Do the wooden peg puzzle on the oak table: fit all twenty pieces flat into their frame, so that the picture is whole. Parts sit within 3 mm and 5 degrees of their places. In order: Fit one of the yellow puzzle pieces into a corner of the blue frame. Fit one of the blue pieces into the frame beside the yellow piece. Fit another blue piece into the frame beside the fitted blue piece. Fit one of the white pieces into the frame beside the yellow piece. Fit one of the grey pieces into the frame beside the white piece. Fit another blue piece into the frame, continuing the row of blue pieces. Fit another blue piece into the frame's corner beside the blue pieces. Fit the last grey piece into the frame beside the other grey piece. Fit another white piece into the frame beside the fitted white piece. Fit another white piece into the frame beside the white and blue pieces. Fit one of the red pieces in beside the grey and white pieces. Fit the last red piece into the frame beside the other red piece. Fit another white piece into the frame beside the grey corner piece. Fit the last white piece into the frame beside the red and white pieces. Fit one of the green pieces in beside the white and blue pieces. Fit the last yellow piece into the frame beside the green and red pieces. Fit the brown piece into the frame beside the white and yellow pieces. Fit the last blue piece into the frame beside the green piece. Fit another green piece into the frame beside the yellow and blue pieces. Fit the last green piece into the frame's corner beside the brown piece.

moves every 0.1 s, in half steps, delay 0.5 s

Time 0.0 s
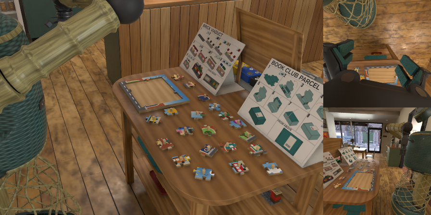C531 R400630583500600501495499600112e471557486

hold
B501500504
B504500514
B508500527
B511500540
R499500502 B515501552
B518501562
B520501568
R499502502 B521501573
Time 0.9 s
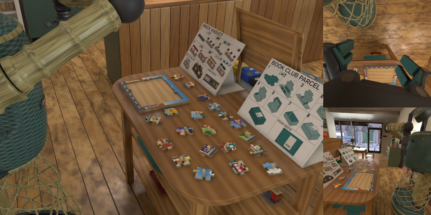C531 R397630585500600501491499600112e472557492

B522502577
B522502576
B521502571
B519501565
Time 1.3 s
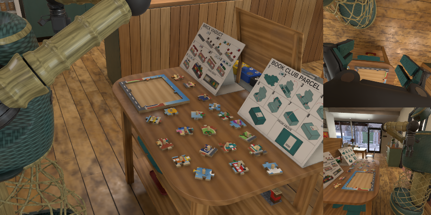C531 R386630594500600501474499597112e476557515

B516501557
B513501548
B511501536
R503498499 B507501522
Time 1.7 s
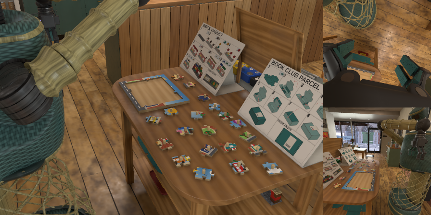C531 R370630602500600500453499588112e476557545

hold
hold
hold
hold
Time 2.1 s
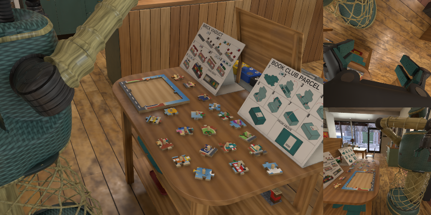C531 R359630605500600500441500581112e472557564

R502500501500500500460 B500500500
R505502498500502500460
R514504497498506499460
R537512493498512499500
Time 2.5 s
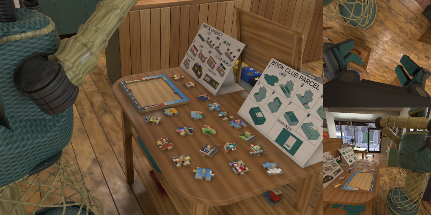C531 R358630605500600501440499580112e471557566

R565522489500520500500
R594530481500532500471
R613532476500540500500
R624534476500542500500
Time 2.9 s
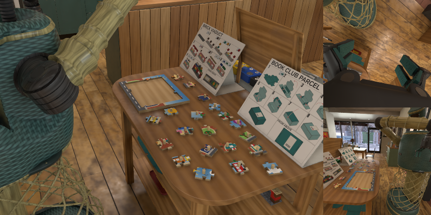C531 R360630605500600500441500581111e473557565

R625534477500542500500
R627534477498542499500
R625534477498544499500
R625534477501544498500
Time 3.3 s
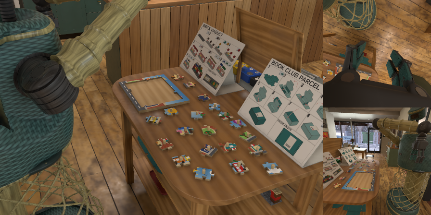C531 R378636601500600500460500592068e488557555

R627534477501544498500
R627536477500542500500
R625540477498542499500
R625546477498544499500e560528410
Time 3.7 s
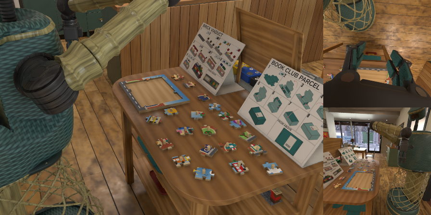C531 R405644596499600500491500600068e507558538

R625548479501544498500e555532410
R627552477501542498500
R627554477501542498500
R627556479501544498500
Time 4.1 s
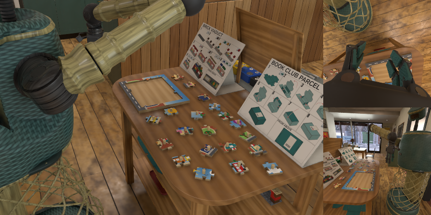C531 R433653591499600500523500597068e523561517

R627556479499544497500
R627558477498544499500e531542422
R625556479500542500500
R625556479501542498500
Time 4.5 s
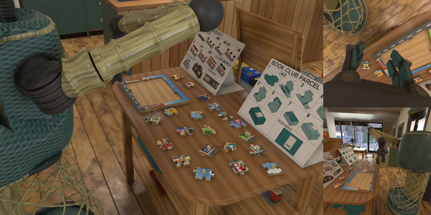C531 R460664586499600500553500585068e534569497

R620552481501540498500
R601546484501534498500
R578540488501526498500
R547532495499516497500
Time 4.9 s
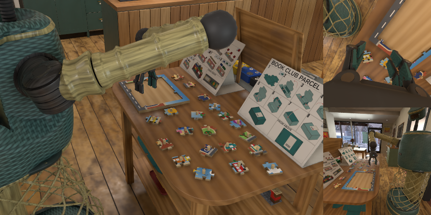C531 R488677580499600500577501563068e541577480

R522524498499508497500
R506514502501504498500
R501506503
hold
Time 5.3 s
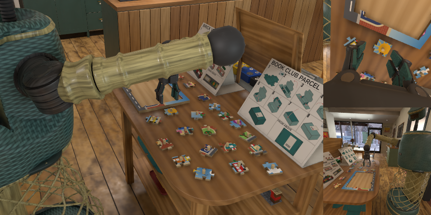C531 R510687576499600500591501541068e543584469

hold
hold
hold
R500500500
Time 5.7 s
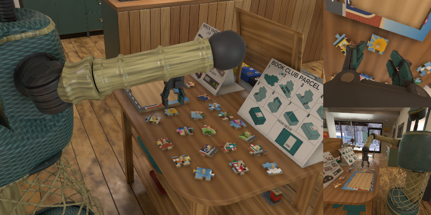C531 R513691576500600500593500537068e544585469

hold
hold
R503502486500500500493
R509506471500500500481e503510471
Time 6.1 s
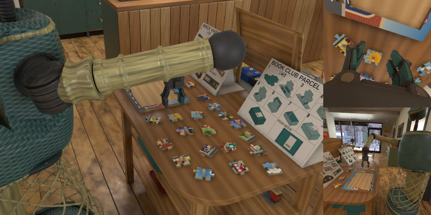C531 R513691576500600500593500538068e544585469

R512510464
R510516465500500500486
R505520476
R503520488500500500488
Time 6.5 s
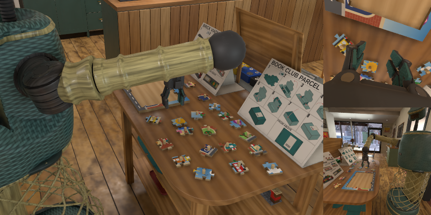C531 R513692575500600500593500538064e544585468

R501516496
R500510500
hold
hold
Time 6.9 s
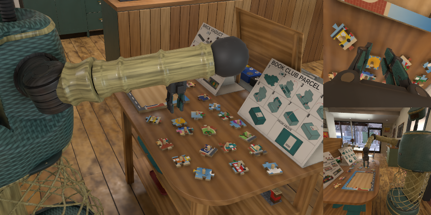C531 R515695568500600500593500538034e544588461

R500498500498500499475
hold
R499500502500500500500
hold
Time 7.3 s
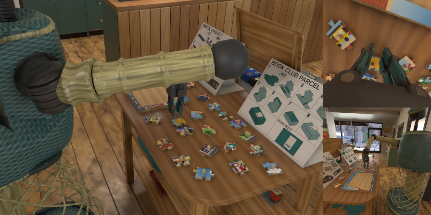C531 R516697568500600500593500538025e545589461

hold
hold
R500500500500500500525
hold
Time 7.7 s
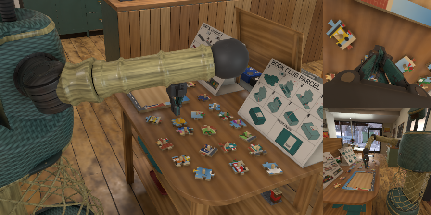C531 R516697568500600500593500538000e545589462

hold
hold
hold
hold
R500494500
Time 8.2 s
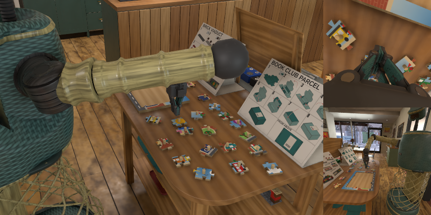C531 R516697568500600500593500538012e545589462

R500486500
R498468499
R498450499
R498448499
R498462499
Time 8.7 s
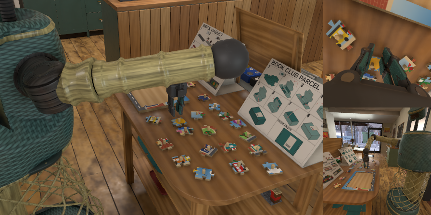C531 R516697568500600500593500538025e545589462

R500484500500500500540
R500502500500500500540
R500512500500500500540
R499516502500500500527
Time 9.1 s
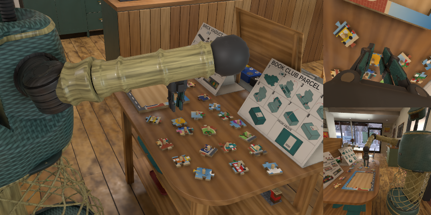C531 R516688567500600500593500538025e544584459

R499514502e503514503
R500510500
R500506500
hold
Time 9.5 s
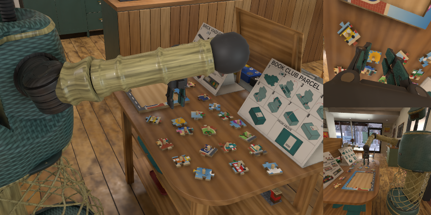C531 R516687567500600500593500538065e543583459

hold
R498500499
hold
hold
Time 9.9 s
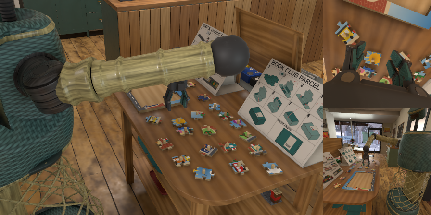C531 R516690567500600500593500537068e544585459

hold
R501498496
R504498489
R508498475
R513496462
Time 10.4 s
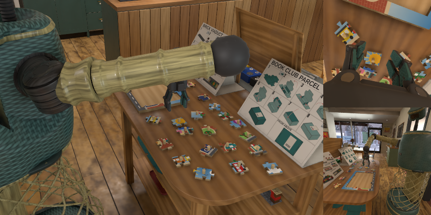C531 R516690567500600500593500537068e544585459

R516498455
R516502455
R510502470
R506500485
R502500494
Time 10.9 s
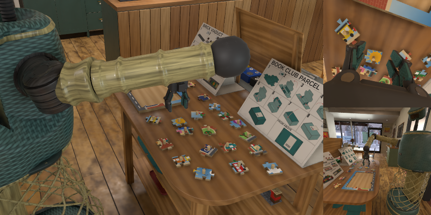C531 R517689564500600500593500538068e544585453

hold
hold
hold
hold
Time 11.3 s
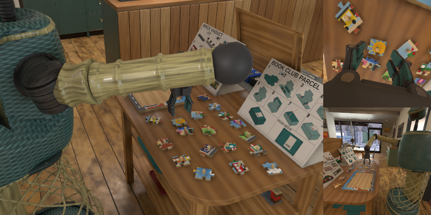C531 R520689556500600501593500538068e543586446

R501504498500500500492
R502510494500500500480
R504520491
R504530491500500500487
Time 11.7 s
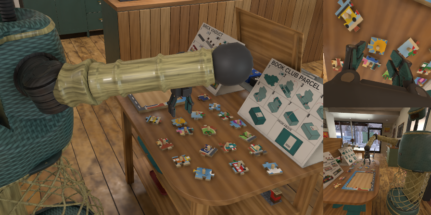C531 R520690555500600500593500537068e543586445

R502538494
R501538498500500500488e504524506
R500530500
R500518500
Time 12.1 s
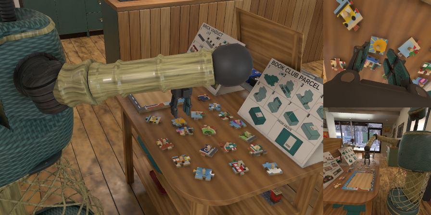C531 R521693554500600500593500538045e543587445

hold
hold
R500500500500500500475
hold
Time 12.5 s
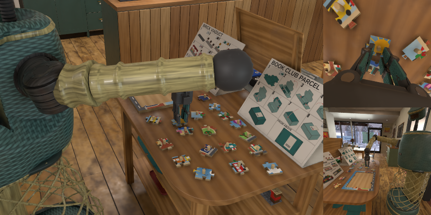C531 R521700553500600500593500538025e544591446

hold
hold
hold
hold
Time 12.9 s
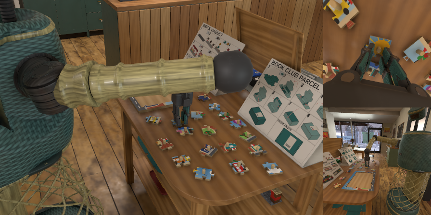C531 R521700553500600500593500538013e544591446

R498490499
R497476501
R499450504
R497434512
R492442531
R487464555498500499500
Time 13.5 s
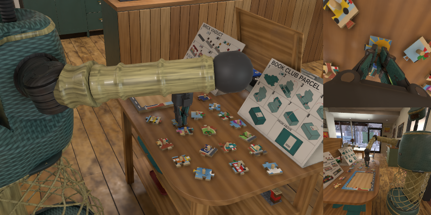C531 R521700553500600500593500538010e544591446

R484480584498502499500e505490586
R478486603
R476488615500502500500
R474486619
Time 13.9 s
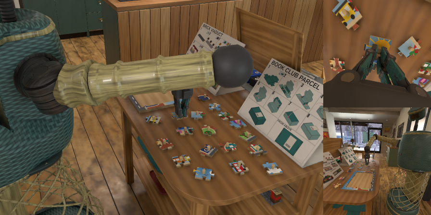C531 R520688556500600501593500538010e543585446

R474486619503502499500
R474488619503502499500
R474492621e478512614
R474498621501504498500
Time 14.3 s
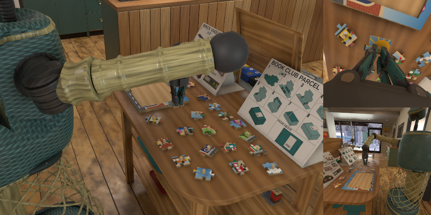C531 R516685577500600499593501536010e543583468

R474504621
R476506620503502499500
R476510620
R476514620503502499500
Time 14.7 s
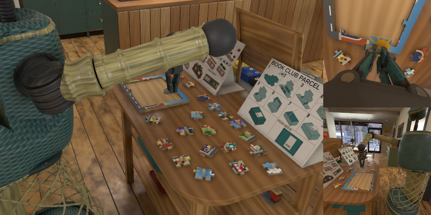C531 R510683606500600499594501535010e539583493

R476516620503504499500
R476514613
R479514595
R486518572
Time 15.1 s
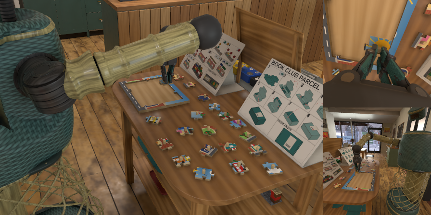C531 R505684628500600499594501533010e531587517

R493522545503502499500
R498522521
R502516507
R502510501
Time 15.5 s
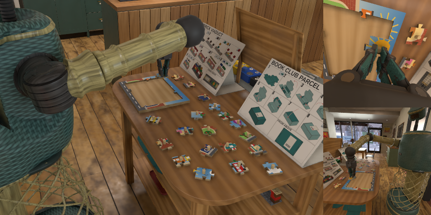C531 R500687652499600499595501531010e520594538

hold
hold
hold
hold
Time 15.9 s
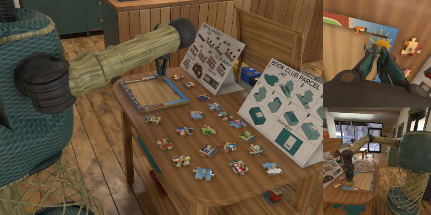C531 R499691658500600500595501531010e516598544

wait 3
R497502501
R494506500
R492508499500498500500
R492508499
R492506499
R491508501
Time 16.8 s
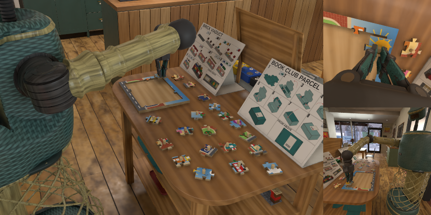C531 R499692658500600500595500531010e516598544

R496508500
R498510499
R500510500
R500510500
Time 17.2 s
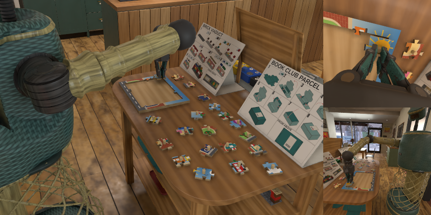C531 R497694658500600500595500532010e516599544

R500510500
R500510500
R500510500
R500508500
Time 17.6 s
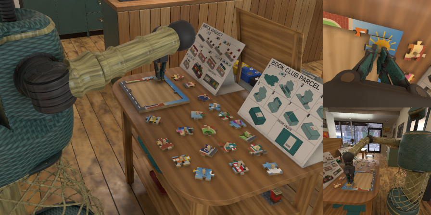C531 R497696658500600500595500532010e516600545

hold
hold
R500504500500500500514
hold
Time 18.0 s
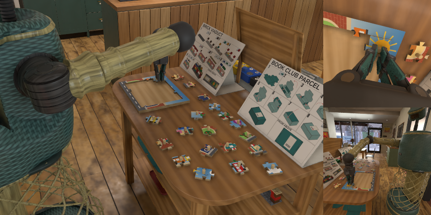C531 R497698658500600500595500532010e516601545

hold
R498498499
R498494499
R500488500
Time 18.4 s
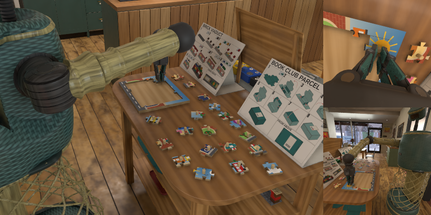C531 R497699658500600500595500531011e516602545

R501474498
R500456494
R504454480
R507466455
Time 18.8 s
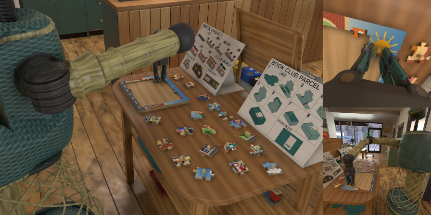C531 R496699658500600500595500532025e516602545

R515482429498502499540
R521490403500504500540
R522494384499506502540
R525492377499506502527
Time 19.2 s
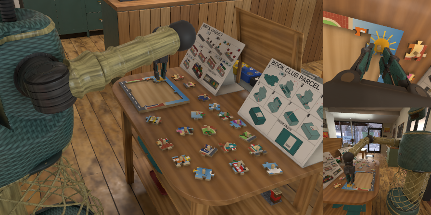C531 R497692657500600500595500531025e517597542

R526494375497506501500
R524492374497504501500
R525490372497504501500
R527490373497506501500e535482380
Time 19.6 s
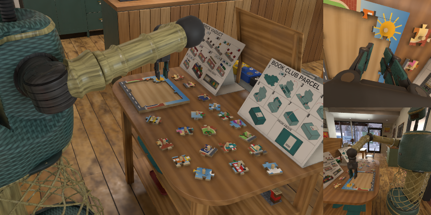C531 R500689640500600501596499530053e528590526

R524492374497506501500e531490379
R524492374497504501500
R524492374497504501500
R526494375497506501500
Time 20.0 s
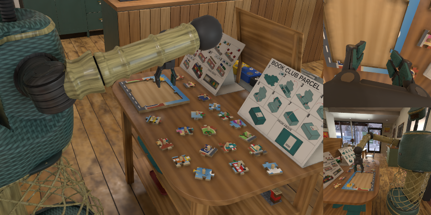C531 R506687614500600501596499526068e537584502

R526496375497506501500
R526500375498504499500e500508369
R526502375498504499500
R524504374499506502500
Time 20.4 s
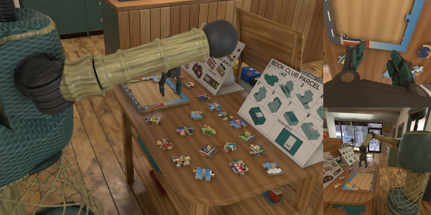C531 R511685587500600501597500523068e542581475

R524504374499506502500
R524508374497504501500
R526510375498504499500e463534360
R526510375498506499500e454542357
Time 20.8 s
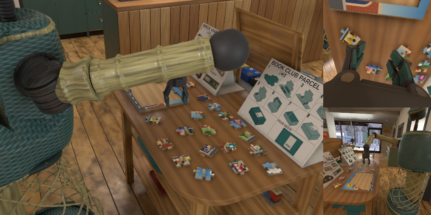C531 R517684556501600501598499519068e542582447

R526510375498506499500e444546364
R525512377497504501500e435552365
R525510377497504501500e425562369
R526510375498506499500
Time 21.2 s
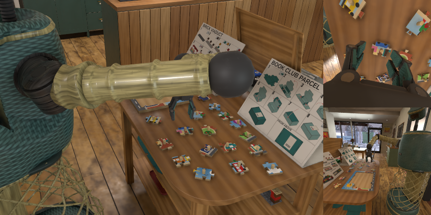C531 R522685533500600501599500516068e536587416

R527508377498506499500
R524508380498504499500
R523510393498504499500
R518514410498504499500
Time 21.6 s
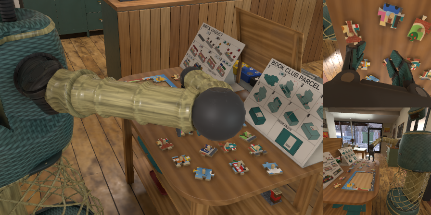C531 R528687506500600501599500512068e522599386

R514516437
R507516466
R503514486
R502512494
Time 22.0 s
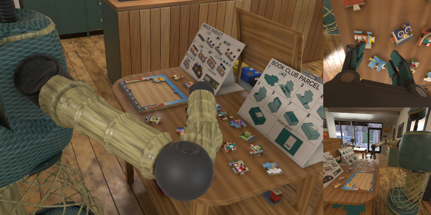C531 R533689480500600501600500508068e501616362

R501506498498502499500
hold
hold
hold
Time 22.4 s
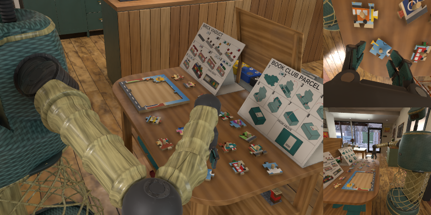C531 R535692469500600501600500507068e493622356

hold
R505502498500500500492
R509506495500500500480
R511514494
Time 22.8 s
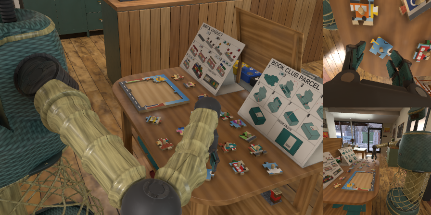C531 R535693468500600500600500506068e493622356

R511520494500500500486
R509524495
R503524497500500500489
R500518500
R499510502
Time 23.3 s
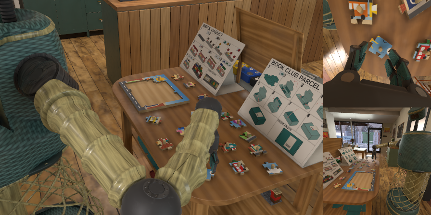C531 R537694467500600500600500506048e493622356

R500504500
hold
hold
R499500502500500500475
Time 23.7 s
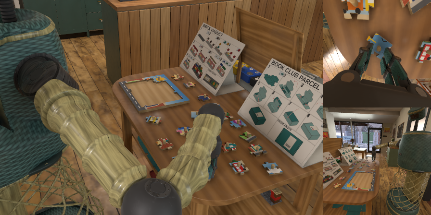C531 R538700466500600500600500506025e493622357

hold
hold
hold
hold
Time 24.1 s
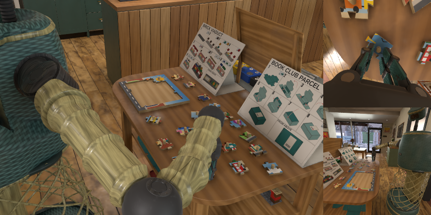C531 R539701466500600500600500506025e493622357

hold
hold
hold
R497498501
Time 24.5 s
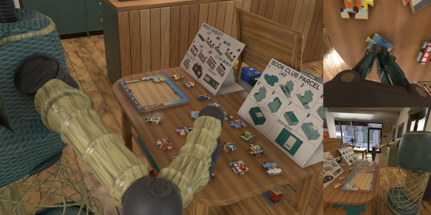C531 R539701466500600500600500506010e493622357

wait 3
R499488502
R499476502
R499452504
R496436511
R491444533500504500500
R485466559498508499500
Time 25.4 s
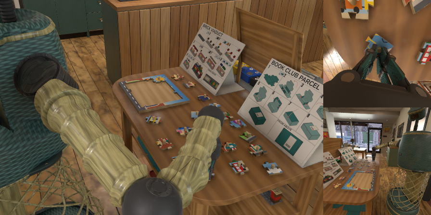C531 R538700466500600500600500506010e493622357

R480482589497514501500
R474490608499516502500
R472490620502518501500
R470488624502518501500e592420614
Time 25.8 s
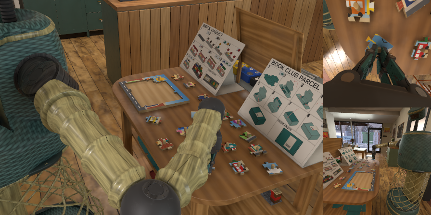C531 R538690468500600500600500505010e494621357

R469488626502518501500e586430625
R471490628502520501500e579438632
R471488628502520501500e568444637
R471488628502518501500e559450640
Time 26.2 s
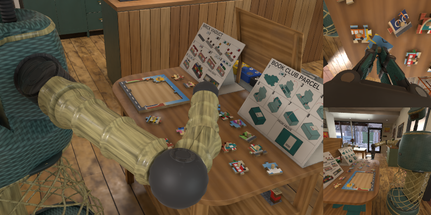C531 R533686488500600499600500495010e514604375

R471488628502518501500e549458638
R471490628502520501500e540464638
R472494629503520499500e531470639
R473496627503518499500e522478640
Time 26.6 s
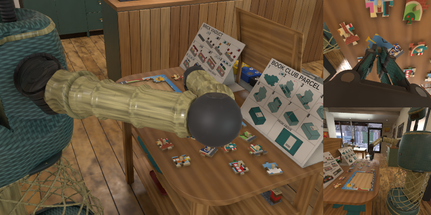C531 R527684515500600499598500481010e531590404

R472498629502518501500e516488640
R471500628502520501500e508492637
R472502629503520499500e501492634
R472504629503518499500e495500631
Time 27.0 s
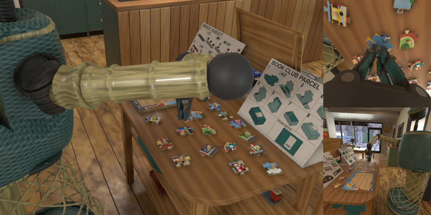C531 R521682542500600499595500468010e540581435

R472506629503518499500e489506631
R472510629502518501500
R472510629502520501500
R473510627503520499500
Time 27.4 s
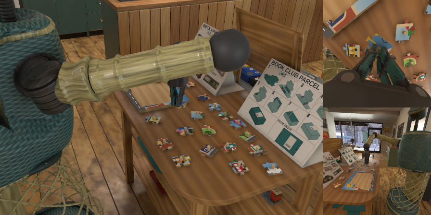C531 R515682570500600499589500455010e542579465

R472508629503518499500
R472508629503518499500
R473508627503518499500
R475508622503518499500e454532604
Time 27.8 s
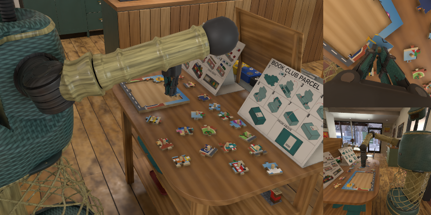C531 R509684597499600499582500443010e539580493

R478512603503516499500
R485520580503512499500
R492524548503508499500
R497526523
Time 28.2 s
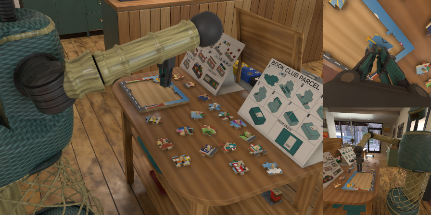C531 R503686624499600499574500432010e530584519

R501522509
R503514503
R502506501
hold
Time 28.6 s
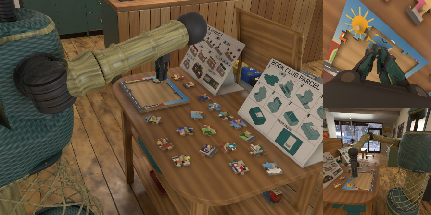C531 R498690644499600499566500425010e522591534

hold
hold
hold
hold
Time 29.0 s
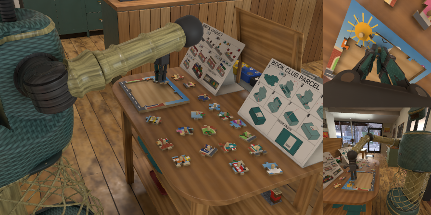C531 R498694646500600500565500424010e522593536

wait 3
R500504500
R500508500
R500512500
R500510500
R500508500
R500508500
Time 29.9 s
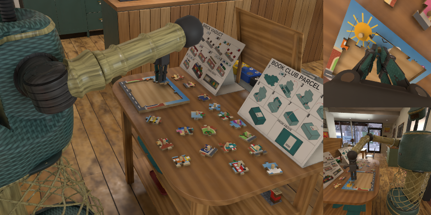C531 R498694646500600500565500424010e522593536

R500508500
R500508500
R500510500
R500512500
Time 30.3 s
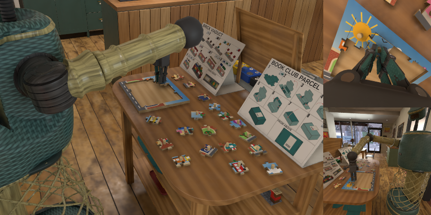C531 R498697646500600500565500424010e522594536

R500512500
hold
hold
R500502500500500500514
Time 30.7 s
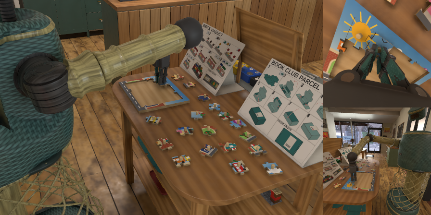C531 R498698646500600500565500424010e522595536

hold
hold
hold
hold
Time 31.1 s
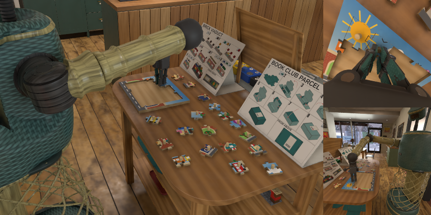C531 R498699646500600500566500424010e522596536

R498490499
R498480499
R501462496
R506452490
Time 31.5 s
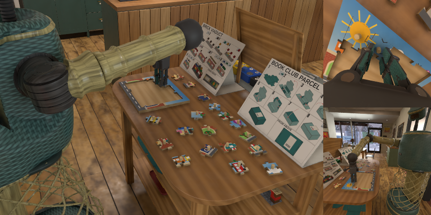C531 R498700646500600500565500424025e522596536

R517458472500496500500
R531474450498492499540
R546486422498490499540
R558490403500488500540
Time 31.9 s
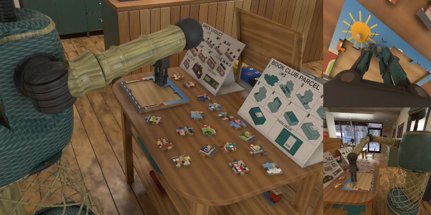C531 R498697646500600500566500424025e522593535

R563492391499486502540
R566494388499486502540
R566492388500486500530
R567490387500486500500
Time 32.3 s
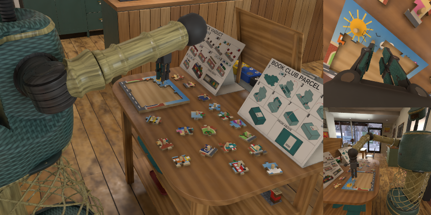C531 R503689638500600500568500427025e528588525

R567490387497484501500e530496381
R566490388497484501500e525502383
R566492388498486499500
R567492387498486499500
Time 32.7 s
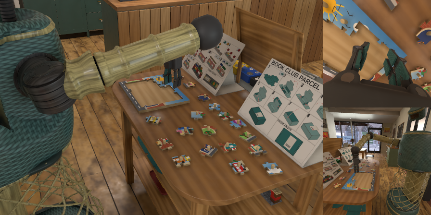C531 R517688615500600501575500434069e537584501

R567492387498486499500
R568494389500484500500
R568498389499484502500e497514383
R566498388497486501500e493520387
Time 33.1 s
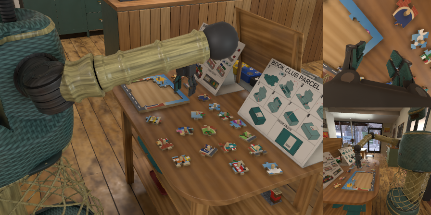C531 R531685591500600501582500443068e543583475

R566500388498486499500e487514392
R565502390498486499500e483514396
R565506390498486499500
R568508389498486499500
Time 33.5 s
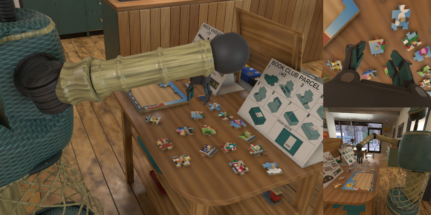C531 R546684566500600501588500453068e543585449

R568508389500486500500
R566508388500486500500
R565510390499484497500
R567510391499484497500
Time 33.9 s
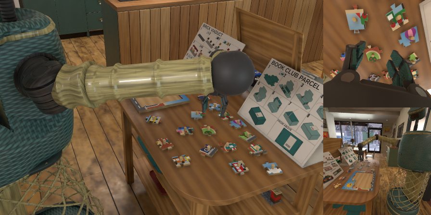C531 R560685542500600500593500463068e540588426

R568508389498486499500e468528429
R566508388498486499500e469530436
R564508392498486499500
R562506398499486497500
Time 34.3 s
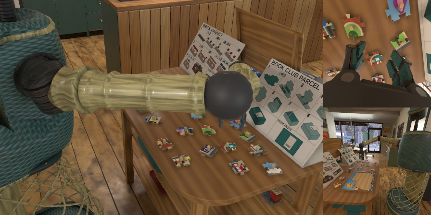C531 R574686517499600501596501473068e533593407

R554508414499488497500
R540510432500492500500
R524514460500496500500
R512514481498498499500
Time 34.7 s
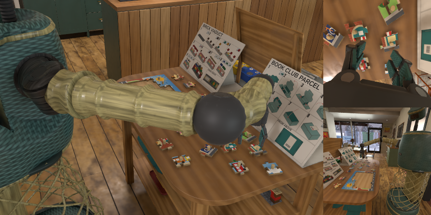C531 R590689490499600500599501486068e527599393

R503510497
R499506502
hold
hold
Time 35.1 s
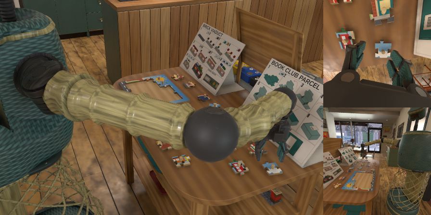C531 R599691476499600501600501492068e523601387

hold
hold
hold
hold
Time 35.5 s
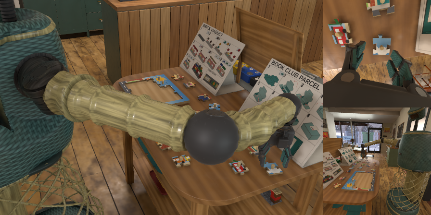C531 R600693474499600500600501493068e523602387

R504502500500500500492
R509504499501500498480
R510512497
R510520497500500500485
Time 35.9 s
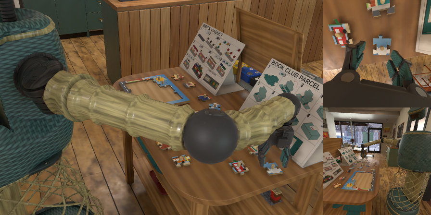C531 R600693474500600500600500493068e523602387

R506524500
R502526501500500500489
R500518500
R500510500
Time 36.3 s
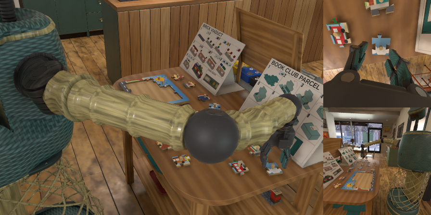C531 R601694474500600500600500493048e524602388

hold
hold
R499498502500500500475
hold
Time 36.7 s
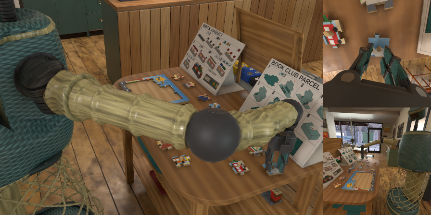C531 R603700474500600500600500493026e525602390

hold
hold
hold
hold
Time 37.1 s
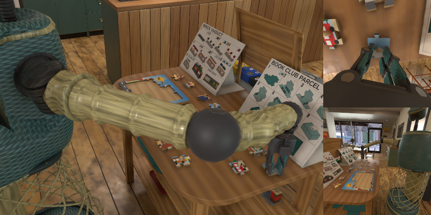C531 R603701473500600500600500493022e525603390

R497488501
R497474501
R497450503500498500500
R494434510500496500500
R482442529498492499500
R468462554498484499500
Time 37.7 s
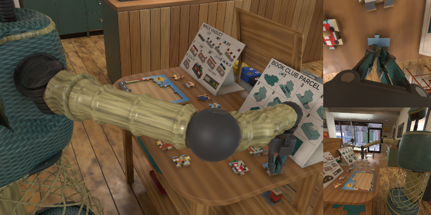C531 R603701474500600500600500493010e525602390

R453482580498476499500e517488528
R440490601500470500500e523488539
R432490611500466500500e528484550
R432488613499464502500e529478557
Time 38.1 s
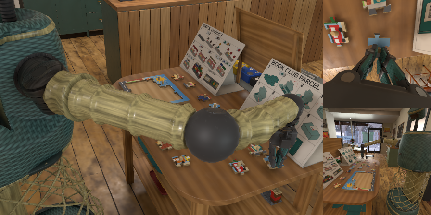C531 R602690475500600501600500495010e524600389

R433490613501464503500e531480564
R433490613502464501500e530478570
R433490613502464501500e531480575
R433486613500464500500
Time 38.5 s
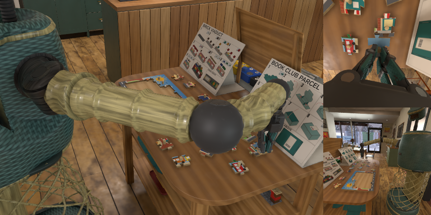C531 R592686493501600500599499513010e529597397

R433488615500464500500
R433490615502464501500
R433494613502464501500
R434496612500466500500
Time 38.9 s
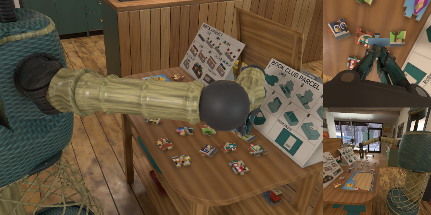C531 R577684518500600500592500539010e535592412

R433498613500466500500e517496604
R433500615502464501500
R433504613502464501500
R435504614503464499500
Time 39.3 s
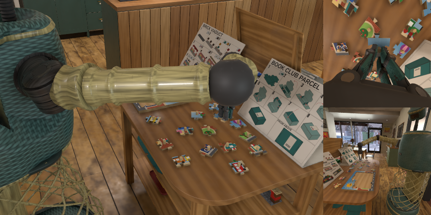C531 R563682542500600500578500563010e541587432

R433508613501464498500
R433508613501464498500
R433508613502464501500
R435510614502466501500
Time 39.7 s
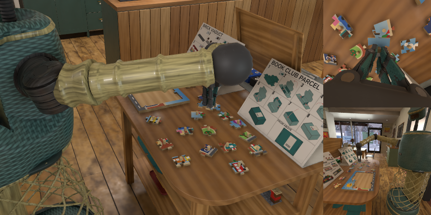C531 R549682567500600499559501581010e544586456

R435510614502466501500e479518612
R435508614501464498500e474524614
R436506612501464498500e468524612
R438508607503466499500e464518602
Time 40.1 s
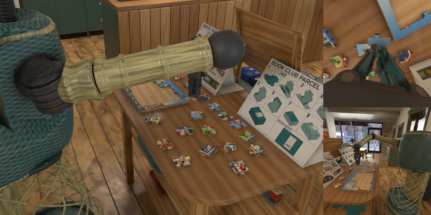C531 R535684592500600499535501594010e543586481

R449514590503472499500e466518585
R462520569503478499500
R477526542502486501500
R490528520
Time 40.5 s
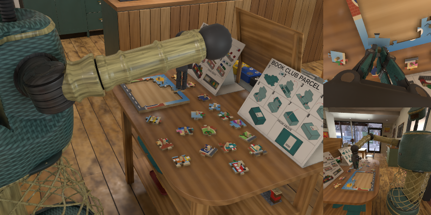C531 R519686619500600499506501600010e537591506

R500522506
R502512501501500498500
R500506500
hold
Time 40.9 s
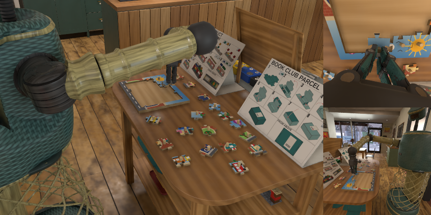C531 R510690634500600500490500599010e531595522

hold
hold
hold
R500498500
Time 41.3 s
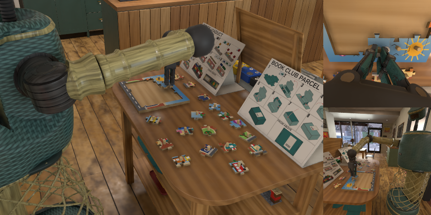C531 R510694636500600500488500599010e530597523

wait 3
R500502500
R502506501
R503510503
R501510503
R499508502
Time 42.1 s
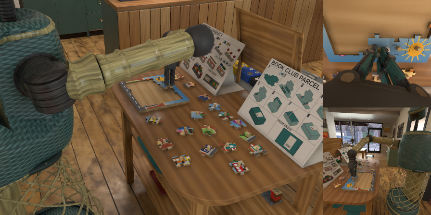C531 R510694636500600500489500599010e530597523

R500508500
R500508500
R500508500
R500508500
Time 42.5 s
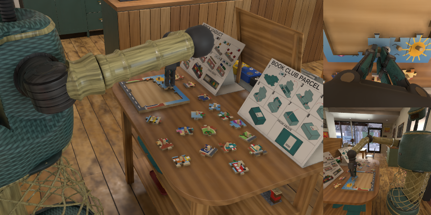C531 R510696636500600500489500599010e530598524

R500510500
R500510500
R500506500
hold
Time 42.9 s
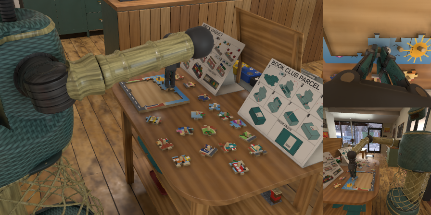C531 R510697636500600500488500599010e530599524

hold
R500502500500500500514
hold
hold
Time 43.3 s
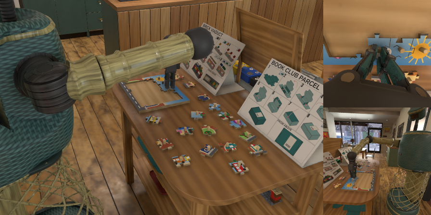C531 R510699636500600500489500599010e530600524

hold
R498496499
R498488499
R499472497
R500454494
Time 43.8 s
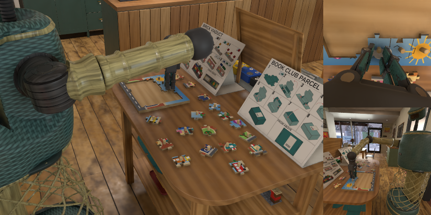C531 R510700636500600500489500599025e530600524

R500454478
R501466453
R505480422500500500540
R507488395500500500540
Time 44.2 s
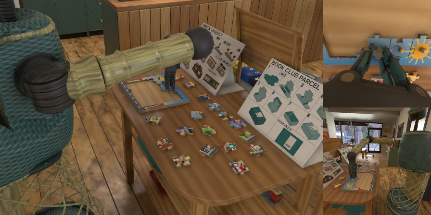C531 R510698636500600500489500599025e530598523

R508488376499500502540
R507488367
R508488366
R506488365e524488374
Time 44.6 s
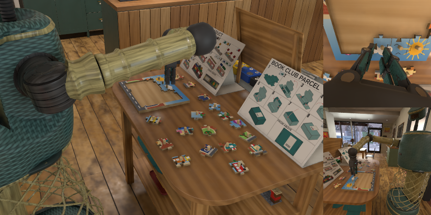C531 R511689626500600500489500599028e534592514

R508488366
R509490364
R509494364
R506498365
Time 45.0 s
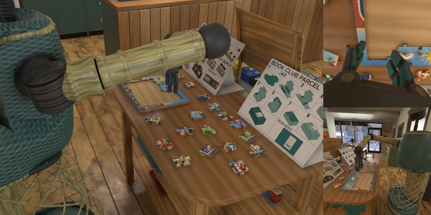C531 R512687603500600501488499599068e541587489

R506502365e492514363
R508504366
R508510366
R508512366
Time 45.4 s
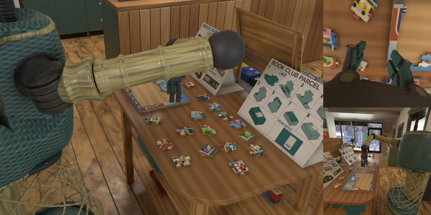C531 R514684574500600501488499599068e544585460

R507514367
R507514367e446544349
R507514369
R508514372498500499500
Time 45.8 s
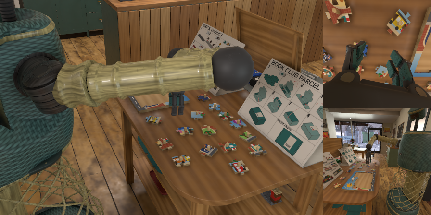C531 R516685545500600501488499599068e540588429

R506512386
R505514405
R506516431
R503518460
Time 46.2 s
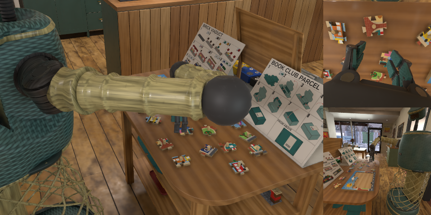C531 R518687516500600501489499599068e529597397

R500516483
R500512496
R500506500500500500500
hold
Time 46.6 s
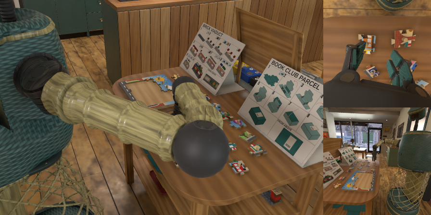C531 R519690494500600501489499599068e513607374

hold
hold
R503502497500500500492
R509506495500500500480
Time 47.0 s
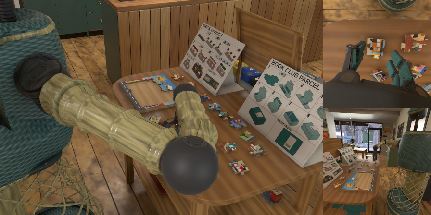C531 R519693490500600500488500599068e512609373

R512514496
R512520496500500500482
R508524497
R503524499500500500489
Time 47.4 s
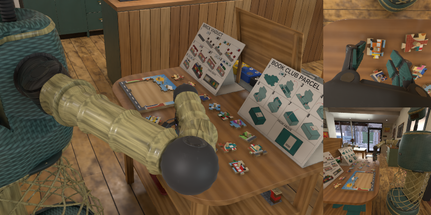C531 R520693490500600500489500599067e511609372

R502520501
R499512502
hold
R498500499
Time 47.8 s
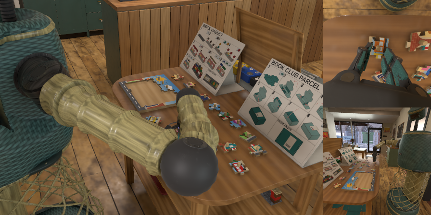C531 R522697488500600500489500599034e511609372

R500500500500500500475
hold
hold
hold
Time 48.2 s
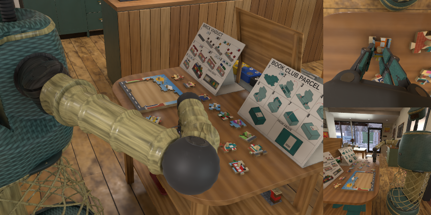C531 R522701489500600500488500599025e512609373

hold
hold
R499490502
R499476502
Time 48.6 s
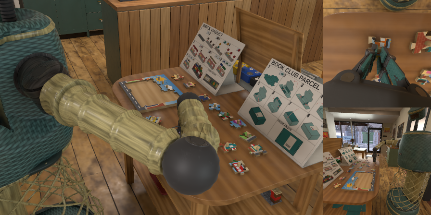C531 R522701488500600500488500599011e512609373

R497452503
R496434511500504500500
R491442533500508500500
R486464557498514499500
R481482587498522499500e571454593
R476490609499528502500
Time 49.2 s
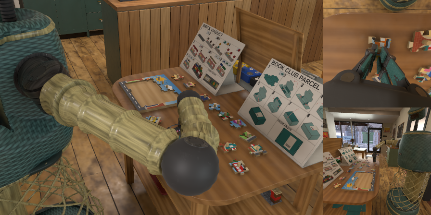C531 R522693489500600500489499599011e511609372

R472492620499532502500
R470488624500532500500
R468488625502532501500e560458642
R469488626502532501500e549468642
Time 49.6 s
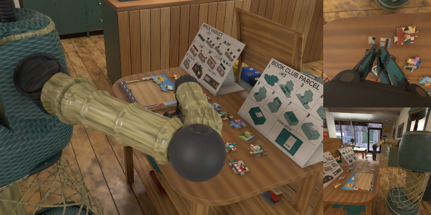C531 R519686500501600500499500600011e520602383

R471488626502534501500e539472645
R471488626502534501500e529476645
R471490626503532499500e519478641
R469492626503532499500e511484640
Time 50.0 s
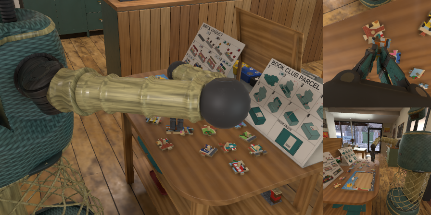C531 R513685527500600499523501597011e536590414

R471496626502534501500e504486637
R471498626502534501500e498496635
R471502626501532498500
R471504626501532498500
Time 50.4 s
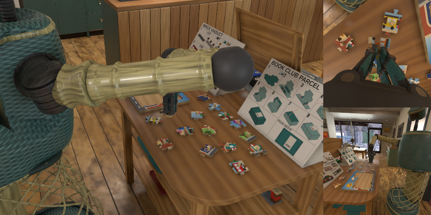C531 R507682554500600499545501589011e543584446

R473506627503532499500
R473508627502534501500
R473510627502534501500
R471510628503532499500e463520614
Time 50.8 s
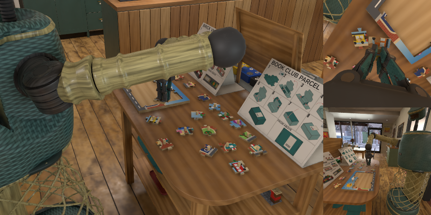C531 R500682581500600499566501575011e543583476

R471510628503532499500
R473510627503532499500
R474508625503532499500
R474510619503532499500
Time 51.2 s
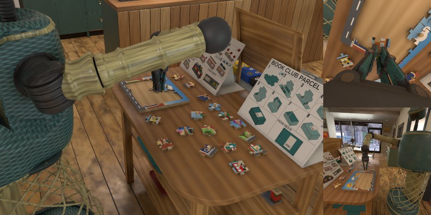C531 R494684608499600499582501557011e537584503

R479516601503526499500
R486520578503520497500
R492526546503514499500
R499528523
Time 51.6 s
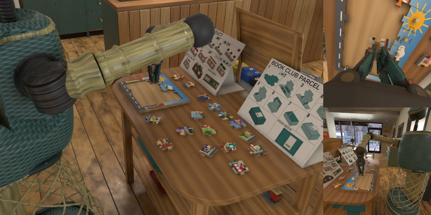C531 R488686635499600499593501536011e526589528

R503522508
R502514501
R500506500501500498500
hold
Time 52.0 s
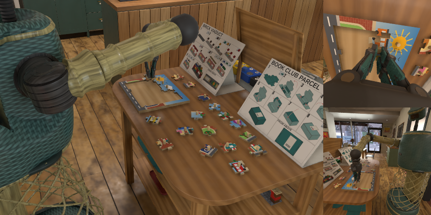C531 R483690652500600499598501521011e517594542

hold
hold
hold
hold
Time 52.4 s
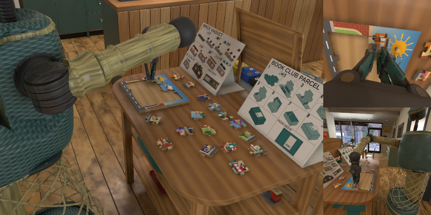C531 R483694653500600500598500521011e516596543

hold
R500502500
R499506497
R497510497
R497510497
R498508499
R500508500
R500508500
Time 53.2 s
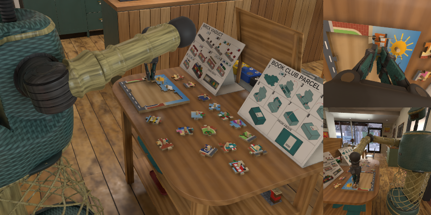C531 R483695653500600500598500521011e516596543

R500508500
R500508500
R500508500
R498508499
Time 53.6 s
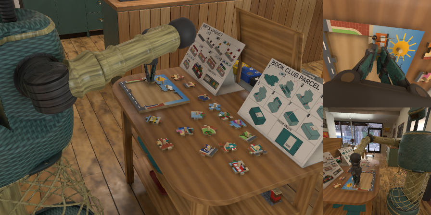C531 R483697652500600500598500521011e516597544

R498506499
hold
hold
R500502500499502502514
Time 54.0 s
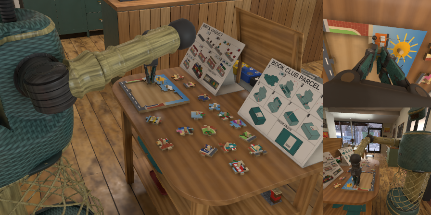C531 R483699653500600500598500521011e516598544

hold
hold
hold
R498496499
R500490500
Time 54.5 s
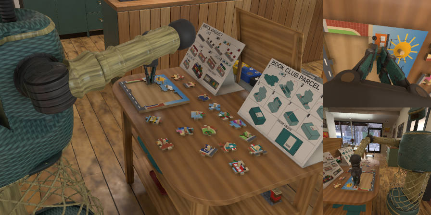C531 R483699652500600500598500520011e516598544

R501478498
R502460494500498500500
R509450484500494500500
R523460464500490500500
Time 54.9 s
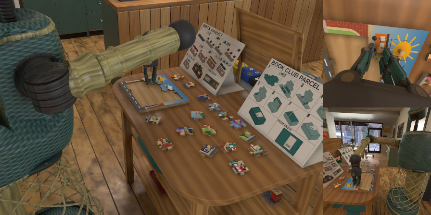C531 R483699652500600500598500520025e516599544

R537476439500484500540
R554486414500478500540
R563486396500474500540
R568486387498470499500
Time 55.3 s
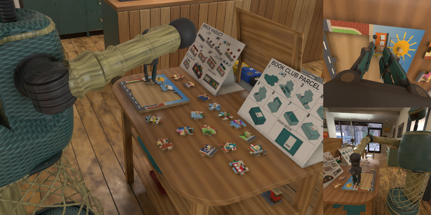C531 R484693652500600500598500521025e518594541

R569486385498470499500
R569486385497470501500e550494380
R570488384499470502500
R572492384499468502500
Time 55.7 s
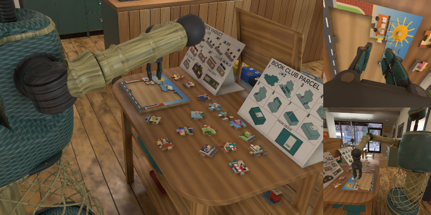C531 R493688637500600501594500534061e528589524

R571496386498468499500
R569500385498470499500
R569504385497470501500
R572510384497470501500
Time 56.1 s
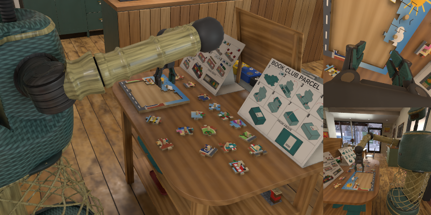C531 R507685613500600501584499554068e539587498

R572512384498470499500e506518376
R569514385498470499500
R569516385498470499500
R568514389500470500500
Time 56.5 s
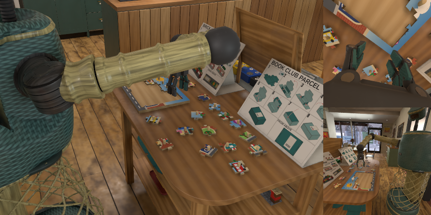C531 R523684588500600501570499572068e544587472

R561512400500472500500
R550514417498478499500
R539514440498484499500
R522516466498490499500e495518470
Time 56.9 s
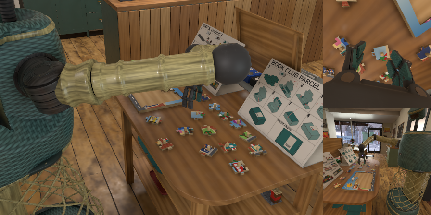C531 R538687563500600500551500586068e544590445

R510514485e499514491
R501512496
R499506502
hold
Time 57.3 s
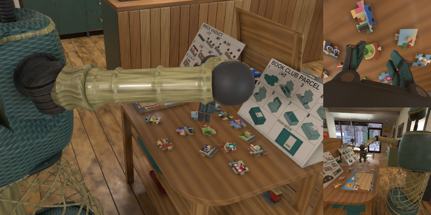C531 R551691541499600501533500594068e541593427

hold
R500498500
hold
hold
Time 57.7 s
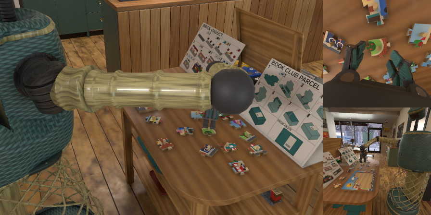C531 R553693539500600500532500595068e541595426

R504510500500500500482
R511520500500500500466
R511530500
R506530500500500500471
R502524501
R500512500
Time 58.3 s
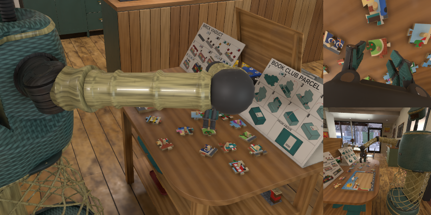C531 R553693539500600500532500595068e541595426

R500504500
hold
R497500501501500498475
hold
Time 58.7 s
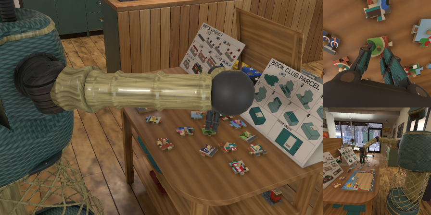C531 R555700539499600500532500595025e541598427

hold
hold
hold
hold
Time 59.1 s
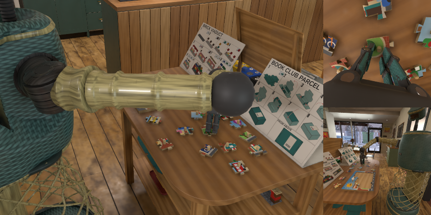C531 R555701539500600500532500595022e541598427

R500488500
R499474502
R497450503
R492434510499502502500
R479442526499510502500
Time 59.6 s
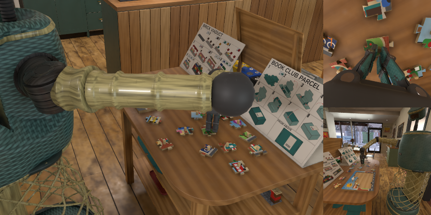C531 R555701539500600500532500595011e541598427

R463464544497516501500e507482537
R445482568498522499500e514490563
R432488585500528500500
R424488595500532500500
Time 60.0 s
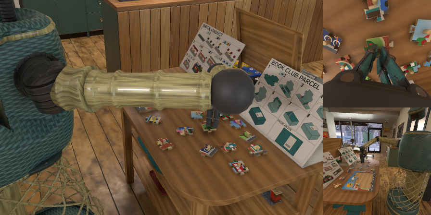C531 R554691540500600501532499595011e540594426

R422488598500534500500
R421486600500534500500
R420486597502534501500e501488606
R420488597502534501500e497492604
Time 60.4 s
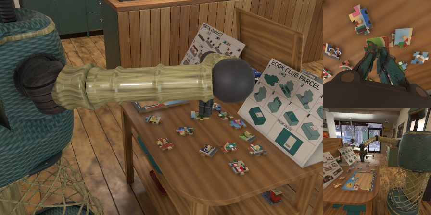C531 R543686553500600500547500588011e543590438

R423492596502534501500
R422494598500534500500
R422498598500534500500
R420502597502534501500
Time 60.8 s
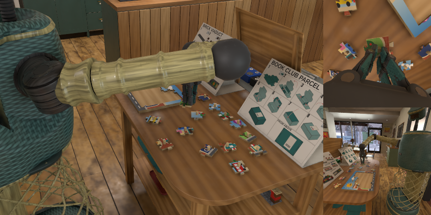C531 R527683574501600499568500573011e544586461

R423506596502534501500e472504609
R423508596502534501500e467510610
R422512598502534501500e460508611
R422514598500534500500e454508611
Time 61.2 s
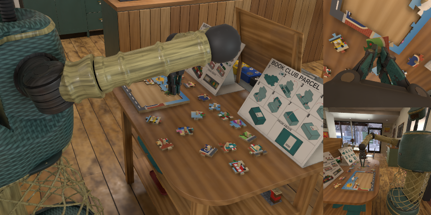C531 R510682596500600499584500554011e541583487

R422514598500534500500e451516607
R425512597503534499500
R429512592503532499500
R437516578503526499500
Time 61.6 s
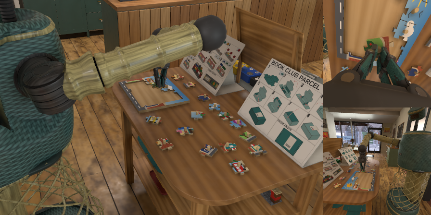C531 R493684617500600499595500531011e534584511

R452522561502520501500
R474526537502514501500
R489528517
R498522506
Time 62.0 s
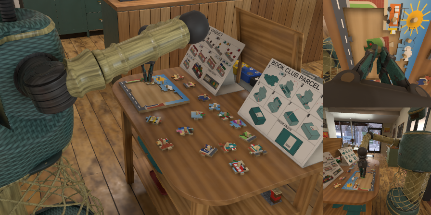C531 R477687637500600499600500506011e522587533

R500514500
R501506498
hold
hold
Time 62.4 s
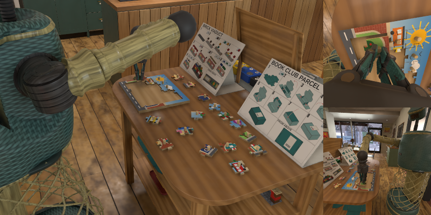C531 R469692647500600500600500495011e516591543

hold
hold
hold
hold
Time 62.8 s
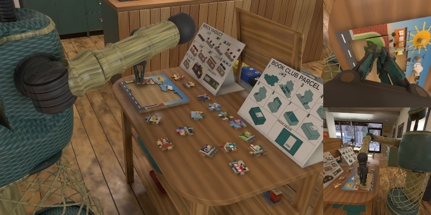C531 R469694647500600500600500495011e516593543

R499502502
R499506502500502500500
R499510502
R500510500
R500510500
R500510500
R500510500
R498508499
R498508499
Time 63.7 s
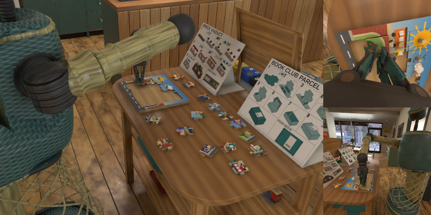C531 R469696647500600500600500494011e515594544

R500508500
R500508500
R500506500
hold
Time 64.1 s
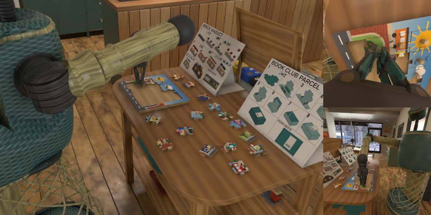C531 R469698647500600500600500494011e515595544

hold
R500500500
hold
hold
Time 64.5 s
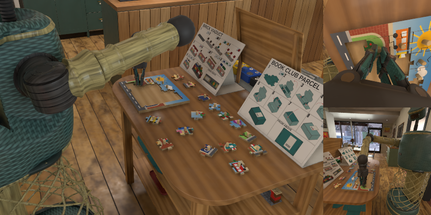C531 R469699647500600500600500495011e515595545

hold
R500500500500500500514
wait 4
R500494500
R501482498
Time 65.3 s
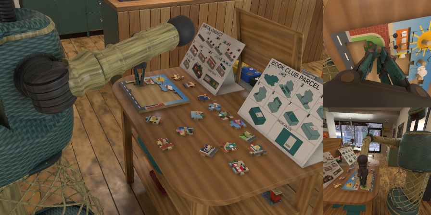C531 R469699647500600500600500495021e515595544

R503462497500502500500
R512452492500506500500
R531458482500512500500
R552472467500520500540
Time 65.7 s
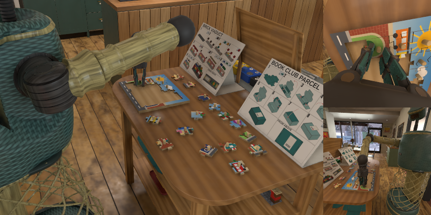C531 R469699647500600500600500494025e515595544

R576484450500530500540
R592486442500538500540
R599486436497542501527
R601486435497542501500
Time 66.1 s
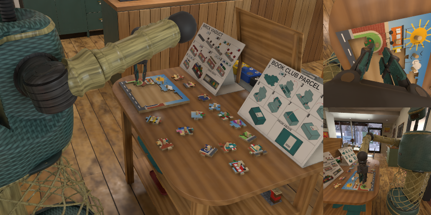C531 R472690645500600500599500490025e517589540

R603486436500542500500
R604490434500544500500
R602494433500544500500
R604498434498542499500
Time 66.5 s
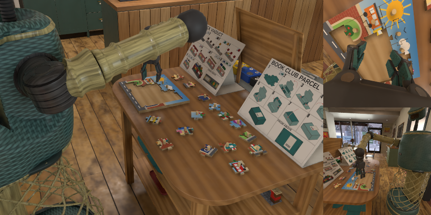C531 R494687631500600500592500461068e526585526

R603504436498542499500e527504427
R601508435498542499500
R602514433500542500500
R603512436500542500500
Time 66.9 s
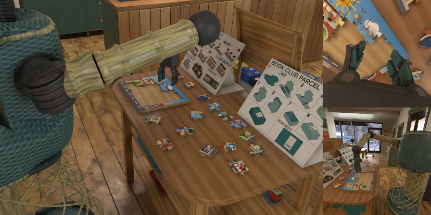C531 R513685619500600501577501436068e534582508

R601512437500542500500
R595512441500540500500
R578514449498532499500
R558516463498524499500
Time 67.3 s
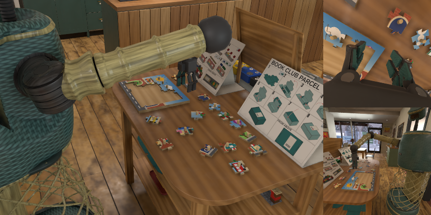C531 R535687604500600500554500416068e540583492

R533516481500514500500
R514514493501506498500
R503512497
R500506500
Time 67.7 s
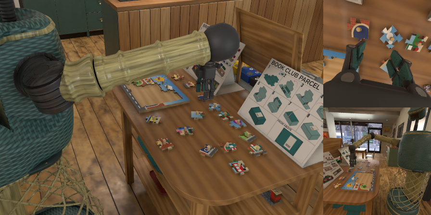C531 R556690591499600500527500404068e542584480

hold
hold
hold
R502510501500500500482
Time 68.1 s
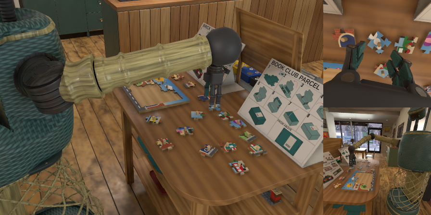C531 R560693588500600500521500402068e543586479

R506522502500500500466
R506530502
R504530501500500500469
R500524500
R500514500
hold
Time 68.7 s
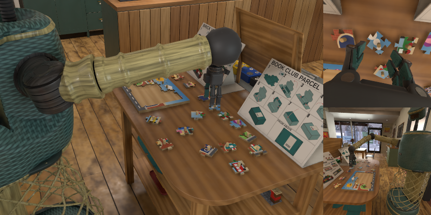C531 R561695588500600500521500402065e543587479

hold
R499498502500500500475
R499500502
hold
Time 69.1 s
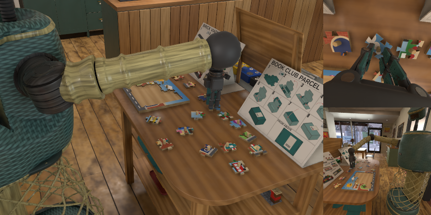C531 R561700589500600500521500402025e543590481

hold
hold
hold
R498490499
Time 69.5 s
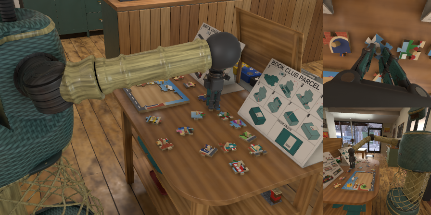C531 R562701589500600500521500402011e543590481

R498476499
R495450502
R489432506500498500500
R469440518498490499500e494474504
R446460532498484499500
R418478549499476502500
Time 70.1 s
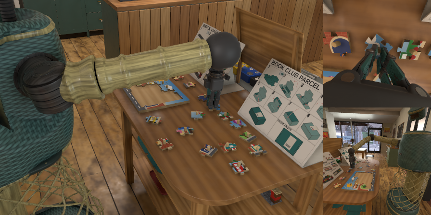C531 R561700589500600500521500402010e543589480

R398484561499470502500
R385490566500466500500
R382496569500464500500
R384506570500464500500
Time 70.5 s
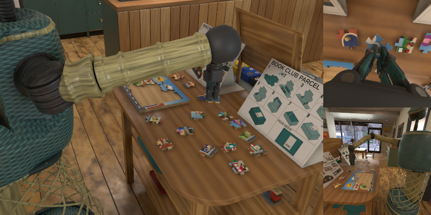C531 R557688591500600500525500403010e542583481

R390516566500466500500
R407522556500472500500
R427524542502478501500
R455526525502488501500
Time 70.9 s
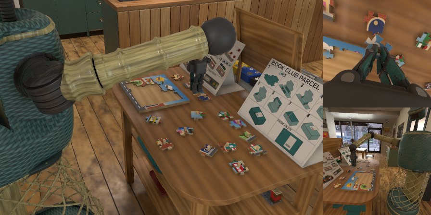C531 R535685604500600500546500411010e538581494

R478526511502494501500
R492520503
R497514501
R500506500
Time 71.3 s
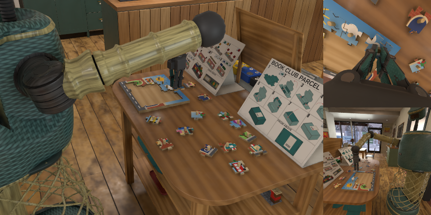C531 R514688618501600499566499425010e534582510

hold
hold
hold
hold
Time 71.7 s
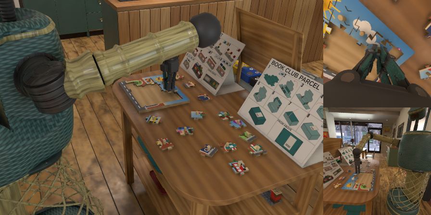C531 R509693620500600500569500428010e533585512

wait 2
R502502501
R501506503
R503510503
R503510503e501512503
R502508501e502512501
R500508500
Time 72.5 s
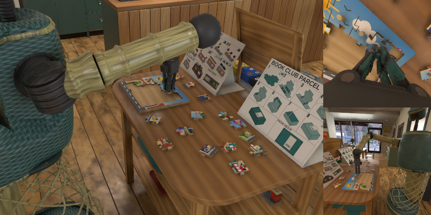C531 R509693620500600500569500428010e533585512

R500508500
R500508500
R500508500
R500508500
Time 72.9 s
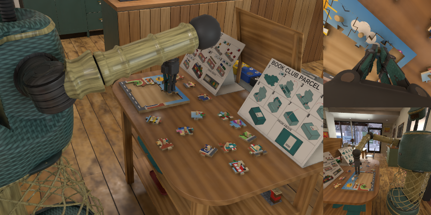C531 R510696621500600500569500428010e533587513

R500510500
R499508502
hold
hold
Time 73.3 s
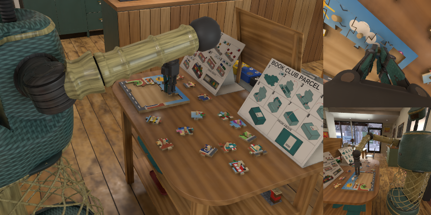C531 R510697621500600500569500428010e533588513

R500500500
hold
hold
hold
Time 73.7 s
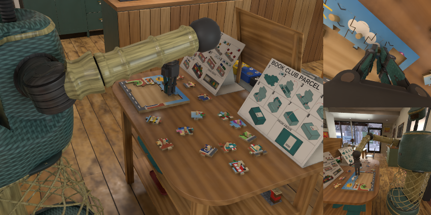C531 R510699621500600500569500428010e533589514

R500500500500500500514
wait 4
R499494502
R500486500
R501468498
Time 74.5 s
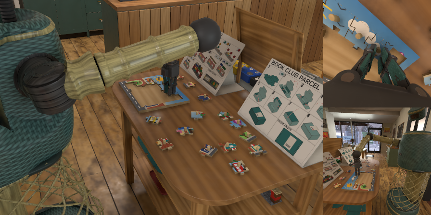C531 R510699621500600500569500428025e533589513

R506456491
R524460477
R543474457498500499540
R566484436497500501540
R582486423499500502540
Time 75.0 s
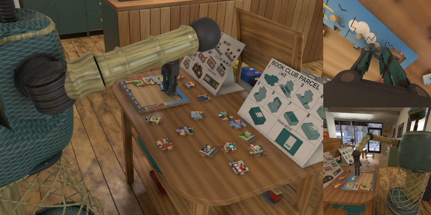C531 R510697620500600500569500428025e533587513

R590484413500500500525
R592484410500500500500
R594488408
R596492409
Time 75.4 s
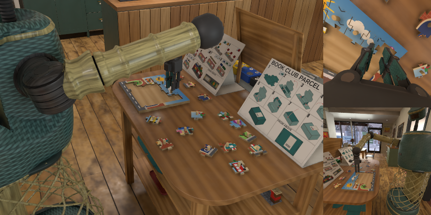C531 R516689614500600500569500428033e537583502

R596498409e514514406
R596504411
R596510411
R594512410
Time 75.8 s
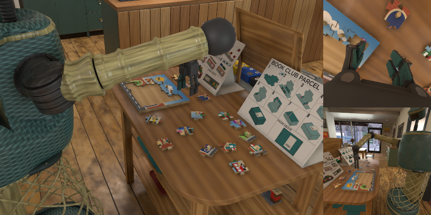C531 R536686595500600500569500428068e542582481

R591514411
R589514417501500498500
R576516429
R559516444
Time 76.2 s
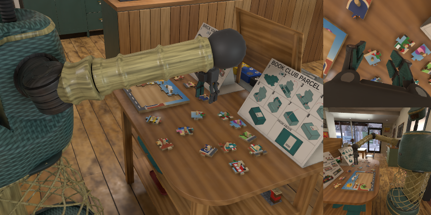C531 R557686575500600500569500428068e544585461

R535514466
R517514485
R503512497
R500506500
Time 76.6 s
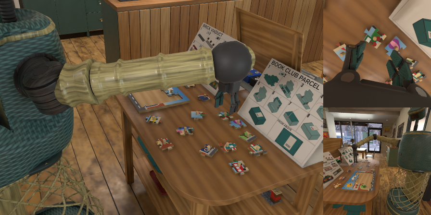C531 R577690556500600500569500428068e544588447

R499502502
hold
hold
hold
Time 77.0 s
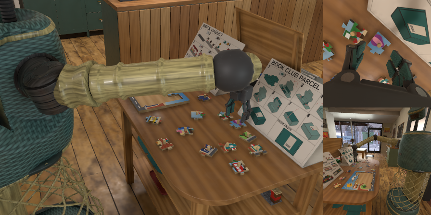C531 R584693550500600500569500428068e544590445

R499508502500500500482
R501520503500500500466
R501528503
R501530503500500500480
R501522503
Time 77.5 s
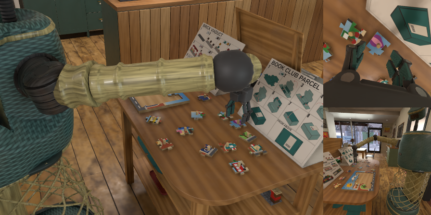C531 R584694550500600500569500428068e544590445

R499512502
hold
R498502499
R498500499500500500475
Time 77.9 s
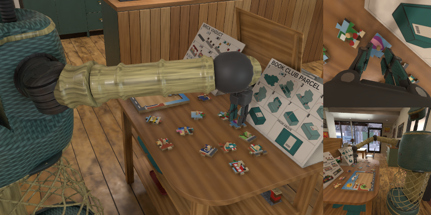C531 R584699550500600500569500428025e544593447

hold
hold
R499500502
hold
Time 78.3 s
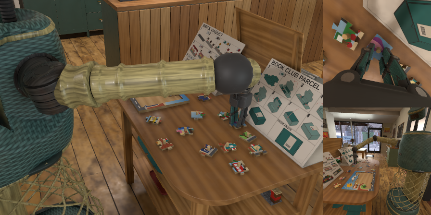C531 R584701551500600500569500428025e545593447

hold
hold
R500488500
R498474499
R495450502500502500500e496484488
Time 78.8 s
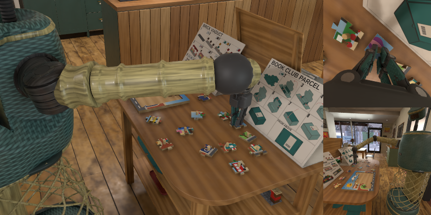C531 R584701551500600500569500428011e545593447

R490434509500506500500e496478490
R477442521500514500500
R457462537497524501500
R437478555497538501500
R423486569500550500500
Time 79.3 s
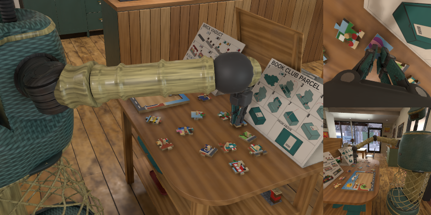C531 R584696551500600500569500427011e544591446

R414488576500554500500
R411484579499556502500
R408488580499556502500e495478573
R408492580500558500500e493482572
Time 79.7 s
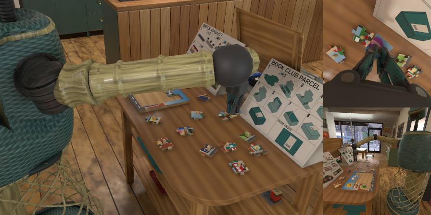C531 R575687558500600500554500416011e543586450

R410498580502558501500e491482578
R410502580501558503500e486480583
R408508580499556502500e483486590
R411512579500556500500
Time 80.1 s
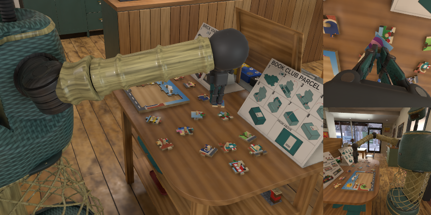C531 R557684575500600499516499401011e543580464

R413514577500556500500
R417514574500554500500
R428516562500546500500
R445520547502536501500
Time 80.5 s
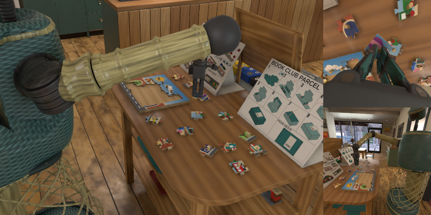C531 R537685592500600499474499404011e540576482

R467526530502522501500
R486528514502510501500
R496522505500504500500
R498512499
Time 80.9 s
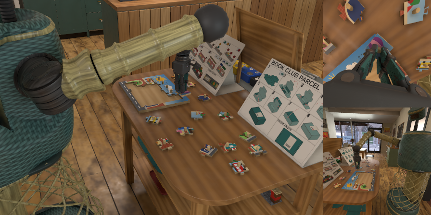C531 R520688608500600499439499421011e534574502

R498504499
hold
hold
hold
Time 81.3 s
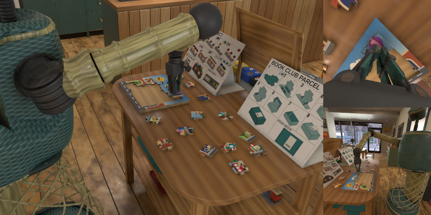C531 R515694612500600500431500428011e532576508

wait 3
R500502500
R499506502
R499510504
R499510504
R499510502
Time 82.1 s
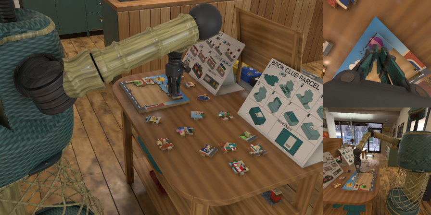C531 R515694612500600500431500428011e532576508

R500508500
R500508500
R500508500
R500510500
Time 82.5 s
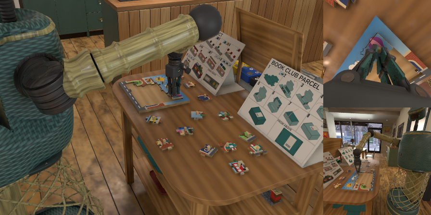C531 R515696612500600499431500428011e532577509

R500508500
R500508500
R500506500
R500506500
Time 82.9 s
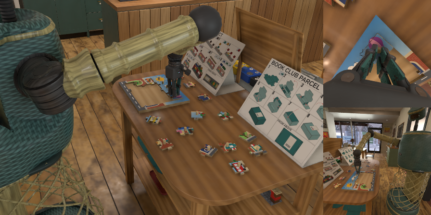C531 R515698612500600499431500428011e532578510

hold
hold
R500500500500500500500
hold
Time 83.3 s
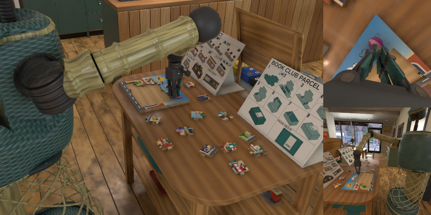C531 R515699612500600500431500428011e532579510

hold
hold
R500500500500500500514
hold
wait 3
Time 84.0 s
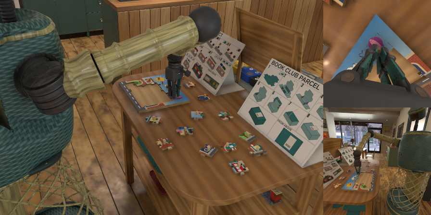C531 R515699612500600500431500428011e532579510

R500494500
R500484500
R501466496502498501500
R506452490502492501500
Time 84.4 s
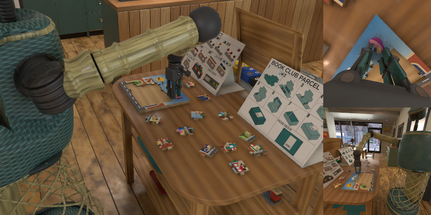C531 R515699612500600500431500428025e532579510

R522458472500480500500
R541472452500468500540
R561484427500452500540
R576486412500440500540
R584486402500434500500
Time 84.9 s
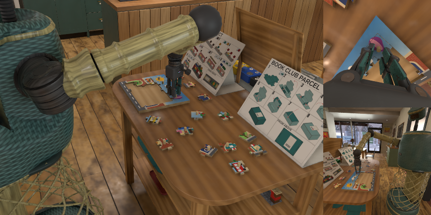C531 R515694612500600500432500427025e533575507

R583486400498432499500
R585486400498432499500
R585488400498432499500
R585494400500432500500
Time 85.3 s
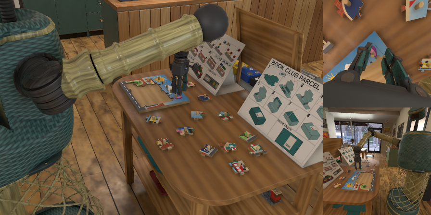C531 R526688600500600501455501411061e538574489

R585498400500432500500e505528395
R586504398499430497500e501532399
R585510400499430497500
R585514400500432500500
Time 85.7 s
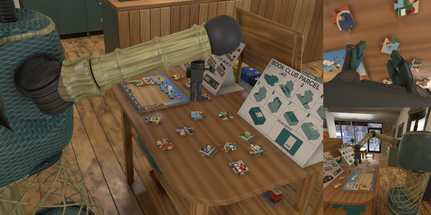C531 R544685578500600500504500400068e542577465

R586514403500432500500
R584514402499432497500
R580514407499436497500
R565514423501446498500
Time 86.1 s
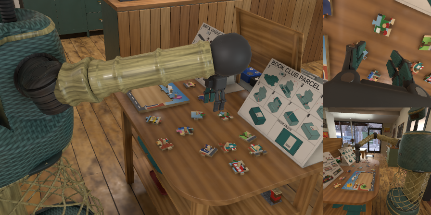C531 R563686556500600500553500415068e542583443

R549514442501460498500
R529514466499476497500
R512514485498488499500
R503510497
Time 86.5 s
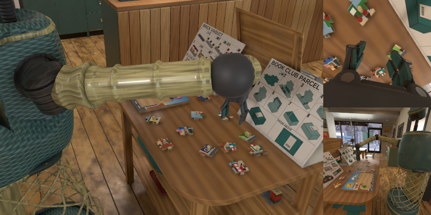C531 R581689534500600500587500451068e540589427

R500506500
hold
R499500502
hold
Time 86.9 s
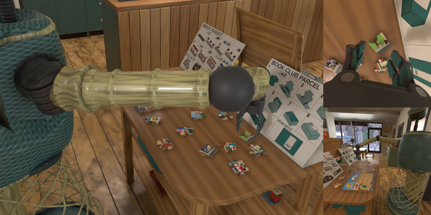C531 R590692523500600500597500475068e539592422

hold
R497500501501500498482
R500510504
R503520508500500500471
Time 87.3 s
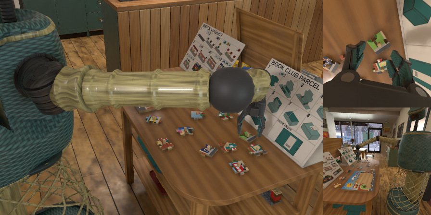C531 R591694523500600500597500476068e539592422

R503528508
R502528505500500500487
R499522502
R498512499
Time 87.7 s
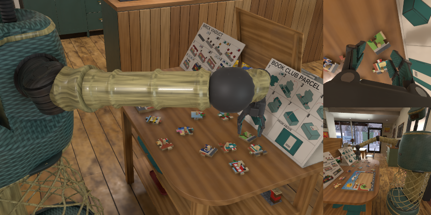C531 R590694523500600500597500476054e539593423

R500504500
hold
hold
R497498501500500500475
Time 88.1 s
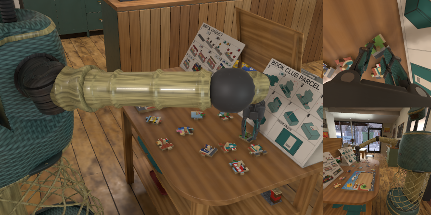C531 R591700524500600500597500476025e540595426

hold
R499500502
hold
R500500500
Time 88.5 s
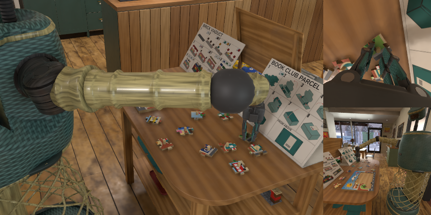C531 R591701524500600500597500476025e540595426

hold
hold
hold
R497490501
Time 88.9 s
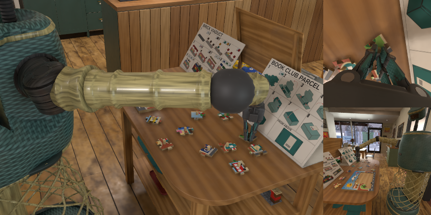C531 R591701524500600500597500476010e540595426

R497476501
R497450503
R490434509500504500500
R471442523500510500500e497484497
R454464540497516501500e501484513
R433482560499526502500e505482530
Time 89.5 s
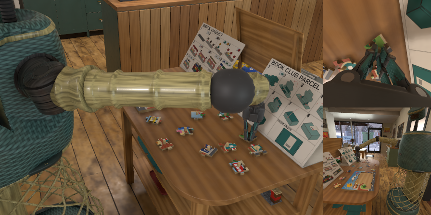C531 R591699524500600500597500476010e540594425

R417490574499532502500e508480544
R405490583500536500500e509478553
R401490586500538500500e509476564
R401490588499538502500e508476568
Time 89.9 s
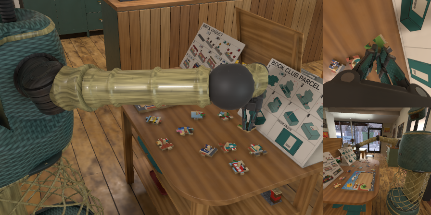C531 R584687531500600500594500467010e539590425

R401490586499536502500e507478574
R401490586499538502500
R401490586502538501500
R401490586502538501500
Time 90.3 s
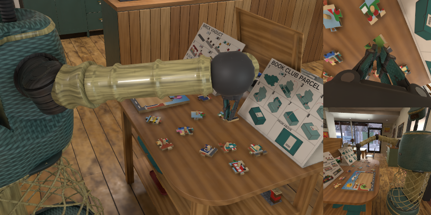C531 R567686546501600500584499446010e541585436

R403490586500538500500
R403492586499538502500
R403496586501538503500e489488597
R403498586502538501500e486490595
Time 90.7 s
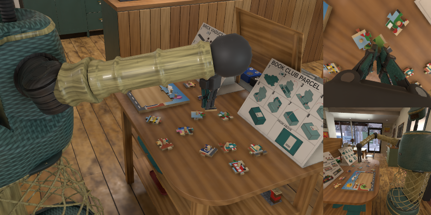C531 R546684565500600500566499425010e542579453

R404502585500536500500e480490604
R403504586500536500500
R403506586500538500500
R403508586502538501500
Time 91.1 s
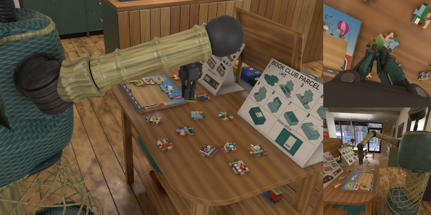C531 R525682584500600499542500409010e540574474

R403508586502538501500
R404510585500538500500
R403510586500538500500e450506605
R403510586502538501500
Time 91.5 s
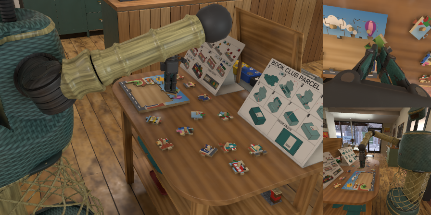C531 R504683602500600499515499401010e535572498

R404510585502538501500
R407508583502536501500
R409508582501534498500
R423514569501530498500
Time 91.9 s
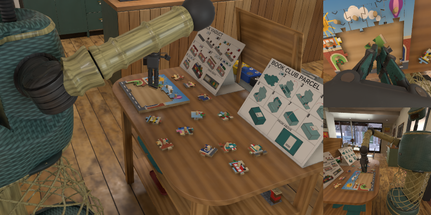C531 R483685621500600499487499401010e524572522

R441520552502524501500
R466524532502514501500
R485526516502506501500
R494522504
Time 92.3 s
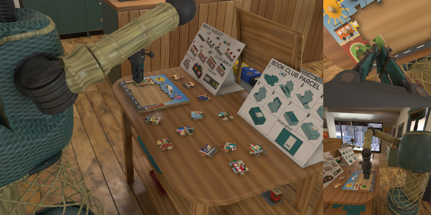C531 R463687639500600499461499408010e510573543

R500514500
hold
hold
hold
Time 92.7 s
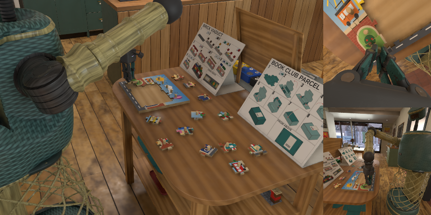C531 R454692647500600499450499414010e503577552

hold
hold
hold
hold
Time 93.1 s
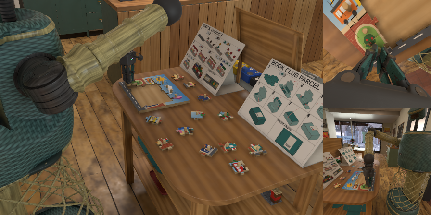C531 R454694647500600500450500413010e503578553

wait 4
R500502500
R498506499
R496510500500502500500
R496510500
R498510499
R500508500
R500508500
R500508500
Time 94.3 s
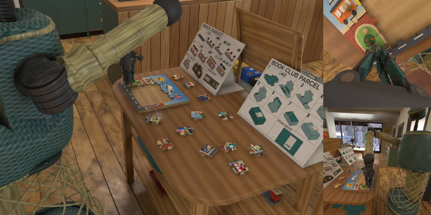C531 R453696647500600500449500414010e503578553

R500510500
R500510500
R498508499
R500508500
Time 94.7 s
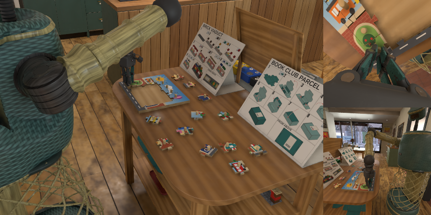C531 R453697647500600500449500414010e502580554

hold
hold
R500500500
hold
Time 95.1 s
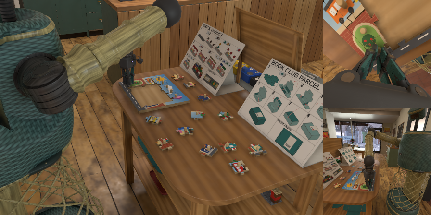C531 R453699647500600500449500414010e502580554

hold
hold
R500500500500500500514
hold
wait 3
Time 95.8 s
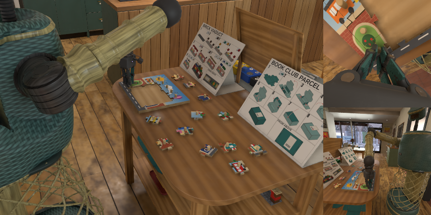C531 R454699647500600500449500414010e502580554

R498496499
R498488499
R500468496500498500500
R504452491500494500500
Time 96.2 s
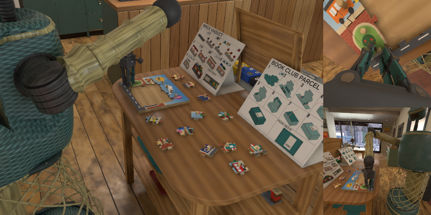C531 R454699647500600500449500414025e502580554

R510456476500482500500
R516470459500468500540
R526484439500452500540
R533490423500442500540
R535490413500436500525
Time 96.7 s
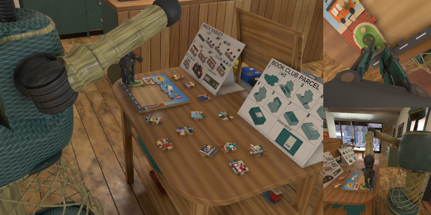C531 R454693646500600500451500413025e503576552

R536488409498432499500
R536490409498430499500
R536492409498430499500
R537492407497432501500
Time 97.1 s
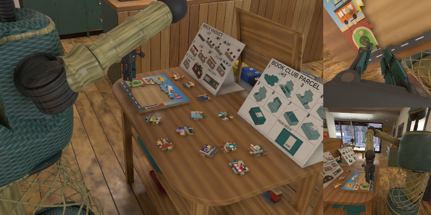C531 R458688636500600500476500403056e512573541

R536494409497432501500
R536500409498432499500
R536504409498432499500
R536506409500432500500
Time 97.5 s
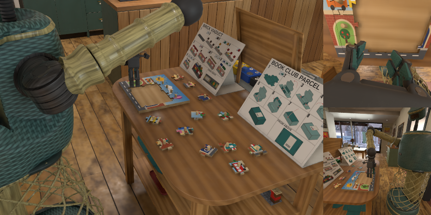C531 R466686617500600501526501403068e523571524

R536508409500432500500
R538512410498432499500
R535512411498432499500e526516407
R535512413498432499500
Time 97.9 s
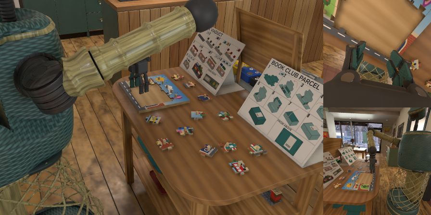C531 R475686595500600500575500433068e532571505

R534512415498436499500
R529512428498446499500
R521512446500458500500
R513514468500474500500
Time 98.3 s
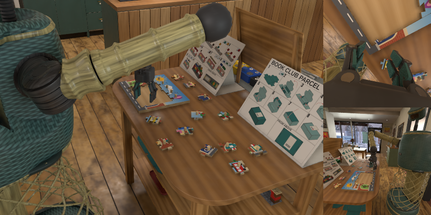C531 R482687578500600501596500472068e539573484

R507516483498488499500
R502512494498496499500
R500508500
hold
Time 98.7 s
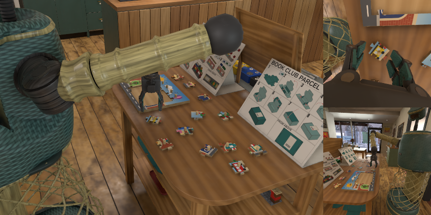C531 R488690561500600500599500516068e541575466

hold
hold
R504510501500500500482
R506520502500500500466
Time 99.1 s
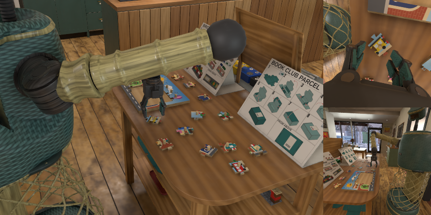C531 R490693557500600500597500525068e542576465

R506528502
R504530501500500500460
R502524501500500500460
R500514500500500500463
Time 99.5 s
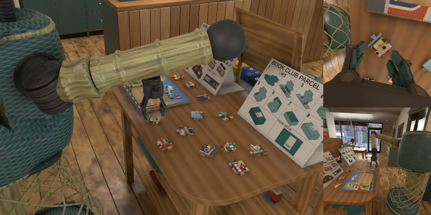C531 R490694557500600500597500525068e542577465

R500506500
hold
hold
R500500500500500500475
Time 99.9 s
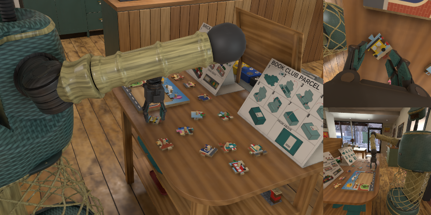C531 R491700558500600500597500525039e543580467

hold
hold
hold
hold
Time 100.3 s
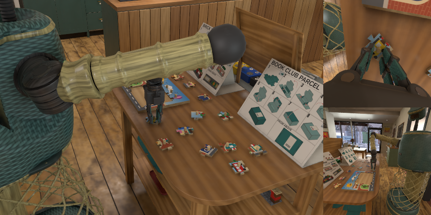C531 R491701558500600500597500525025e543580468

hold
R498488499e500500494
R497474501e498492488
R499452504500502500500
R499436508500506500500
R497442523500518500500
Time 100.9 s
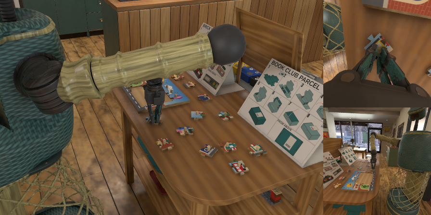C531 R491701558500600500597500525011e543581468

R495464541498532499500
R495482562497548501500
R495490578500562500500e493496571
R495490584500568500500
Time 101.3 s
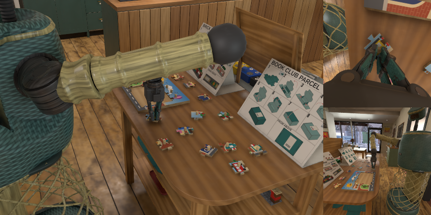C531 R491691558500600500597500523011e541576464

R493490588502570501500
R492490590503572499500
R492490590501572498500
R492492590500572500500
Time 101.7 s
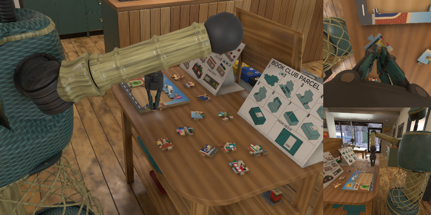C531 R490686568500600499600500496011e540572475

R493494588502572501500
R495498588503572499500e476504572
R493502588501572498500e472504575
R493506588500572500500
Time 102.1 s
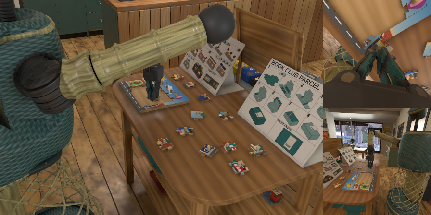C531 R489684587500600500584500445011e536570493

R492508590500572500500
R492510590503572499500
R493510588503572499500
R494508586501570498500
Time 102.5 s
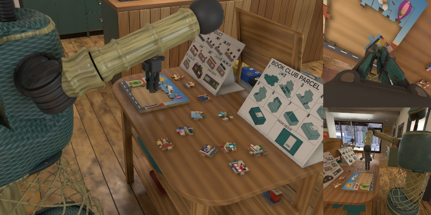C531 R487684608500600499538500407011e530570510

R495510584501568498500
R495516571503556499500
R496522552502544501500
R499526530500528500500
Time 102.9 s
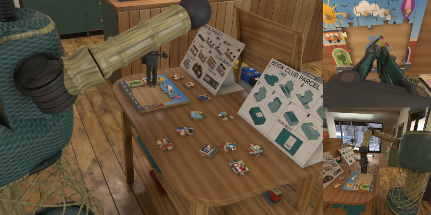C531 R486685625500600500491500400011e522572527

R500528515501514498500
R500522506
R499514502
R501506498
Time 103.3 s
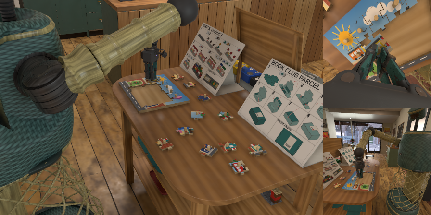C531 R485688642500600500448500414011e514575540

hold
hold
hold
hold
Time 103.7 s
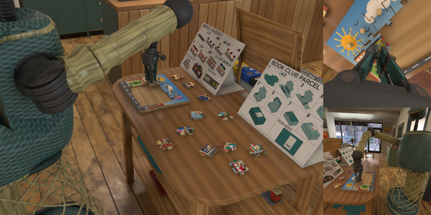C531 R484694645500600500440500420011e512578543

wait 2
R500502500
R501506503
R503510503
R503510503
R502508501
R500508500
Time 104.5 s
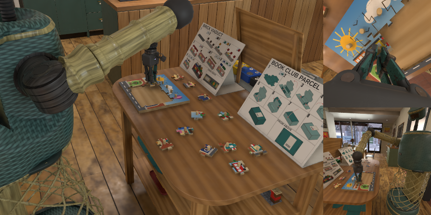C531 R485694645500600500440500420011e512578543

R500508500
R500508500
R500508500
R498510499
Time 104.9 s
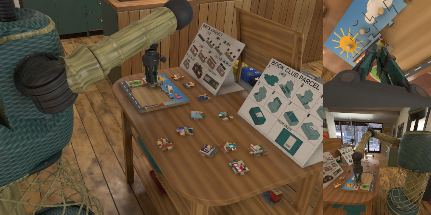C531 R485696646500600500440500420011e512579543

R498510499
R500506500
hold
hold
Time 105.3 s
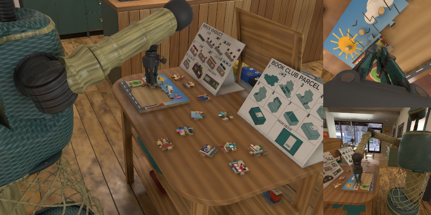C531 R485698645500600500440500420011e512580544

R500500500
hold
hold
hold
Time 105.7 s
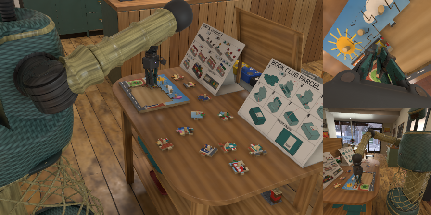C531 R485699645500600500440500420011e512581544

R500500500500500500514
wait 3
R500498500
R500492500
R500480500
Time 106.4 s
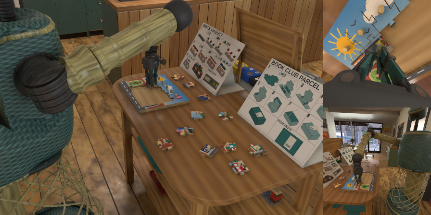C531 R485699645500600500440500420024e512581544

R501460496
R507452483
R517460462
R531476439499500502540
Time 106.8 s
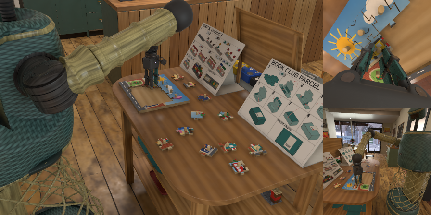C531 R485699645500600500440500420025e512580544

R545488414499500502540
R554494397500500500540
R556494387
R557490385
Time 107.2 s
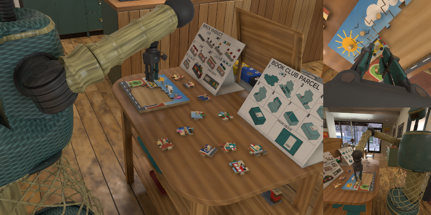C531 R488690640500600500440500420025e514574539

R559490384
R559488384
R559488384e536488383
R559490384497500501500
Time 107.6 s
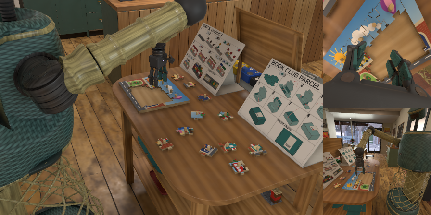C531 R498688621501600501440501420065e524567520

R558492385
R558494385
R558494385
R561496384
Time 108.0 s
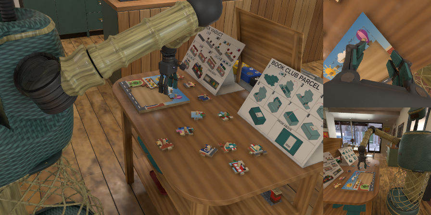C531 R510686596501600501440501420068e532563495

R561500384
R558504385e501516373
R560504386
R561508384
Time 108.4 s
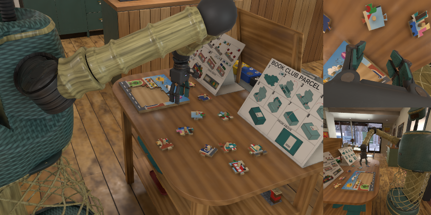C531 R523684571500600501440500420068e536561469

R560508386
R558510385500500500500
R560510386
R561512384e470544387
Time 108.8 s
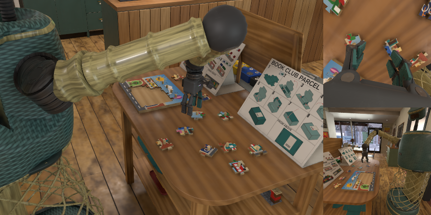C531 R536685546500600500440500420068e536564442

R560510386e466548392
R560510386e462550396
R561508389e459550404
R556508397e460554415
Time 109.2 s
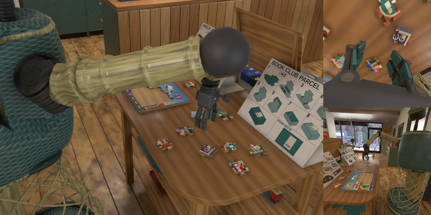C531 R549687521499600501440500420068e531571416

R545510414e466544435
R533512438e477536456
R520516465e489522478
R510514485e498506495
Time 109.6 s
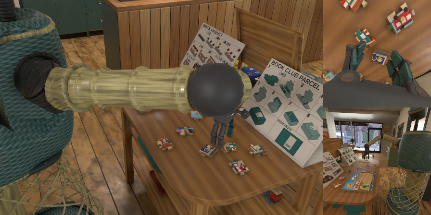C531 R561689496499600501440500420068e523582392

R504510495e501498503
hold
R499500502
hold
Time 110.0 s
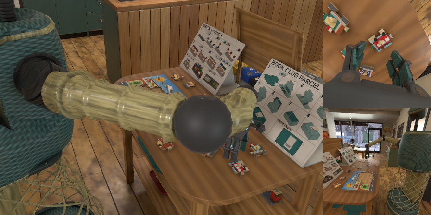C531 R568692482499600501440500420068e517591382

hold
hold
hold
hold
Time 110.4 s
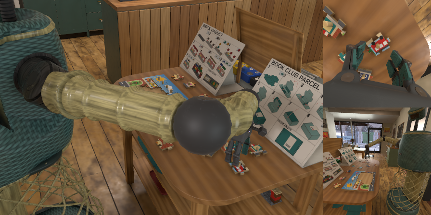C531 R569693481500600500440500420068e518591382

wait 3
R499508502501498498482
R499518502501498498466
R499528502500500500500
R500530500500500500473
R500522500500500500500
R500512500
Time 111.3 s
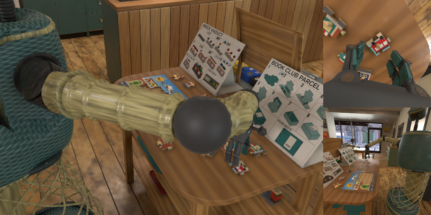C531 R569693482500600500440500420068e518591382

hold
hold
R499498502500500500475
hold
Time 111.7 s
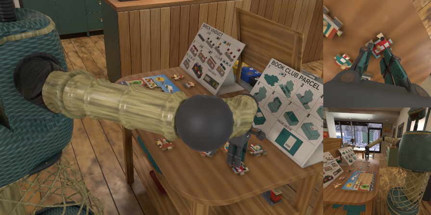C531 R569699482500600500441500419025e519591384

hold
hold
hold
hold
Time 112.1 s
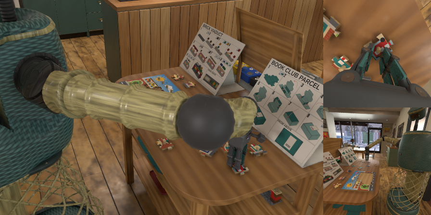C531 R569701482500600500441500420022e520591385

R498490499
R497476501
R497452503500498500500
R494434510500494500500
R484442530500482500500
R473464552498468499500
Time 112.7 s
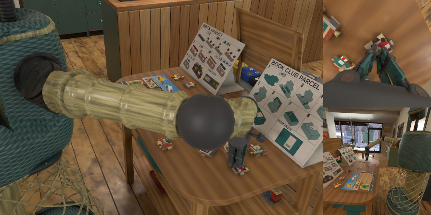C531 R569700482500600500441500420010e519591384

R463480578498450499500
R451488597500438500500
R443490606500432500500
R441488610502430501500
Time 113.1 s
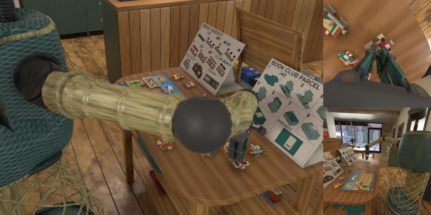C531 R568690483500600501443501418010e518589383

R442488613502428501500
R444488613502426501500e534470598
R442488613502426501500e531476601
R443488611503428499500e526478603
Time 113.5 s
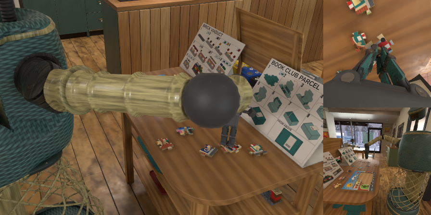C531 R560686501500600499479499402010e526577399

R443490611503428499500e523482606
R442492613502428501500
R444494613502428501500
R444498613502428501500
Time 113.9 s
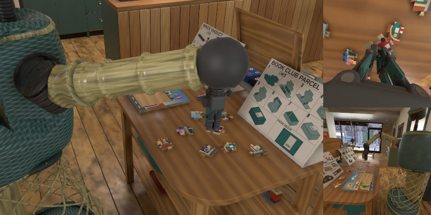C531 R548684525500600499532499405010e533570422

R444502613502428501500
R444504613503428499500
R445506612503428499500
R445508612503428499500
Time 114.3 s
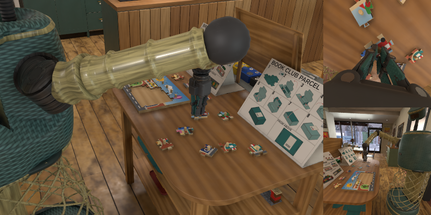C531 R535682549500600499576499435010e537566446

R444510613502426501500
R446510614502426501500
R446510614503428499500
R444510613503428499500
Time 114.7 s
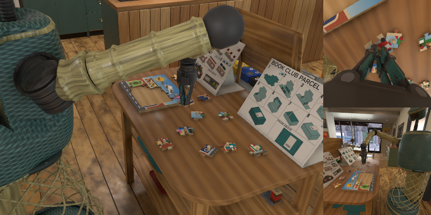C531 R523683573500600499599500483010e538567471

R445508612503430499500
R449510607503432499500
R457514591503442499500
R466520568502456501500
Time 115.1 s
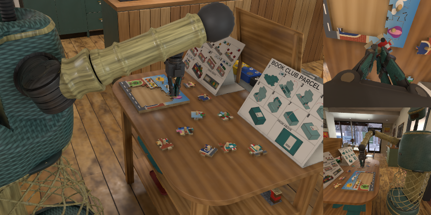C531 R510685600500600499590501543010e536572496

R481524542502472501500
R491528522503486499500
R499522508
R499514502
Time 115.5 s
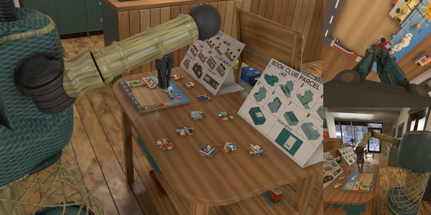C531 R500687620500600499563501578010e530580517

R500504500500500500500
hold
hold
hold
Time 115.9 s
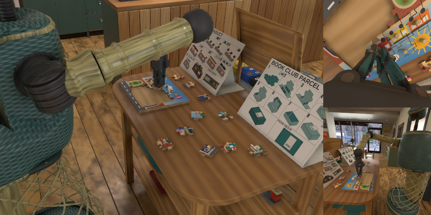C531 R496693628500600500548500588010e528585523

hold
R500500500
hold
hold
R500500500
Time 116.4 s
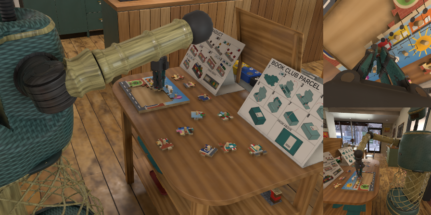C531 R496694629500600500548500588010e528585523

hold
R501500498
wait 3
R502502501
R503506499
R504510500
R503510499
R500508500
R500508500
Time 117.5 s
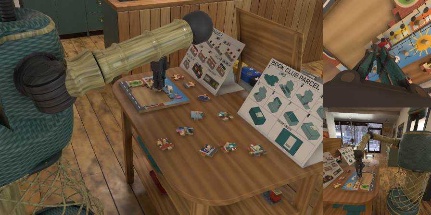C531 R496694628500600500548500588010e528585523

R500510500
R500510500
R498508499
R498508499
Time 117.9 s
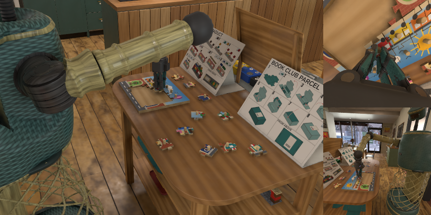C531 R497696628500600500548500588010e528586523

R500508500
R500506500
hold
hold
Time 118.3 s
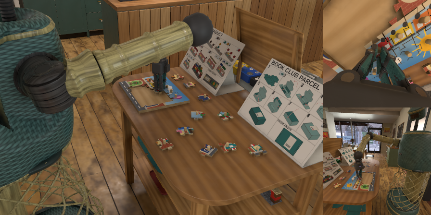C531 R497698628500600500548500588010e528588524

R500500500
hold
hold
hold
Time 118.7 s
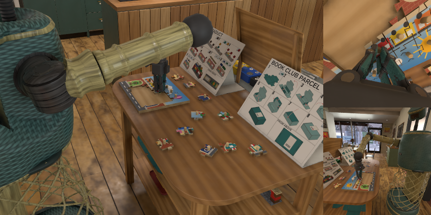C531 R497699628500600500548500588010e528588524

R500500500500500500514
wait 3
R500498500
R500492500
R501482498
R501464496
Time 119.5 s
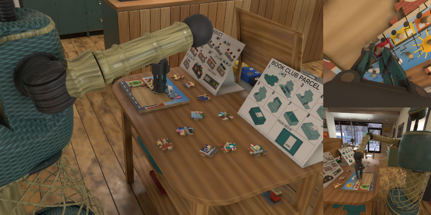C531 R497699628500600500548500588025e528588524

R505454487
R517462468
R532476446500500500540
R547486420500500500540
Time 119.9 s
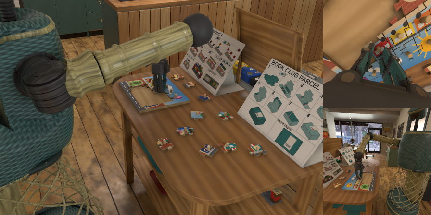C531 R497697628500600500548500588025e528587523

R558488403500500500540
R561488395497500501523
R562488393497500501500
R564486392
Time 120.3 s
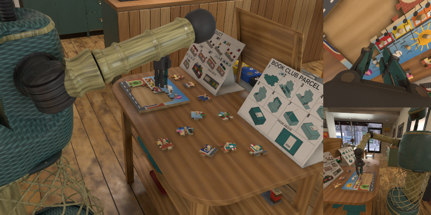C531 R501690622500600500548500588027e531582515

R565488390
R565488390
R564492392
R564496392
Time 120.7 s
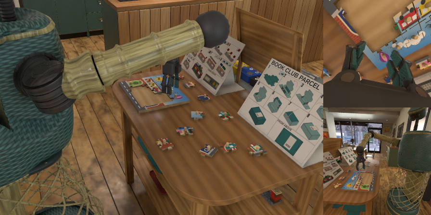C531 R514687600500600500548500588068e538578493

R564500392
R564504392500500500500
R564506392e493522383
R564510392
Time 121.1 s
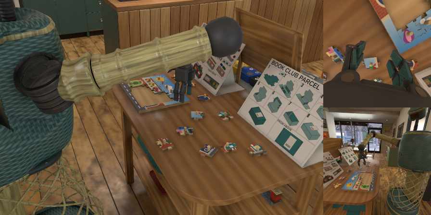C531 R528685576500600500548500588068e542577467

R564514392
R564514394
R564512394
R563510396
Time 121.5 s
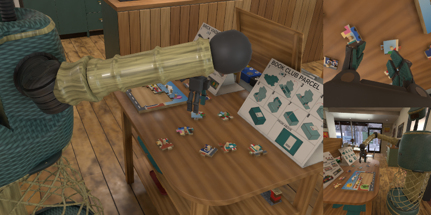C531 R542685553500600501548499588068e541580441

R558510403
R550512419
R536514441e482524452
R520516465
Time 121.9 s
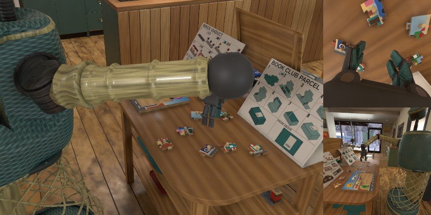C531 R557689526500600500548500588068e536585418

R509516484
R503510497
hold
R499502502
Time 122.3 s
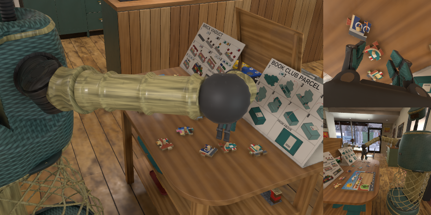C531 R566691511500600500548500588068e531590404

hold
hold
hold
hold
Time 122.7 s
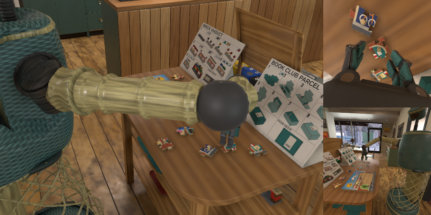C531 R568693509500600500548500588068e531592403

hold
R499498502
R497496501
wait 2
R499500502
R499500502500500500492
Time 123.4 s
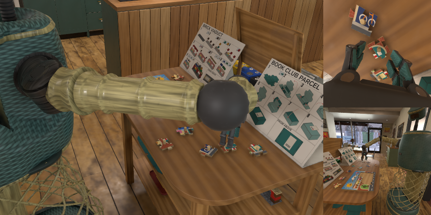C531 R568694509500600500548500588068e531592403

R502502501
R507504498500500500486
R509510499
R509518499500500500485
R507524498
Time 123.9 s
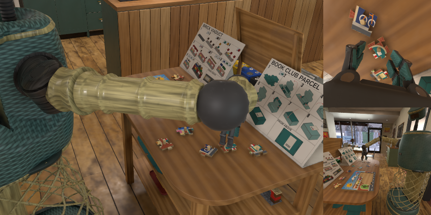C531 R567694509500600500548500588068e531591403

R504526500501500498488
R502520501
R500512500
R497506501
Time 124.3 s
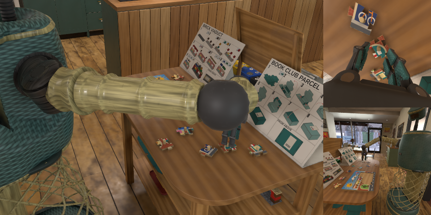C531 R569695509500600500548500588045e532592404

hold
hold
R500498500500500500475
hold
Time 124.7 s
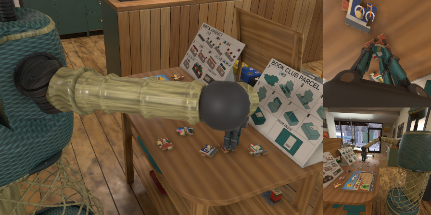C531 R570700509500600500548500588025e532593405

hold
hold
hold
hold
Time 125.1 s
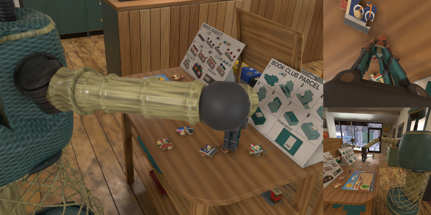C531 R570701509500600500548500588024e532593405

R499490502
R499476502
R497450503500502500500
R490434509500504500500
R476442527499508502500
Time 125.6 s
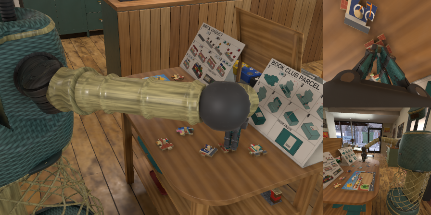C531 R570701509500600500548500588011e532593405

R461464549497516501500
R445482573497524501500
R432488591500530500500e525476568
R421488600500534500500e527476584
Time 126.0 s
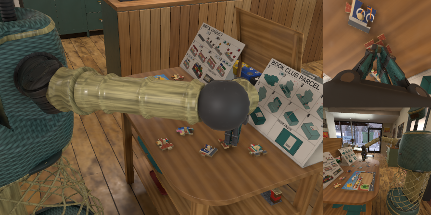C531 R569692509500600501550499587011e531591403

R418488603499534502500
R420488604501534503500
R420486604502534501500
R420486604502536501500
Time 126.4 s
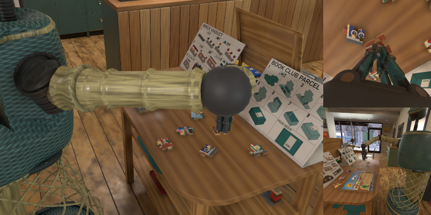C531 R558686524500600499563500578011e535585414

R420488604500536500500e511478608
R419492606500534500500
R420496604502534501500
R422498605502536501500
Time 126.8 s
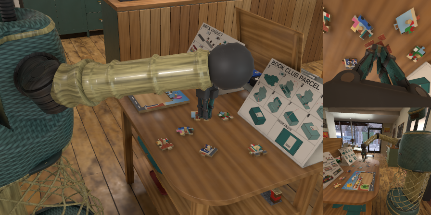C531 R541684546500600499581500559011e540578435

R420502604502536501500
R419506606500534500500
R419508606500534500500
R420510604502536501500e474504619
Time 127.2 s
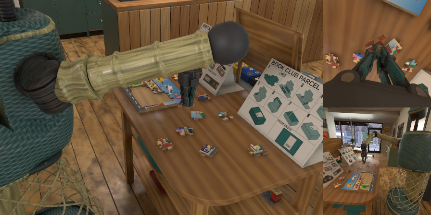C531 R524682569500600499593500536011e541573461

R422510605502536501500e469508615
R422512605502534501500e462510616
R422512605503534499500
R423510603503534499500
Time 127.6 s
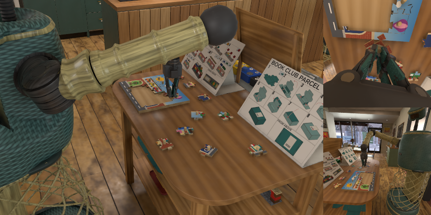C531 R505684594500600499600500507011e537570489

R427510598502532501500
R439516583502528501500
R454520566501522498500
R471524540503514499500
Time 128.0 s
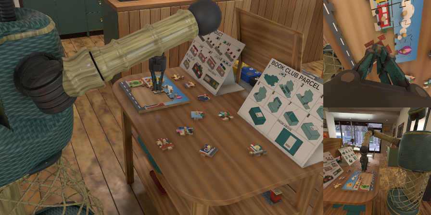C531 R490686614500600499599500484011e529572514

R486526518502506501500
R498522506
R504514501
hold
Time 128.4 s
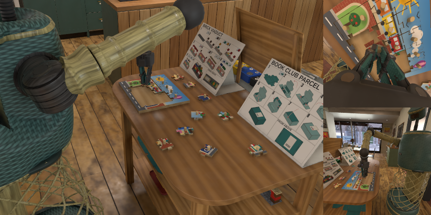C531 R476689632500600499593500464011e518575534

hold
hold
R500500500
hold
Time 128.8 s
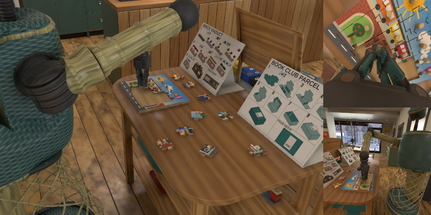C531 R474694635500600500592500461011e517578537

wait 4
R501500498
hold
hold
hold
R498504499
R498508499
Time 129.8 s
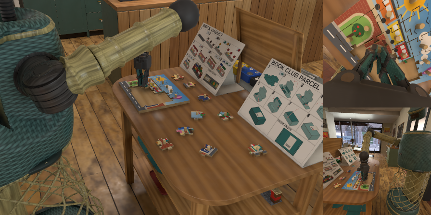C531 R474694635500600500592500461011e517578537

R498510499
R498510499
R498508499
R498508499
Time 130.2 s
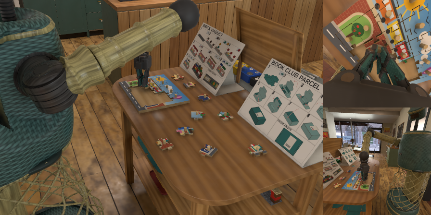C531 R474695634500600500592500461011e517579537

R500508500
R500512500
R499514502
R501514503
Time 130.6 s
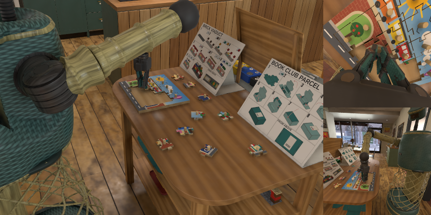C531 R474697634500600500592500461011e517580538

R500512500
hold
hold
R500500500500500500500
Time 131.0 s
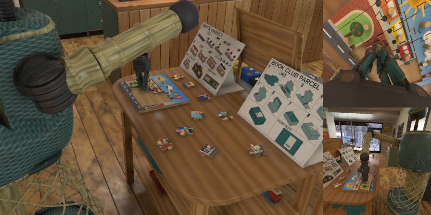C531 R474698634500600500592500462011e517581538

hold
hold
hold
R500500500500500500514
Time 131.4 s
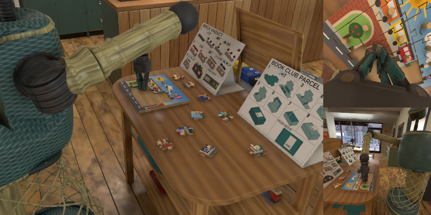C531 R474699635500600501592500462011e517581538

hold
hold
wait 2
R498494499
R499488497
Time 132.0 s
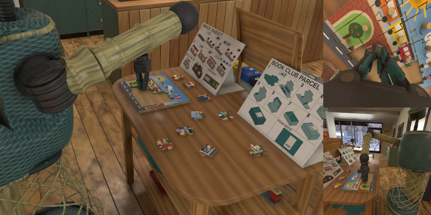C531 R474699635500600500592500462025e517581538

R500470494498502499500
R502452490
R506454470500500500500
R513470447500500500540
R520484418500500500540
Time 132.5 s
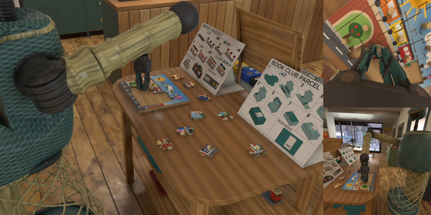C531 R474698634500600501592500462025e517580538

R525488394499500502540
R526488379499500502527
R528486376
R526486375
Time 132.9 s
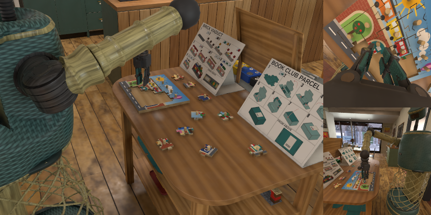C531 R475690628500600500592500461025e520573531

R526486375
R527490373
R528492376
R528498376
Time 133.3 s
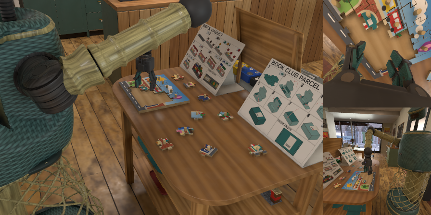C531 R480687607500600501592500461068e528566511

R528504376e519502376
R528508376e514508372
R529512374e509514370
R526514375
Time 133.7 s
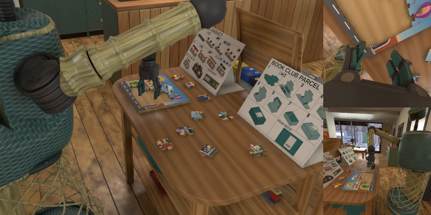C531 R486685580500600501592500461068e534561486

R526516375
R527514377
R528514382
R523514399e476540370
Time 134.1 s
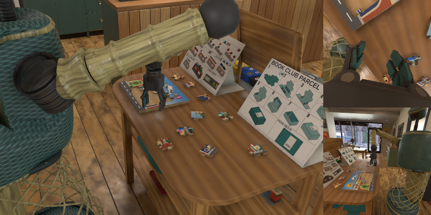C531 R492685553500600501592501461068e537562458

R517516420
R513516451
R507518477
R503514493
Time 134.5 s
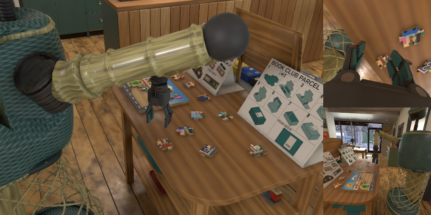C531 R498688527500600501592501461068e534568426

R501508498
R500504500500500500500
hold
R500500500
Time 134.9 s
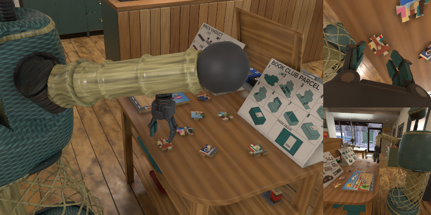C531 R501692512500600501592500461068e531574411

hold
hold
R499508502500500500482
R499520502500500500466
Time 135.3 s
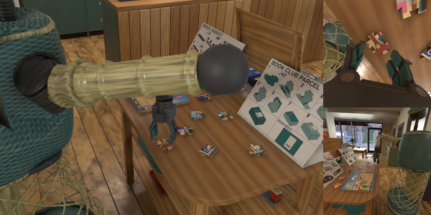C531 R502693511500600500592500461068e531575411

R499528502
R499530502500500500485
R498522499
R500512500
hold
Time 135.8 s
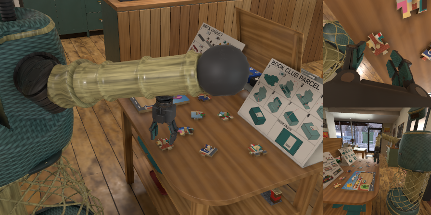C531 R502695511500600500592500461052e532575412

R498502499
R498500499500500500475
hold
R499500502
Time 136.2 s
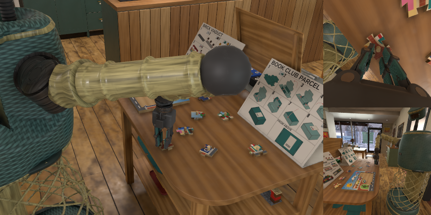C531 R502700511500600500592500461025e533577415

hold
hold
R500500500
hold
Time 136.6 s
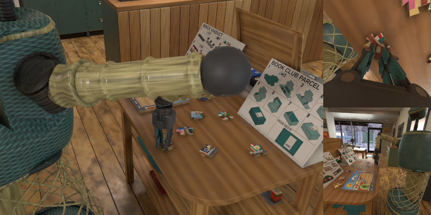C531 R501701511500600500592500461011e533577415

hold
R500490500
R499476502
R498452506500498500500
R497434512500494500500
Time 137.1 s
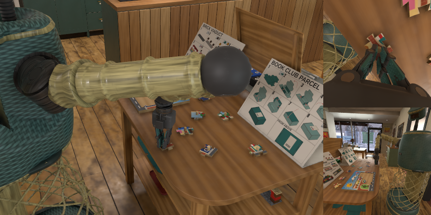C531 R501701511500600500592500461010e533577415

R492442531498488499500
R490464556498480499500e512462567
R487482587498468499500e525464611
R484486610500458500500
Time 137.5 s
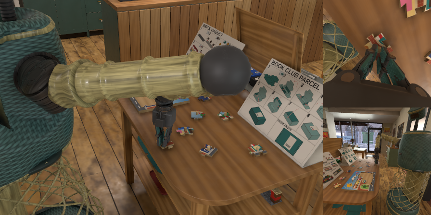C531 R502695512500600500592500461010e532575413

R480486621502454501500
R478484625502454501500
R480486626502452501500
R482488626502452501500
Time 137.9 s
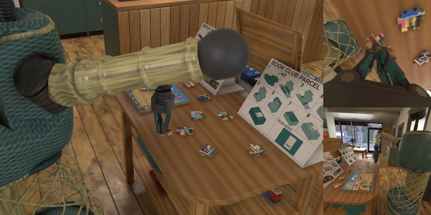C531 R500686523500600499597500476010e533566426

R481492628502452501500
R479496627503452499500
R480504626503452499500e494524614
R482508626503452499500
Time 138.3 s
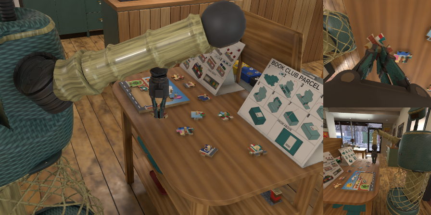C531 R495683553500600499599500515010e536560457

R482514626502452501500
R481514628502452501500
R482516626503454499500
R484516621504456500500
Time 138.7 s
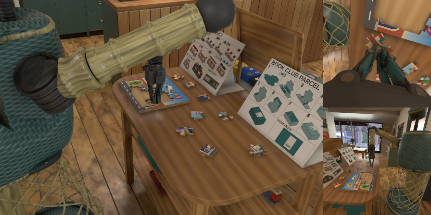C531 R490683580500600499587500549010e534561484

R486520600503462499500
R491522578503470499500
R496526548503482499500
R499528523503490499500
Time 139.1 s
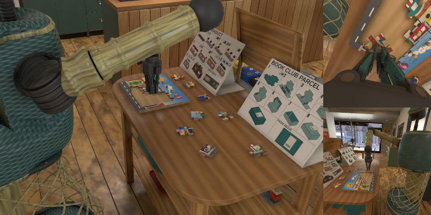C531 R486686604500600499569501573010e530569508

R502522507
R502514501
hold
hold
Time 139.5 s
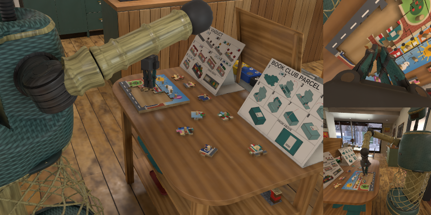C531 R484691621500600499551501586010e526577523

hold
R500500500
hold
hold
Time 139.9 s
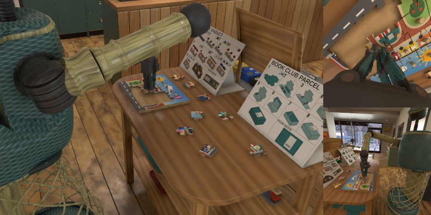C531 R484694622500600500549500587010e526579524

hold
R499502502
R500506504
R500510504
R501510503
R499508502
R500508500
R500508500
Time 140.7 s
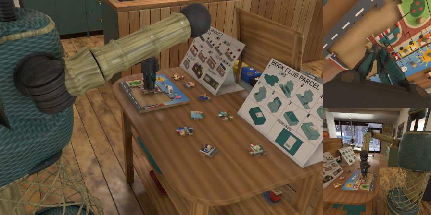C531 R484695623500600500549500587010e526580524

R500508500
R500508500
R500508500
R499508502
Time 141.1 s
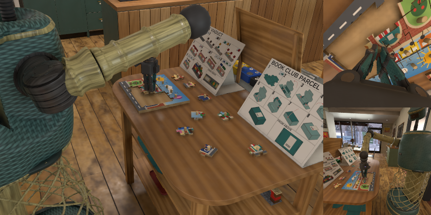C531 R484697623500600500549500587010e526581525

hold
R498504499
hold
hold
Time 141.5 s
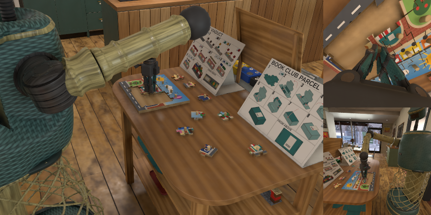C531 R484699623500600500549500587010e526582526

R500500500
hold
hold
hold
R500500500500500500514
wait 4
R497494501
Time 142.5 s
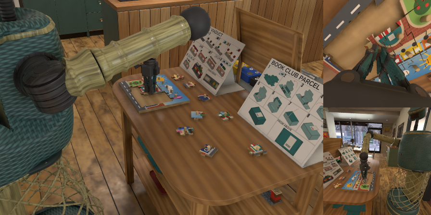C531 R484699623500600500549500587010e526582526

R498484499
R501466498
R507454492500502500500
R520460476500504500500
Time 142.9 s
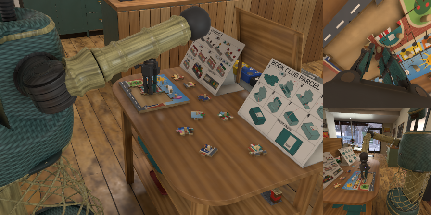C531 R484699623500600500549500587025e526582525

R539474457499506502540
R560484436499508502540
R575490420500510500537
R583492410500510500500
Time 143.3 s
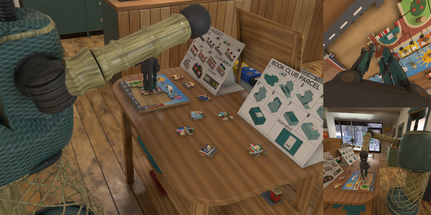C531 R485693622500600500550500587025e526579523

R586490409500510500500
R586490407498512499500
R586488407498512499500
R586488409498512499500
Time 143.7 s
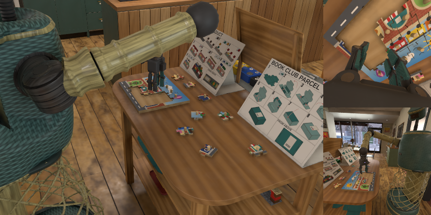C531 R497689610500600500555500584068e532575508

R586490409499512502500
R586492407499510502500
R586492407498512499500
R586496409498512499500
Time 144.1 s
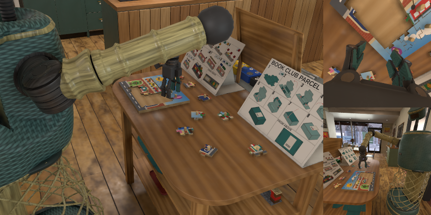C531 R515686590500600501561499579068e539573484

R586498409498512499500
R587502410498512499500
R586504409498512499500
R586506409500510500500
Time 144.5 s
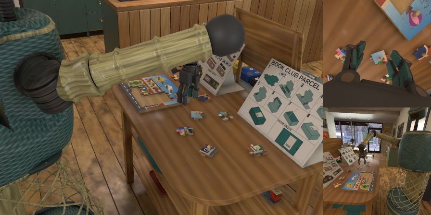C531 R534685569500600501568500573068e541573461

R586508409501510498500e489526414
R587510410499512497500e489528425
R587512410498512499500
R586512409498512499500
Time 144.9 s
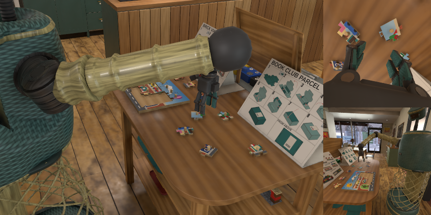C531 R553685549499600500574500567068e540576440

R586510409498512499500
R585508411501512498500
R582508414501510498500
R570510427498508499500
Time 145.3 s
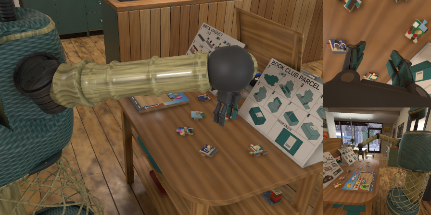C531 R572687530499600500579500561068e537582423

R554512446498508499500
R531514469
R514514486499502497500
R503510497
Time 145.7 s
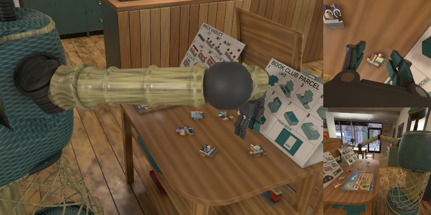C531 R590689510499600501584500554068e534587412

R500506500
hold
hold
hold
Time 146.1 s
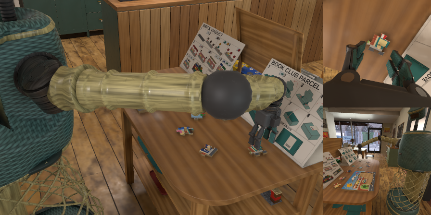C531 R598692501499600500586500551068e534589409

hold
hold
R497498503
hold
hold
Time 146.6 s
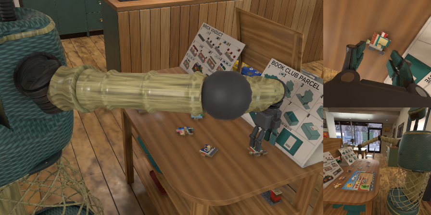C531 R598693501500600500586500551068e534589410

hold
R499508502500500500482
R499520504500500500466
R499528504
R499530504500500500483
R499522502
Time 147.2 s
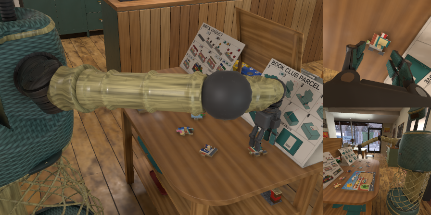C531 R598693501500600500586500551068e534589410

R500512500
R498504499
hold
hold
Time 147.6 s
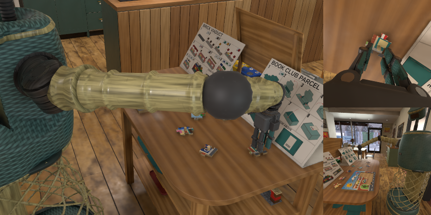C531 R598698502500600500586500551030e535590412

R500498500500500500475
R500500500
hold
hold
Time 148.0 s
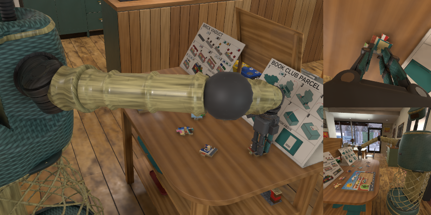C531 R598701502500600500586500551025e535591412

hold
hold
R499490502
R497476501
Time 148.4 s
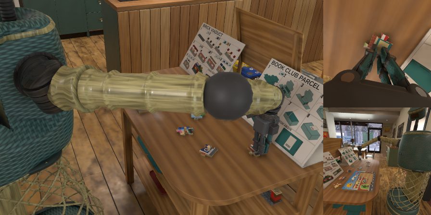C531 R598701502500600500586500551011e535591412

R494450504
R490432509500502500500
R473440524500508500500
R453464542499516502500
R432482563499522502500
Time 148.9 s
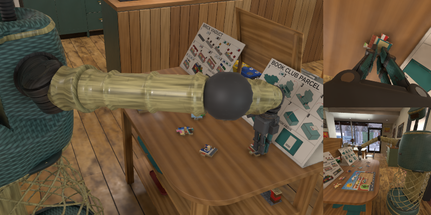C531 R598699502500600500586500551011e535590411

R417490579500526500500e510482534
R405492587500530500500e513482544
R399490591499532502500
R399488591499532502500
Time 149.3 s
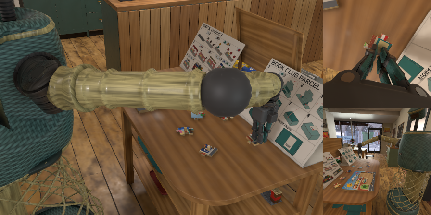C531 R592687507500600500589500545011e534586410

R401488592499532502500
R401488592501532503500
R401490592501532503500
R400492589502530501500e508476583
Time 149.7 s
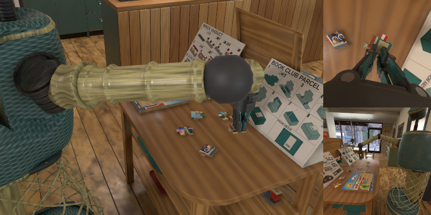C531 R573685525501600500597500525011e536581420

R402492590500530500500e506476588
R402492590500532500500
R402494590501532503500
R401498592501532503500
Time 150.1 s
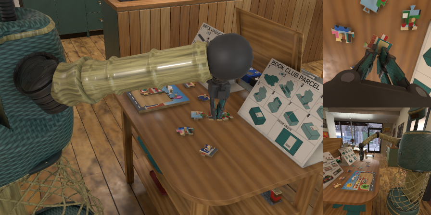C531 R552683544500600499600500501011e538573436

R404502591500532500500
R404504591500532500500
R401504592502532501500
R402506590502532501500e476494613
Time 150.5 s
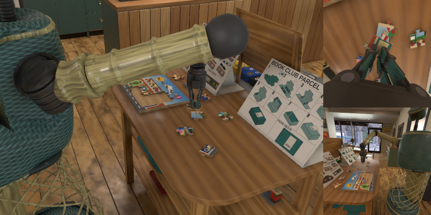C531 R531682564500600499598500478011e539568457

R404510591502530501500
R404512591502530501500
R404510591500532500500
R402508590500532500500
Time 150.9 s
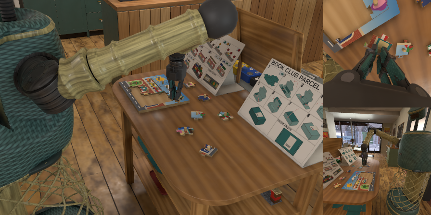C531 R507683586500600499588499453011e535563483

R404508591502532501500
R404510589502532501500
R410508587502530501500
R424512573502524501500
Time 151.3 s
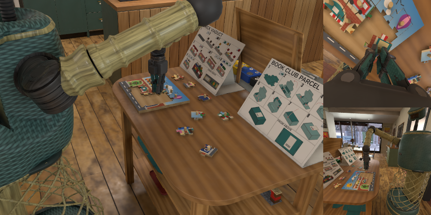C531 R489685603500600499577499436011e527562509

R441520556502518501500
R465526534502512501500
R483526515
R496520505501502498500
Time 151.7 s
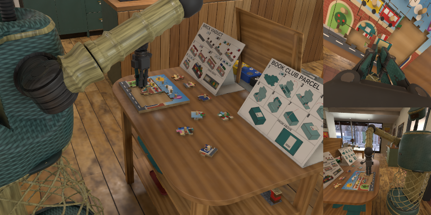C531 R469687622500600499560500420011e515563532

R500514500
R500506500500500500500
hold
hold
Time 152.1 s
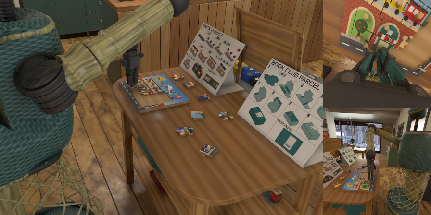C531 R460692631499600500552500415011e508567542

hold
R500500500
hold
hold
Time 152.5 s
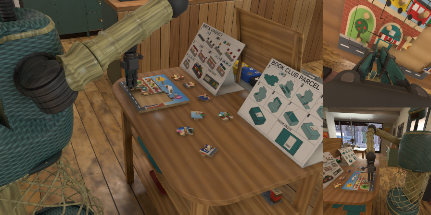C531 R459694631500600500552500414011e508568543

hold
hold
R501500498
hold
hold
R500500500
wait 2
R498504499
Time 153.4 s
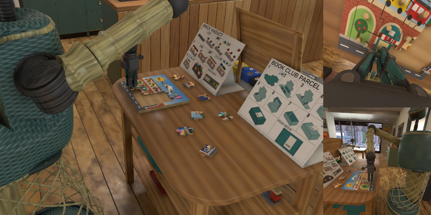C531 R460694631500600500552500414011e508568543

R496508499
R496510499
R498510499
R501508498
R500508500
R500508500
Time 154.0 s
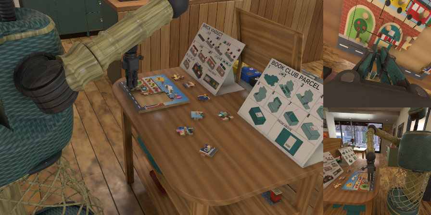C531 R459695631500600500552500414011e508568543

R500510500
R500510500
R501508498
R501506498
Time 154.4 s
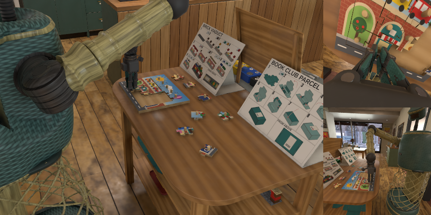C531 R459697631500600500552500414011e508569544

hold
hold
R500500500
hold
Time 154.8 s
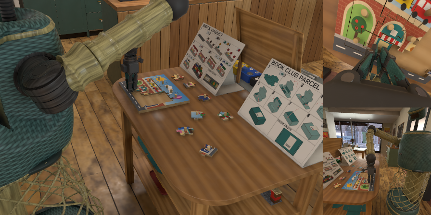C531 R459698631500600500552500414011e508570545

hold
hold
R500500500500500500514
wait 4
R500496500
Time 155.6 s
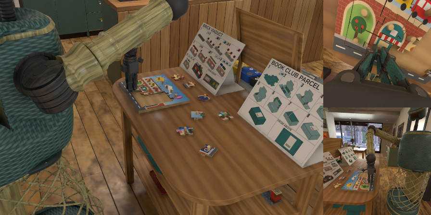C531 R459698631500600500552500414011e508570544

R501488498
R503470497
R506454491500498500500
R517456472500494500500
R532470452500488500540
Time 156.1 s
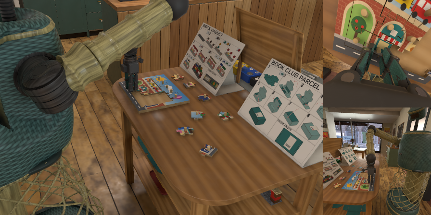C531 R459698631500600500552500414025e508570544

R550482427500484500540
R562488408500478500540
R569486396500476500500
R571484391497474501500
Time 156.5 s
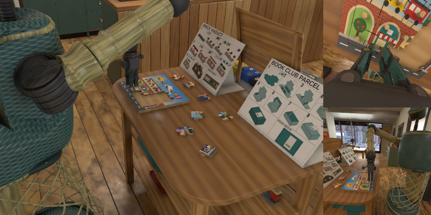C531 R461690628500600500553500415025e510565539

R574486390497474501500
R575488392498474499500
R573492391498474499500
R573498391498474499500
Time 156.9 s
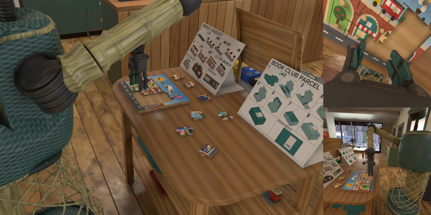C531 R474687610500600501565501424068e520560521

R575504392498474499500
R573508391498474499500
R573512391498474499500
R575514392498476499500
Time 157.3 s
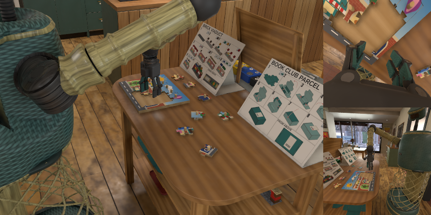C531 R490684586500600501579500439068e530558494

R574516394500476500500
R571514397500476500500
R561514412498478499500
R546516432498484499500e497526421
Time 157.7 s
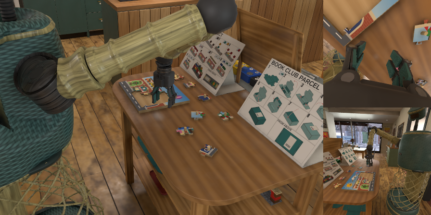C531 R506686563500600501589500455068e536560467

R531516459498490499500e499522454
R517516479e500512483
R507514494498498499500e502506501
R500508500
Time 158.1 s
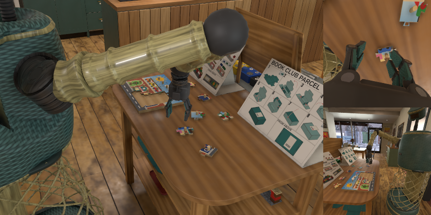C531 R520689541499600501596501471068e536566440

R500502500
R500500500
hold
hold
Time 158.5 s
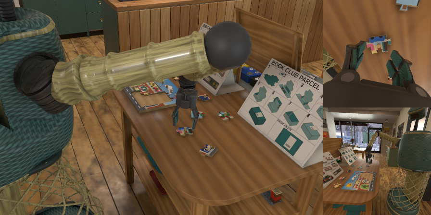C531 R525692535499600500597501476068e536569434

hold
hold
R497500501
hold
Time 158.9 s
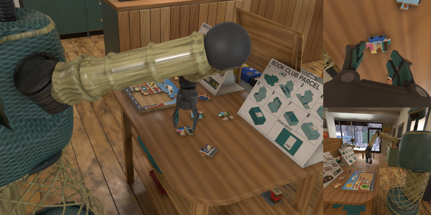C531 R525693535499600500597501476068e536569434

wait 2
R499510502500500500482
R499520504500500500466
R499530504
R499530502500500500485
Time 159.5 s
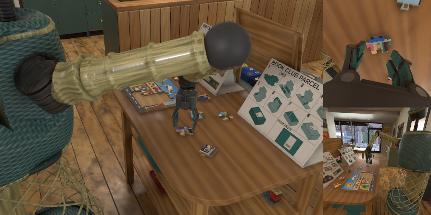C531 R525693535499600500597500476068e537569434

R500522500
R500514500501500498500
hold
hold
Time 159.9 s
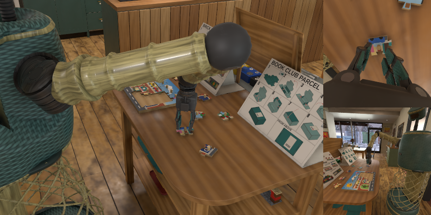C531 R524698535499600500597501476030e538571436

hold
R500500500500500500475
hold
hold
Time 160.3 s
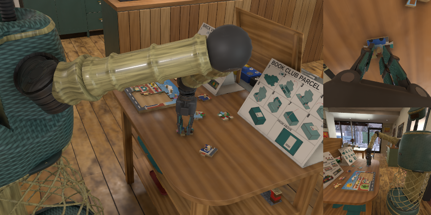C531 R525701535500600500597500476025e538572438

hold
hold
hold
hold
hold
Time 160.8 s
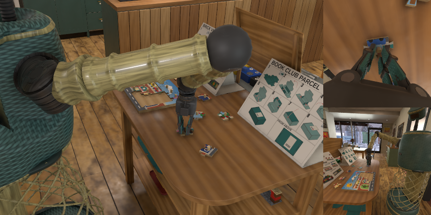C531 R525701535500600500597500476011e538572438

R497488501
R497474501
R497450503500498500500
R492434510500494500500
R480442529498484499500
R467462549498470499500
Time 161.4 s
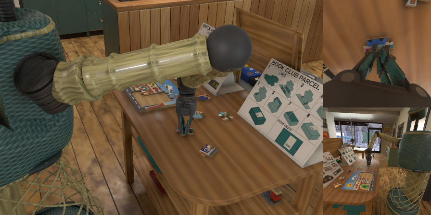C531 R525700535500600500597500476011e538572438

R453480576498454499500
R442486593500444500500e509490602
R433486603500438500500
R430486606502434501500
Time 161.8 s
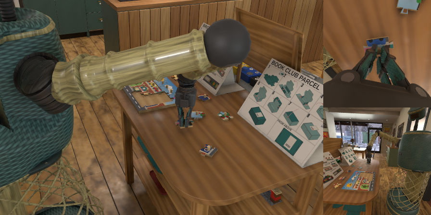C531 R523688538500600500598500482011e536566437

R429488607502434501500
R429492607502434501500
R430498610502434501500
R430504610502434501500
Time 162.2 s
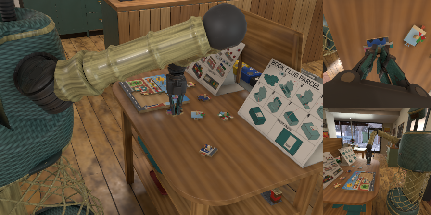C531 R511684557501600499598500521011e537562458

R431508608502434501500
R431512608502434501500
R432516606502434501500
R435518603502438501500
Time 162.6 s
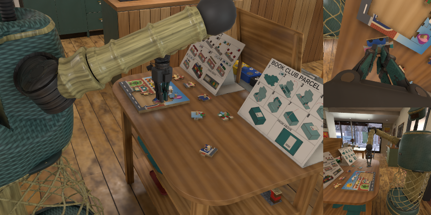C531 R496683580500600499576500565011e535562484

R446520588502446501500
R458524567503458499500
R476528540503474499500
R490528520502488501500
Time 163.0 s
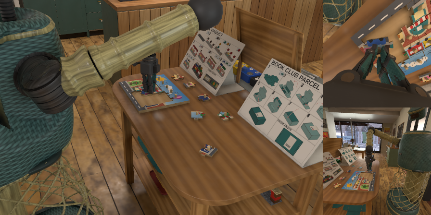C531 R481685603500600499537501593011e529568510

R497522507502496501500
R502514501
R501506498
hold
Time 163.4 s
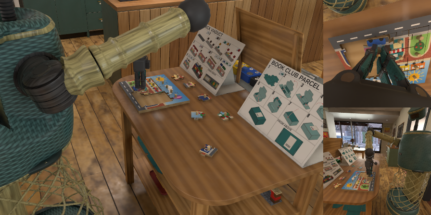C531 R471690618500600499506501600011e524576525

hold
hold
hold
hold
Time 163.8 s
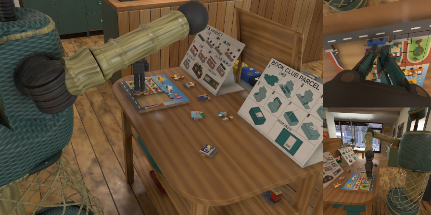C531 R471694619500600500504500600011e524578527

hold
R501502503
R501506503
R501510503
R501510503
R502508501
R500508500
R500508500
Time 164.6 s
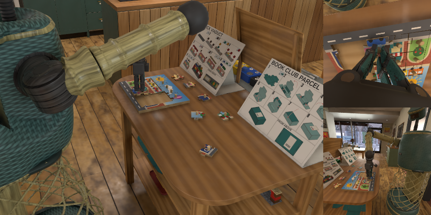C531 R471694619500600500504500600011e524578527

R500508500
R500508500
R500510500
R500508500
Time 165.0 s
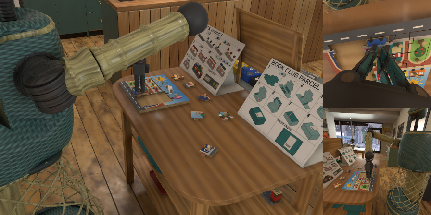C531 R471696619500600500504500600011e524580527

R500506500
hold
hold
R500500500500500500500
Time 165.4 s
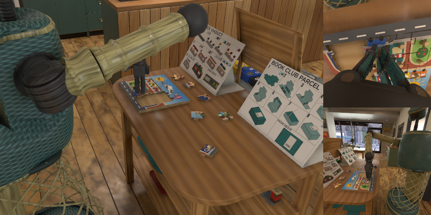C531 R471698619500600500504500600011e524581528

hold
hold
hold
R500500500500500500514
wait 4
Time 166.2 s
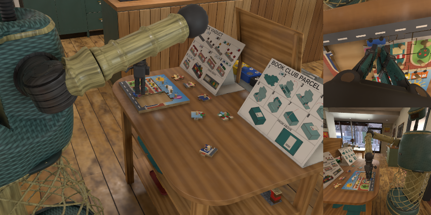C531 R471699619500600500504500600011e524581528

R498494499
R498484499
R503466499
R510454496
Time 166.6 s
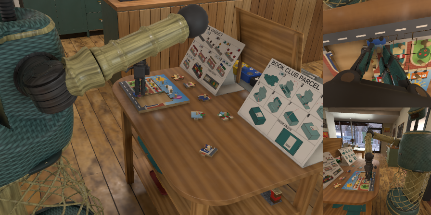C531 R471699619500600500504500600025e524581528

R529458486500498500500
R553472474500496500540
R582484462500494500540
R604488451500492500540
R616486447500492500527
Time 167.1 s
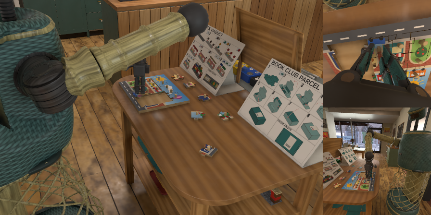C531 R472694619500600500504500600025e525577525

R618484446500492500500
R619484444498492499500
R619488444498492499500
R621492445501492498500
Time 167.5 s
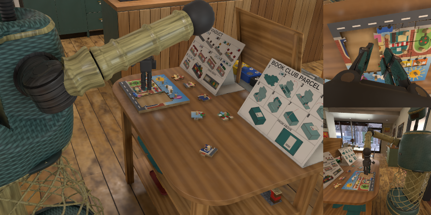C531 R486688613500600500501500600053e531576511

R623498445501492498500
R621502445500492500500
R620508447498492499500
R618512446499490497500
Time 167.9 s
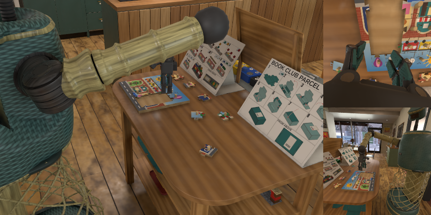C531 R514685599499600500494500600068e538576492

R618516446501490498500
R618516446501492498500
R613514448501494498500
R595512456501494498500
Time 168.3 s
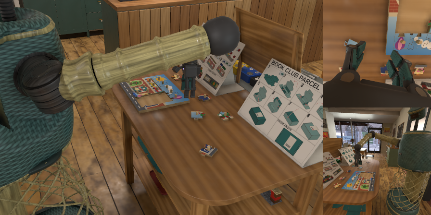C531 R538685588499600500488500599068e542580475

R573514467499494497500
R544516481
R520516493
R504510500
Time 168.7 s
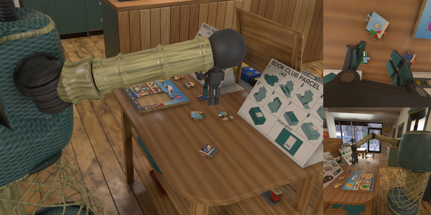C531 R563688576499600500482500598068e544586465

R500506500500500500500
hold
hold
hold
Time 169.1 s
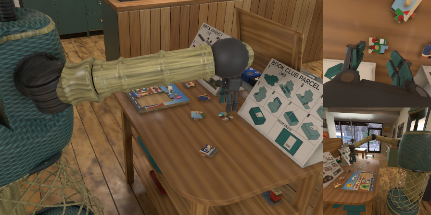C531 R577692570500600500479500598068e545589462

R499510502500500500482
R499520502500500500466
R499530502
R502532501500500500483
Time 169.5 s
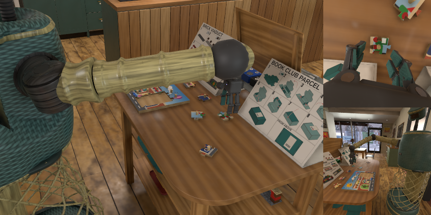C531 R578693569500600500479500598068e545589462

R500524500
R499512502
R497504501
hold
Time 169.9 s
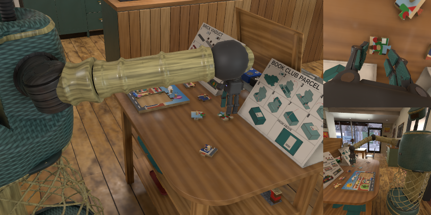C531 R578696570500600500479500598033e545591463

R500500500501500498475
R500500500
R498500499500500500500
hold
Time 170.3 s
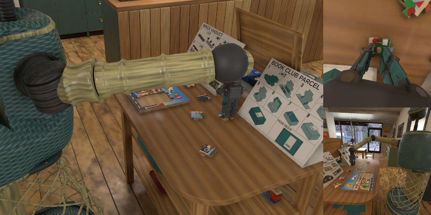C531 R578701570500600500478500598025e545593464

hold
hold
R500488500
R500474500
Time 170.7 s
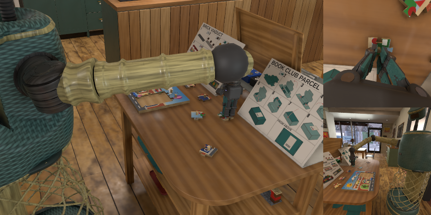C531 R578701570500600500479500598011e545593464

R495450502500502500500
R486432507500506500500
R469438518500518500500
R445460530497532501500
R419478547497546501500
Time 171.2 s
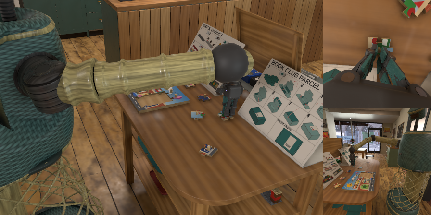C531 R578699570500600500478500598011e545592463

R397484558499558502500
R386486565500566500500
R382486565500568500500
R381490567499568502500
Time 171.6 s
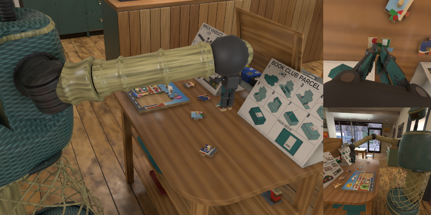C531 R571687573500600500492500600011e544585464

R381498567501570503500
R384504566501570503500
R382510565499570502500
R384514566499568502500
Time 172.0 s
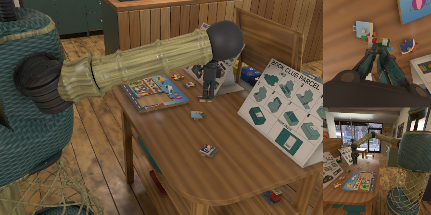C531 R548684587501600500537500593011e541577476

R389518563500566500500
R408520552502556501500
R428524540502542501500
R456526523502526501500
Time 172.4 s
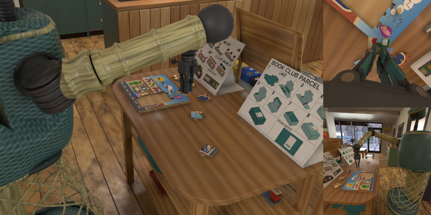C531 R523684601500600499578500562011e536571494

R480528513500514500500
R494522504
R497514501
R500506500
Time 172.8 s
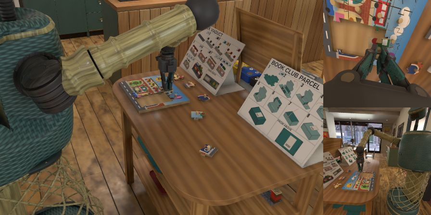C531 R502689612500600500597500526011e528568512

hold
hold
hold
hold
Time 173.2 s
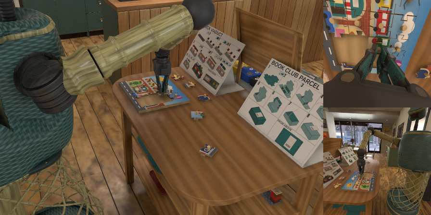C531 R500694614500600500598500520011e527570516

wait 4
R501498498
hold
hold
hold
R500502500
R500506500
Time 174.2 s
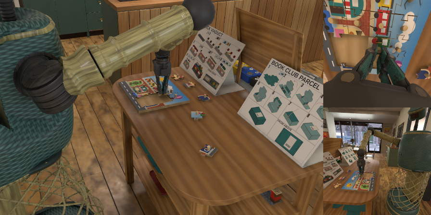C531 R500694614500600500598500520011e527570516

R501508498
R501510498
R500510500
R500508500
R498508499
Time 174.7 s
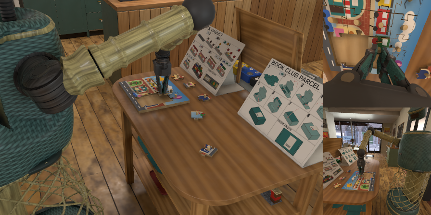C531 R500694614500600500598500520011e527571516

R498508499
R500508500
R500508500
R500508500
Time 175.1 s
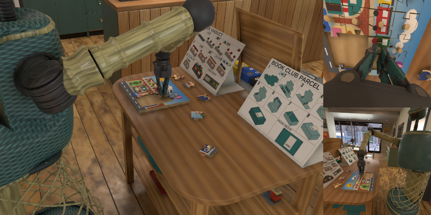C531 R500697614500600500598500520011e528572517

R498506499
R500504500
hold
hold
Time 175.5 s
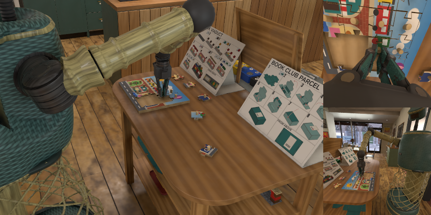C531 R500698614500600500598500520011e528573517

R500500500
hold
hold
hold
R500500500500500500514
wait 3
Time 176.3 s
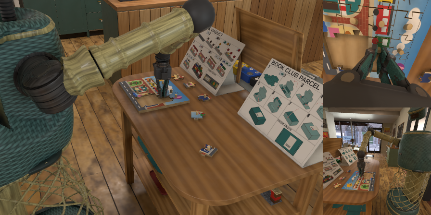C531 R500699614500600500598500520011e528573517

R499498502
R497492501
R499480502
R501462503500498500500
R506454513500492500500
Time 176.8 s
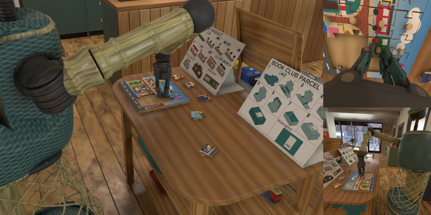C531 R500699614500600500598500520025e528573517

R515462532500484500500
R525476557500472500540
R535484581500460500540
R542486594500452500540
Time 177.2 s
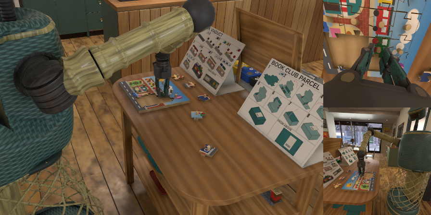C531 R500696614500600500598500520025e528571516

R544490601501448498522
R545494604501446498500
R546500606503446499500
R548506607503446499500
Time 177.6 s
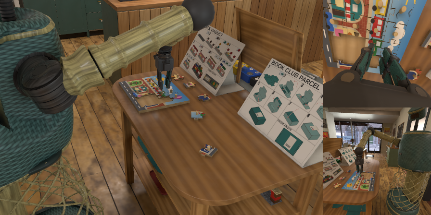C531 R504689623500600500593500536035e526574520

R547512605501446498500
R543514599501450496500
R535516581503460497500
R527516558503470497500
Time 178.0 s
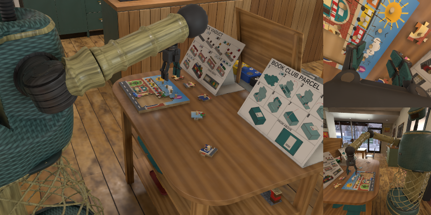C531 R514687644499600499573501568068e522587534

R516516535503482497500
R506516517501492496500
R502510505
R499506502
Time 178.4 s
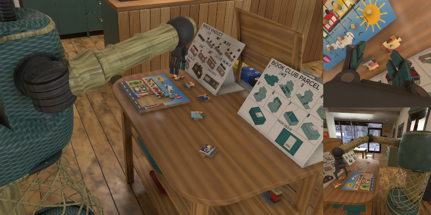C531 R523689665499600499543502590068e510602551

R500502500
R500502500
hold
hold
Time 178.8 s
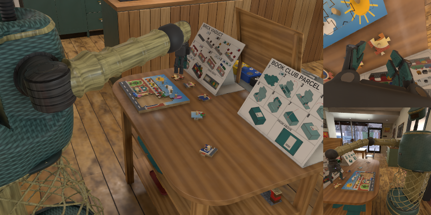C531 R526693672499600499532501595068e505607556

R498510499500500500482
R498520499500500500466
R498530499
R499532502500500500486
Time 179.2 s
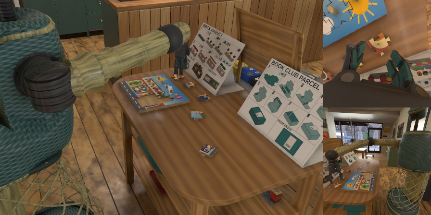C531 R526693672500600500532500595068e505607556

R499524502
R500514500
R501506498
hold
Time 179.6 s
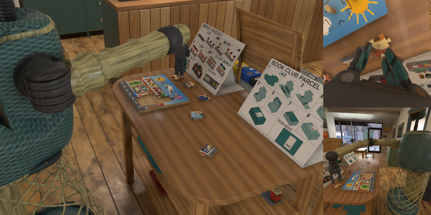C531 R526698672500600499532501595030e505609557

hold
R500498500500500500475
hold
R500500500
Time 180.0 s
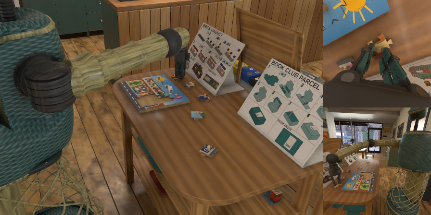C531 R526701672500600500532501595025e504612557

hold
hold
hold
R500490500
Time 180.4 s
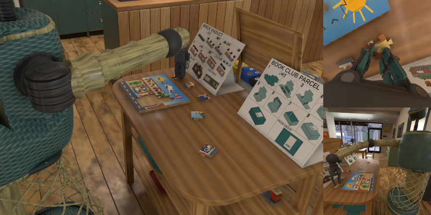C531 R526701672500600500532501595011e505612557

R498476499
R497450497
R494432489e514442480
R484438470500502500500e530432462
R469460447e546438445
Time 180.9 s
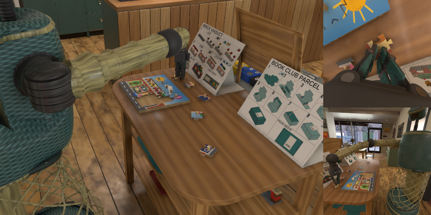C531 R526700672500600500532501595011e505611557

R454478421499504502500
R444484402499506502500
R436486391499506504500
R434490385499506504500
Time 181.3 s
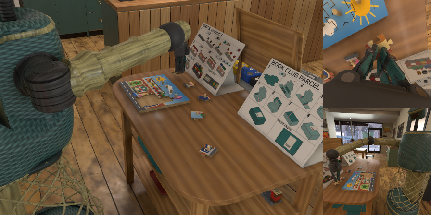C531 R524689669501600500533500594011e509601553

R434498385497506503500
R434506385497506503500
R433512387497506503500
R437518393497506501500
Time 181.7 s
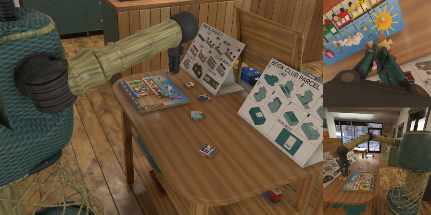C531 R513685650501600501536499593011e521587535

R447522410497506501500
R456526431
R474530457
R487528478499502502500
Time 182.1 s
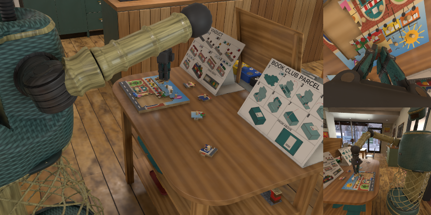C531 R499685626501600501540499592011e528577519

R495522491
R498514499
hold
R500502500
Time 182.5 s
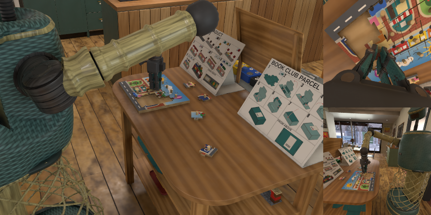C531 R490690611501600500542500591011e531575512

hold
hold
hold
hold
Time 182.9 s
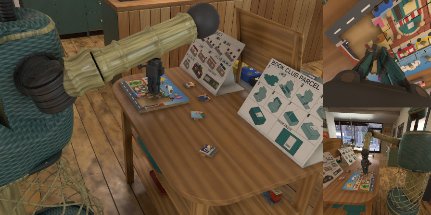C531 R490694610500600500543500590011e531576512

hold
R499502502
R499506504
R499510504
R499510502
R499510502
R499508502
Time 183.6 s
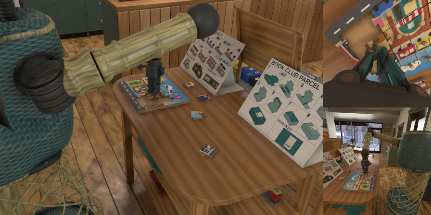C531 R490694610500600500543500590011e531577513

R500508500
R500508500
R498508499
R498508499
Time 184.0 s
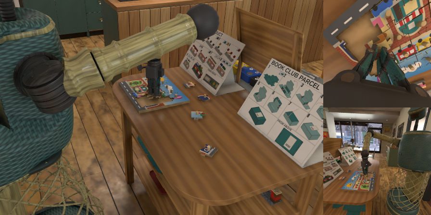C531 R490696610500600500543500590011e531578514

R500508500
hold
R500506500
hold
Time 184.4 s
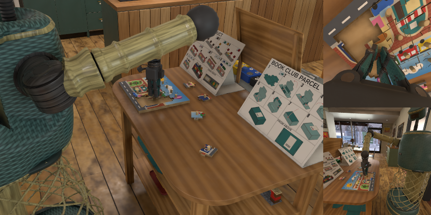C531 R490698610500600500543500590011e531579514

hold
R500500500
hold
hold
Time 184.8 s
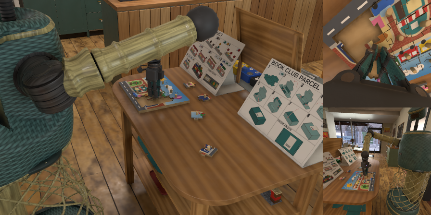C531 R489698610500600500543500590011e531579514

hold
R500500500500500500514
hold
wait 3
R497496501
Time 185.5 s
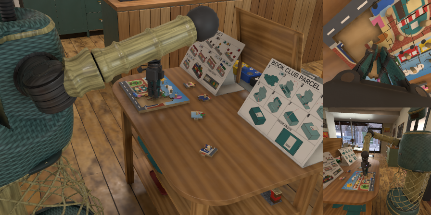C531 R490698610500600500543500590011e531579514

R499488502
R501470503500498500500
R507454505500496500500
R522458515500490500500
R540472529500482500540
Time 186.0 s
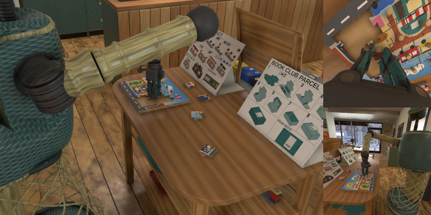C531 R489698610500600500543500590025e531579514

R565482547500474500540
R581486560500466500540
R590488566501462498532
R593490569501460498500
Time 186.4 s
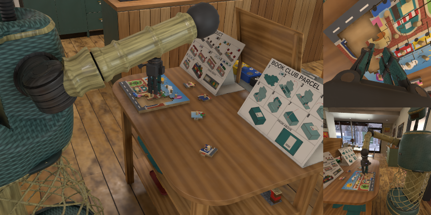C531 R492690612500600500540500592025e531576512

R595498570501460498500
R597504571501458498500
R595510570501460498500
R591512568503462497500
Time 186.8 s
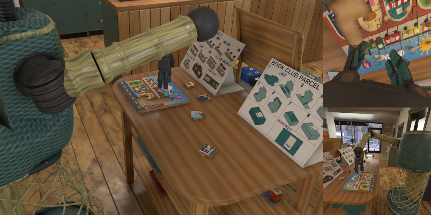C531 R510687625500600500513500599068e531581515

R578514559503466497500
R562516544501474496500
R538518528501484496500
R517518516501492498500
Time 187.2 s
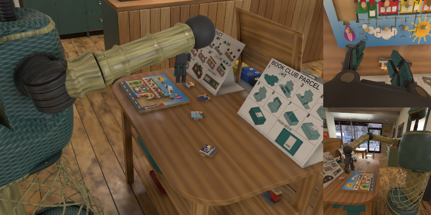C531 R528688638499600499487501599068e529592524

R507512505
R502508501
R500504500501500498500
hold
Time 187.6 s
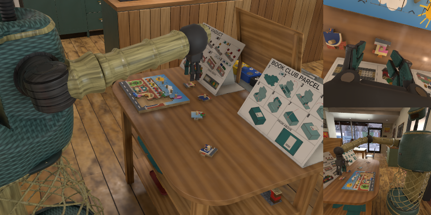C531 R542691648499600499468500595068e525601533

hold
hold
R497502503500500500492
R493508508500500500480
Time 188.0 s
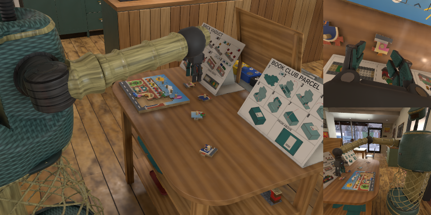C531 R543693648500600500467500594068e524602534

R490516509
R491522507500500500481
R494524504
R499524504501500498489
R499520502
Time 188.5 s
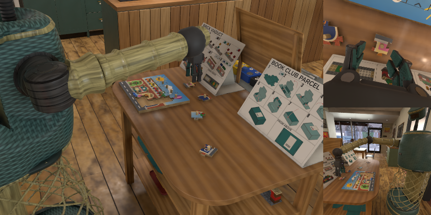C531 R542694649500600500467500594062e524603534

R500512500
R500506500
hold
hold
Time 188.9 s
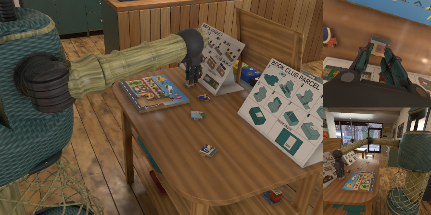C531 R541699650500600500467500594030e523606536

R500498500500500500475
hold
hold
hold
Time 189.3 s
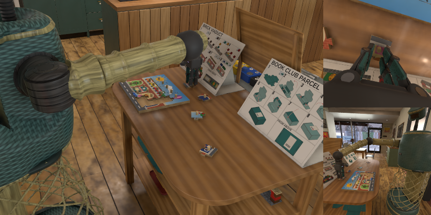C531 R541701650500600500467500594025e523607536

hold
hold
R498490499
R498476499
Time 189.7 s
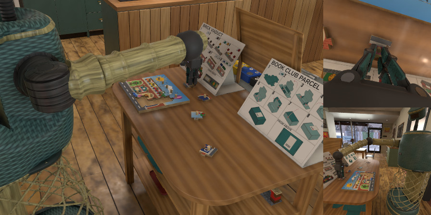C531 R541701650500600500467500594011e523607536

R495450496
R488432491
R469438479499498502500
R445462465e517452464
R422478447499498502500
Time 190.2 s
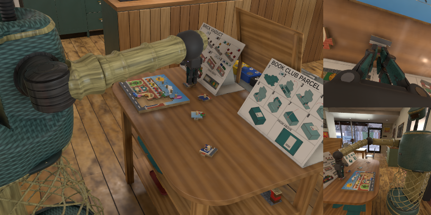C531 R541699650501600500467500594010e523605536

R401484435499496502500
R388488425
R383492421497496501500
R383498421497496501500
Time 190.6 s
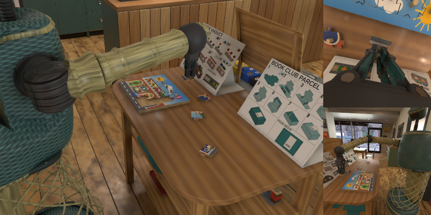C531 R534687646500600500466500594010e526596530

R383506421499496504500
R385514422499496504500
R390520426497496501500
R406524439497496501500
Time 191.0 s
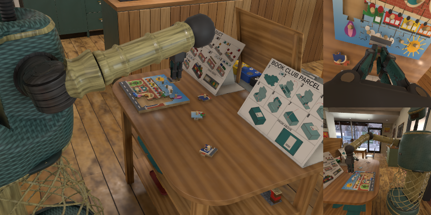C531 R512684631501600501463500593010e530585519

R426526453
R454530469
R476530484
R491524496
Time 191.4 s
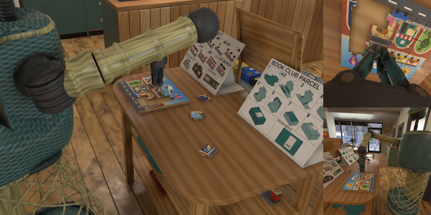C531 R488686615501600501460500592010e531579513

R498514499
R500506500
hold
hold
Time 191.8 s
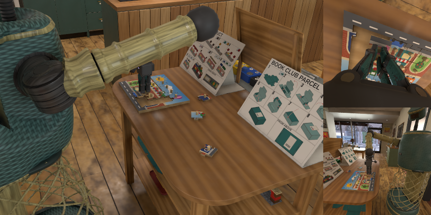C531 R477692608500600500460500591010e531580514

hold
hold
hold
hold
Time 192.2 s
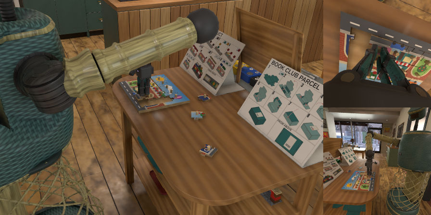C531 R477694608500600500460500591010e531581515

R500502500
R499506502
R499510502
R500510500
R500510500
R500508500
R500508500
R500508500
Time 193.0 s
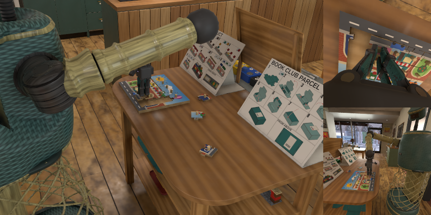C531 R477696608500600500459500591010e531582515

R500508500
R500508500
R498508499
hold
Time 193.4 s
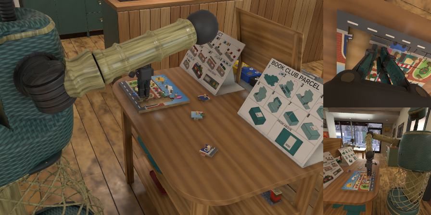C531 R477697608500600500459500591010e531583516

hold
R500500500
hold
hold
hold
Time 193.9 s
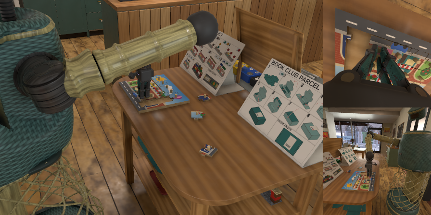C531 R477698608500600500460500591010e531584516

R500500500500500500514
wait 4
R497494501
R498482499
R503462497500502500500
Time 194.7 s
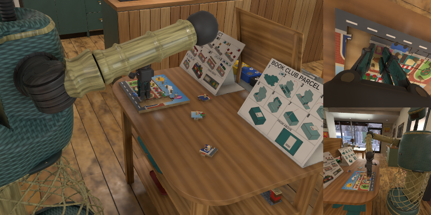C531 R477698608500600500460500591024e531584516

R514454493500506500500
R531460482500514500500
R553476469500524500540
R578484456500534500540
R592486446499540502537
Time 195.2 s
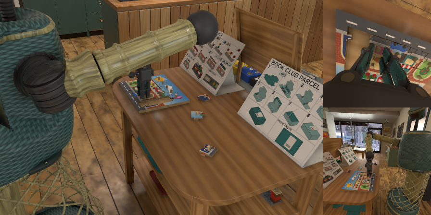C531 R477696608500600500460500591025e531581515

R598486444499544502500
R600488443498546499500
R603494442498546499500
R602500444500544500500
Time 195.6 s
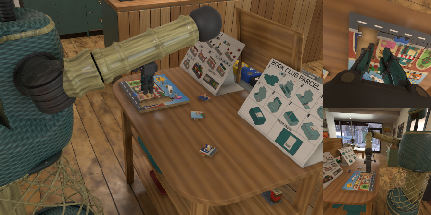C531 R485689603500600500472500596041e535577503

R603506442500544500500
R602510444498544499500
R599512445498544499500e510514433
R591512450501540498500e508516436
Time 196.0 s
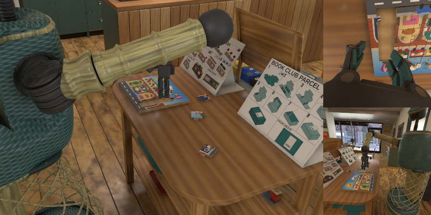C531 R507686591500600500505500600068e539575484

R575514457501534498500
R556516468498526499500
R532516485498514499500
R513514494500506500500
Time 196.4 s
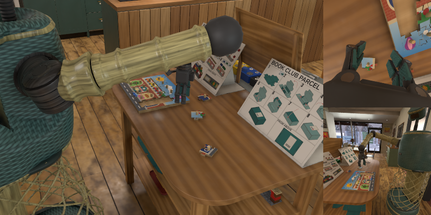C531 R529688578499600500537500593068e542577468

R503510497
R501506498
hold
R497502501
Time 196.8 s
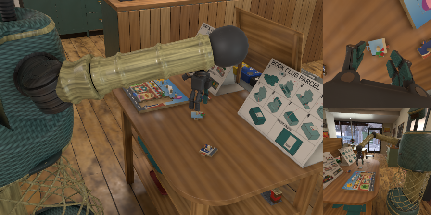C531 R544691570499600500558500581068e543580461

R497500501
hold
hold
R497510501498500499482
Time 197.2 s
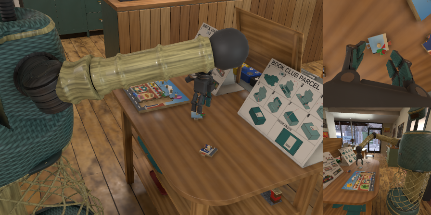C531 R545693569499600500559500581068e543581461

R497520503498500499466
R497530503
R497532503501500498478
R497524501
R498512499
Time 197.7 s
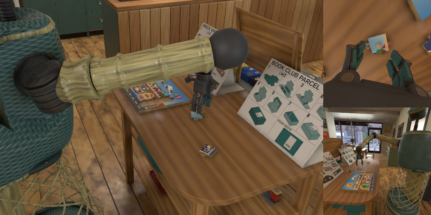C531 R545693569499600500559500581068e543581461

R500504500
hold
R499500502502500501475
hold
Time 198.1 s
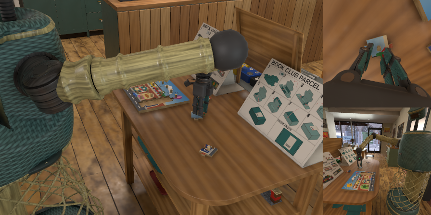C531 R544700570500600500559500581025e544584464

R498500499500500500500
hold
hold
hold
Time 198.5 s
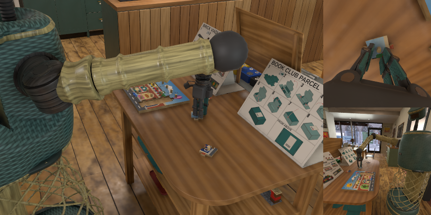C531 R544701570500600500559500581022e544584464

R500488500
R499474502
R497450503500498500500
R494434504500494500500
R489442511500482500500
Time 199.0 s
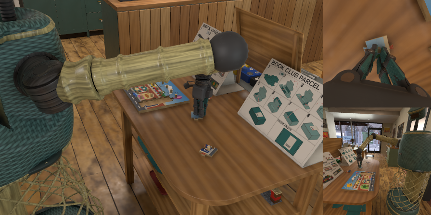C531 R544701570500600500559500581010e544584463

R479464520497470501500
R469482531498454499500
R461492538500442500500
R456494541500438500500
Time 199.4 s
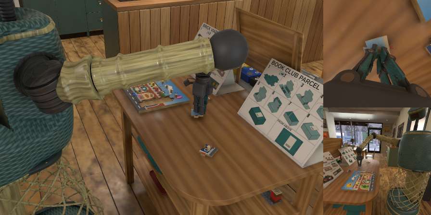C531 R544693570500600500558499581010e543580461

R455492542500436500500
R454492544500434500500
R454494544502432501500
R454496544502434501500
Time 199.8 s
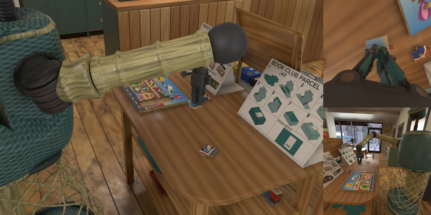C531 R538686576500600500528500596010e542578466

R455500542500434500500
R455502542501434498500
R454504544501434498500
R454506544500432500500
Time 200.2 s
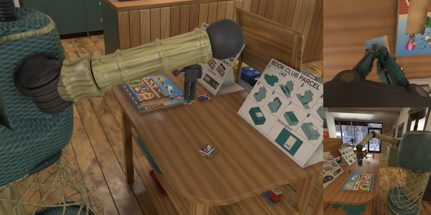C531 R529685584500600500486500599010e542578475

R455506542500434500500
R457508543502434501500
R458508541502438501500
R464514535500448500500
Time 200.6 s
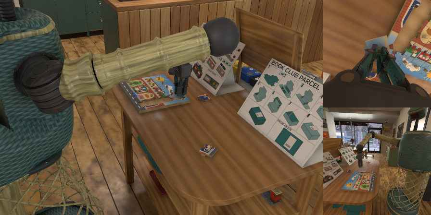C531 R520685594500600500440500580010e541580485

R472522528500458500500
R483526517502474501500
R491528507503488499500
R497520501
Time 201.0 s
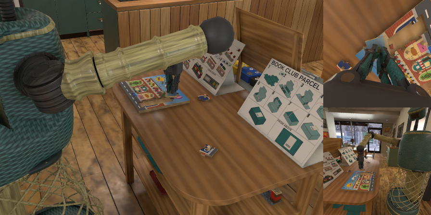C531 R510687603500600500409500542010e539583496

R500514500
R500506500
hold
hold
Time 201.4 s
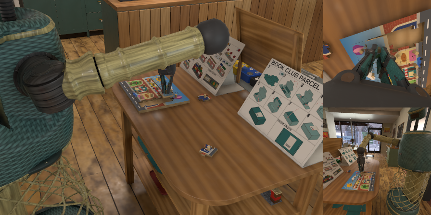C531 R505692608500600500401500517010e538587501

hold
R500500500
hold
hold
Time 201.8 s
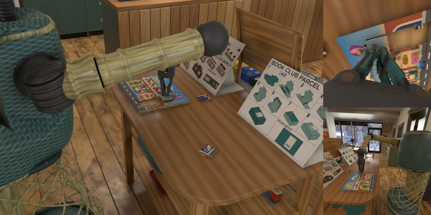C531 R505694608500600500401500516010e538588502

R500502500
R500506500
R501510498
R500510500
R498508499
R498508499
R500508500
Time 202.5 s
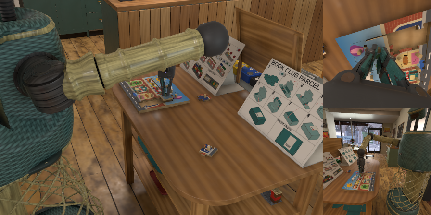C531 R505695608500600500401500516010e538588502

R500508500
R500508500
R500508500
R500506500
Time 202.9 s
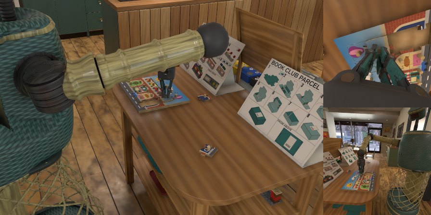C531 R505697608500600500401500516010e538589502

R498504499
hold
hold
R500500500
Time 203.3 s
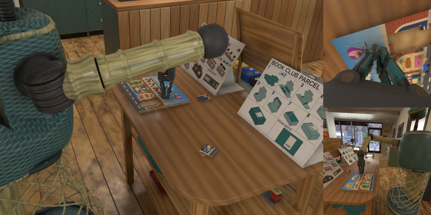C531 R505699608500600500401500516011e538590502

hold
hold
hold
R500500500500500500514
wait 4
R498494499
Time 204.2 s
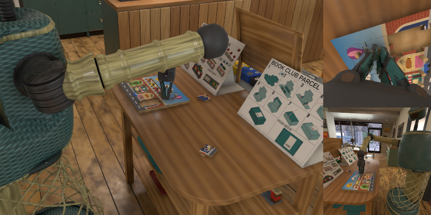C531 R505699608500600500401500516011e538590503

R498484499
R502466501
R510454502500504500500
R530460506500512500500
R553472508499522502540
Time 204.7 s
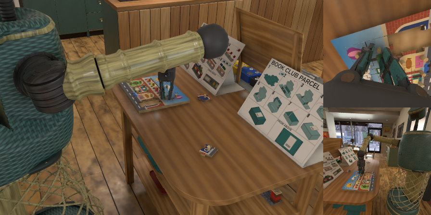C531 R505699608500600500401500516025e538590502

R582482511499534502540
R604486515500544500540
R614490517500548500522
R618496517500550500500
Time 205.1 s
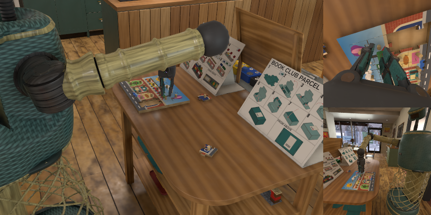C531 R507691608500600501402500519025e538586500

R618506517499550497500
R612512516499548497500
R594516514501540498500
R573516512501530498500
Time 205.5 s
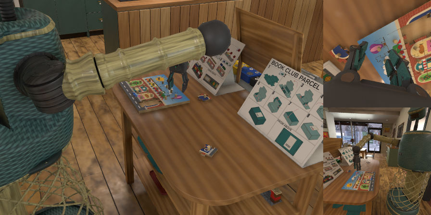C531 R525688611499600500410499544067e539587498

R545518507501520498500
R522518504501510498500
R508512501
R500506500
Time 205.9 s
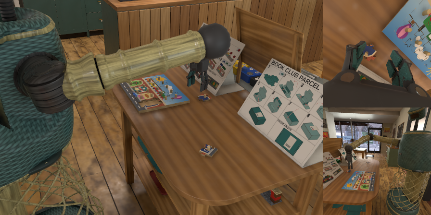C531 R550689614499600499432500573068e539591501

hold
hold
hold
R499510504500500500482
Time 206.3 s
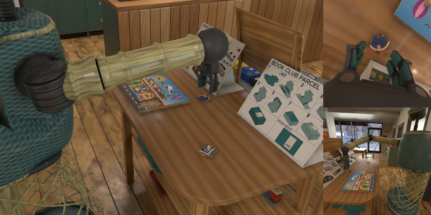C531 R559693615499600500442500581068e539594503

R496522505500500500466
R497532503
R497532501500500500469
R497524501
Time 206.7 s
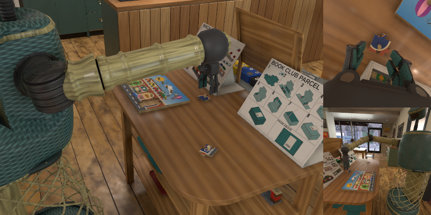C531 R559693615500600500441500581068e539594503

R499514502
hold
hold
R500500500500500500475
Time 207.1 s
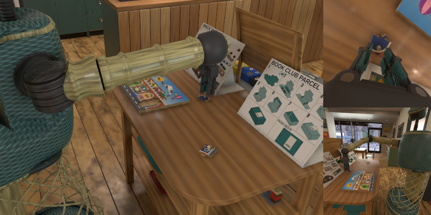C531 R558699616500600500442500581025e539598504

hold
R498500499
hold
hold
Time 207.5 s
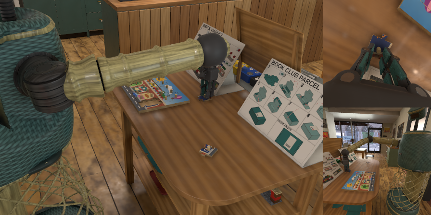C531 R558701616500600500442500581025e539599505

hold
R500488500
R500474500
R496450500
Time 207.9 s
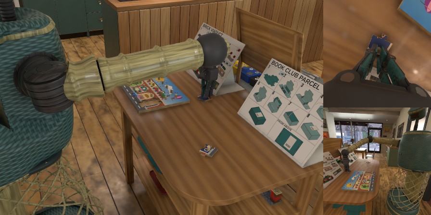C531 R558701616500600500442500581011e539599505

R488434497
R469440492
R447460487500502500500
R419478481500504500500
R401484478499504502500
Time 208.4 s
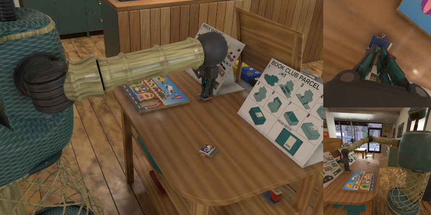C531 R558696616500600500442500581011e539596504

R387490475499504502500
R386492474497504501500
R384500471497504501500
R384504471499504502500
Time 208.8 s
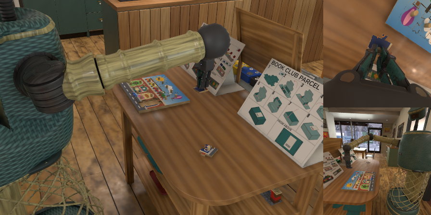C531 R547686613501600500443500582011e539588499

R386512472499504502500
R390516474499506502500
R407522478
R429524485499502502500
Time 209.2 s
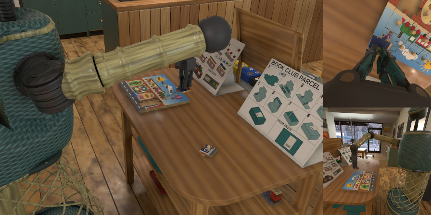C531 R523685608501600500445500584011e538581497

R454528490
R478528496
R493522497
R498514499
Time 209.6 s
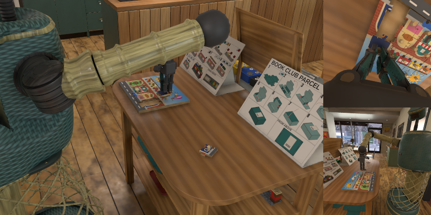C531 R501688602501600500448500585011e537578499

hold
hold
hold
hold
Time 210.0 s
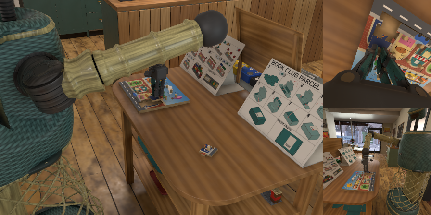C531 R494693601500600500448500586011e536580502

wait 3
R500502500
R502508501
R502510501500502500500
R502510501
R500508500
R500508500
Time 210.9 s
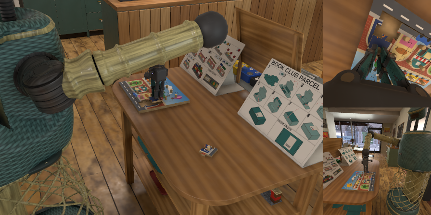C531 R494694601500600500448500586011e536580502

R500508500
R500508500
R498508499
R497508501
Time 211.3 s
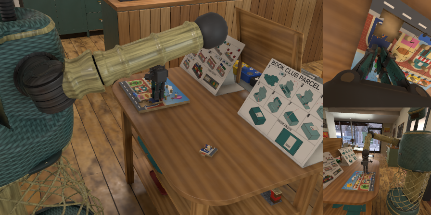C531 R495696601500600500449500586011e536582502

R499508502
R500506500
hold
hold
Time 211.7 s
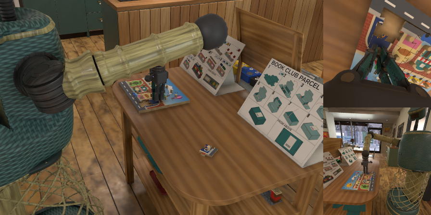C531 R495698601500600500449500586011e537583503

R500500500
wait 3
R500500500500500500514
hold
hold
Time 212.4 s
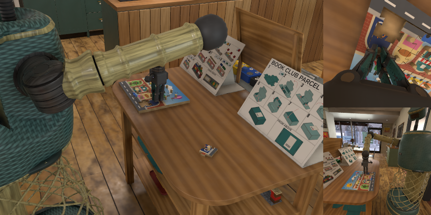C531 R495699601500600500449500586011e537583503

hold
R499498502
R499494502
R501482498
R502462494
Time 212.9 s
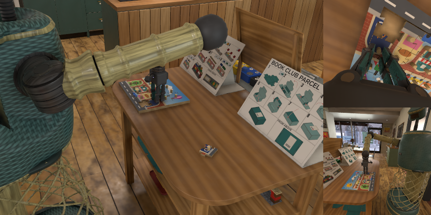C531 R495699601500600500449500586025e537583503

R508452486
R518462466500502500500
R534476442500504500540
R548486418499506502540
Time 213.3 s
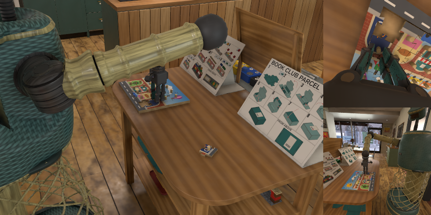C531 R495697601500600500449500586025e537582502

R555488404499508502539
R558486396498510499500
R562486393498510499500
R564486392500508500500
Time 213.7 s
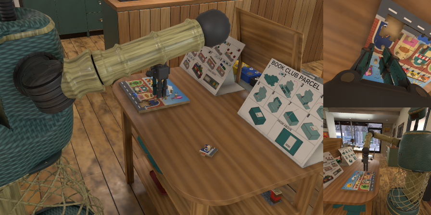C531 R499689594500600500450500587029e538577493

R563490390498508499500
R563494391498508499500e495514371
R562500393498508499500
R564506392498508499500
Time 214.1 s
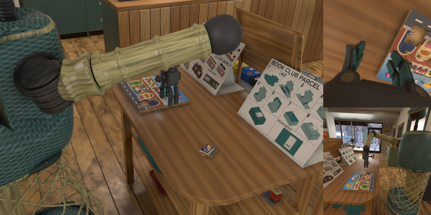C531 R513686569500600501457499590068e541575467

R563510391497510501500
R564512394500510500500
R563514396500508500500
R563514396498508499500e465540393
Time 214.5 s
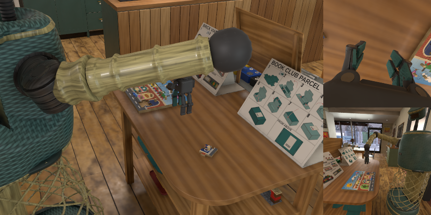C531 R527685546500600501462500593068e540577439

R558514403498508499500
R547516420498506499500
R534514442498504499500
R521516468498504499500
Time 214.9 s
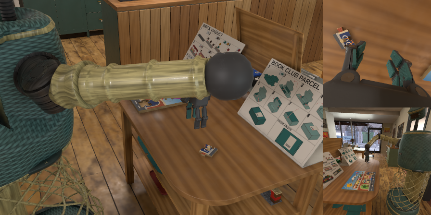C531 R539687525499600501468499595068e534583413

R511514487
R503512497
hold
hold
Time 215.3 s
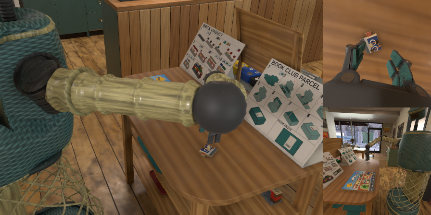C531 R549691507499600501472499596068e527591396

hold
hold
hold
hold
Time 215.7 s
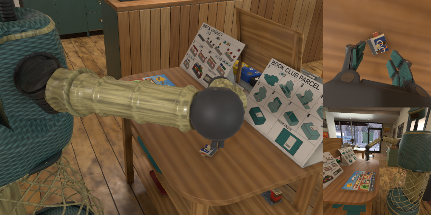C531 R550693505499600500473500596068e527592395

hold
R497500501
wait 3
R499508502500500500482
R500520500500500500466
R500528500
R500530500500500500477
R498522499
R500512500
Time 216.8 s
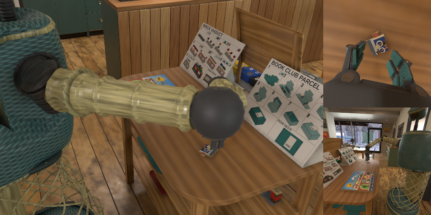C531 R550694506500600500473500596066e527592396

R499504502
hold
hold
R500498500501500498475
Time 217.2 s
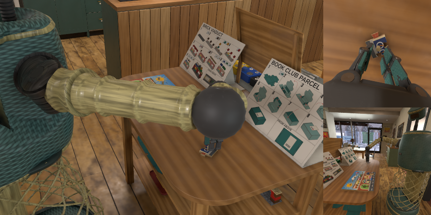C531 R550700505499600500473500596025e528593397

hold
hold
hold
hold
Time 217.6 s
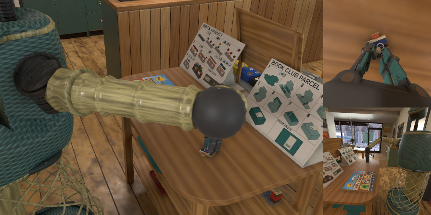C531 R550701506499600500473500596025e528593398

hold
R497490501
R497476501
R497452503500502500500
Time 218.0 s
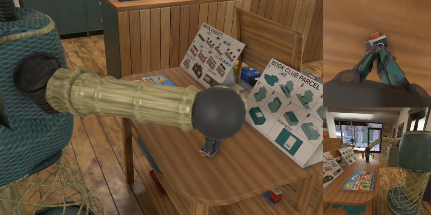C531 R550701505500600500473500596010e528593397

R492434510497506501500
R477444525497518501500
R461464545497532501500e514478529
R444480566499546502500e525476555
R428484583499558502500e533466580
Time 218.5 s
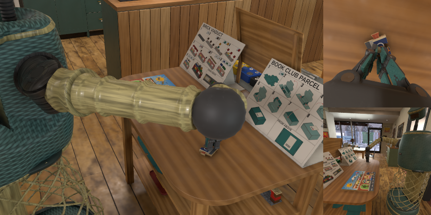C531 R550697506500600501473499596010e527592396

R418486592500566500500e534460598
R417484596500568500500e532460603
R417486596501568503500e528462612
R417488596501568503500e524468617
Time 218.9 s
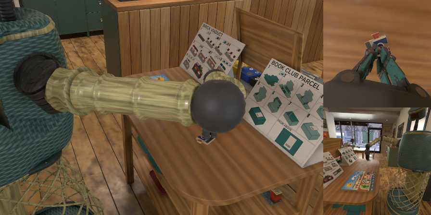C531 R544687513500600500490500600010e530587402

R417494596500570500500
R417498596500570500500
R416502598502570501500
R416508598502570501500e504486631
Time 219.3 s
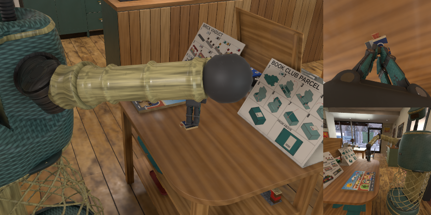C531 R527684532501600499538500593010e537578425

R419512597502570501500
R419514597502568501500
R419514595502568501500
R422514594502566501500
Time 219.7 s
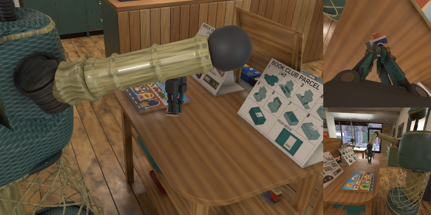C531 R510683553501600499579500562010e540571453

R435518577502554501500e478508605
R450524560502542501500e483516581
R470526538502528501500
R486526520502514501500
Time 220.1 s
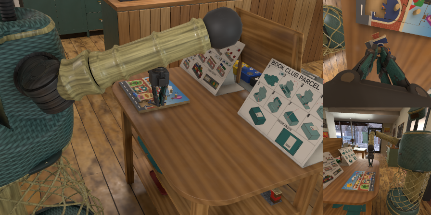C531 R492685574500600499599500515010e538569483

R495522507
R499514502
R500506500500500500500
hold
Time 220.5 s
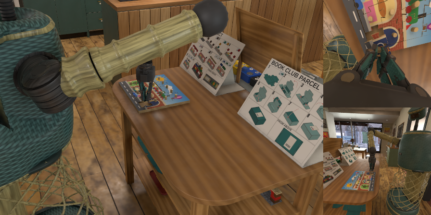C531 R479690589500600500598500478010e534571502

hold
hold
hold
hold
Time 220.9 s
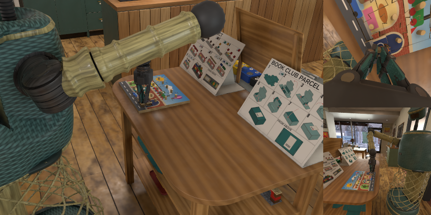C531 R478694591500600500597500475010e534573504

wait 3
R500500500
hold
hold
R501502498
R503506499
R503510499
R502510501500502500500
R500510500
R500508500
R500508500
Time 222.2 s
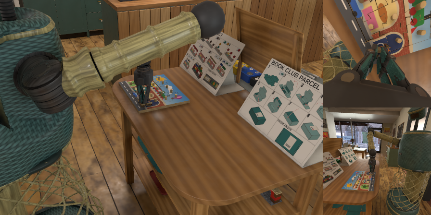C531 R478694590500600500597500475010e534573503

R500508500
R500512500
R501510498
R501508498
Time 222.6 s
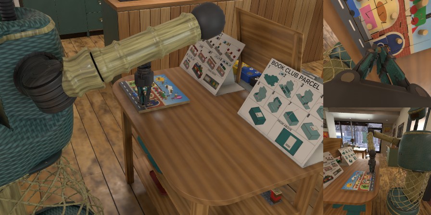C531 R478697590500600500596500474010e534574504

hold
hold
hold
R500500500500500500500
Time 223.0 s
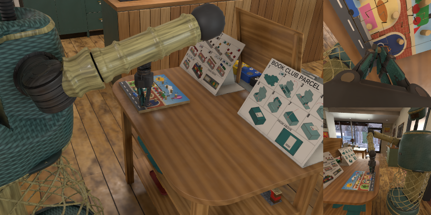C531 R478698590500600500597500474010e534575504

hold
hold
hold
hold
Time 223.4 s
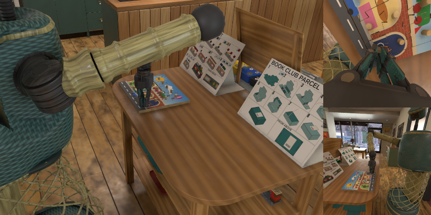C531 R478699590500600501596500474010e534576505

hold
hold
hold
R500500500500500500514
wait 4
R500496500
R500486500498500499540
R499460497498500499540
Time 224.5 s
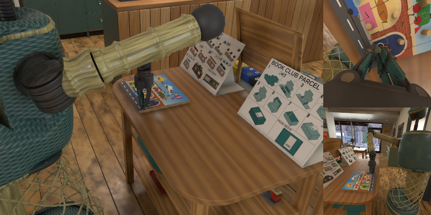C531 R478699590500600501596500474024e534576504

R496432494500500500540
R491406484500500500540
R486396471500500500535
R478404457
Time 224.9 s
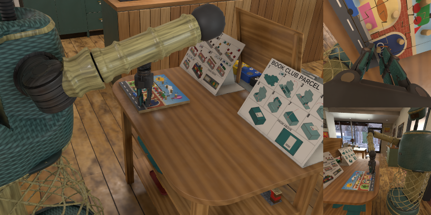C531 R478697590500600500596500474036e534575504

R476424452
R482454463
R488478480
R494492493
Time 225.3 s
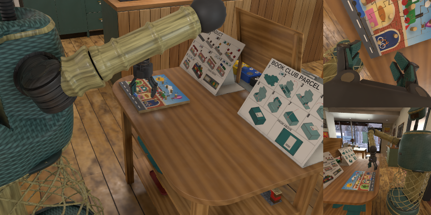C531 R477679587500600501596500474110e532563496

hold
hold
hold
hold
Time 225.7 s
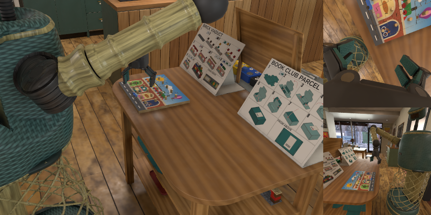C531 R473668579500600501596500474112e531556488

hold
hold
hold
hold
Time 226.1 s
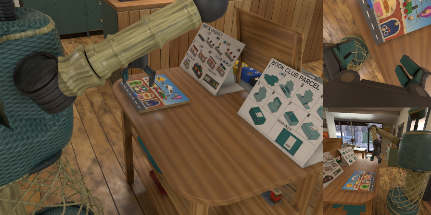C531 R473667579500600500596500474112e531556488

hold
hold
hold
hold
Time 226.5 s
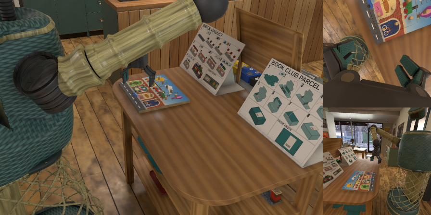C531 R473667579500600500596500474112e531556488

hold
hold
hold
hold
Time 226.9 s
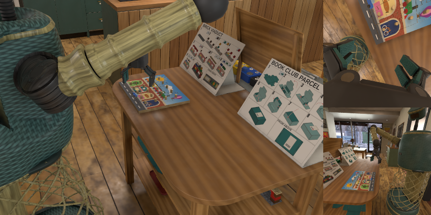C531 R473667579500600500596500474112e531556488

done
